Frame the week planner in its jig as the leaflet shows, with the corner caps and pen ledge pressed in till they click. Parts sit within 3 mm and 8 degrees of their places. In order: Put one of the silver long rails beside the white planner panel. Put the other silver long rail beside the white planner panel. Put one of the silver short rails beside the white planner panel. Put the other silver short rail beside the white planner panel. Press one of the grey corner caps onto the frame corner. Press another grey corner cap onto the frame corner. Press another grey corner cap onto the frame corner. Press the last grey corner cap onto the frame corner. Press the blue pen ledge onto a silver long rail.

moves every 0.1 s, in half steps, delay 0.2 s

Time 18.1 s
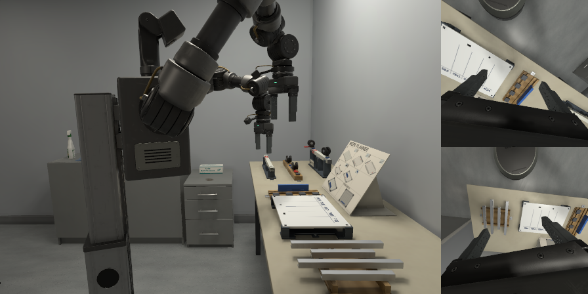C509 R548517474500600500473500596110e523428415 L547559571500600500473500596110e497474603

hold
B500500503
B501500509
B501500520
L499500502 B502500530
R499500504 B503500540
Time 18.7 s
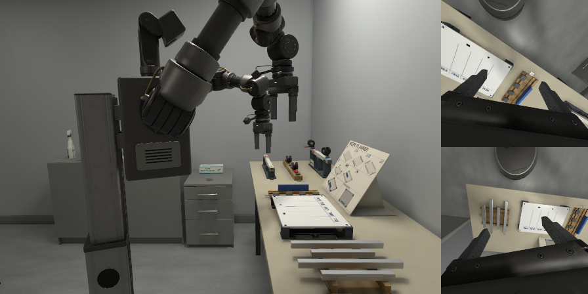C509 R548517476500600500472500596110e524428416 L545559573500600500472500596110e496474604

L496500505 B504500549
B504500557
R499500502 B504500564
B504500569
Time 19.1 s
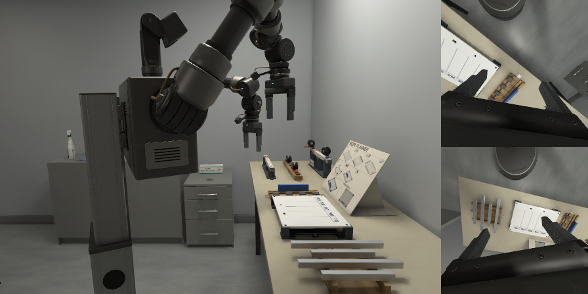C509 R548517491500600500460500592110e530428427 L533559587500600500460500592110e483473610

B505500576
R499498502 L499500502 B506500580
B506500583
B506500584
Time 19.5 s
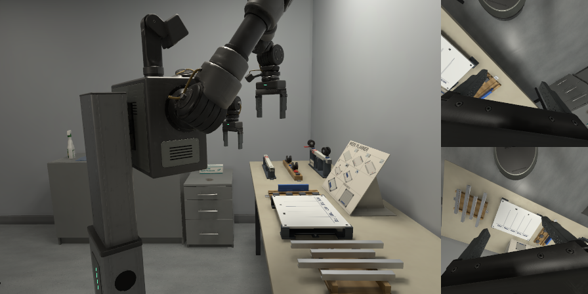C509 R544517514500600500442500582110e539428447 L510559605500600500442500582110e456474618

B506501586
L497498497 B506501585
B505501582
R498500499 B505501579
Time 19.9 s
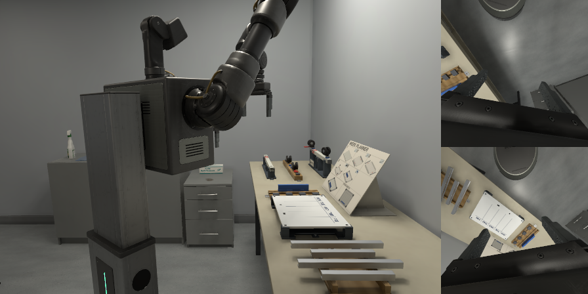C509 R533517541500600500424500565110e545428475 L478559621500600500424500565110e423474620

B505500575
B505500569
B505500564
B504500557
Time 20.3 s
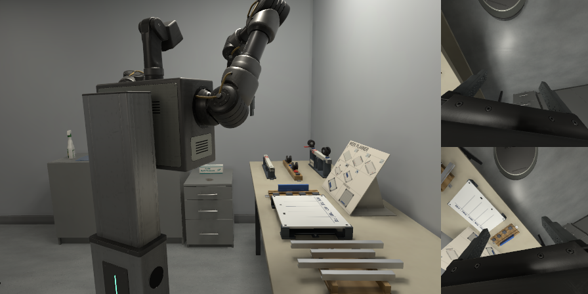C509 R517517562500600500412500547110e543428501 L446559628500600500412500547110e392474615

R501500498 L503500500 B503500548
B503500538
B502500529
R505500497 L504498498 B502500520
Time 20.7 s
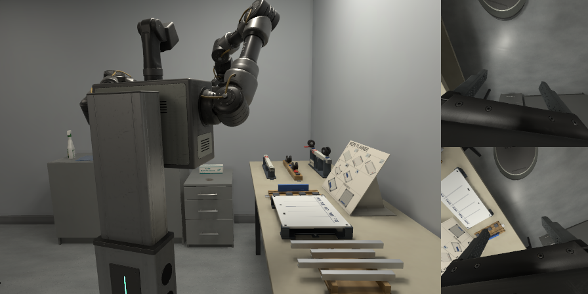C509 R504517575500600500405500532110e539428519 L423559629500600500405500533110e370474606

hold
L504498498 B506500502
B515500499
B530500499
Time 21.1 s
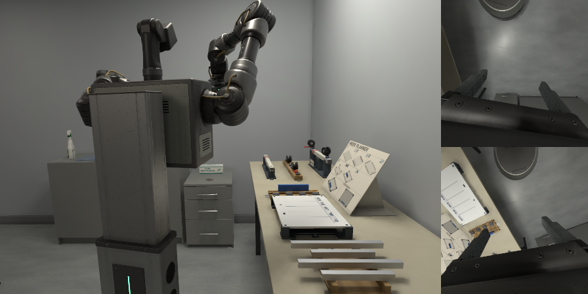C509 R500517578500600500404500528110e537428526 L416559628500600500404500528110e363474603

B542500500
B553500500
B561500500
B565500500
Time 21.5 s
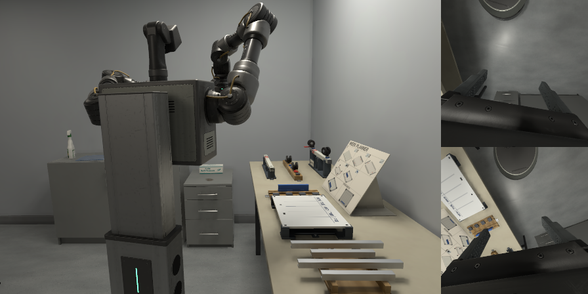C509 R503517590500600500404500528110e540428536 L421558640500600500404500528110e367473613

B565500500
B564500500
B558500500
R500498497 B551500500
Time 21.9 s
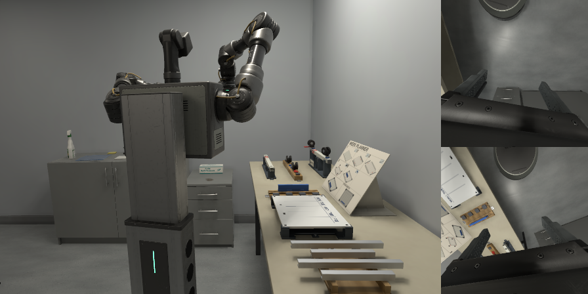C509 R511517616500600500404500528110e547428561 L428559667500600500404500528110e374474638

B539500500
B527500500
B513500500
B503500497
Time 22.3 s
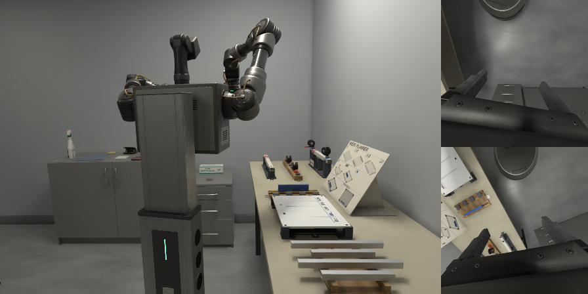C509 R517518636500600499404500528110e553428581 L434560686500600499404500528110e380474659

B499500490
B501500479
B502500469
R506504505 L508504507 B503500461
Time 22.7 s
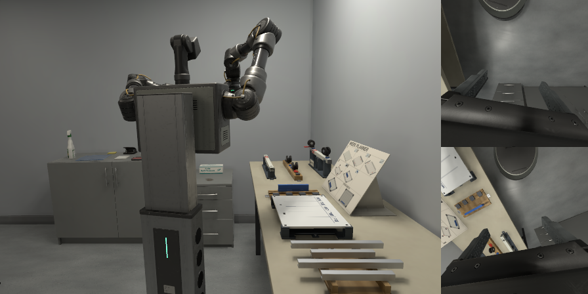C509 R518517635500600500404500530110e554428584 L436559687500600500404500530110e382474662

B503500454
R503500497 B503500446
B503500439
R500498494 B504500433
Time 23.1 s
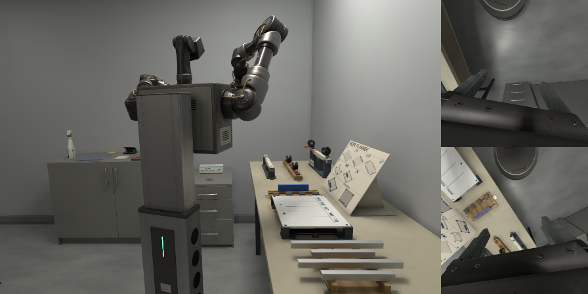C509 R528518631500600500408500539110e559428574 L452559690500600500408500539110e396474671

L503498500 B505500427
L504500501 B505500423
R504500501 B505500419
B505500417
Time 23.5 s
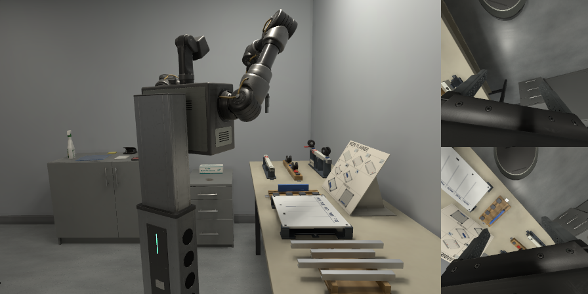C509 R547517614500600500418500558110e565428556 L485559689500600500418500558110e423474681

R498498496 B505500414
L500498497 B505500413
B505500414
B505500414
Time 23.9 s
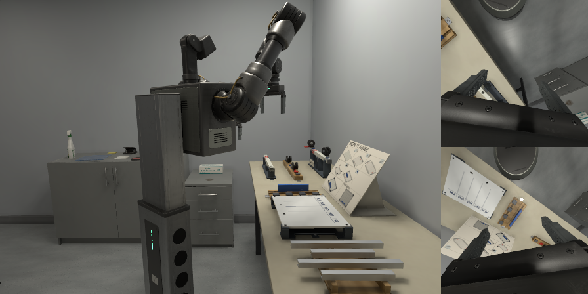C509 R562517596500600500432500574110e566428532 L517559682500600500432500574110e458474687

B505500418
B505500420
B505500424
B504500429
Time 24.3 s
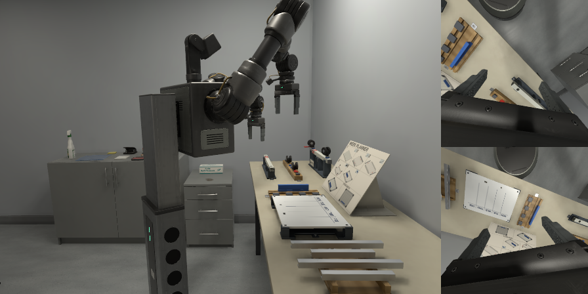C509 R574517568500600500454500589110e562428508 L554559663500600500455500589110e495474685

B504500436
B504500442
L497500503 B503500450
L497500503 B503500458
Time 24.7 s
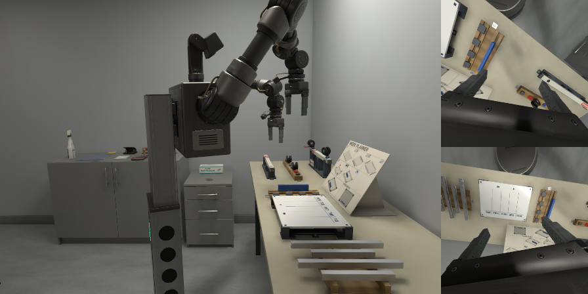C509 R578517545500600500473500596110e554428488 L577559642500600500473500596110e524474676

R499500502 B502500467
B502500475
R499500504 L499500502 B501500484
R499498504 L497500503
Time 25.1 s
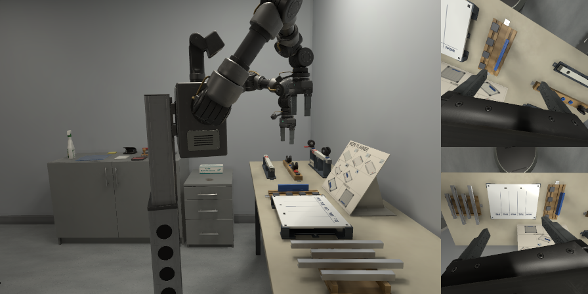C509 R578517532500600500484500599110e547428478 L588559629500600500484500599110e542474667

hold
hold
hold
hold
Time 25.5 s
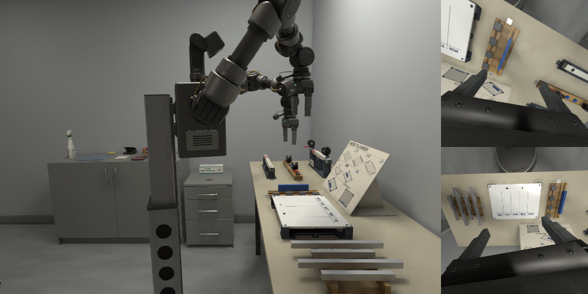C509 R578517531500600500486500599110e545428476 L590559627500600500486500599110e545474665

hold
R501514487500516500460 L496502505500516500460e493484499
R502530473500536500460 L488506514500538500460
R505550454500562500460 L482508524500566500460e482484514
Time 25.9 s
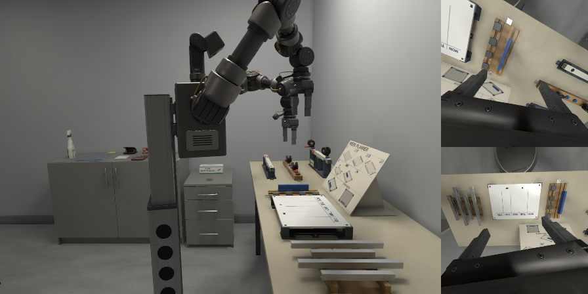C509 R578517531500600500487500599110e546428476 L590559627500600500487500599110e545474665

R507568437500582500460 L476512530500586500460e479490521
R509580426500596500460e547556432 L473514534500600500460e476498530
R510584421500602500463e549568426 L471516536500606500500
R510584421500606500500e546572426 L470516537500610500500
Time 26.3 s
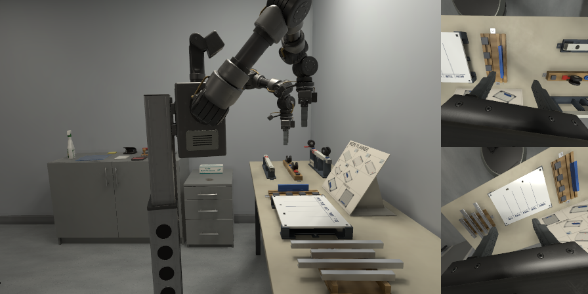C509 R579527523500600500526500597073e551433469 L586561632500600500528500596076e541470668

R509584423500604500500e542580425 L470518537500610500500
R508584424500604500500e533584426 L470516537500608500500
R509586423500604500500e528592423 L469516539500608500500e471512533
R510586421498604499500 L470516537500610500500
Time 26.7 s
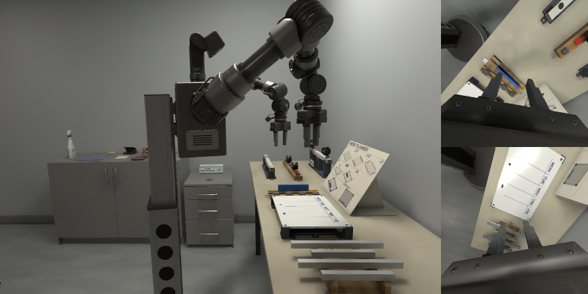C509 R581546505500600500588500547036e561448453 L580565640500600500591500542050e536471674

R509584423498604499500e511588430 L471516539500610500500e471522536
R508582424500604500500e501590432 L470516537500608500500e470524535
R509584423500604500500e493582435 L469516539501608498500
R511584424500604500500 L470514537501608498500
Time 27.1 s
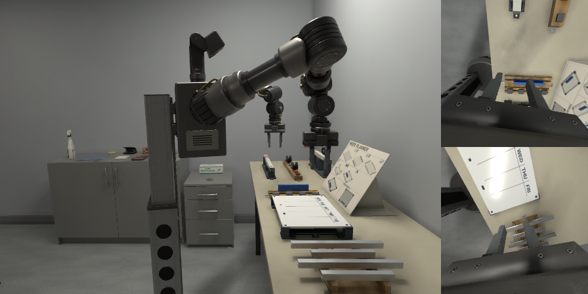C509 R583562491500600500599500483036e565466438 L574567647500600500597500475050e530473681

R511584424500604500500e482576442 L471514536500608500500
R509584423498602499500e478582443 L471516536502606501500e469524529
R509584426498598499500e476572452 L474516533502598501500
R509588436498588499500e481572464 L478512528500580500500
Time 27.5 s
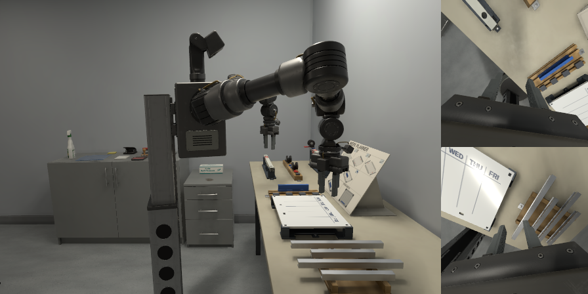C509 R585580475499600501560501420036e563483425 L568571654500600500552500415050e523476688

R507588450500570500500e484574473 L486506519500556500500
R504576469500542500500 L492504509500528500500
R502558486500520497500
R501536496
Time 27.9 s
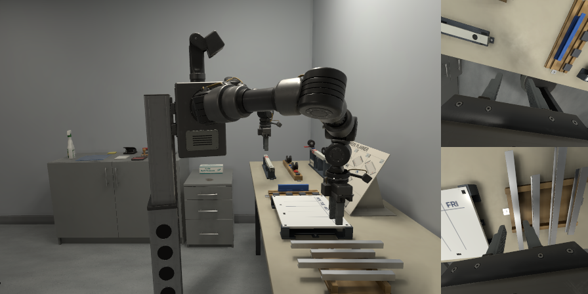C509 R587600460499600500499500400036e559498417 L563573660500600500495500400050e518479692

R500520500500502500500 L499500502500500500500
R499510502 L499500502
hold
R500502500
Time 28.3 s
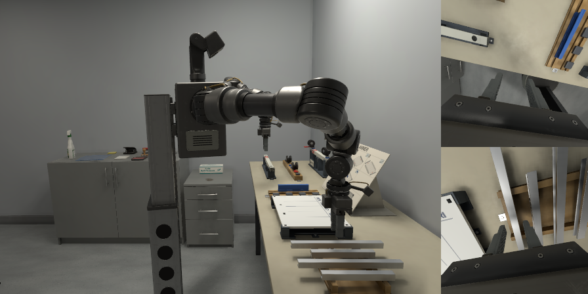C509 R587607459500600500493500400036e559504417 L563573660500600500494500400050e517480692

hold
R500502500
hold
hold
hold
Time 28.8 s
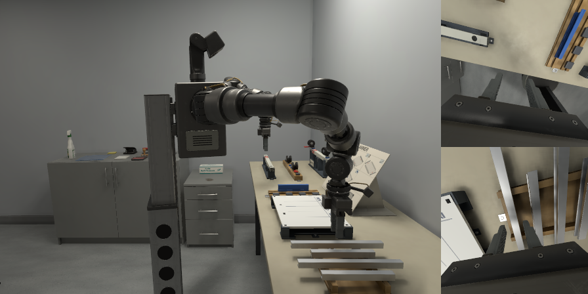C509 R587607459500600500493500400036e559505417 L563573660500600500493500400050e517480692

R500514500
R502526501
R499534502
R500530500
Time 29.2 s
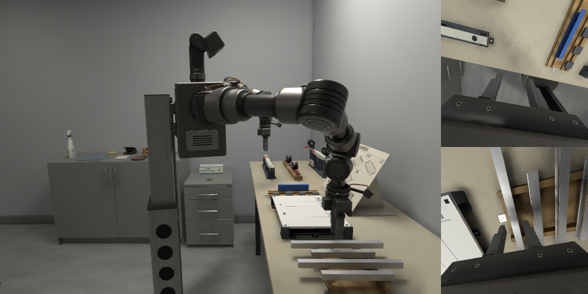C509 R587609459500600500493500400036e559505417 L563573660500600500494500400050e517480692

R500522500
R500512500501500498464
R499506502
hold
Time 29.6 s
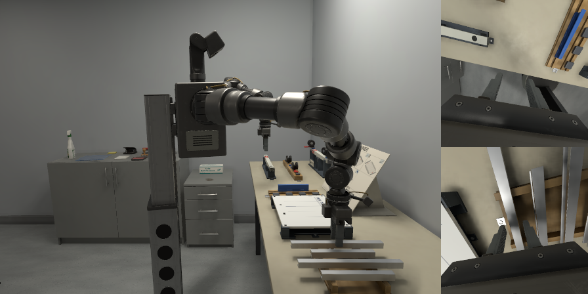C509 R588615460500600500493500400036e560509419 L563573660500600500494500400050e517480692

hold
hold
hold
R500496500
R500482500
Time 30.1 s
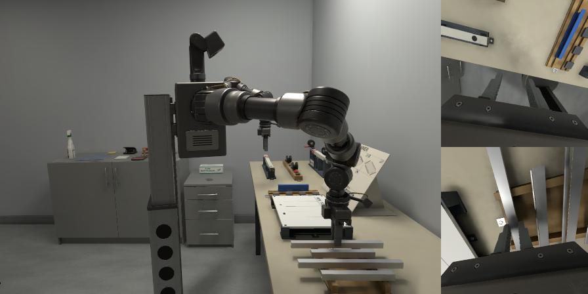C509 R587615460500600501493501400017e560509418 L563574660500600500494500400050e517480692

R499464502500502500500
R490446518500514500500
R479440543500528500500e511466509 Le499500502
R465456570499548502500
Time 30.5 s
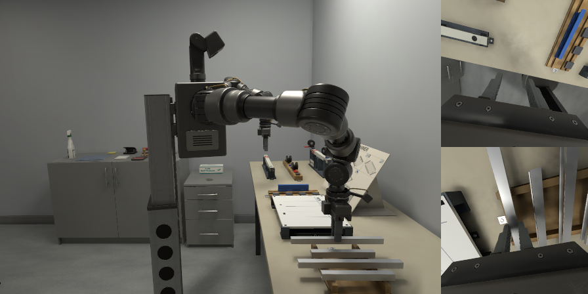C509 R587612460500600501493501400017e559508418 L563573660500600500494500400050e517480692

R455482588499562502500
R451498598499570502500
R451500601502572501500
R450500600502572501500e556508581
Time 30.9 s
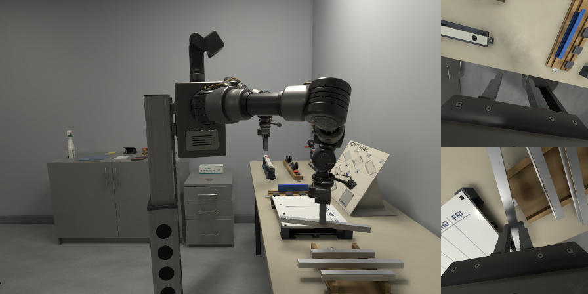C509 R579603475501600500457500410017e564504423 L563573660500600500494500400050e517480692

R448500598502572501500
R447500600500574500500
R450500600500572500500
R451500601500572500500
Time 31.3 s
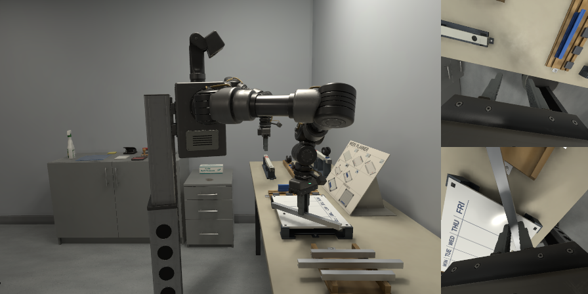C509 R569603495500600500418500442017e575506439 L563573660500600500494500400050e517480692

R450500600502572501500e534510628
R450498600502562501500e526504632
R451500598502550501500e516492636
R456514587500530500500e508500624
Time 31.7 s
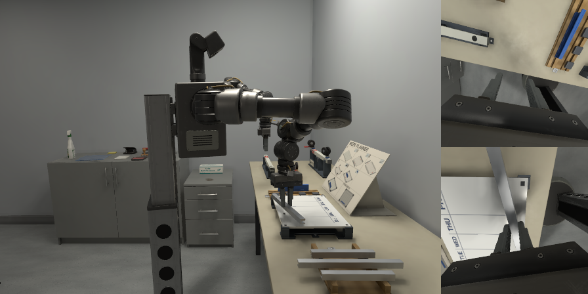C509 R559604516500600500401500489017e584509464 L563574660500600500494500400050e517480692

R464530572500512500500e500514603
R477538541
R492538515
R500530500
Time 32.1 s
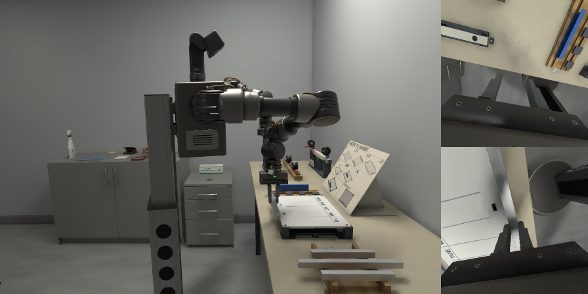C509 R550607533500600500400500506017e585510490 L563574661500600500494500400050e517479692

R500518497
R498510499
hold
R500502500
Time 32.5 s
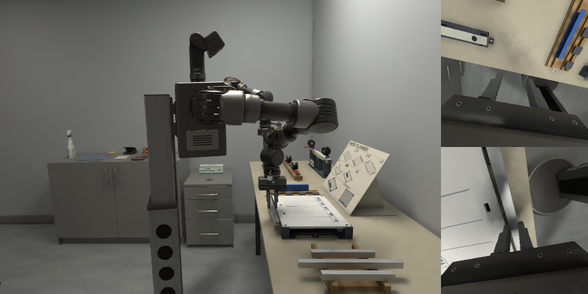C509 R550613533500600500400500506017e585516492 L563573660500600500494500400050e517480692

hold
hold
R500500500
hold
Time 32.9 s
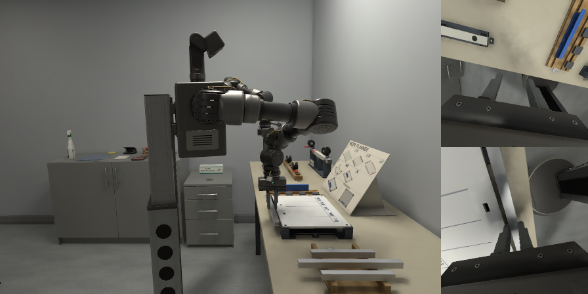C509 R550613534500600500400500506017e585516492 L563574661500600500494500400050e517480692

hold
R506500500500502500500
R511502499
R514502499
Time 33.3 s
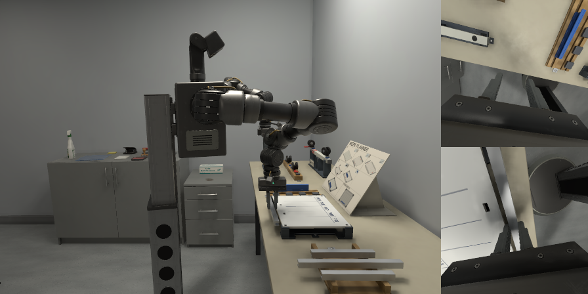C509 R550613534500600500400500506017e585516492 L563574661500600500494500400050e517480692

R511500499
R511500499
R511500499
R514500499
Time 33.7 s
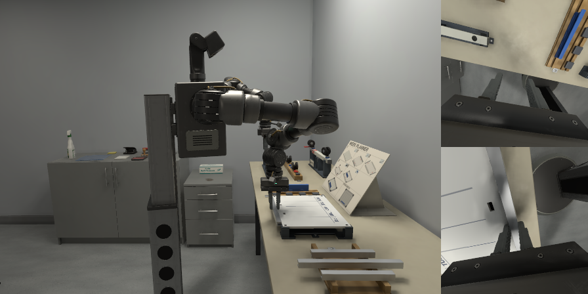C509 R552614533500600500400500507017e585516491 L563573660500600500494500400050e517480692

R517500499
R515500498
R510500498
hold
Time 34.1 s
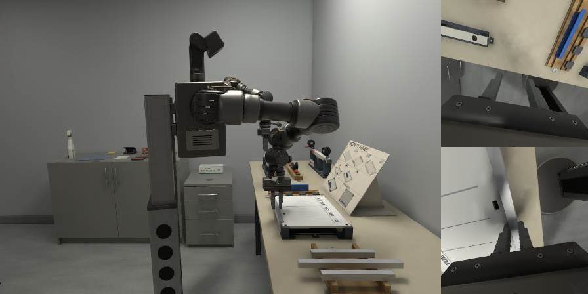C509 R555614533500600500400500507017e585516489 L563574660500600500494500400050e517480692

hold
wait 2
R502500501500500500511
hold
hold
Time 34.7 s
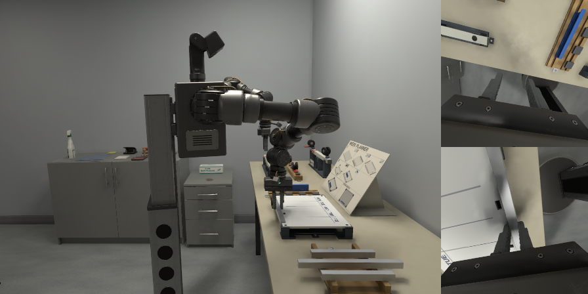C509 R556614533500600500400500507017e585515488 L563573660500600500494500400050e517480692

hold
R498490499
R500474497
R505458483500510500508
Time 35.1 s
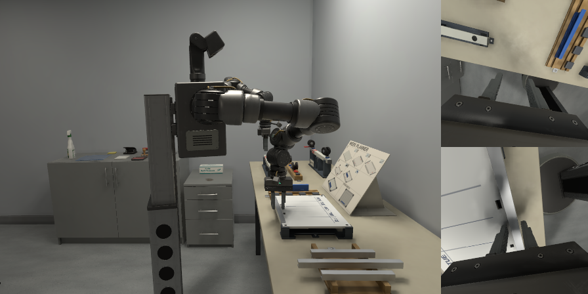C509 R556614533500600500400500507028e585515488 L563574660500600500494500400050e517480692

R513450455500524500500
R520460422500538500500e501456411
R527480399502548501500
R529496388502554501500
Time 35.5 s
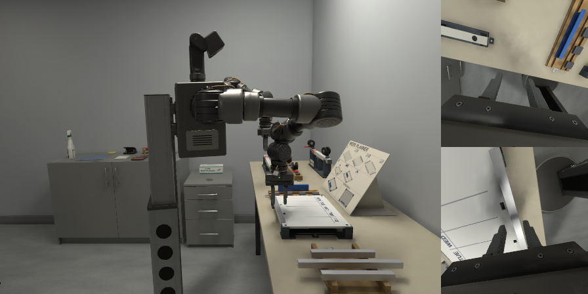C509 R557606530500600500401500514036e586509484 L563574661500600500494500400050e517480692

R531500386500558500500
R531500389499558502500
R530500390499556502500
R530500390500556500500e443488380
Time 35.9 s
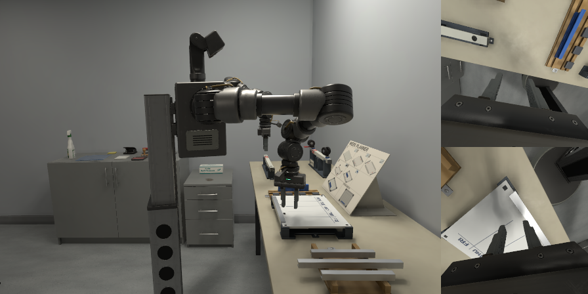C509 R563604508500600501413500549036e582506457 L563573660500600500494500400050e517479692

R531500386498556499500
R531500389500556500500
R531500389500556500500
R532500390500556500500
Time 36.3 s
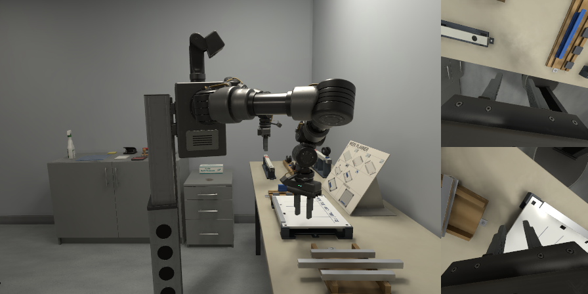C509 R570604485500600500439500580036e571504432 L563574660500600500494500400050e517480692

R531500389497556500500e432496432
R532500387497554500500e435496440
R531500389500552500500e437494447
R531500392500544500500
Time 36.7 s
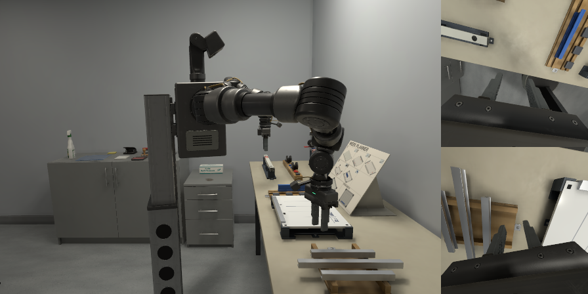C509 R577604462500600501476499597036e555504414 L563573660500600500494500400050e517480692

R529502397498528499500
R522506418498512499500e466514478
R515514444e479518487
R508518473e493516496
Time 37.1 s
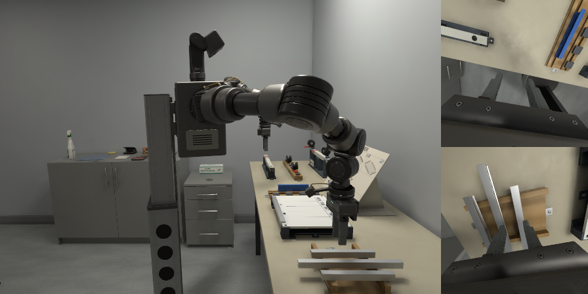C509 R583604440500600501506499600036e544503405 L563573660500600500494500400050e517479692

R505516488
R501512498
R500508500
hold
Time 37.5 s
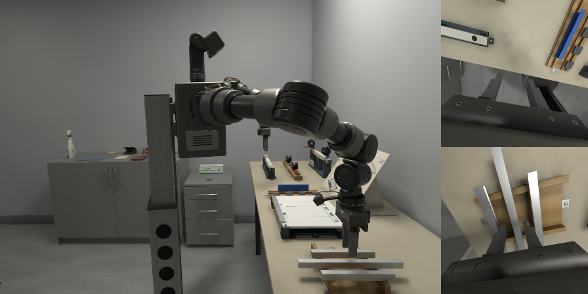C509 R585607432500600500507500600036e542506403 L563574660500600500494500400050e517480692

hold
hold
R502512501
R502526501
R502532501500498500500
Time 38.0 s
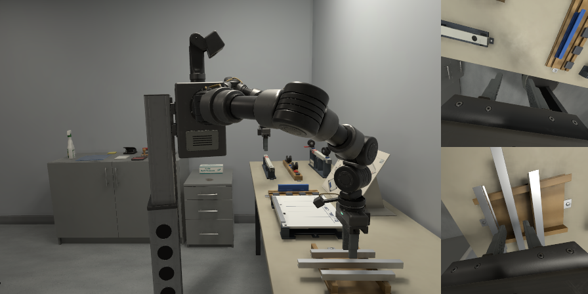C509 R585608432500600500507500600036e542507403 L563573660500600500494500400050e517480692

R500530500
R500522500
R500512500500500500464
R500504500
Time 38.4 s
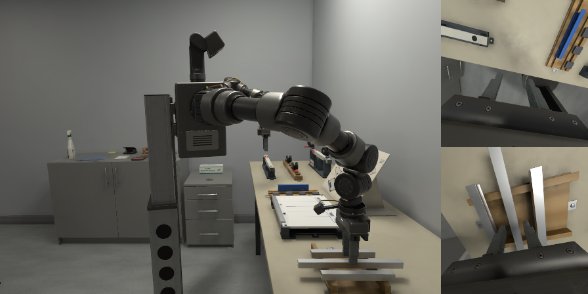C509 R585614432500600500506500600036e544509405 L563573660500600500494500400050e517480692

hold
hold
hold
hold
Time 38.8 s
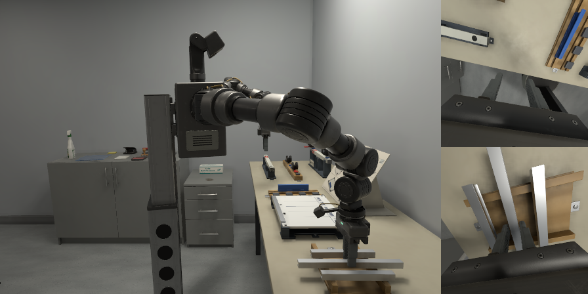C509 R586615432500600500506500600018e544510405 L563573660500600500494500400050e517480692

R500496500
R500482500
R502462504500498500500
R509444526500488500500
R518438553500474500500
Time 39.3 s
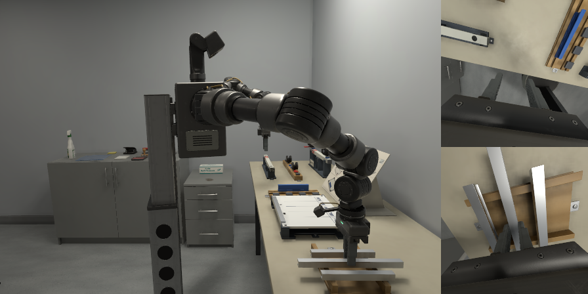C509 R585614432500600500506500600017e544509405 L563574660500600500494500400050e517480692

R528458580500458500500e552476535
R536484601500446500500e572486555
R538498611500442500500e580492570
R538500611500442500500e577498573
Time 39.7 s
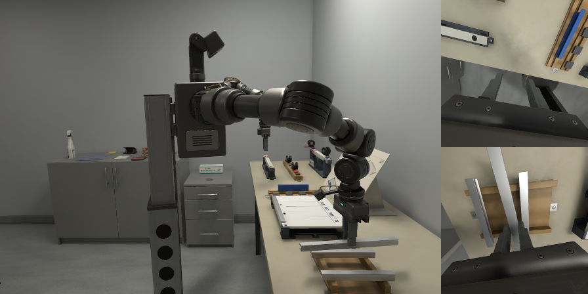C509 R589604441500600500489500599017e548505407 L563573660500600500494500400050e517479692

R540498609500442500500e576492583
R538500608500442500500
R538498611501442498500
R538498611501442498500
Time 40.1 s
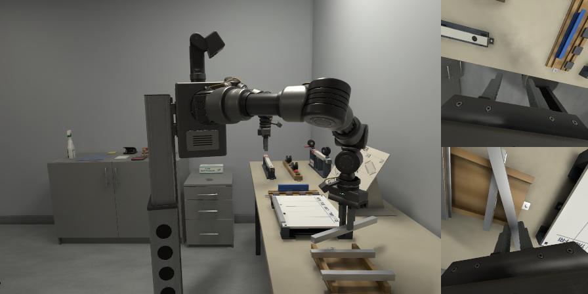C509 R596603462500600500454500589017e564504423 L563574660500600500494500400050e517480692

R538498611500440500500
R538500611500442500500e551494603
R538500611500442500500e544494610
R538498611501442498500e535494608
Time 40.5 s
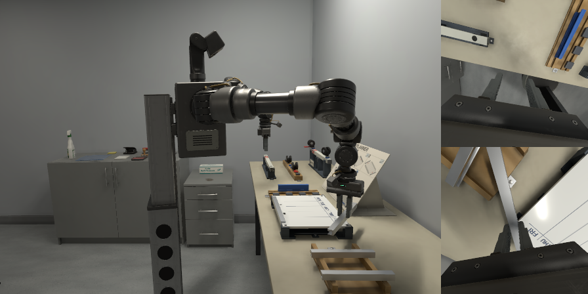C509 R604603487500600500419500558017e576503442 L563574660500600500494500400050e517480692

R538498611501446498500
R538500608500452497500
R537508604498468499500
R533520593500486500500
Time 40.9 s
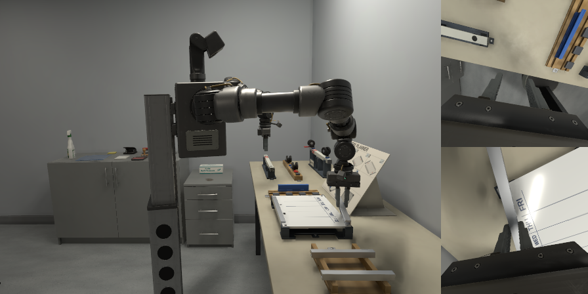C509 R611603507499600501403499525017e584502465 L563574661500600500494500400050e517480692

R521534561
R509542526
R503536503
R500524497
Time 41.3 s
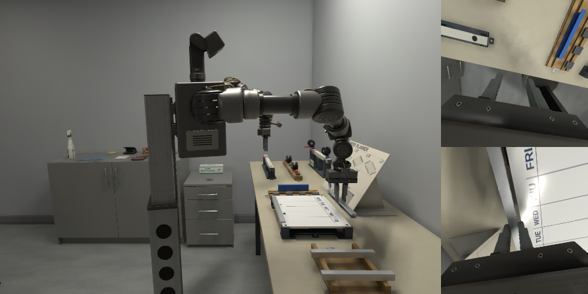C509 R618606528499600500400499506017e586507486 L563574661500600500494500400050e517480692

R500512497
hold
R500502500
hold
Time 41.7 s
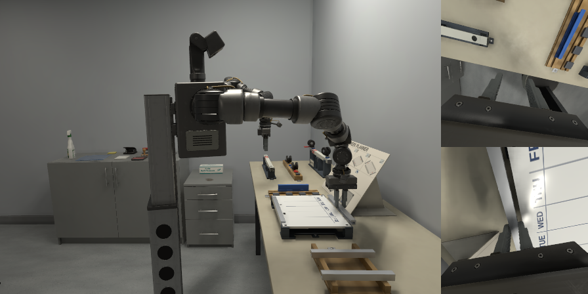C509 R619613529500600501400500506017e585512488 L563573660500600500494500400050e517480692

hold
R498500499
hold
hold
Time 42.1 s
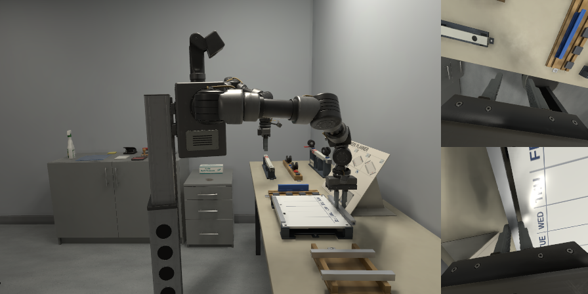C509 R619613529500600500400500506017e585512488 L563574660500600500494500400050e517480692

R494500500
R490500499
R489500501
R490500499
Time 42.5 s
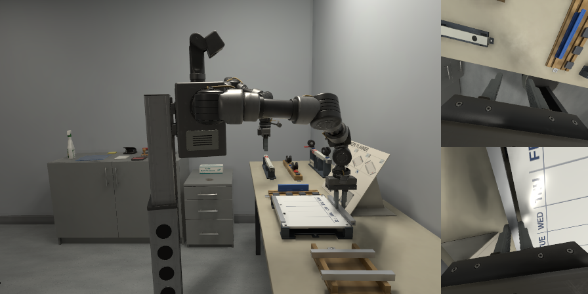C509 R619614529500600500400500506017e585512488 L563574661500600500494500400050e517480692

R489500501
R486500501e501494496
R486498501e501494496
R486498501500500500500e500494494
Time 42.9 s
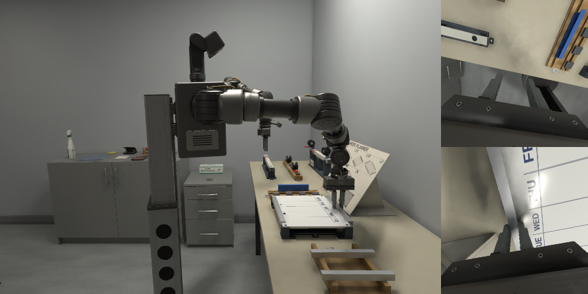C509 R616614529500600500400500506017e585512486 L563573660500600500494500400050e517480692

R489498501
R489500501
hold
hold
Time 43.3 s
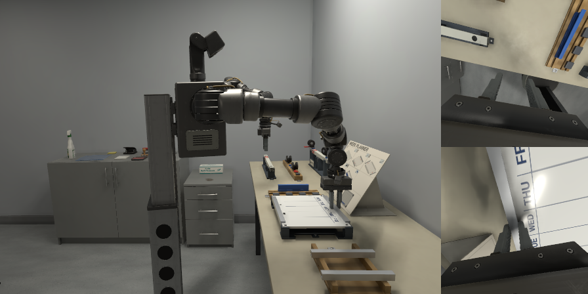C509 R614614529500600500400500507017e586511486 L563574660500600500494500400050e517479692

hold
R500500500500500500511
hold
hold
hold
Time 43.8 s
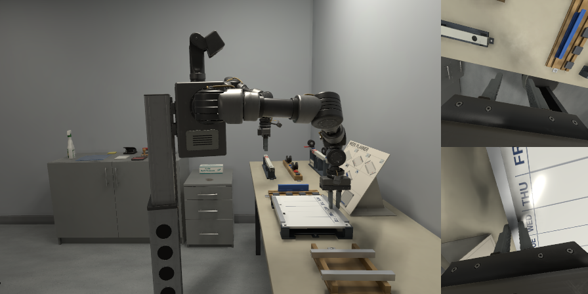C509 R613614529500600500400500506017e586511485 L563574660500600500494500400050e517479692

R498490499
R498474499
R495458485500510500500
R487448460500526500500
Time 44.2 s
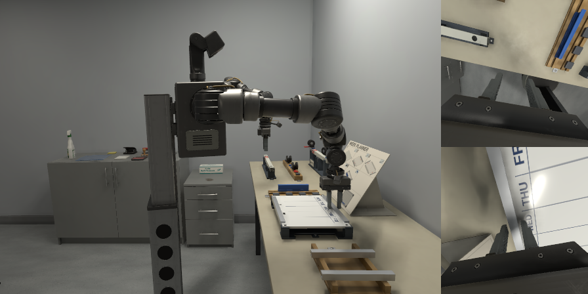C509 R613613529500600500400500506028e586511485 L563574660500600500494500400050e517479692

R477456432500544500508
R470476407500558500500e489484397
R465496395500564500500e484496390
R465502392500566500500
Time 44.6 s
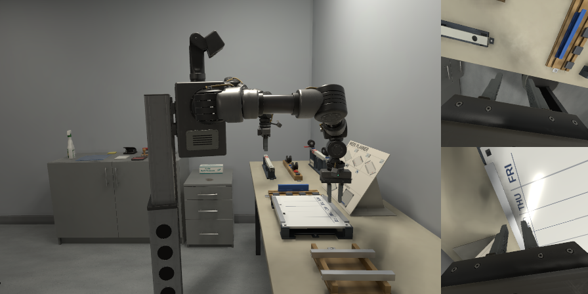C509 R611605524500600500402500518028e585505475 L563574661500600500494500400050e517479692

R466500396502566501500
R465500395502568501500
R465500395499568502500
R465500395499566502500e451502407
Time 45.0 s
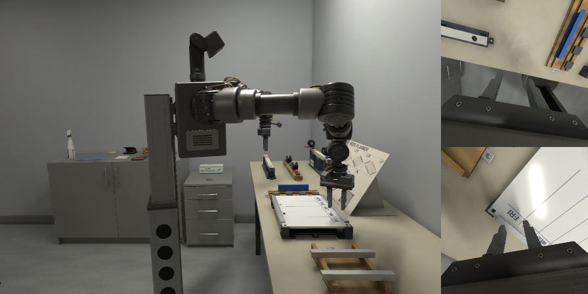C509 R604603501501600500424500564036e580505452 L563573660500600500494500400050e517479692

R465500395500566500500e447500409
R465500395500566500500e440500410
R466500396500564500500e433502415
R465500395502560501500e432500419
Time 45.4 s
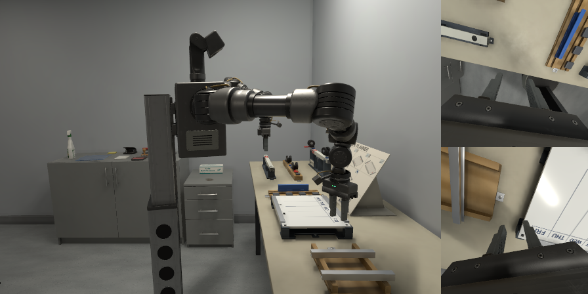C509 R597603479500600500462500593036e570506431 L563574660500600500494500400050e517480692

R465502400502546501500
R468502409500526500500
R477506426
R486516453
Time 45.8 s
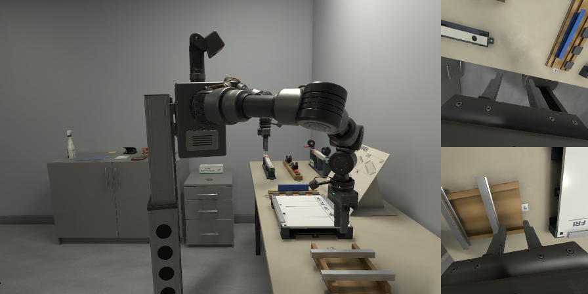C509 R590604457500600501503499600036e556506415 L563574660500600500494500400050e517480692

R493520478
R498516493
R500510500
R500506500
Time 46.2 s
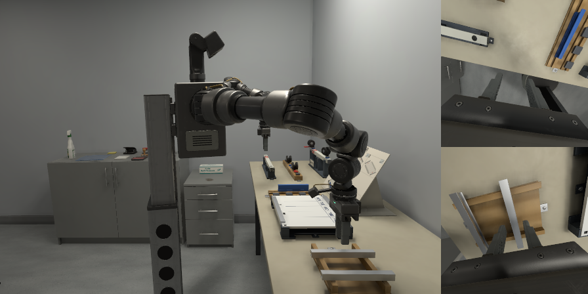C509 R586606446500600501507499600036e549508408 L563573660500600500494500400050e517480692

R500504500
hold
hold
hold
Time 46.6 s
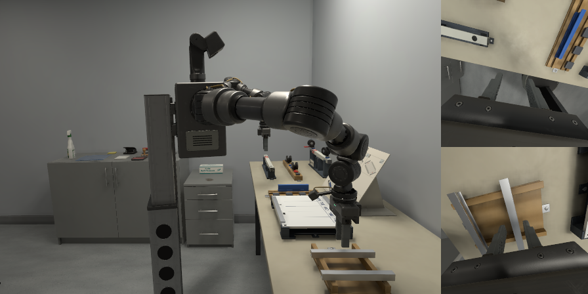C509 R586608446500600500507500600036e549508408 L563573660500600500494500400050e517480692

R500512500
R500526500499500502500
R498532499
R498530499
R500522500
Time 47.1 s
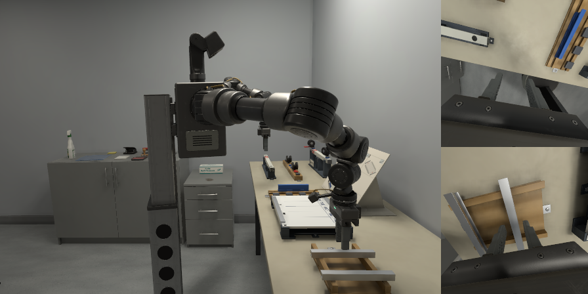C509 R586610446500600500507500600036e550510409 L563573660500600500494500400050e517480692

R500514500500500500464
hold
hold
hold
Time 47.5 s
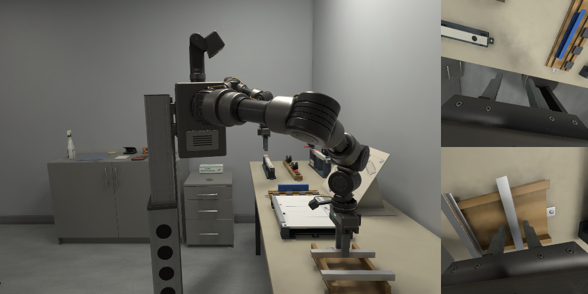C509 R586615446499600500507500600036e551512410 L563573660500600500494500400050e517480692

hold
hold
R500496500
R500482500
R500464503500498500500
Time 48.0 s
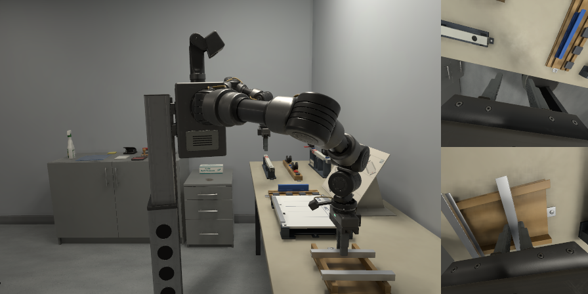C509 R586615446499600500507500600017e551512410 L563573660500600500494500400050e517480692

R500446524500482500500e504468501
R500438548500464500500
R501456581500440500500
R503482603500424500500
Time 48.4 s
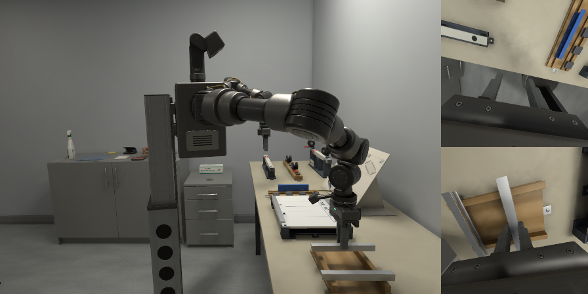C509 R586609447500600500502500600017e550509410 L563573660500600500494500400050e517480692

R503498615502416501500
R503502615500414503500e570496580
R500502612500414500500e572494587
R500498612500414500500
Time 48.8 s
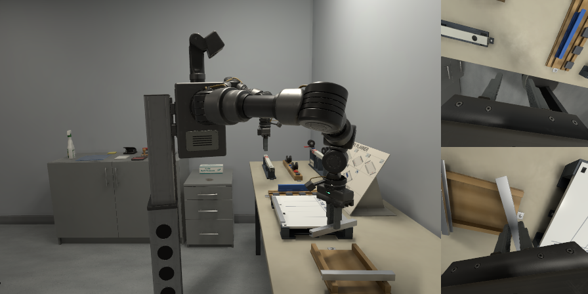C509 R587603467500600500454500589017e561506419 L563573660500600500494500400050e517480692

R502498613500416500500
R503498615500416500500
R502500613503416500500
R502500613503414500500e541492605
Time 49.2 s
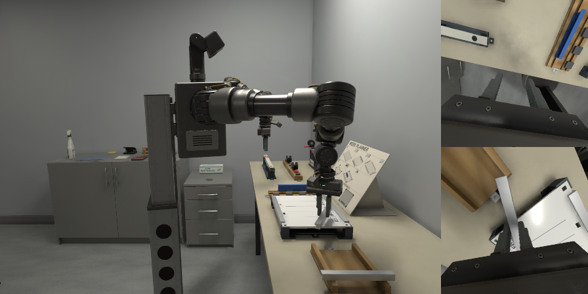C509 R587603490499600500411500546017e575505439 L563573660500600500494500400050e517480692

R502500613501414498500
R503498615501414498500
R500500612500416500500
R502498613500414500500
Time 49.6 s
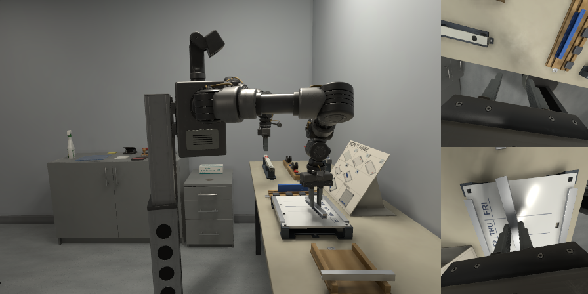C509 R587603514500600500401500486017e583504461 L563573660500600500494500400050e518479692

R503498612500416500500e506486617
R503500612501416498500
R503498615501414498500
R502498613501416498500
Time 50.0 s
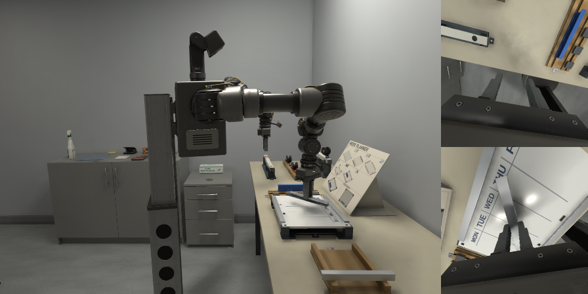C509 R587603534499600500421499438017e586503484 L563574661500600500494500400050e518479692

R502498613501424498500
R500502612501436498500
R503512603500462500500
R501526586500484500500
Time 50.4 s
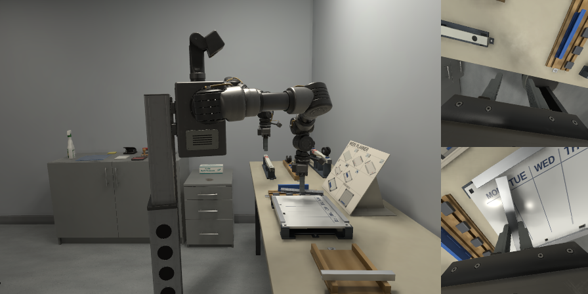C509 R588603557499600500470500405017e583502508 L563573661500600500494500400050e517479692

R502536552
R501540520e489542522
R502532501e497536503
R500522497
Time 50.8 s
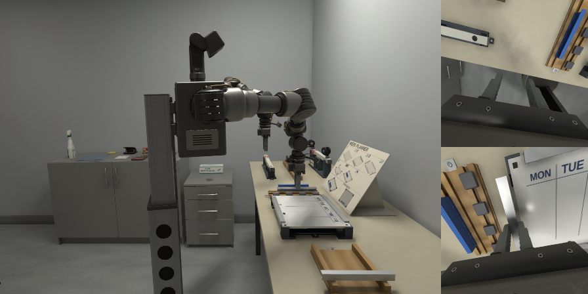C509 R588608578499600500494499400017e575507526 L563574661500600500494500400050e517479692

R500510497
R498506499
R500502500
hold
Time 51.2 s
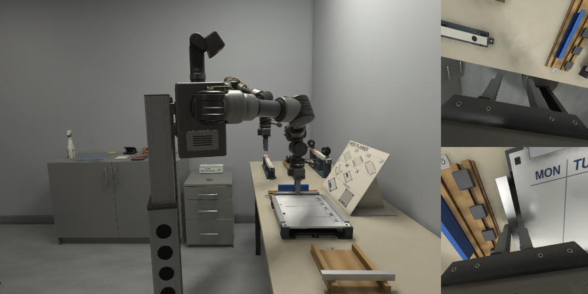C509 R588613578499600500493500400017e575512527 L563573660500600500494500400050e517480692

hold
hold
hold
R498500493
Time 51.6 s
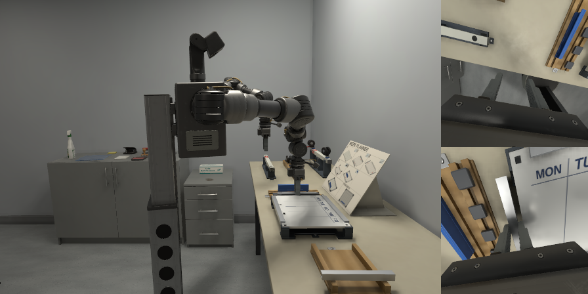C509 R588614578500600500493500400017e575513527 L563574660500600500494500400050e517480692

R498502487501500498500
R499502486
R499500489
R499498489
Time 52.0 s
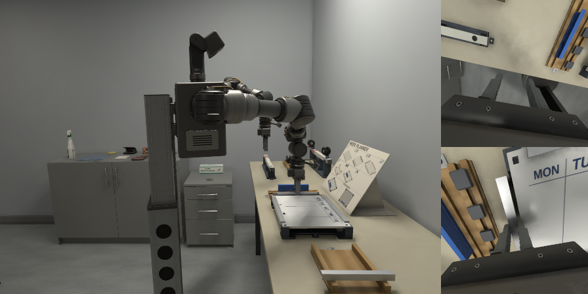C509 R588614578500600500493500400017e576513525 L563574661500600500494500400050e517480692

R498498487
R499500486
R498500485
R499500486
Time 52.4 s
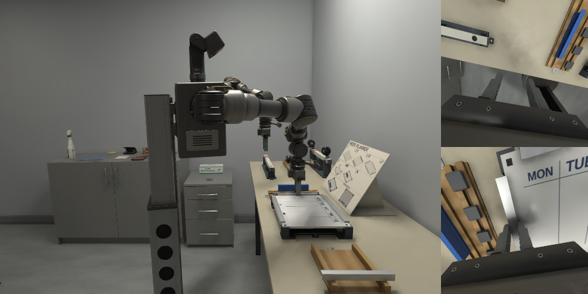C509 R587614575500600501493501400017e577512523 L563574661500600500494500400050e517480692

R498500490
hold
hold
hold
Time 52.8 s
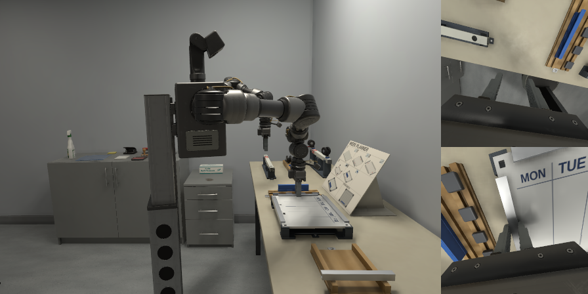C509 R587614572500600501493501400017e578512520 L563573660500600500494500400050e517480692

hold
R501500498500500500511
hold
hold
hold
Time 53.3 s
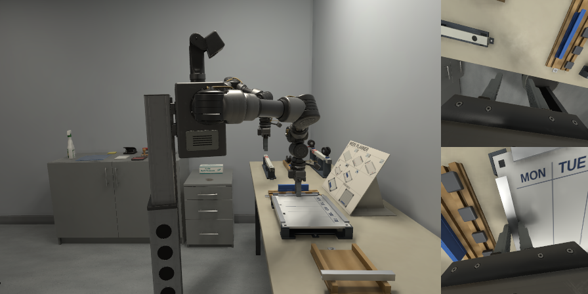C509 R587614572500600501493501400017e578512520 L563574660500600500494500400050e517480692

R498490499
R498472499
R500456482500500500508
R498450451
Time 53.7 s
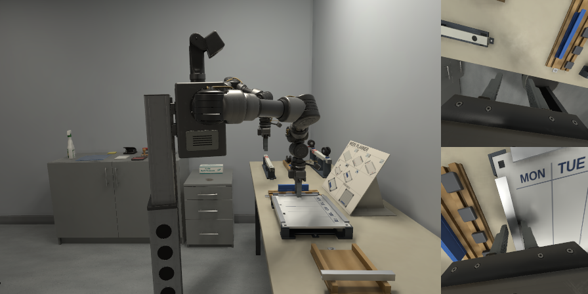C509 R587613572500600500493500400028e578512520 L563574660500600500494500400050e517480692

R497460418
R497480397e526470403 Le499500502
R497496385
R497500385
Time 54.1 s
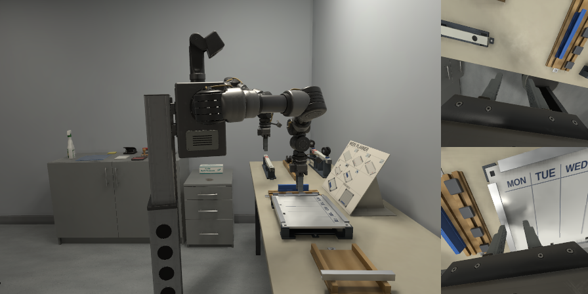C509 R587605566501600500493501400036e582504510 L563574661500600500494500400050e517480692

R497500385
R497500385
R495500381
R495502384e490486393
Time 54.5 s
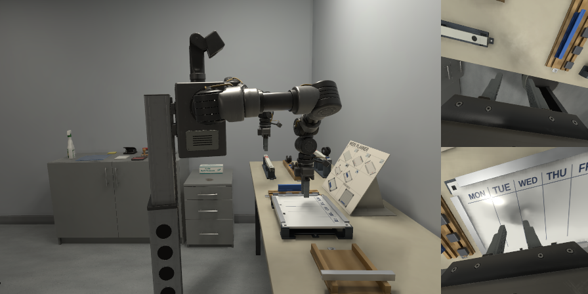C509 R587604540501600501493501400036e586501488 L563574660500600500494500400050e517480692

R497500383
R497500385
R497502385
R497500385e458512384
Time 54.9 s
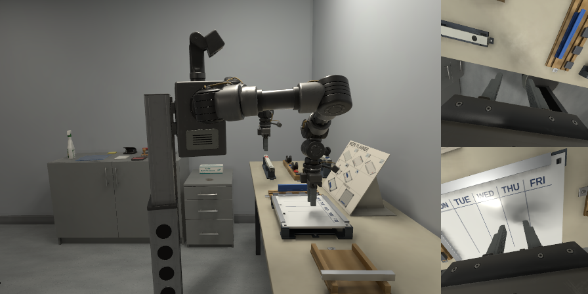C509 R586604515500600501493501400036e584499465 L563573660500600500494500400050e518479692

R497500383
R495502384
R497500385e439504399
R497500385e431514400
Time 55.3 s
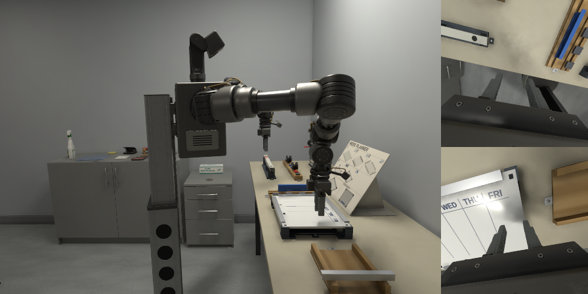C509 R586604492500600501493501400036e576501441 L563574661500600500494500400050e517480692

R497500383
R497500383
R497500385
R497500385e426512435
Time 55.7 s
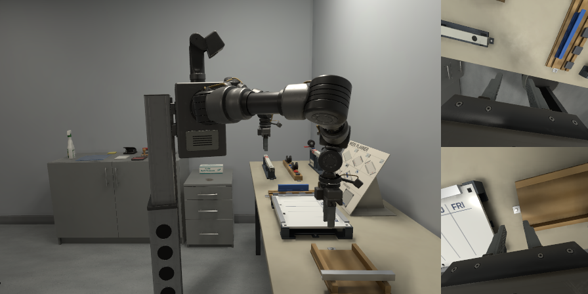C509 R585604468500600501493501400036e562503421 L563574661500600500494500400050e517480692

R498500384
R497502383
R497500388
R496500395
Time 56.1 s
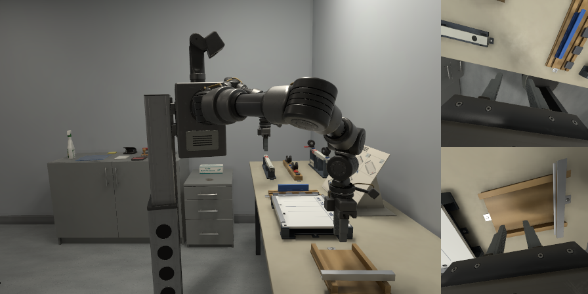C509 R585604444500600501493501400036e547504407 L563574660500600500494500400050e517480692

R497506415
R499516443
R499520470
R501516487
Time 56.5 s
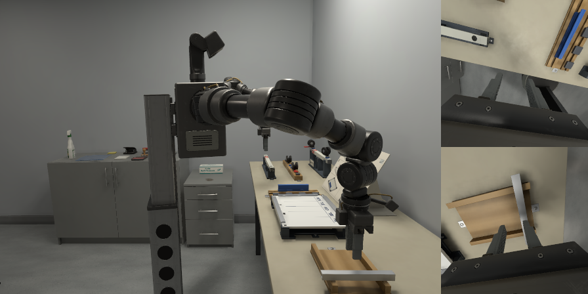C509 R584605422500600501493501400036e536505400 L563573660500600500494500400050e517480692

R500512497
R500506500
R500504500
hold
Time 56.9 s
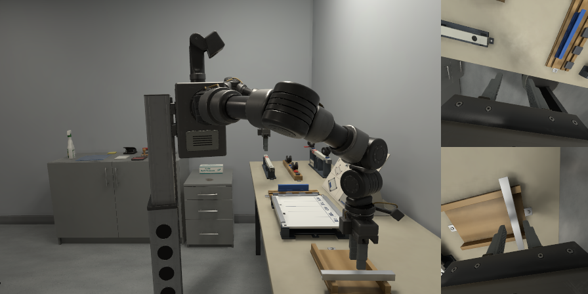C509 R584608418500600501493501400036e535507400 L563574660500600500494500400050e517480692

hold
hold
R502512501
R502524501
R502530501
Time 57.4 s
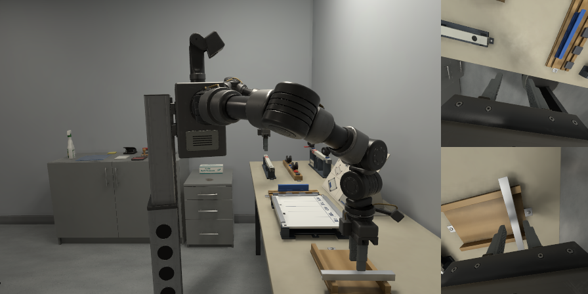C509 R584609418500600500493500400036e536507400 L563573660500600500494500400050e517480692

R500526500
R500520500
R500512500
hold
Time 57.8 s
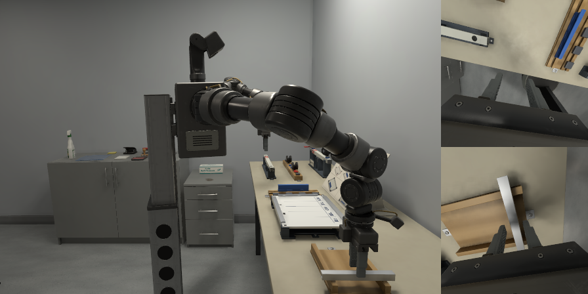C509 R584614419500600500493500400036e538509401 L563573660500600500494500400050e517480692

hold
R500500500500500500464
hold
hold
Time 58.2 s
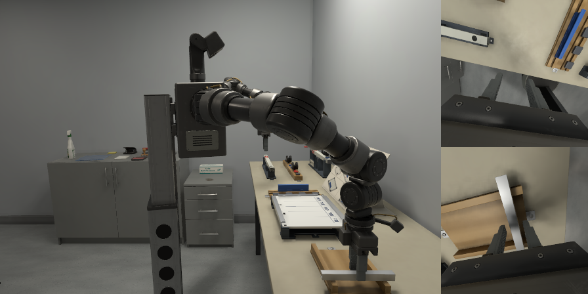C509 R584616418500600500493500400036e538509401 L563573660500600500494500400050e517480692

hold
R499496502
R499480502
R499462504
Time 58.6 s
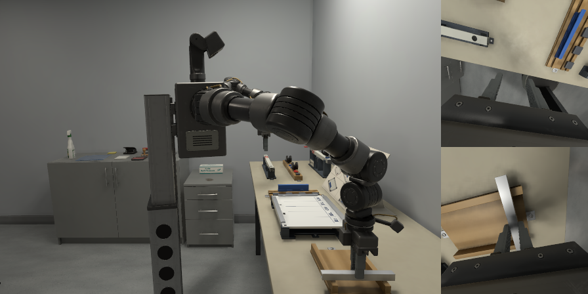C509 R585616418500600500493500400017e538509401 L563573660500600500494500400050e517480692

R500444524
R498440551
R497458585
R497484606
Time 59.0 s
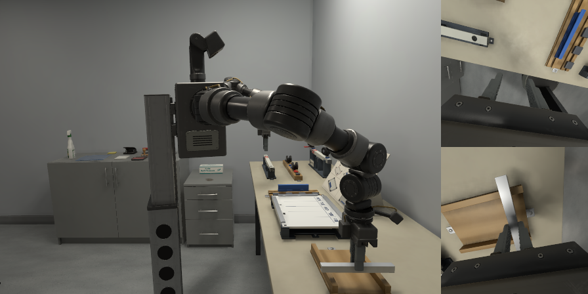C509 R584611419500600500493500400017e536507400 L563573660500600500494500400050e517480692

R496498616
R496500616
R494500617
R495500615
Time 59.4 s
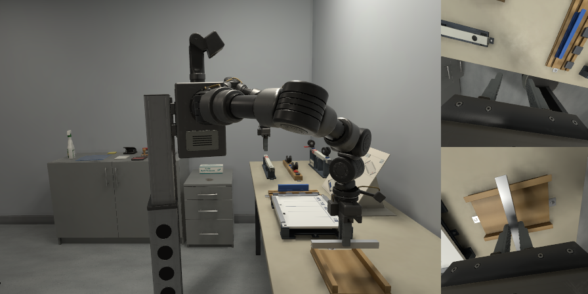C509 R584603440500600500493500400017e544506404 L563574660500600500494500400050e517480692

R494500617e575502569
R495500615e576498577
R496510608e569510579
R496522595e559520575
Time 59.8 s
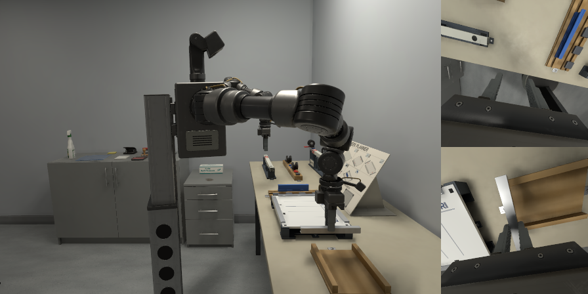C509 R583604461500600500493500400017e558507416 L563573660500600500494500400050e517480692

R497534564e539526556
R498542530e519530533
R500536506
R500522500
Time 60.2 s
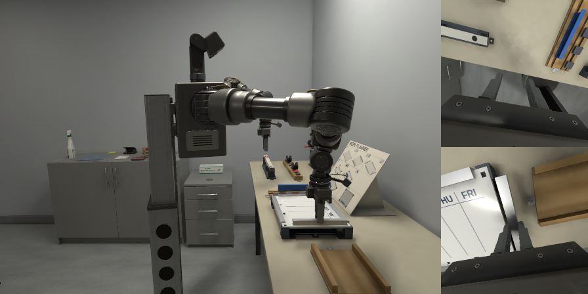C509 R582607483500600500493500400017e570510431 L563574661500600500494500400050e517480692

R500510497500500500500
R500506500
hold
hold
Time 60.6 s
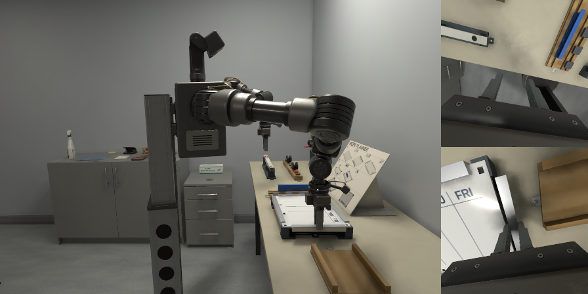C509 R581613484500600500493500400017e570514432 L563573660500600500494500400050e517480692

hold
hold
hold
R499500504
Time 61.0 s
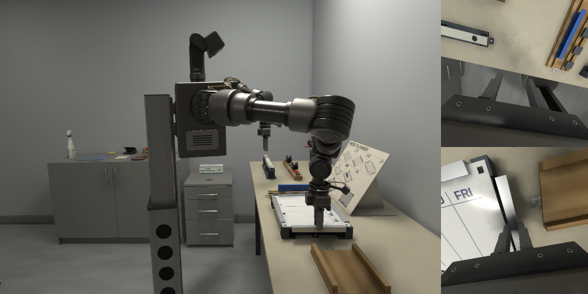C509 R581614484500600500493500400017e571514433 L563574660500600500494500400050e517480692

R499502510
R498502511
R499500510
R501500511
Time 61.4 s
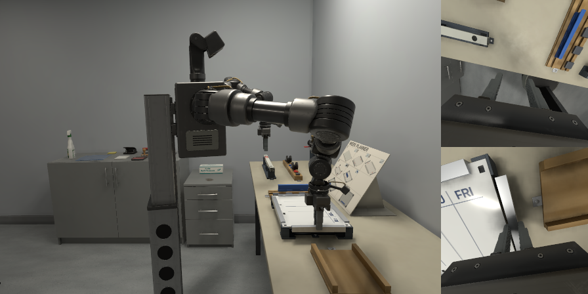C509 R581614485500600500493500400017e571514433 L563573660500600500494500400050e517480692

R501500514
R501500514
R501498514
R501498511
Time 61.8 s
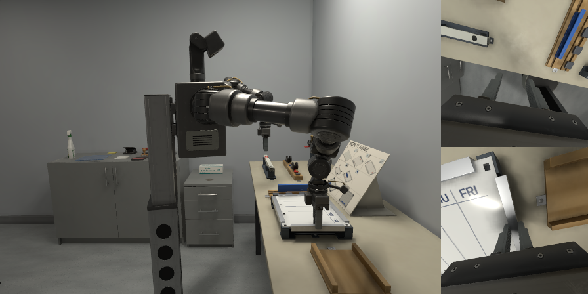C509 R581614487500600500493500400017e572515435 L563573660500600500494500400050e517480692

R501500508
R499500504
hold
hold
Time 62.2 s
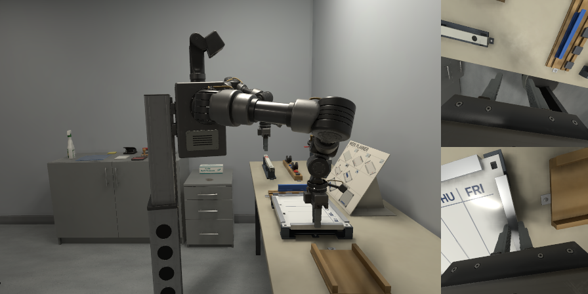C509 R582614490500600500493500400017e573515438 L563574660500600500494500400050e517480692

R500500500500500500511 L500506484
R500496500 L501516466
R500484500 L503526439
R500466497 L505534419
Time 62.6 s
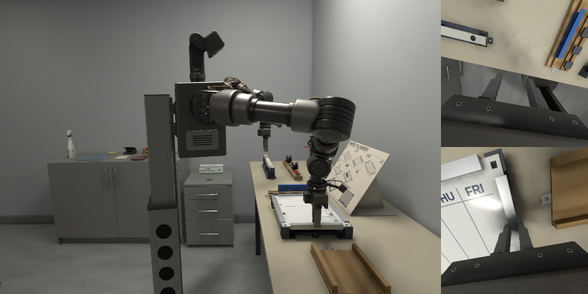C509 R582614490500600500493500400017e573515438 L563574659500600500494500400050e518480692

R498440490 L505540403
R494420479 L503542399
R489414458 L503542399e577520437
R485420439e458432439 L505544398e577522427
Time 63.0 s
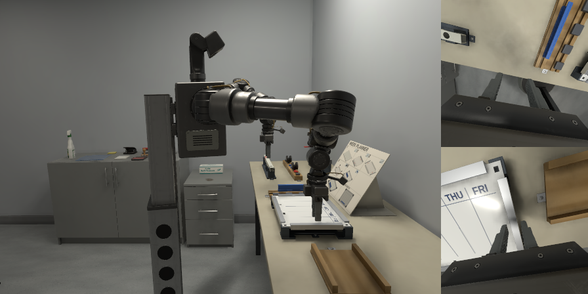C509 R581605489500600500493500400028e573511436 L564582642500600500494500400050e530483685

R482432426e448434435 L505544398e574526421
R481444425e442450436 L504544395
R483460440 L505542398
R489472458 L503548402
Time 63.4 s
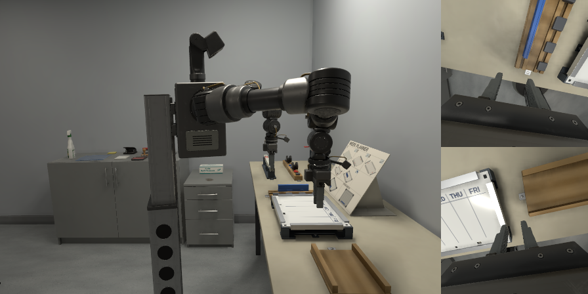C509 R578589476500600500493500400028e565497424 L565591621500600500494500400050e546487670

R494484479 L503558418
R500494494 L504566437
L503560463
L500546484
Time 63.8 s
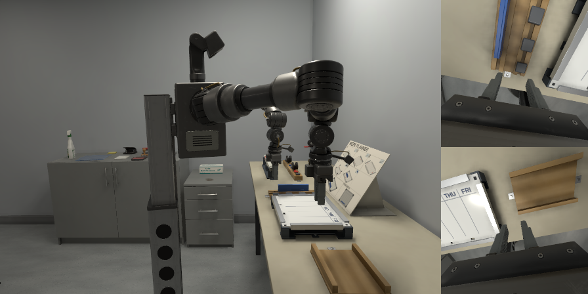C509 R576584469500600500493500400028e557494416 L566602602500600500494500400050e558496653

L500530497
L498518499
L500510500
hold
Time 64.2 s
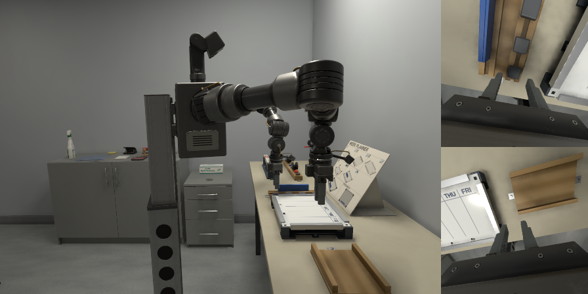C509 R577584469500600500493500400028e557494416 L567611598500600500494500400050e561505647

L500502500
hold
hold
L500514503
L500528503
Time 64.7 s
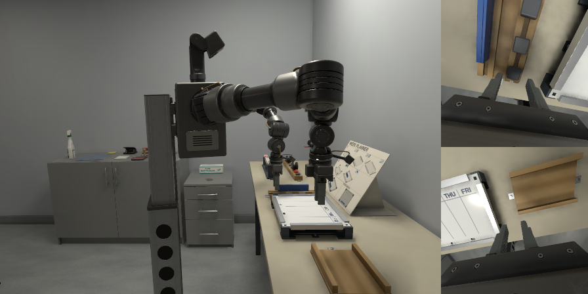C509 R577584469500600500493500400028e557494416 L567612598500600500494500400050e561506647

L500534503e502518491
L500530500500502500500e502518491
L500522500
L498514499
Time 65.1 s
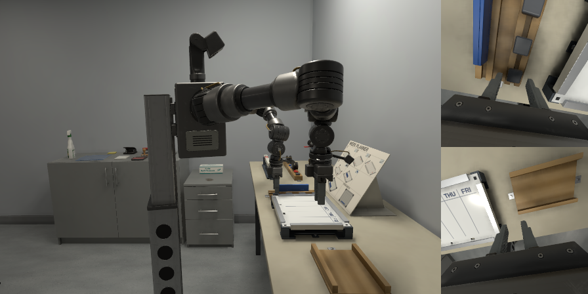C509 R577584469500600500493500400028e557494416 L567616598500600500494500400050e561510647

hold
hold
hold
L500500500500500500460
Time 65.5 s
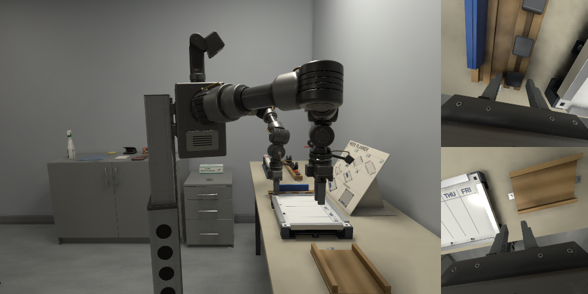C509 R577584469500600500493500400028e557494416 L567619598500600500493500400050e561512646

L500500500500500500460
L499500502500500500460
L499500502500500500466
hold
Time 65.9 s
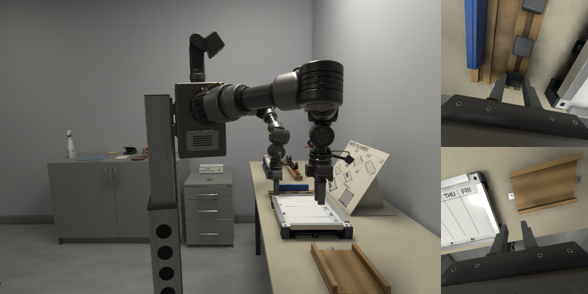C509 R577584469500600500493500400028e557494416 L567620598500600500493500400032e561512646

hold
L500490500
L500472500
L498446496
L497422492
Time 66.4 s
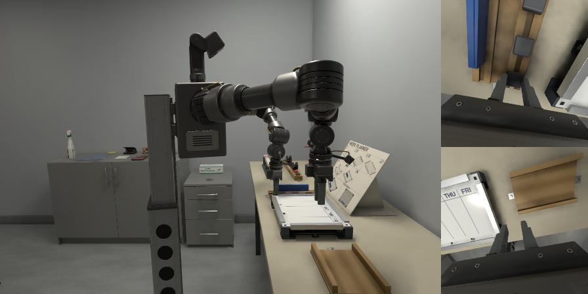C509 R577584469500600500493500400028e557494416 L567618598500600500493500400031e561512646

L488420468
L474442435
L463470409e525480413
L461490402e525496402
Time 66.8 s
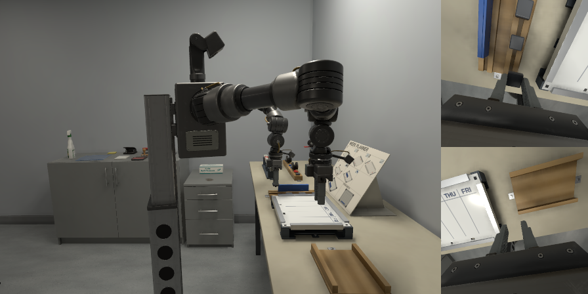C509 R576584469500600500493500400028e557494416 L565604594500600500493500400031e561502646

L466502417e519506415
L474510442
L485514468
L493516486
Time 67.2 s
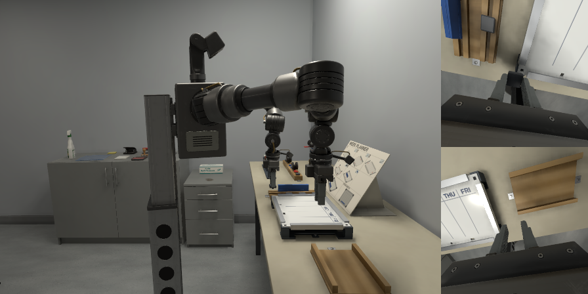C509 R577584468500600500493500400028e557494416 L558602576500600501493501400031e566500628

L500512497
L501508498
L500504500
hold
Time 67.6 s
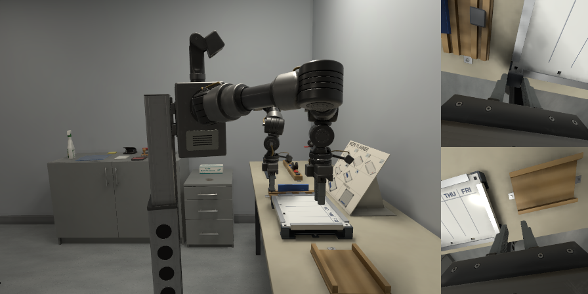C509 R577584469500600500493500400028e557494416 L557605573500600500493500400031e567503623

L499502502
hold
hold
hold
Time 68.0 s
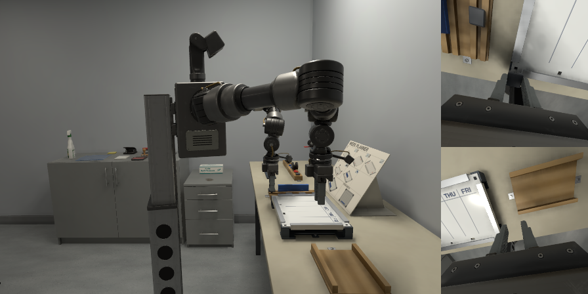C509 R577584469500600500493500400028e557494416 L557605573500600500493500400031e567503623

L506502500
L513504501
L516506500500498500500
L514508499
L508510499
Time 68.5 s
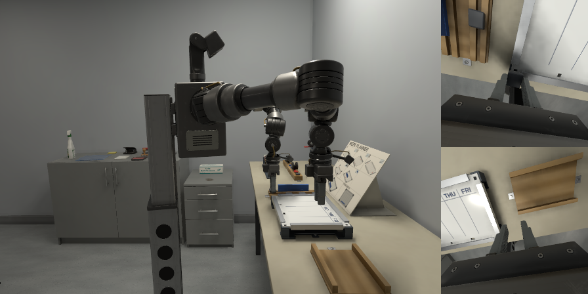C509 R577584469500600500493500400028e557494416 L558606573500600500493500400031e567504623

L503512500
L500512500
L500510500
L500508500
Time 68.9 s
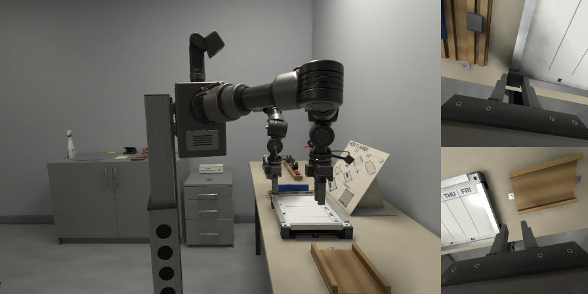C509 R577584469500600500493500400028e557494416 L560608573500600500494500400031e567505623

L500508500
L500510500
L501510498
hold
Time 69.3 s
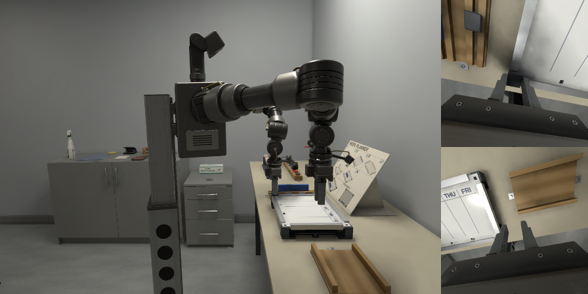C509 R577584469500600500493500400028e557494416 L560610573500600500494500400031e567507623

hold
L500500500
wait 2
L500506500
L499510502
L499514502
L499518502
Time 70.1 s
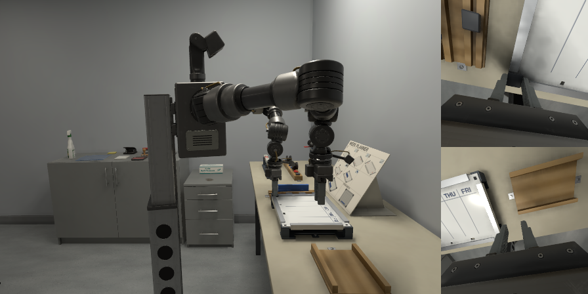C509 R577584469500600500493500400028e557494416 L560611573500600500494500400031e567508623

hold
hold
L499512502
L499506502
L499502502
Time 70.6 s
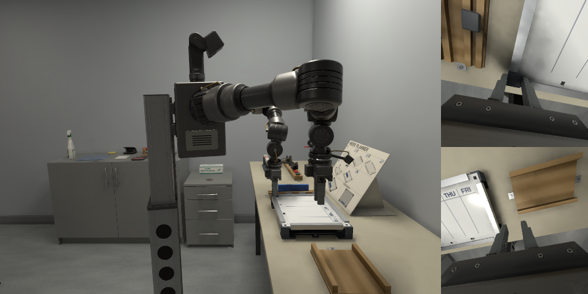C509 R576584469500600500493500400028e557494416 L560612573500600500494500400031e567509623

L499496502
L499494502
L500492500
hold
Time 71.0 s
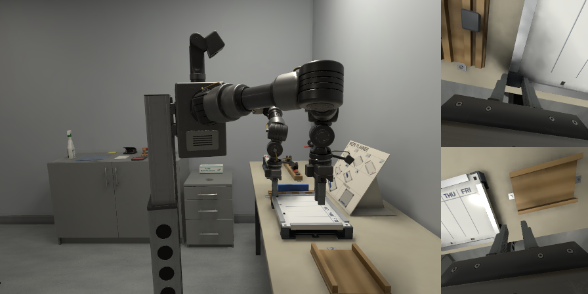C509 R577584469500600500493500400028e557494416 L560611573500600500494500400031e567509623

hold
hold
L500500500
L499502502500500500510
L499502502500500500506
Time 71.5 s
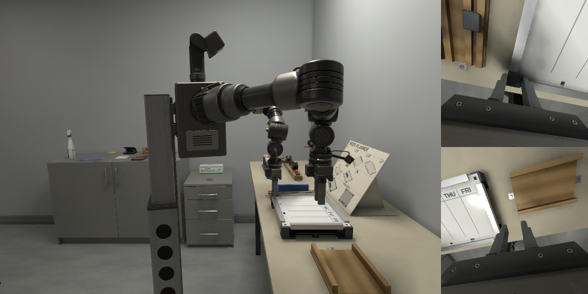C509 R577584469500600500493500400028e557494416 L560611573500600500494500400031e567508623

hold
L500500500
L500498500
L500482500
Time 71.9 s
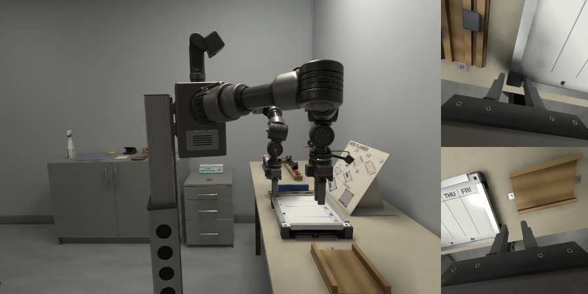C509 R577584469500600500493500400028e557494416 L560611573500600500494500400037e567508623

L506464505500500500513
L527460529
L550468555
L567482575e486472568
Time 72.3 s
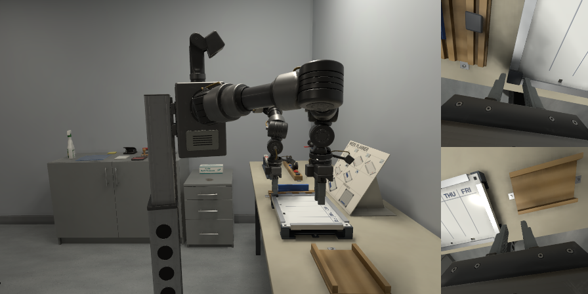C509 R577584469500600500493500400028e557494416 L560608573500600500494500400037e567506624

L578494584e485478566
L576508583
L567516569
L541530547
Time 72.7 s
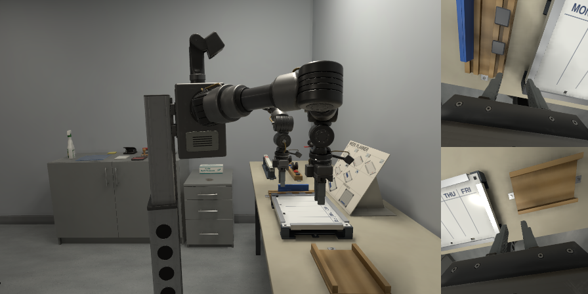C509 R576584469500600500493500400028e557494416 L571603585500600501494500400050e564500636

L523534523
L506530508501502498500
L502520501
L501508498
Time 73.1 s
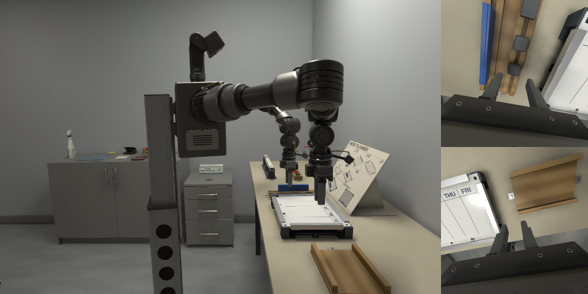C509 R577584469500600500493500400028e557494416 L583608597499600500494500400050e563503642

L498504499
hold
hold
L500500500
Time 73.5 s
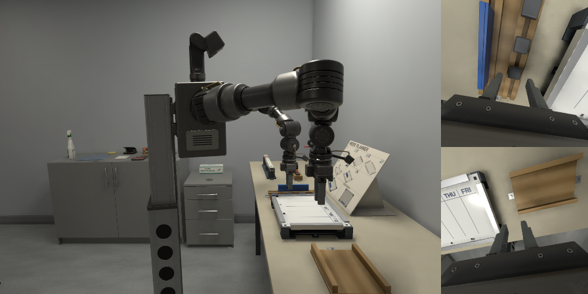C509 R577584469500600500493500400028e557493416 L583611597500600501493501400050e563505642

hold
L500502500
L500514500
L500526500497498500500
L500534500
L502534501
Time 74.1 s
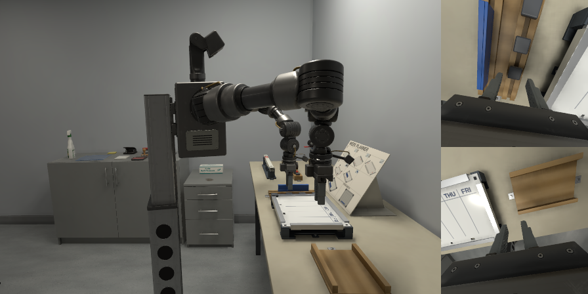C509 R577584469500600500493500400028e557493416 L583612597500600501493501400050e563506642

L500526500
L500514500
hold
hold
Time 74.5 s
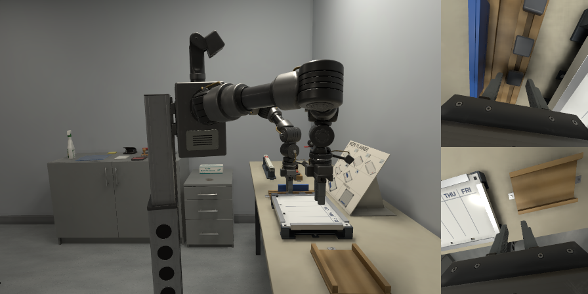C509 R577584469500600500493500400028e557494416 L583619597500600499494499400050e563511641

L500500500500500500460
L500500500500500500460
L500500500500500500460
L500500500500500500460
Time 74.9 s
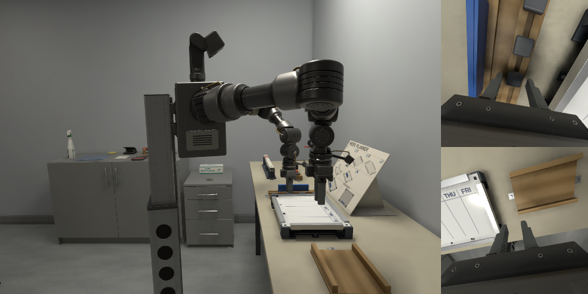C509 R577584469500600500493500400028e557494416 L583619597500600500494500400050e563511641

L500500500500500500490
L498500499500500500490
L497496500500500500490
L499482502
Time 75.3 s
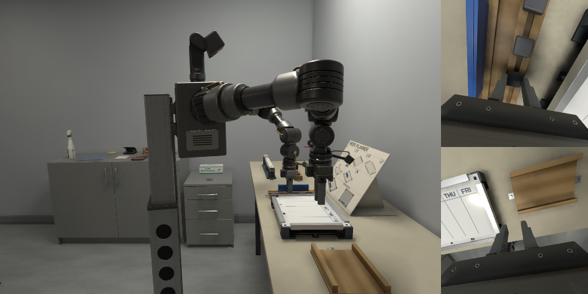C509 R577584469500600500493500400028e557494416 L583619597500600500494500400031e563511641

L502460501
Re498500499 L505432494e503444500
L513416485
L536428462
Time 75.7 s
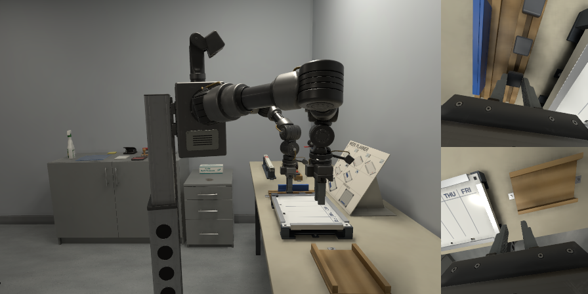C509 R577584469500600500493500400028e557494416 L583616597500600500494500400031e563509642

L560456438502500501500
L576482423
L581494417
L578500420
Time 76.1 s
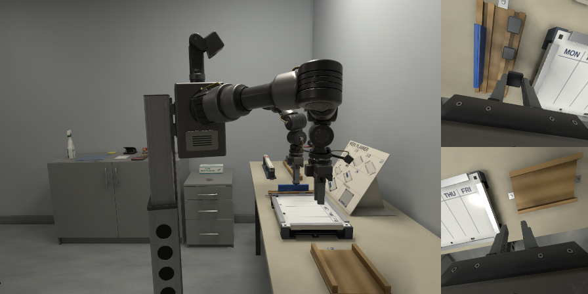C509 R576584469500600500493500400028e557494416 L592602589499600500494500400031e565499635

L569502427
L553506445
L536512465
L519516485
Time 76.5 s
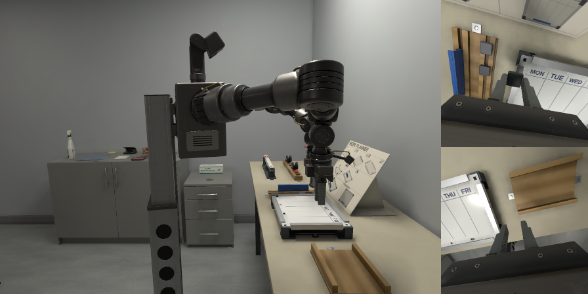C509 R577584469500600500493500400028e557494416 L607601573499600500494500400031e568502613

L508516494
L501512498
L500506500
hold
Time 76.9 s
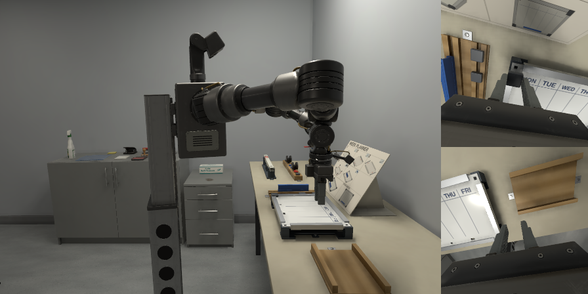C509 R577584469500600500493500400028e557494416 L611605569500600500494500400031e567506604

hold
L499502502
hold
hold
hold
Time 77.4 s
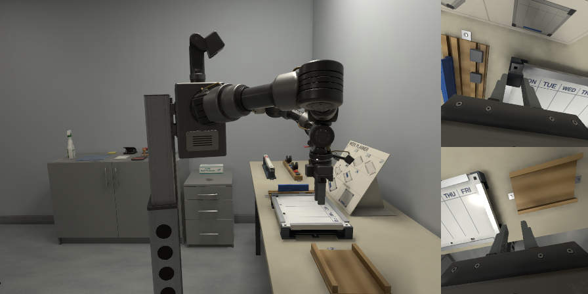C509 R577584469500600500493500400028e557494416 L611605569500600500494500400031e567507603

L508500499
L516502500500502500500
L517506499
L514508499
L508510499
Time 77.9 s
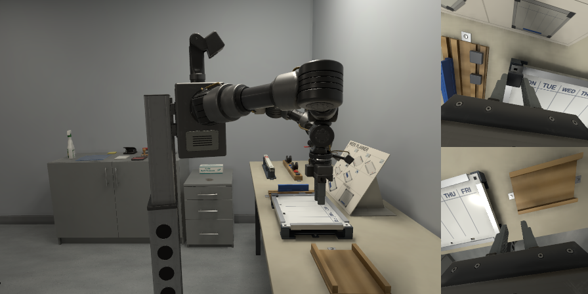C509 R577584469500600500493500400028e557494416 L612605569500600500494500400031e567508602

L503512500
L500512500
L500510500
L500510500
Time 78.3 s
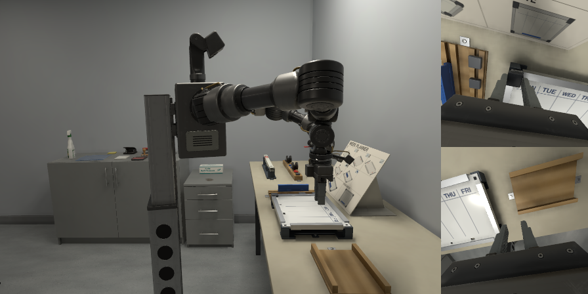C509 R577584469500600500493500400028e557494416 L614607569500600500493500400031e567511599

L500510500
L498512499
L497512500
L497512500
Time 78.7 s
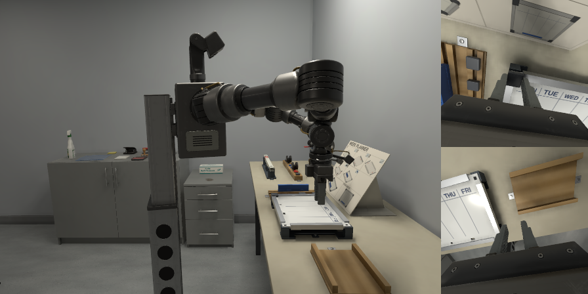C509 R577584469500600500493500400028e557494416 L614609569500600500493500400031e566512598

hold
L500502500
hold
hold
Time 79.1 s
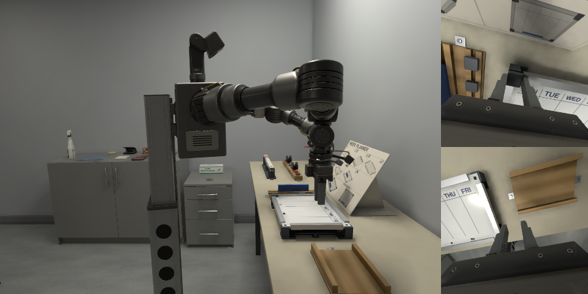C509 R576584469500600500493500400028e557494416 L614611569500600500493500400031e566513598

L500508500
L502516501
L502522501
L502526501
L502526501
L502524501500500500500
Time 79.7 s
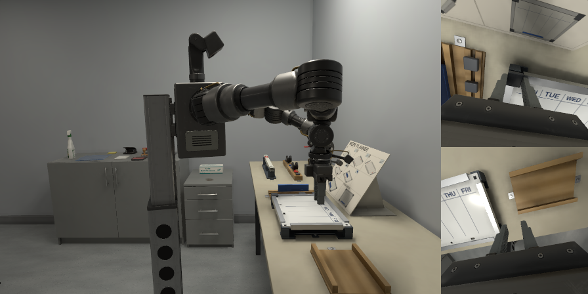C509 R576584469500600500493500400028e557494416 L614611569500600500493500400031e566514597

L500516500
L500508500
L500500500
L500494500
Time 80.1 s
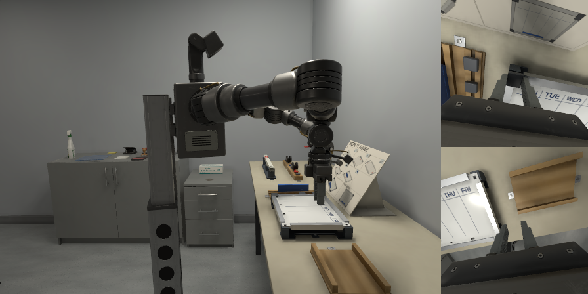C509 R576584469500600500493500400028e557494416 L614612569501600500493500400031e566514597

L500490500
L499488502
hold
hold
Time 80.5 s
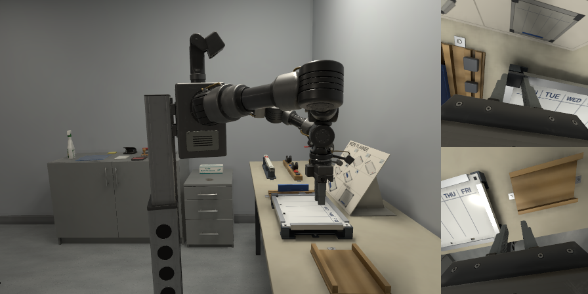C509 R577584469500600500493500400028e557494416 L614611569500600500493500400031e566513598

hold
L500500500
L500502500499500502510
L500502500499500502506
hold
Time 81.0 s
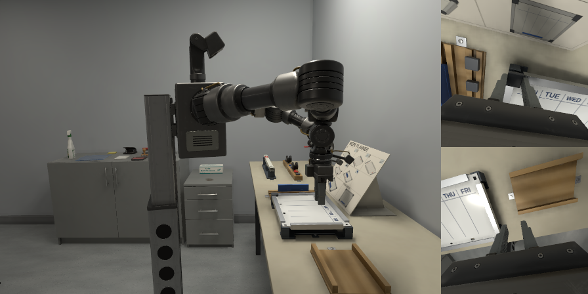C509 R577584469500600500493500400028e557494416 L614611569501600501493501400031e566513598

hold
L499498502
L499482502
L496466507500500500513
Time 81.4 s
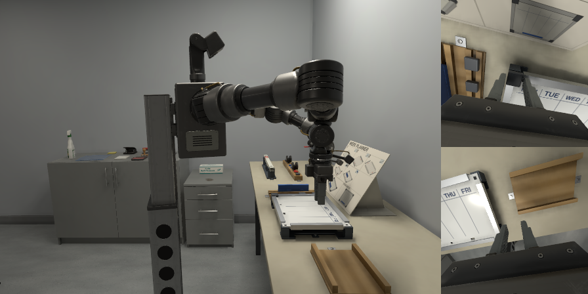C509 R577584469500600500493500400028e557494416 L614611569500600500493500400037e566513598

L482462532
L466468563e510466601
L455480588e503472625
L450494597
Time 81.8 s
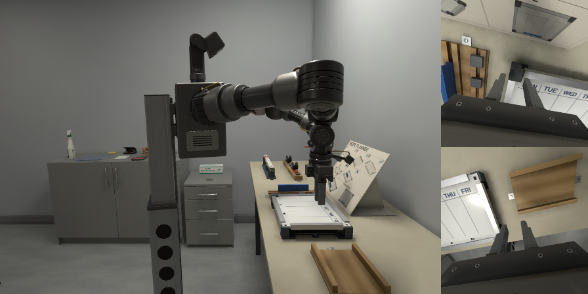C509 R577584469500600500493500400028e557494416 L613606571500600500493500400045e567508604

L451510593
L457522577
L473530549
L487534524
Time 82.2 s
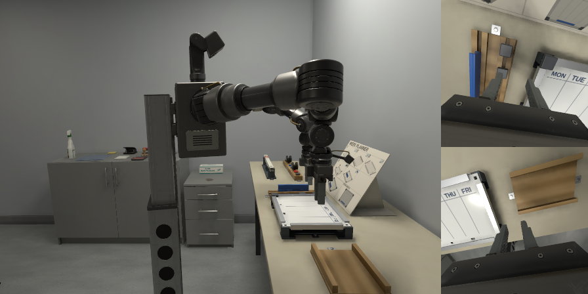C509 R577584469500600500493500400028e557493416 L603604590500600500493500400050e566504628

L498528506
L499518502
L500508500
L499504502
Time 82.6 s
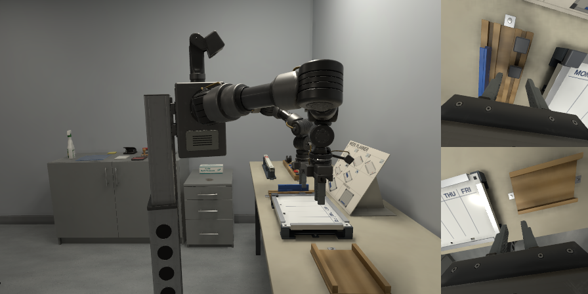C509 R577584469500600500493500400028e557493416 L600609597500600500493500400050e565508635

L500502500
hold
hold
hold
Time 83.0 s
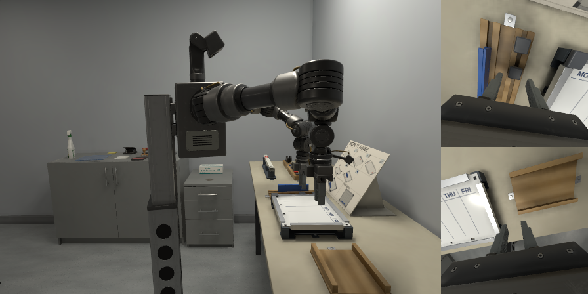C509 R577584469500600500493500400028e557493416 L600611597500600500493500400050e565508635

L498514499
L498528499501498498500
L500536500
L501532498
L500524500
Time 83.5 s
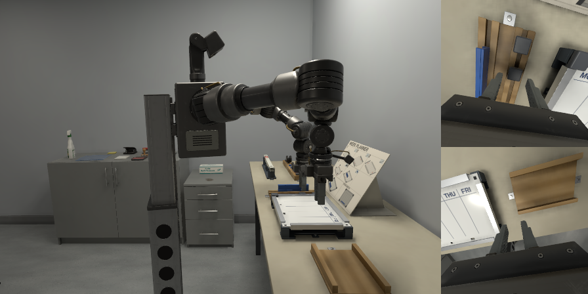C509 R577584469500600500493500400028e557493416 L599614596500600500493500400050e565511634

L500512500
L500504500
hold
L500500500500500500460
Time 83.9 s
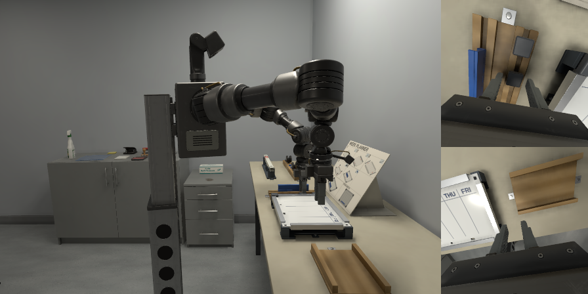C509 R577584469500600500493500400028e557493416 L600619596500600501494501400050e565514633

L500500500500500500460
L500500500500500500460
L499500502500500500460
L499500502500500500467
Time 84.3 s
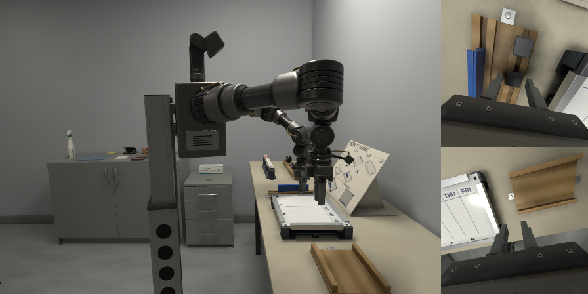C509 R577584469500600500493500400028e557493416 L600619596500600501494501400040e565514632

hold
L500498500
L500482500
L500462500
L500434500
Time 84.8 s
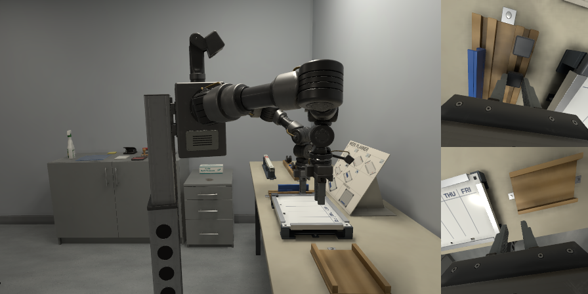C509 R577584469500600500493500400028e557493416 L600619596500600501494501400031e565514633

L498418499
L498424499e499442513
L500446500e499454507
L500474500
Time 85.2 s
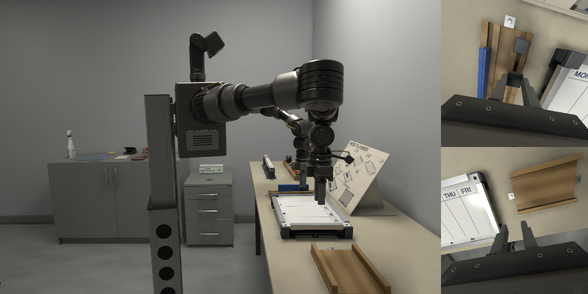C509 R577584469500600500493500400028e557493416 L600608596501600501494501400031e565506635

L500490500
hold
hold
B500500499
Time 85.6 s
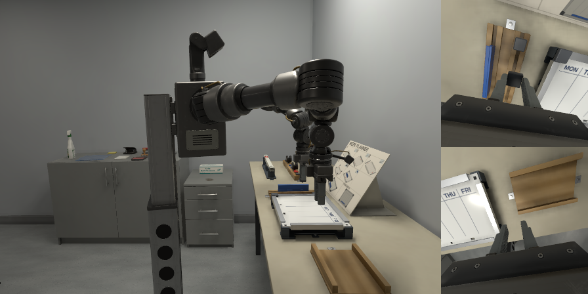C509 R577584469500600500493500400028e557493416 L600600596500600501494501400031e565500636

B500500492
B500500480
R498500499 B500500465
R498502496 L500500494 B500500452
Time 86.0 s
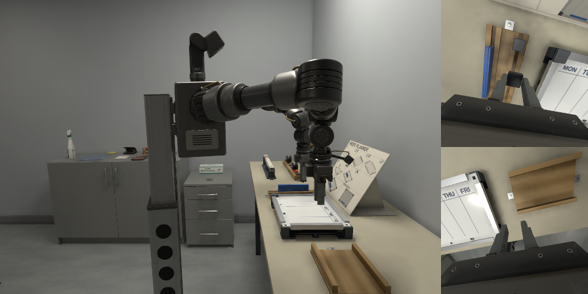C509 R576584468500600500492500400028e556493416 L600600595500600501492501400031e565500635

R497502495 B500500440
B500500430
B500500425
R498498499 L500498500 B500500423
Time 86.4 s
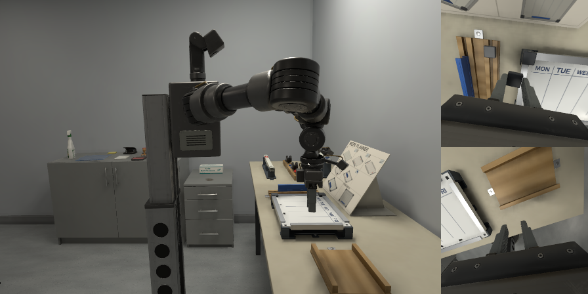C509 R565584455500600500480500402028e539493405 L605601578500600500481501402031e576500622

L500500500 B500500422
B500500424
B500500432
B500500439
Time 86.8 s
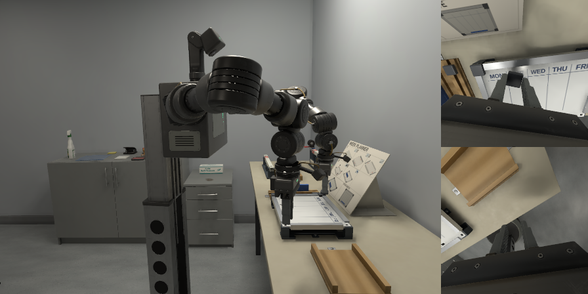C509 R540584432500600500456500410028e506493392 L609601542500600501457501410031e590500595

B500500451
R502498504 L502500504 B500500463
B500500478
R503500503 L502500504 B500500491
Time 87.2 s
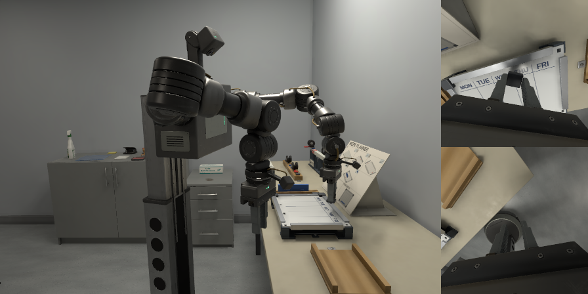C509 R520584421500600500442500418028e478493387 L606600518501600501443501418031e596500572

R505500504 L502500504
L502500504499500502500
hold
hold
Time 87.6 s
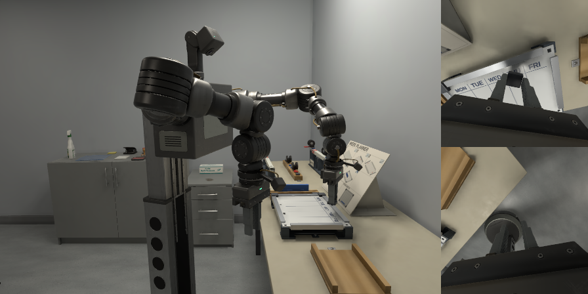C509 R517584420500600500440500420028e472493387 L605601515501600500440501420031e598500567

R498500499
hold
hold
L500500484500490500500
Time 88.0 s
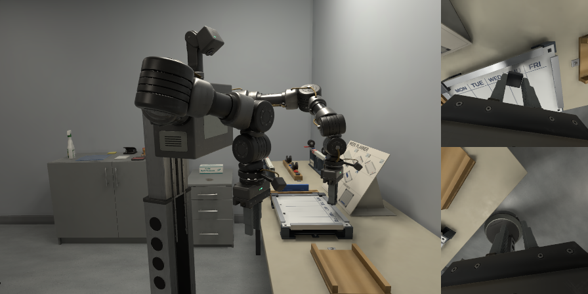C509 R517584420500600500440500420028e472493387 L605600515500600500440500420031e598500567

L499500465500476500500
L499500438500460500500
L497500418500446500500
L498500411500442500500
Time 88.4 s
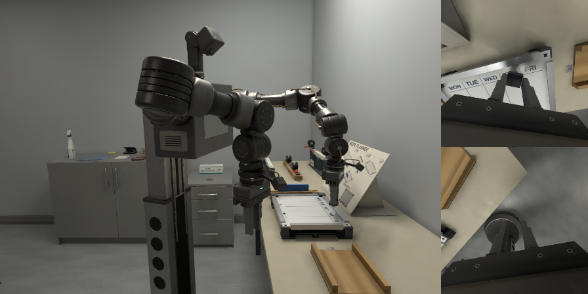C509 R517584421500600500440500420028e472493387 L606600512500600500447500415031e597501564

L500504418500446500500
L500512442498462499500
L499518470498478499500
L501518487
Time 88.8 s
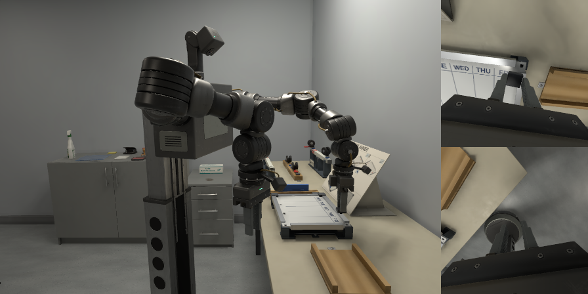C509 R517584420500600500440500420028e472493387 L606601493499600500486500401031e589507548

L501514496500496500500
L500510500
hold
L500502500
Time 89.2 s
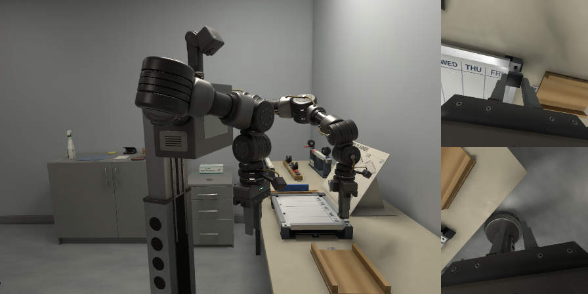C509 R517584420500600500440500420028e472493387 L606605490500600500494500400031e585511543

hold
hold
hold
hold
L508500499
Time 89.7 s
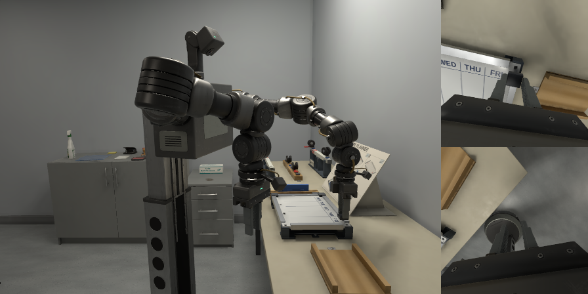C509 R517584420500600500440500420028e472493387 L606605490500600500493500400031e585512543

L516502500501502498500
L518506500
L515508498
L510510498
L504512501
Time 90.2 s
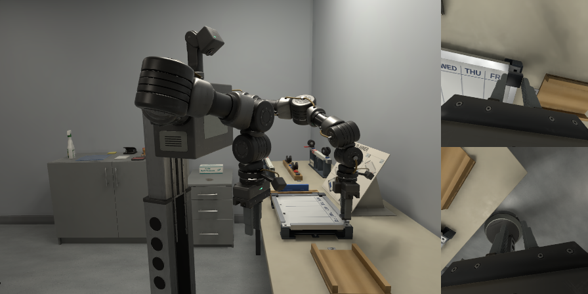C509 R517584420500600500440500420028e472493387 L608606490500600501493501400031e584512541

L502514501
L500512500
L500510500
L498508499
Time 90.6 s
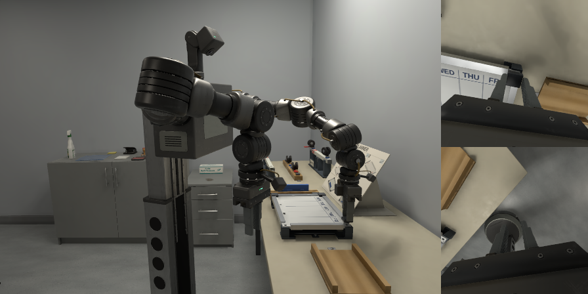C509 R517584420500600500440500420028e472493387 L610608490500600501493501400031e582514539

L499510502
L499512502
L499512502
hold
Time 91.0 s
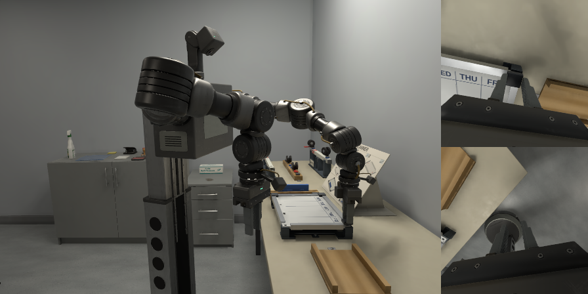C509 R517584420500600500440500420028e472493387 L609610490500600500493501400031e582516539

hold
L500510500
L500516500
L500522500
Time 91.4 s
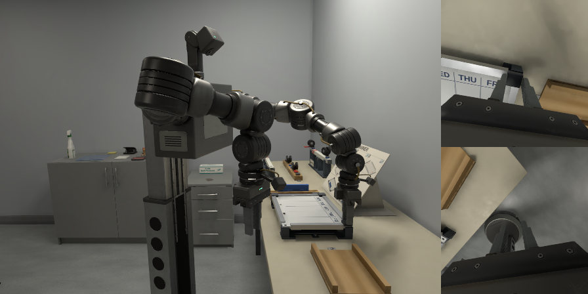C509 R517584420500600500440500420028e472493387 L609611490500600501493501400031e582517539

L502528501
hold
hold
L500516500
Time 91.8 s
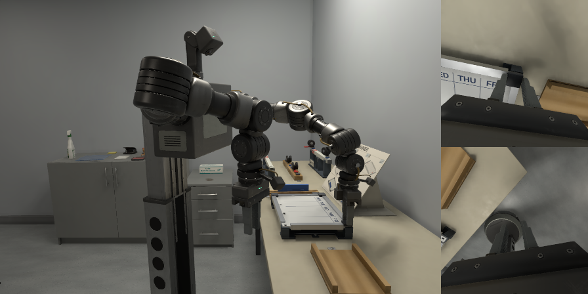C509 R516584421500600500440500420028e472493387 L609612490501600500493500400031e581518538

L500506500
L500500500
L500492500
L499490502
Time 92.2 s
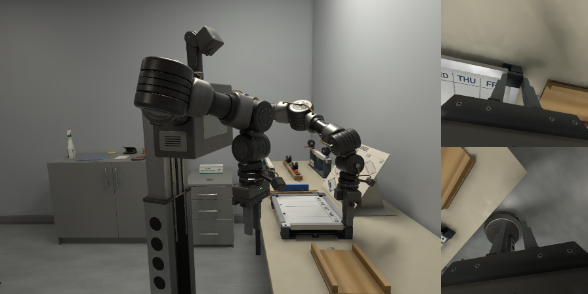C509 R517584420500600500440500420028e472493387 L609612490501600500493500400031e581517538

L499488502
hold
hold
hold
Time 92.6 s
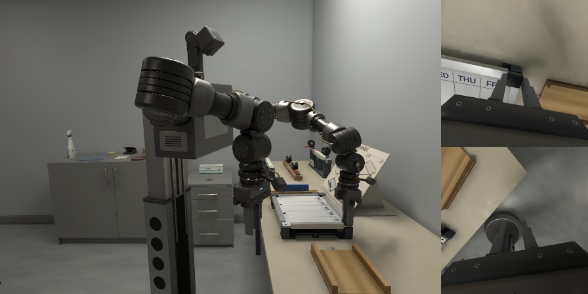C509 R517584420500600500440500420028e472493387 L610611490501600500493500400031e582516540

L499500502
L499502502502500501510
L499502502502500501506
hold
hold
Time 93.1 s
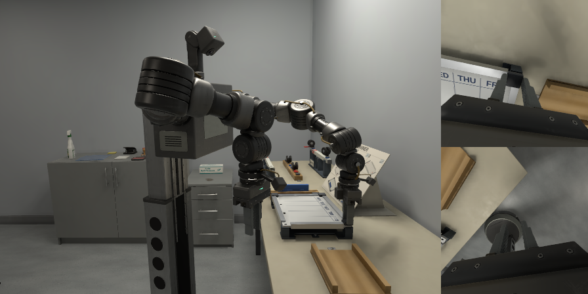C509 R517584420500600500440500420028e472493387 L610611490501600500493500400031e582517539

L500496503
L500482503
L501466508500500500513
L503462540
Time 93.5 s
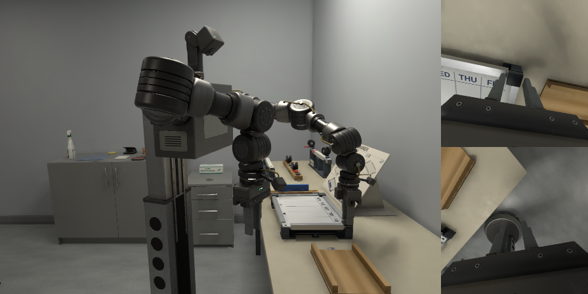C509 R517584420500600500440500420028e472493387 L609611490500600500493500400037e582516539

L507468578
L508480606
L510492616e559478618
L509500617e546484617
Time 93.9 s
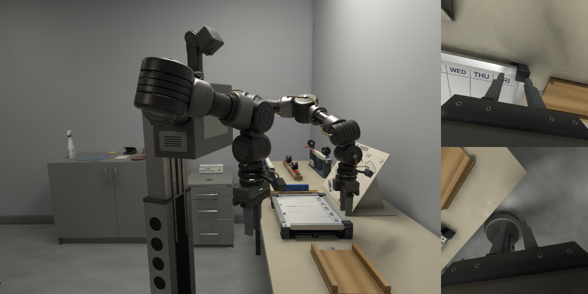C509 R517584420500600500440500420028e472493387 L610604497501600501493501400050e590510550

L508500616e536484614
L506500614
L508498619
L509500620
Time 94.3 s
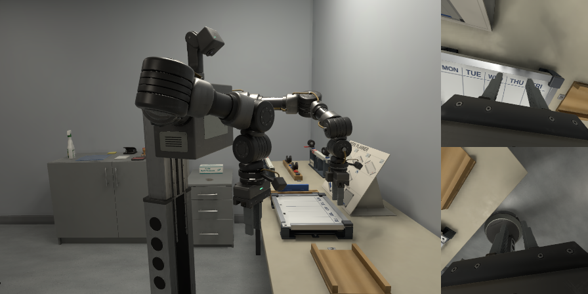C509 R517584421500600500440500420028e472493387 L611603518500600500493500400050e600506574

L511500618
L509500617
L509500617
L508500616e487490603
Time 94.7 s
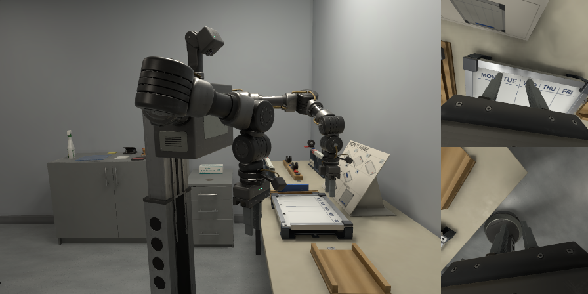C509 R517584420500600500440500420028e472493387 L613603545500600500493500400050e603505597

L508500616e481488600
L509500617e475490601
L508502616
L509508609
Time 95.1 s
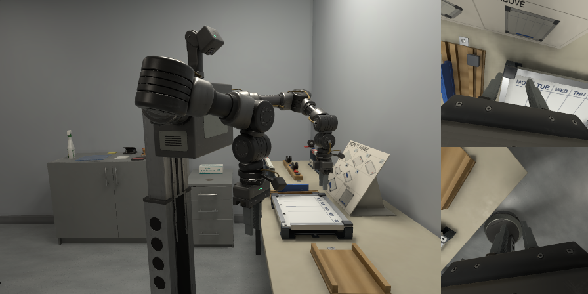C509 R517584420500600500440500420028e472493387 L615603569500600500493500400050e600503620

L508518594
L504530562
L502534531
L502528510
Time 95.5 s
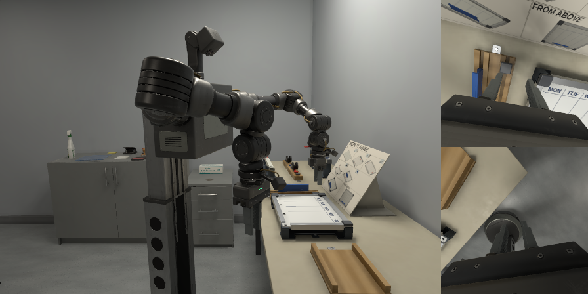C509 R517584420500600500440500420028e472493387 L616604589500600500493500400050e593504638

L502518501
L498510499
hold
L500500500
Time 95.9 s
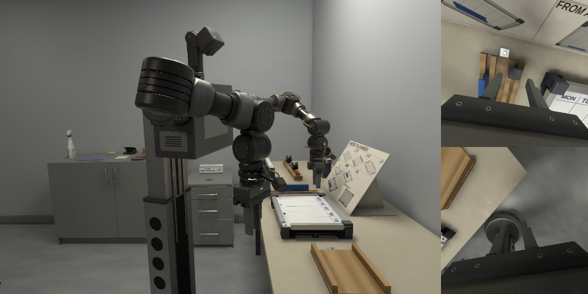C509 R517584420500600500440500420028e472493387 L617610595500600500493500400050e592507640

hold
hold
L500500500
L500502500
L498514499500498500500
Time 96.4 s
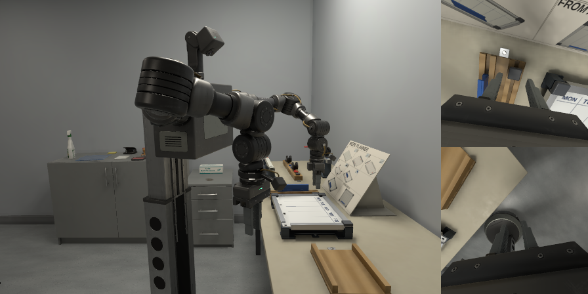C509 R517584420500600500440500420028e472493387 L617611595500600500493500400050e593507639

L497528497
L496536499500498500500
L497534500
L500524500
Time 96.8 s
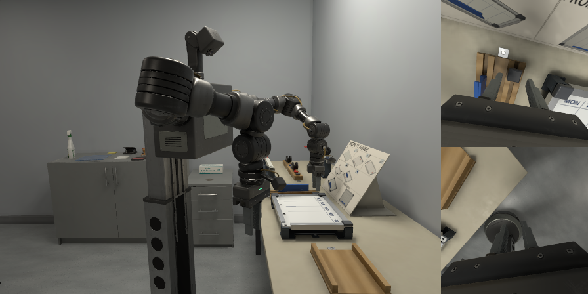C509 R517584420500600500440500420028e472493387 L616615595500600500494500400050e593509639

L500514500
hold
hold
L500500500500500500460
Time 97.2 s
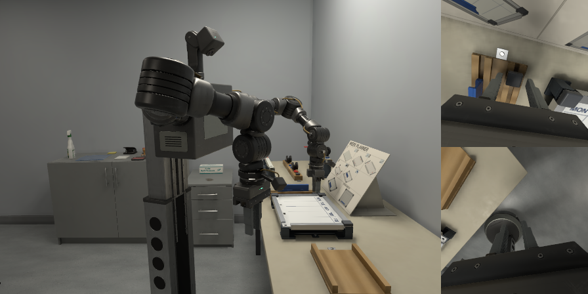C509 R517584420500600500440500420028e472493387 L616619595500600500494500400050e593512637

L500500500500500500460
L500500500500500500460
L500500500500500500460
L500500500500500500468
hold
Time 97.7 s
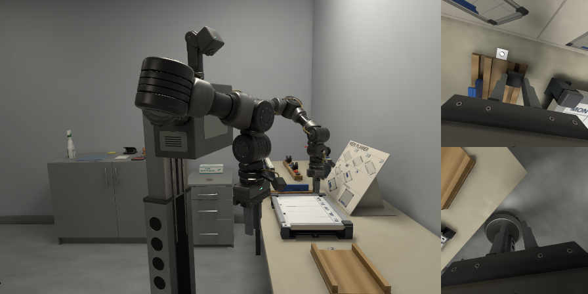C509 R517584420500600500440500420028e472493387 L616619595500600500494500400031e593512637

L500496500
L500482500e499486504
L498462499e498474509
L495434493e498460511
L489416485e496452510
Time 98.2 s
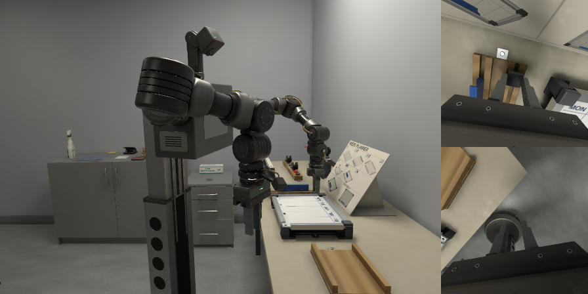C509 R517584420500600500440500420028e472493387 L616618595500600500494500400031e593511638

L472428459e504462490
L454456431e516476466
L443484410e526494443
L440494402e529500424
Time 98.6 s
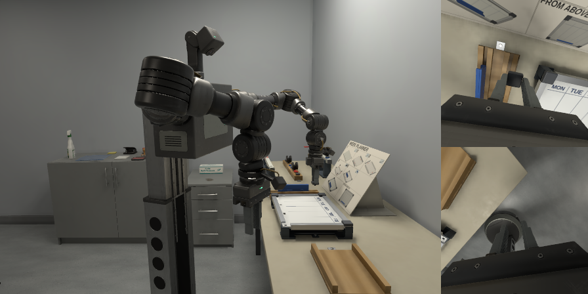C509 R517584421500600500440500420028e472493387 L612603589500600500494500400031e593503639

L437500402e528504413
L437500405
L437500405
L440500405
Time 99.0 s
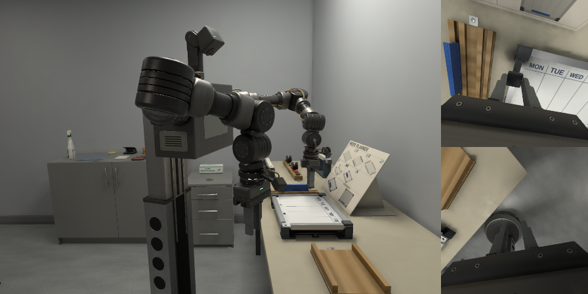C509 R517584420500600500440500420028e472493387 L602601572500600501494501400031e598502625

L438500403
L440500405e507504392
L437500405e500506385
L437500405e492506384
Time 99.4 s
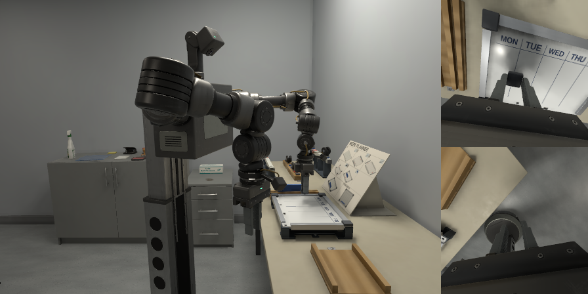C509 R517584420500600500440500420028e472493387 L588601550500600501494501400031e602504604

L437500405e485508386
L438500403e477508387
L440500405e472510393
L440500405e465508395
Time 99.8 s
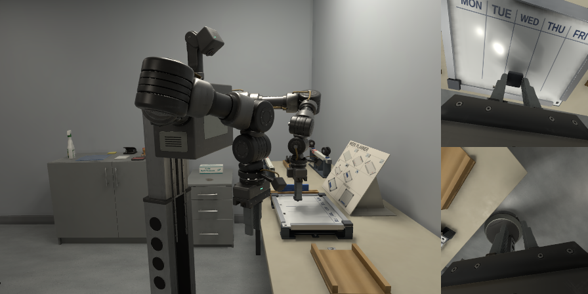C509 R517584420500600500440500420028e472493387 L575602530500600501494501400031e601505580

L437502408
L440496408
L440500410e447492403
L446500418e446480410
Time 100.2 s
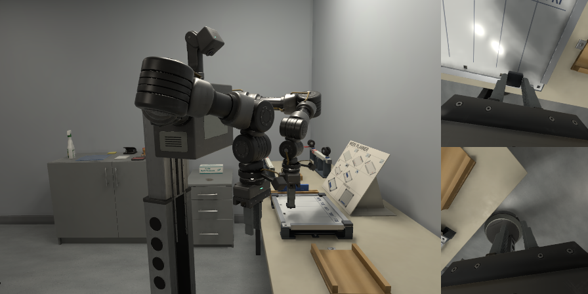C509 R517584420500600500440500420028e472493387 L562602510500600501494501400031e594507558

L460506436e455488434
L473514461e470510458
L489514479
L497514495
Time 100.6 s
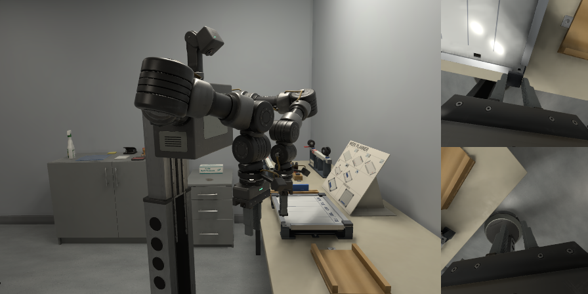C509 R517584420500600500440500420028e472493387 L553603495500600501494501400031e584505540

L500510500
L500504500
L500502500
hold
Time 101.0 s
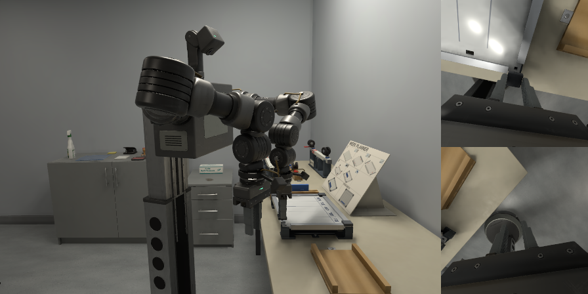C509 R517584420500600500440500420028e472493387 L552605493500600500494500400031e582508538

hold
hold
hold
hold
L506502500500502500500
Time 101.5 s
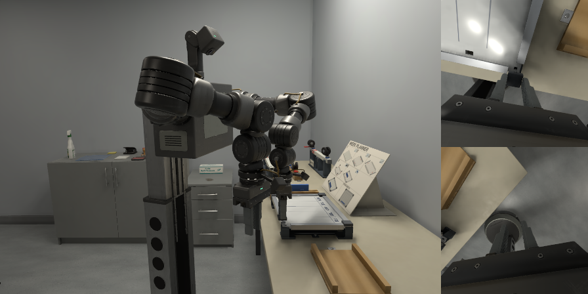C509 R517584420500600500440500420028e472493387 L552605493500600500494500400031e582508538

L514504499
L517506499
L514508499
L507510501
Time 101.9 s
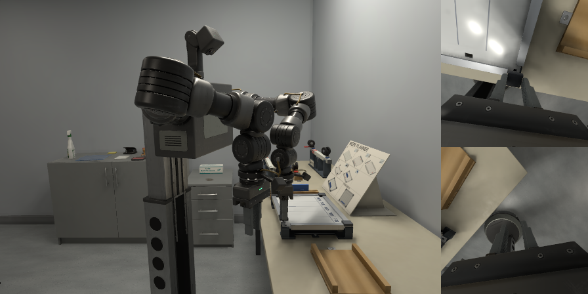C509 R517584420500600500440500420028e472493387 L553606493500600500493500400031e582508538

L503510500
L500510500
L500510500
L500510500
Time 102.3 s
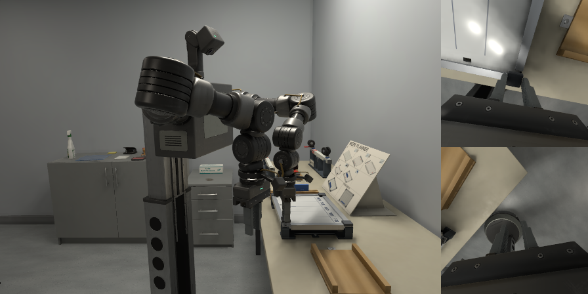C509 R517584420500600500440500420028e472493387 L555608493500600501493501400031e582509539

L500510500
L500510500
L502512501
hold
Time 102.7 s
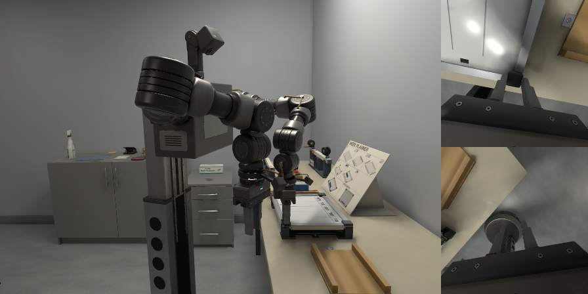C509 R517584420500600500440500420028e472493387 L555610493500600500493500400031e582511539

L500504503498500499500
hold
hold
L500508500
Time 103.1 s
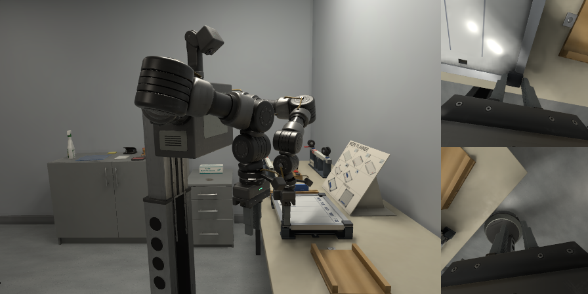C509 R517584420500600500440500420028e472493387 L555611493500600500493500400031e582512539

L500512500
L500518500
L500522500
hold
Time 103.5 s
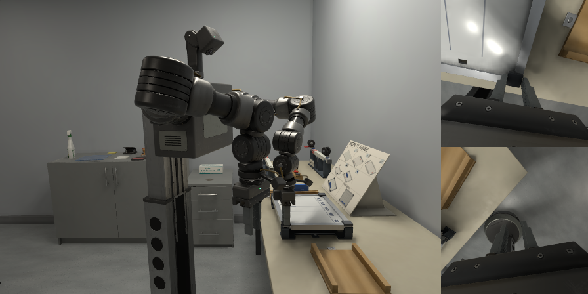C509 R517584421500600500440500420028e472493387 L555611493500600500493500400031e582512539

hold
L500514500
L500506500
L500500500
L500496500
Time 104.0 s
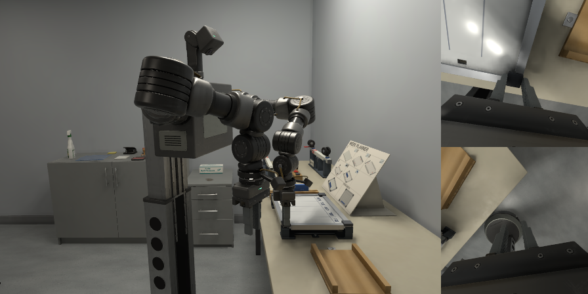C509 R517584421500600500440500420028e472493387 L555612493501600500493500400031e582513539

L500492500
hold
L500494500
hold
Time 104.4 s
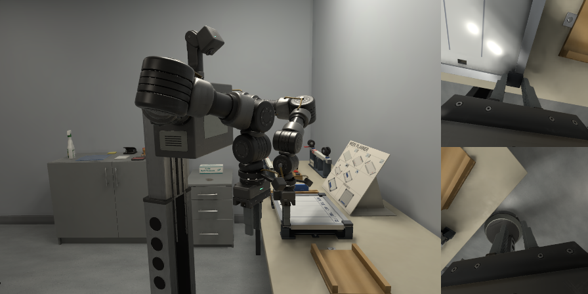C509 R517584420500600500440500420028e472493387 L555611493500600500493500400031e582512539

L500496500
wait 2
L500500500
L500502500501500498510
L500502500500500500506
hold
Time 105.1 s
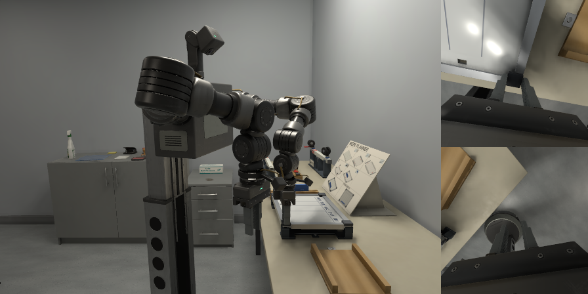C509 R517584420500600500440500420028e472493387 L555611493500600500493500400031e582512539

hold
L499498502
L499482502
L500464506
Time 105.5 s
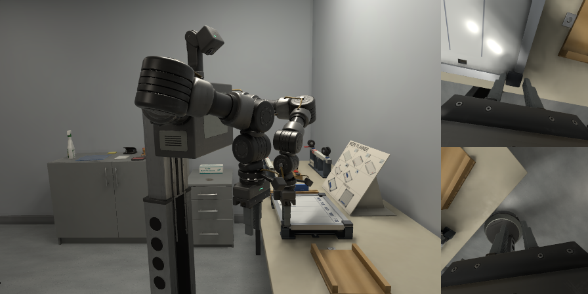C509 R517584420500600500440500420028e472493387 L555611493500600500493500400037e582512539

L509448526
L518446553
Re502500501 L528462583e544462565
L534486601
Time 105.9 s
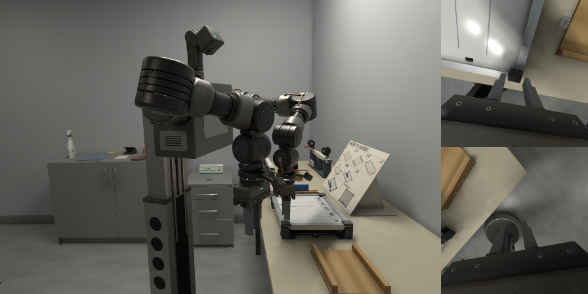C509 R517584420500600500440500420028e472493387 L555605495500600500493500400037e584508541

L536498611
L536500611
L535500608
L537500610
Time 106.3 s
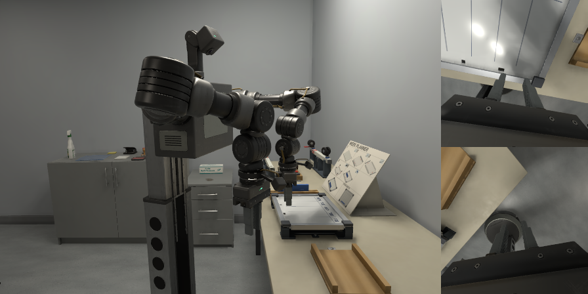C509 R517584420500600500440500420028e472493387 L562600514500600499493499400037e594503558

L536500611e526492607
L536500611e519488609
L536500611
L535500608
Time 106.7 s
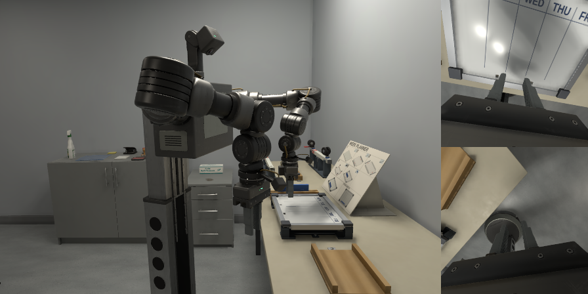C509 R517584420500600500440500420028e472493387 L569600537500600499493499400037e601502580

L534502610
L534500610
L535500608
L537500610
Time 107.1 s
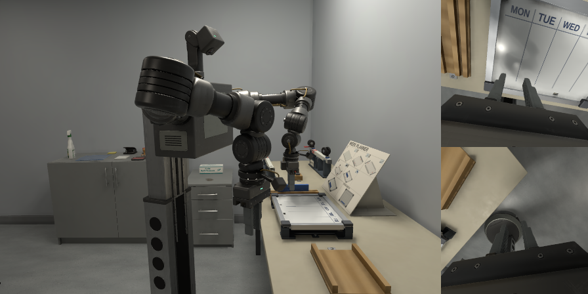C509 R517584420500600500440500420028e472493387 L576600559500600499493499400037e602501606

L536500611e456494626
L534500610
L534500607501502498500
L535500608
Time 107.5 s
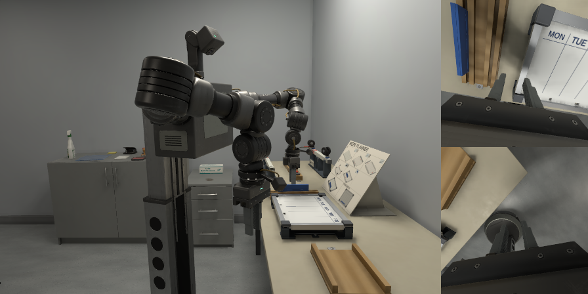C509 R517584420500600500440500420028e472493387 L583600582500600499493499400037e595501634

L534500604e430518601
L529500592
L522508569
L514514542
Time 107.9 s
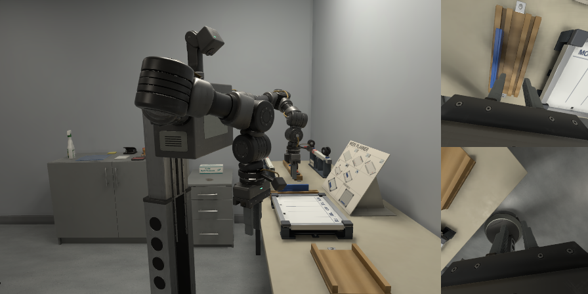C509 R517584420500600500440500420028e472493387 L590600604500600499492500400037e581502657

L507516517
L503512505
L502508501
L500506500
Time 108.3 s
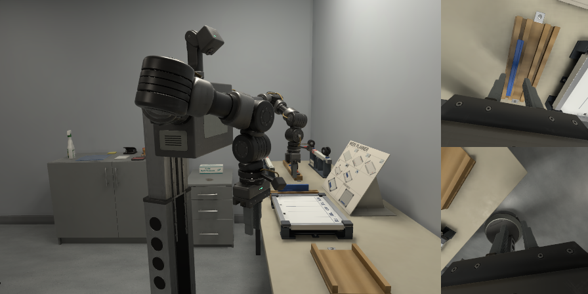C509 R517584421500600500440500420028e472493387 L593602614500600500492500400037e574504665

hold
hold
hold
L500512500502498501500
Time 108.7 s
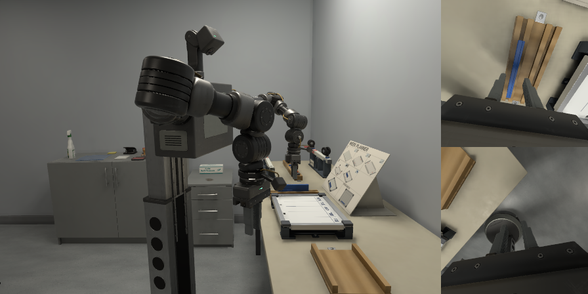C509 R517584420500600500440500420028e472493387 L593604615501600500492500400037e575505664

L499526502
L497544500
L494554500
L496548502e505530491
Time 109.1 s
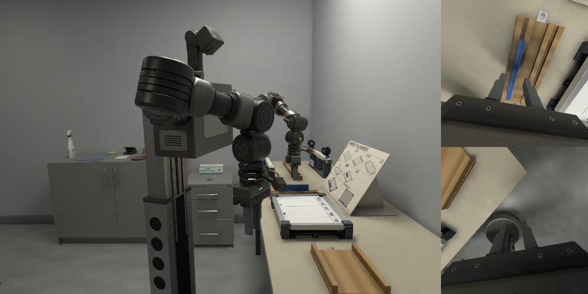C509 R517584420500600500440500420028e472493387 L593606615500600501493501400037e576506663

L499534502e501520498
L500520500
L501510498500498500463
L500506500
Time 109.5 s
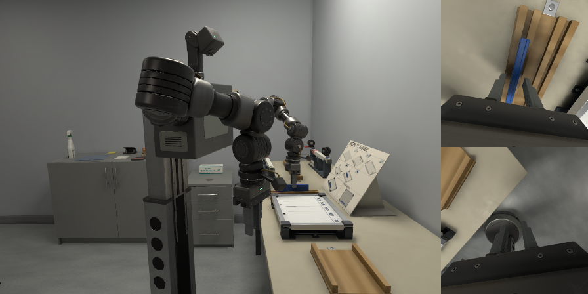C509 R517584420500600500440500420028e472493387 L593616615500600501493501400037e577511662

L500502500500500500500
hold
hold
hold
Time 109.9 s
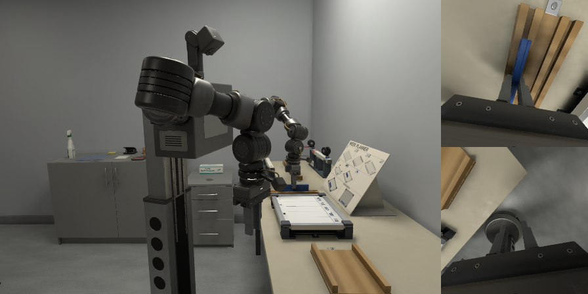C509 R517584420500600500440500420028e472493387 L593617615500600501494501400014e578511661

L500496500
L500482500
L500460500
L498432493500504500500
L492416482500512500500
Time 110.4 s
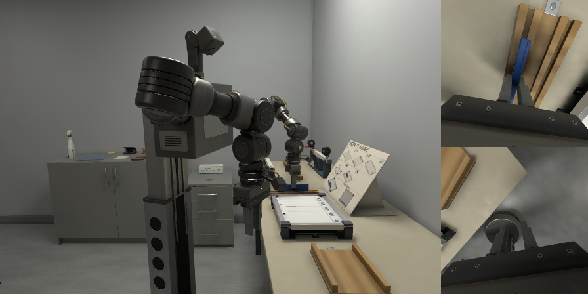C509 R517584420500600500440500420028e472493387 L593617615500600501494501400013e577511661

L478430449500532500500
L466456417500552503500
L461482396500566503500e572488412
L460494391502568501500
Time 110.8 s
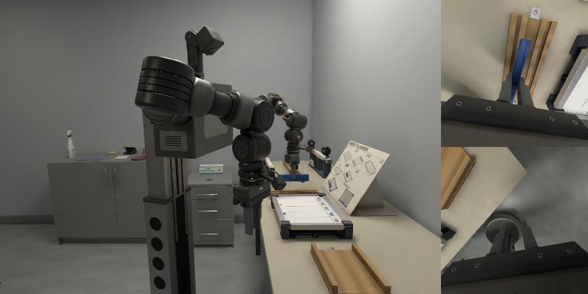C509 R517584421500600500440500420028e472493387 L591601610501600500484500401013e576506662

L456500390500570500500
L455500391499570502500
L455500394499570502500
L456500392499568502500e545502364
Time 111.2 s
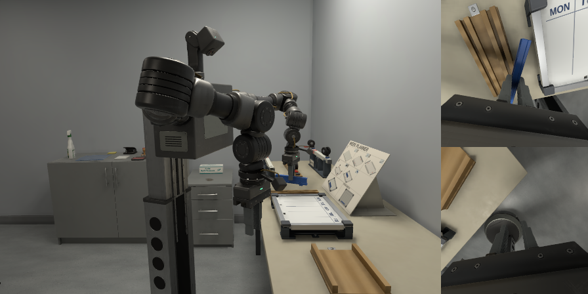C509 R517584420500600500440500420028e472493387 L583599588500600501440501420013e591504642

L457500391499568502500e533500359
L457500391499568502500e522500360
L456500390499570502500e512494356
L456498392499566502500e499480356
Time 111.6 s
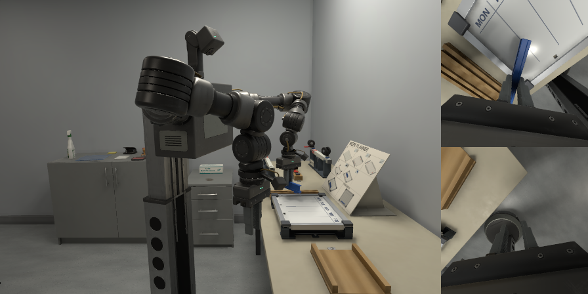C509 R517584421500600500440500420028e472493387 L575599569500600501412500453013e601505614

L459498398498546499500e488486365
L461500405498528499500e482498384
L471508427e483508416
L481518452
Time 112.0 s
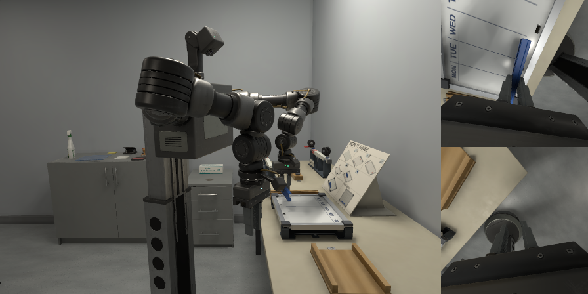C509 R517584420500600500440500420028e472493387 L565599544500600501400500501013e602503584

L491520476
L495516493
L500510500
L500506500
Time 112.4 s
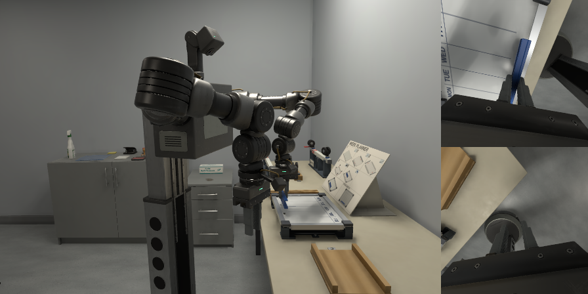C509 R517584420500600500440500420028e472493387 L561602533500600501400500506013e599506571

hold
hold
L499500502
hold
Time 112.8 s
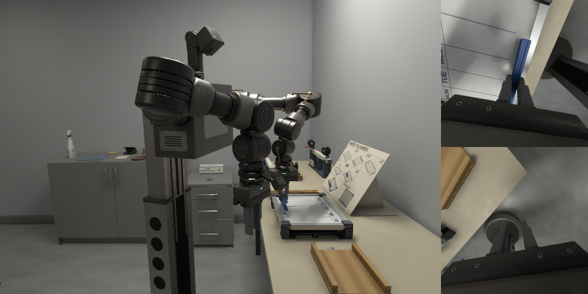C509 R517584420500600500440500420028e472493387 L561604532500600500400500506013e599507571

hold
hold
L498506499500502500500
L497514497
L497516497
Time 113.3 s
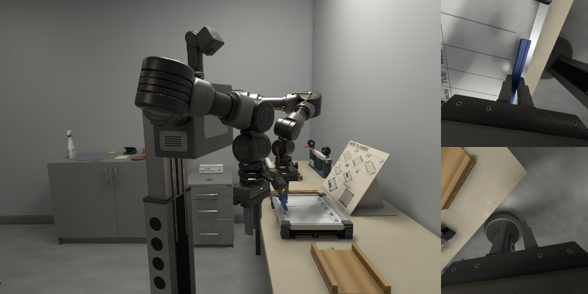C509 R517584420500600500440500420028e472493387 L561604532500600500400500506013e599507571

L498514499
L500510500
L500510500
L500510500
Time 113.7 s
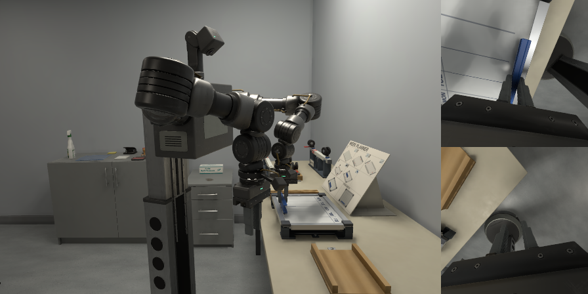C509 R517584420500600500440500420028e472493387 L560606532500600500400500507013e598510570

L500510500
hold
hold
L500508500
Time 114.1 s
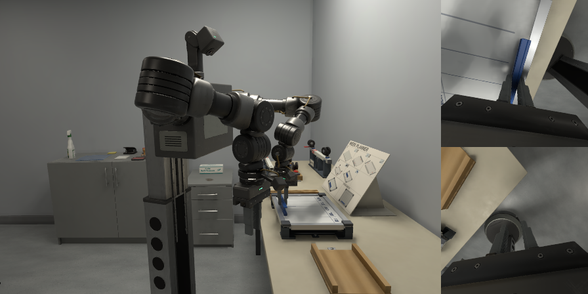C509 R517584420500600500440500420028e472493387 L560609532500600500400500507013e598512570

L500514500
L500516500
L500520500
hold
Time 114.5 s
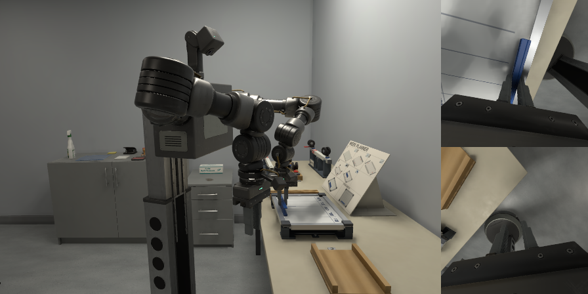C509 R517584420500600500440500420028e472493387 L560609532499600500400499507013e598512570

hold
L500514500
L500508500
L500502500
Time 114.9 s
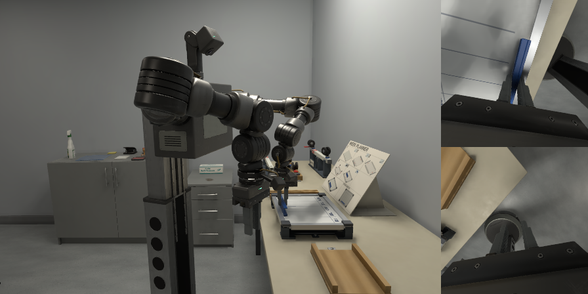C509 R517584421500600500440500420028e472493387 L560609532500600500400500507013e598512570

L500498500
L500496500
L500494500
hold
L500494500
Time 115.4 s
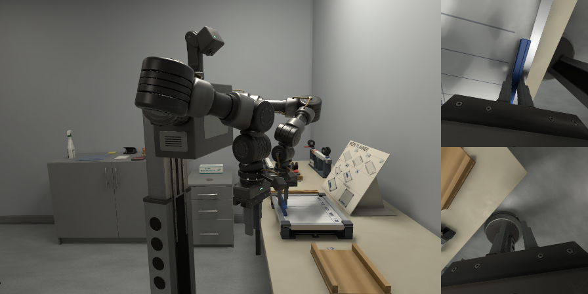C509 R517584420500600500440500420028e472493387 L560609532500600500400500507013e598512570

hold
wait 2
L500500500
L500502500500500497517
hold
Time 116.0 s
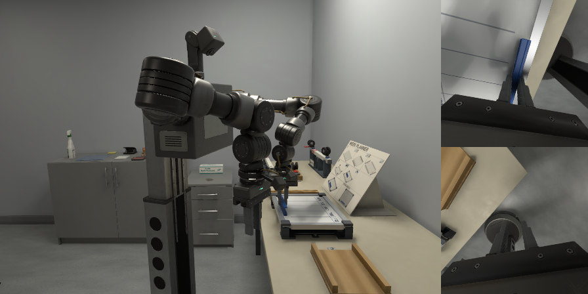C509 R517584420500600500440500420028e472493387 L560609532499600500400499507013e599512571

hold
hold
hold
hold
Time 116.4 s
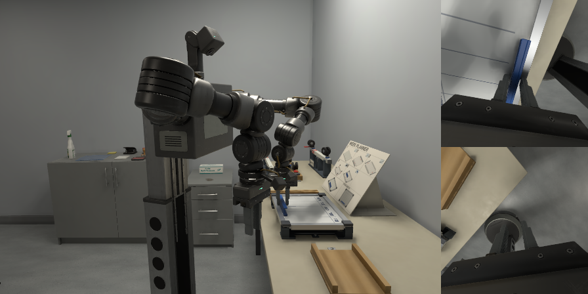C509 R517584420500600500440500420028e472493387 L560609532500600500400500507030e598512570

L500498500
L500488500
L500472500
L500450503
L498432509502500501520
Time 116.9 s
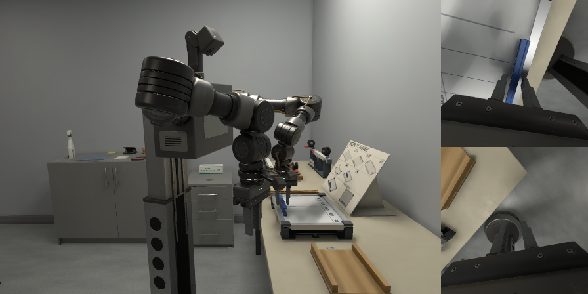C509 R517584420500600500440500420028e472493387 L560607532500600500400500507030e598511570

L496420520e505428518
L494416532500500500500e505422528
L492424543e502426534
L490438547e498428533
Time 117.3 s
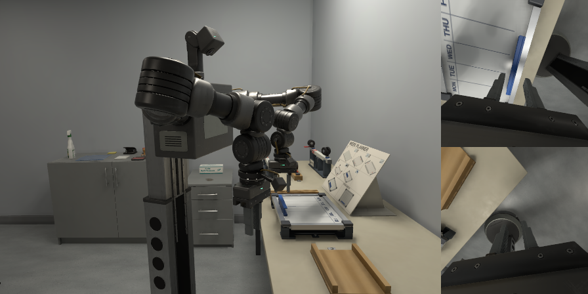C509 R517584420500600500440500420028e472493387 L560593535500600500400500507047e599500572

L493456539e495432524
L495470527e492450515
L497484513
hold
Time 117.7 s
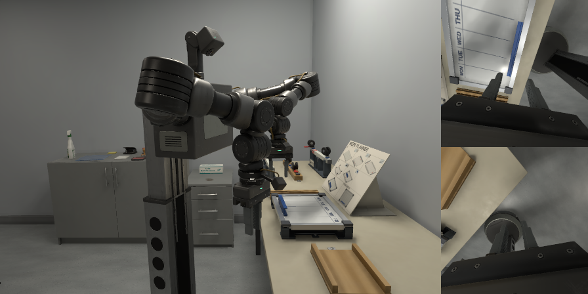C509 R517584421500600500440500420028e472493387 L558582542500600500400500507050e599485578

hold
hold
hold
hold
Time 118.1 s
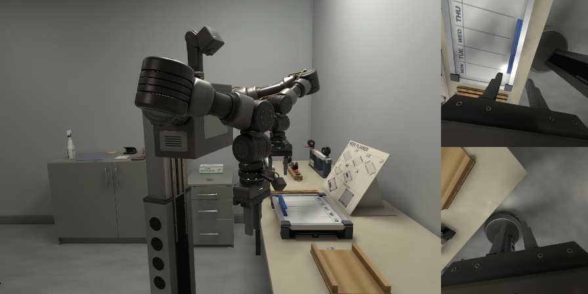C509 R517584420500600500440500420028e472493387 L558580544500600500400500507050e598482579

hold
hold
hold
hold
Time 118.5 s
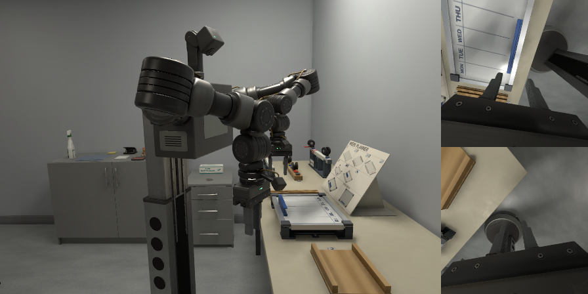C509 R517584420500600500440500420028e472493387 L558580544500600500400500507050e598482579

hold
hold
hold
hold
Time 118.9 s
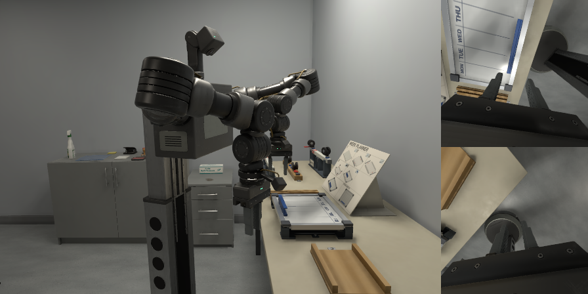C509 R517584420500600500440500420028e472493387 L558580544500600500400500507050e598482579

done
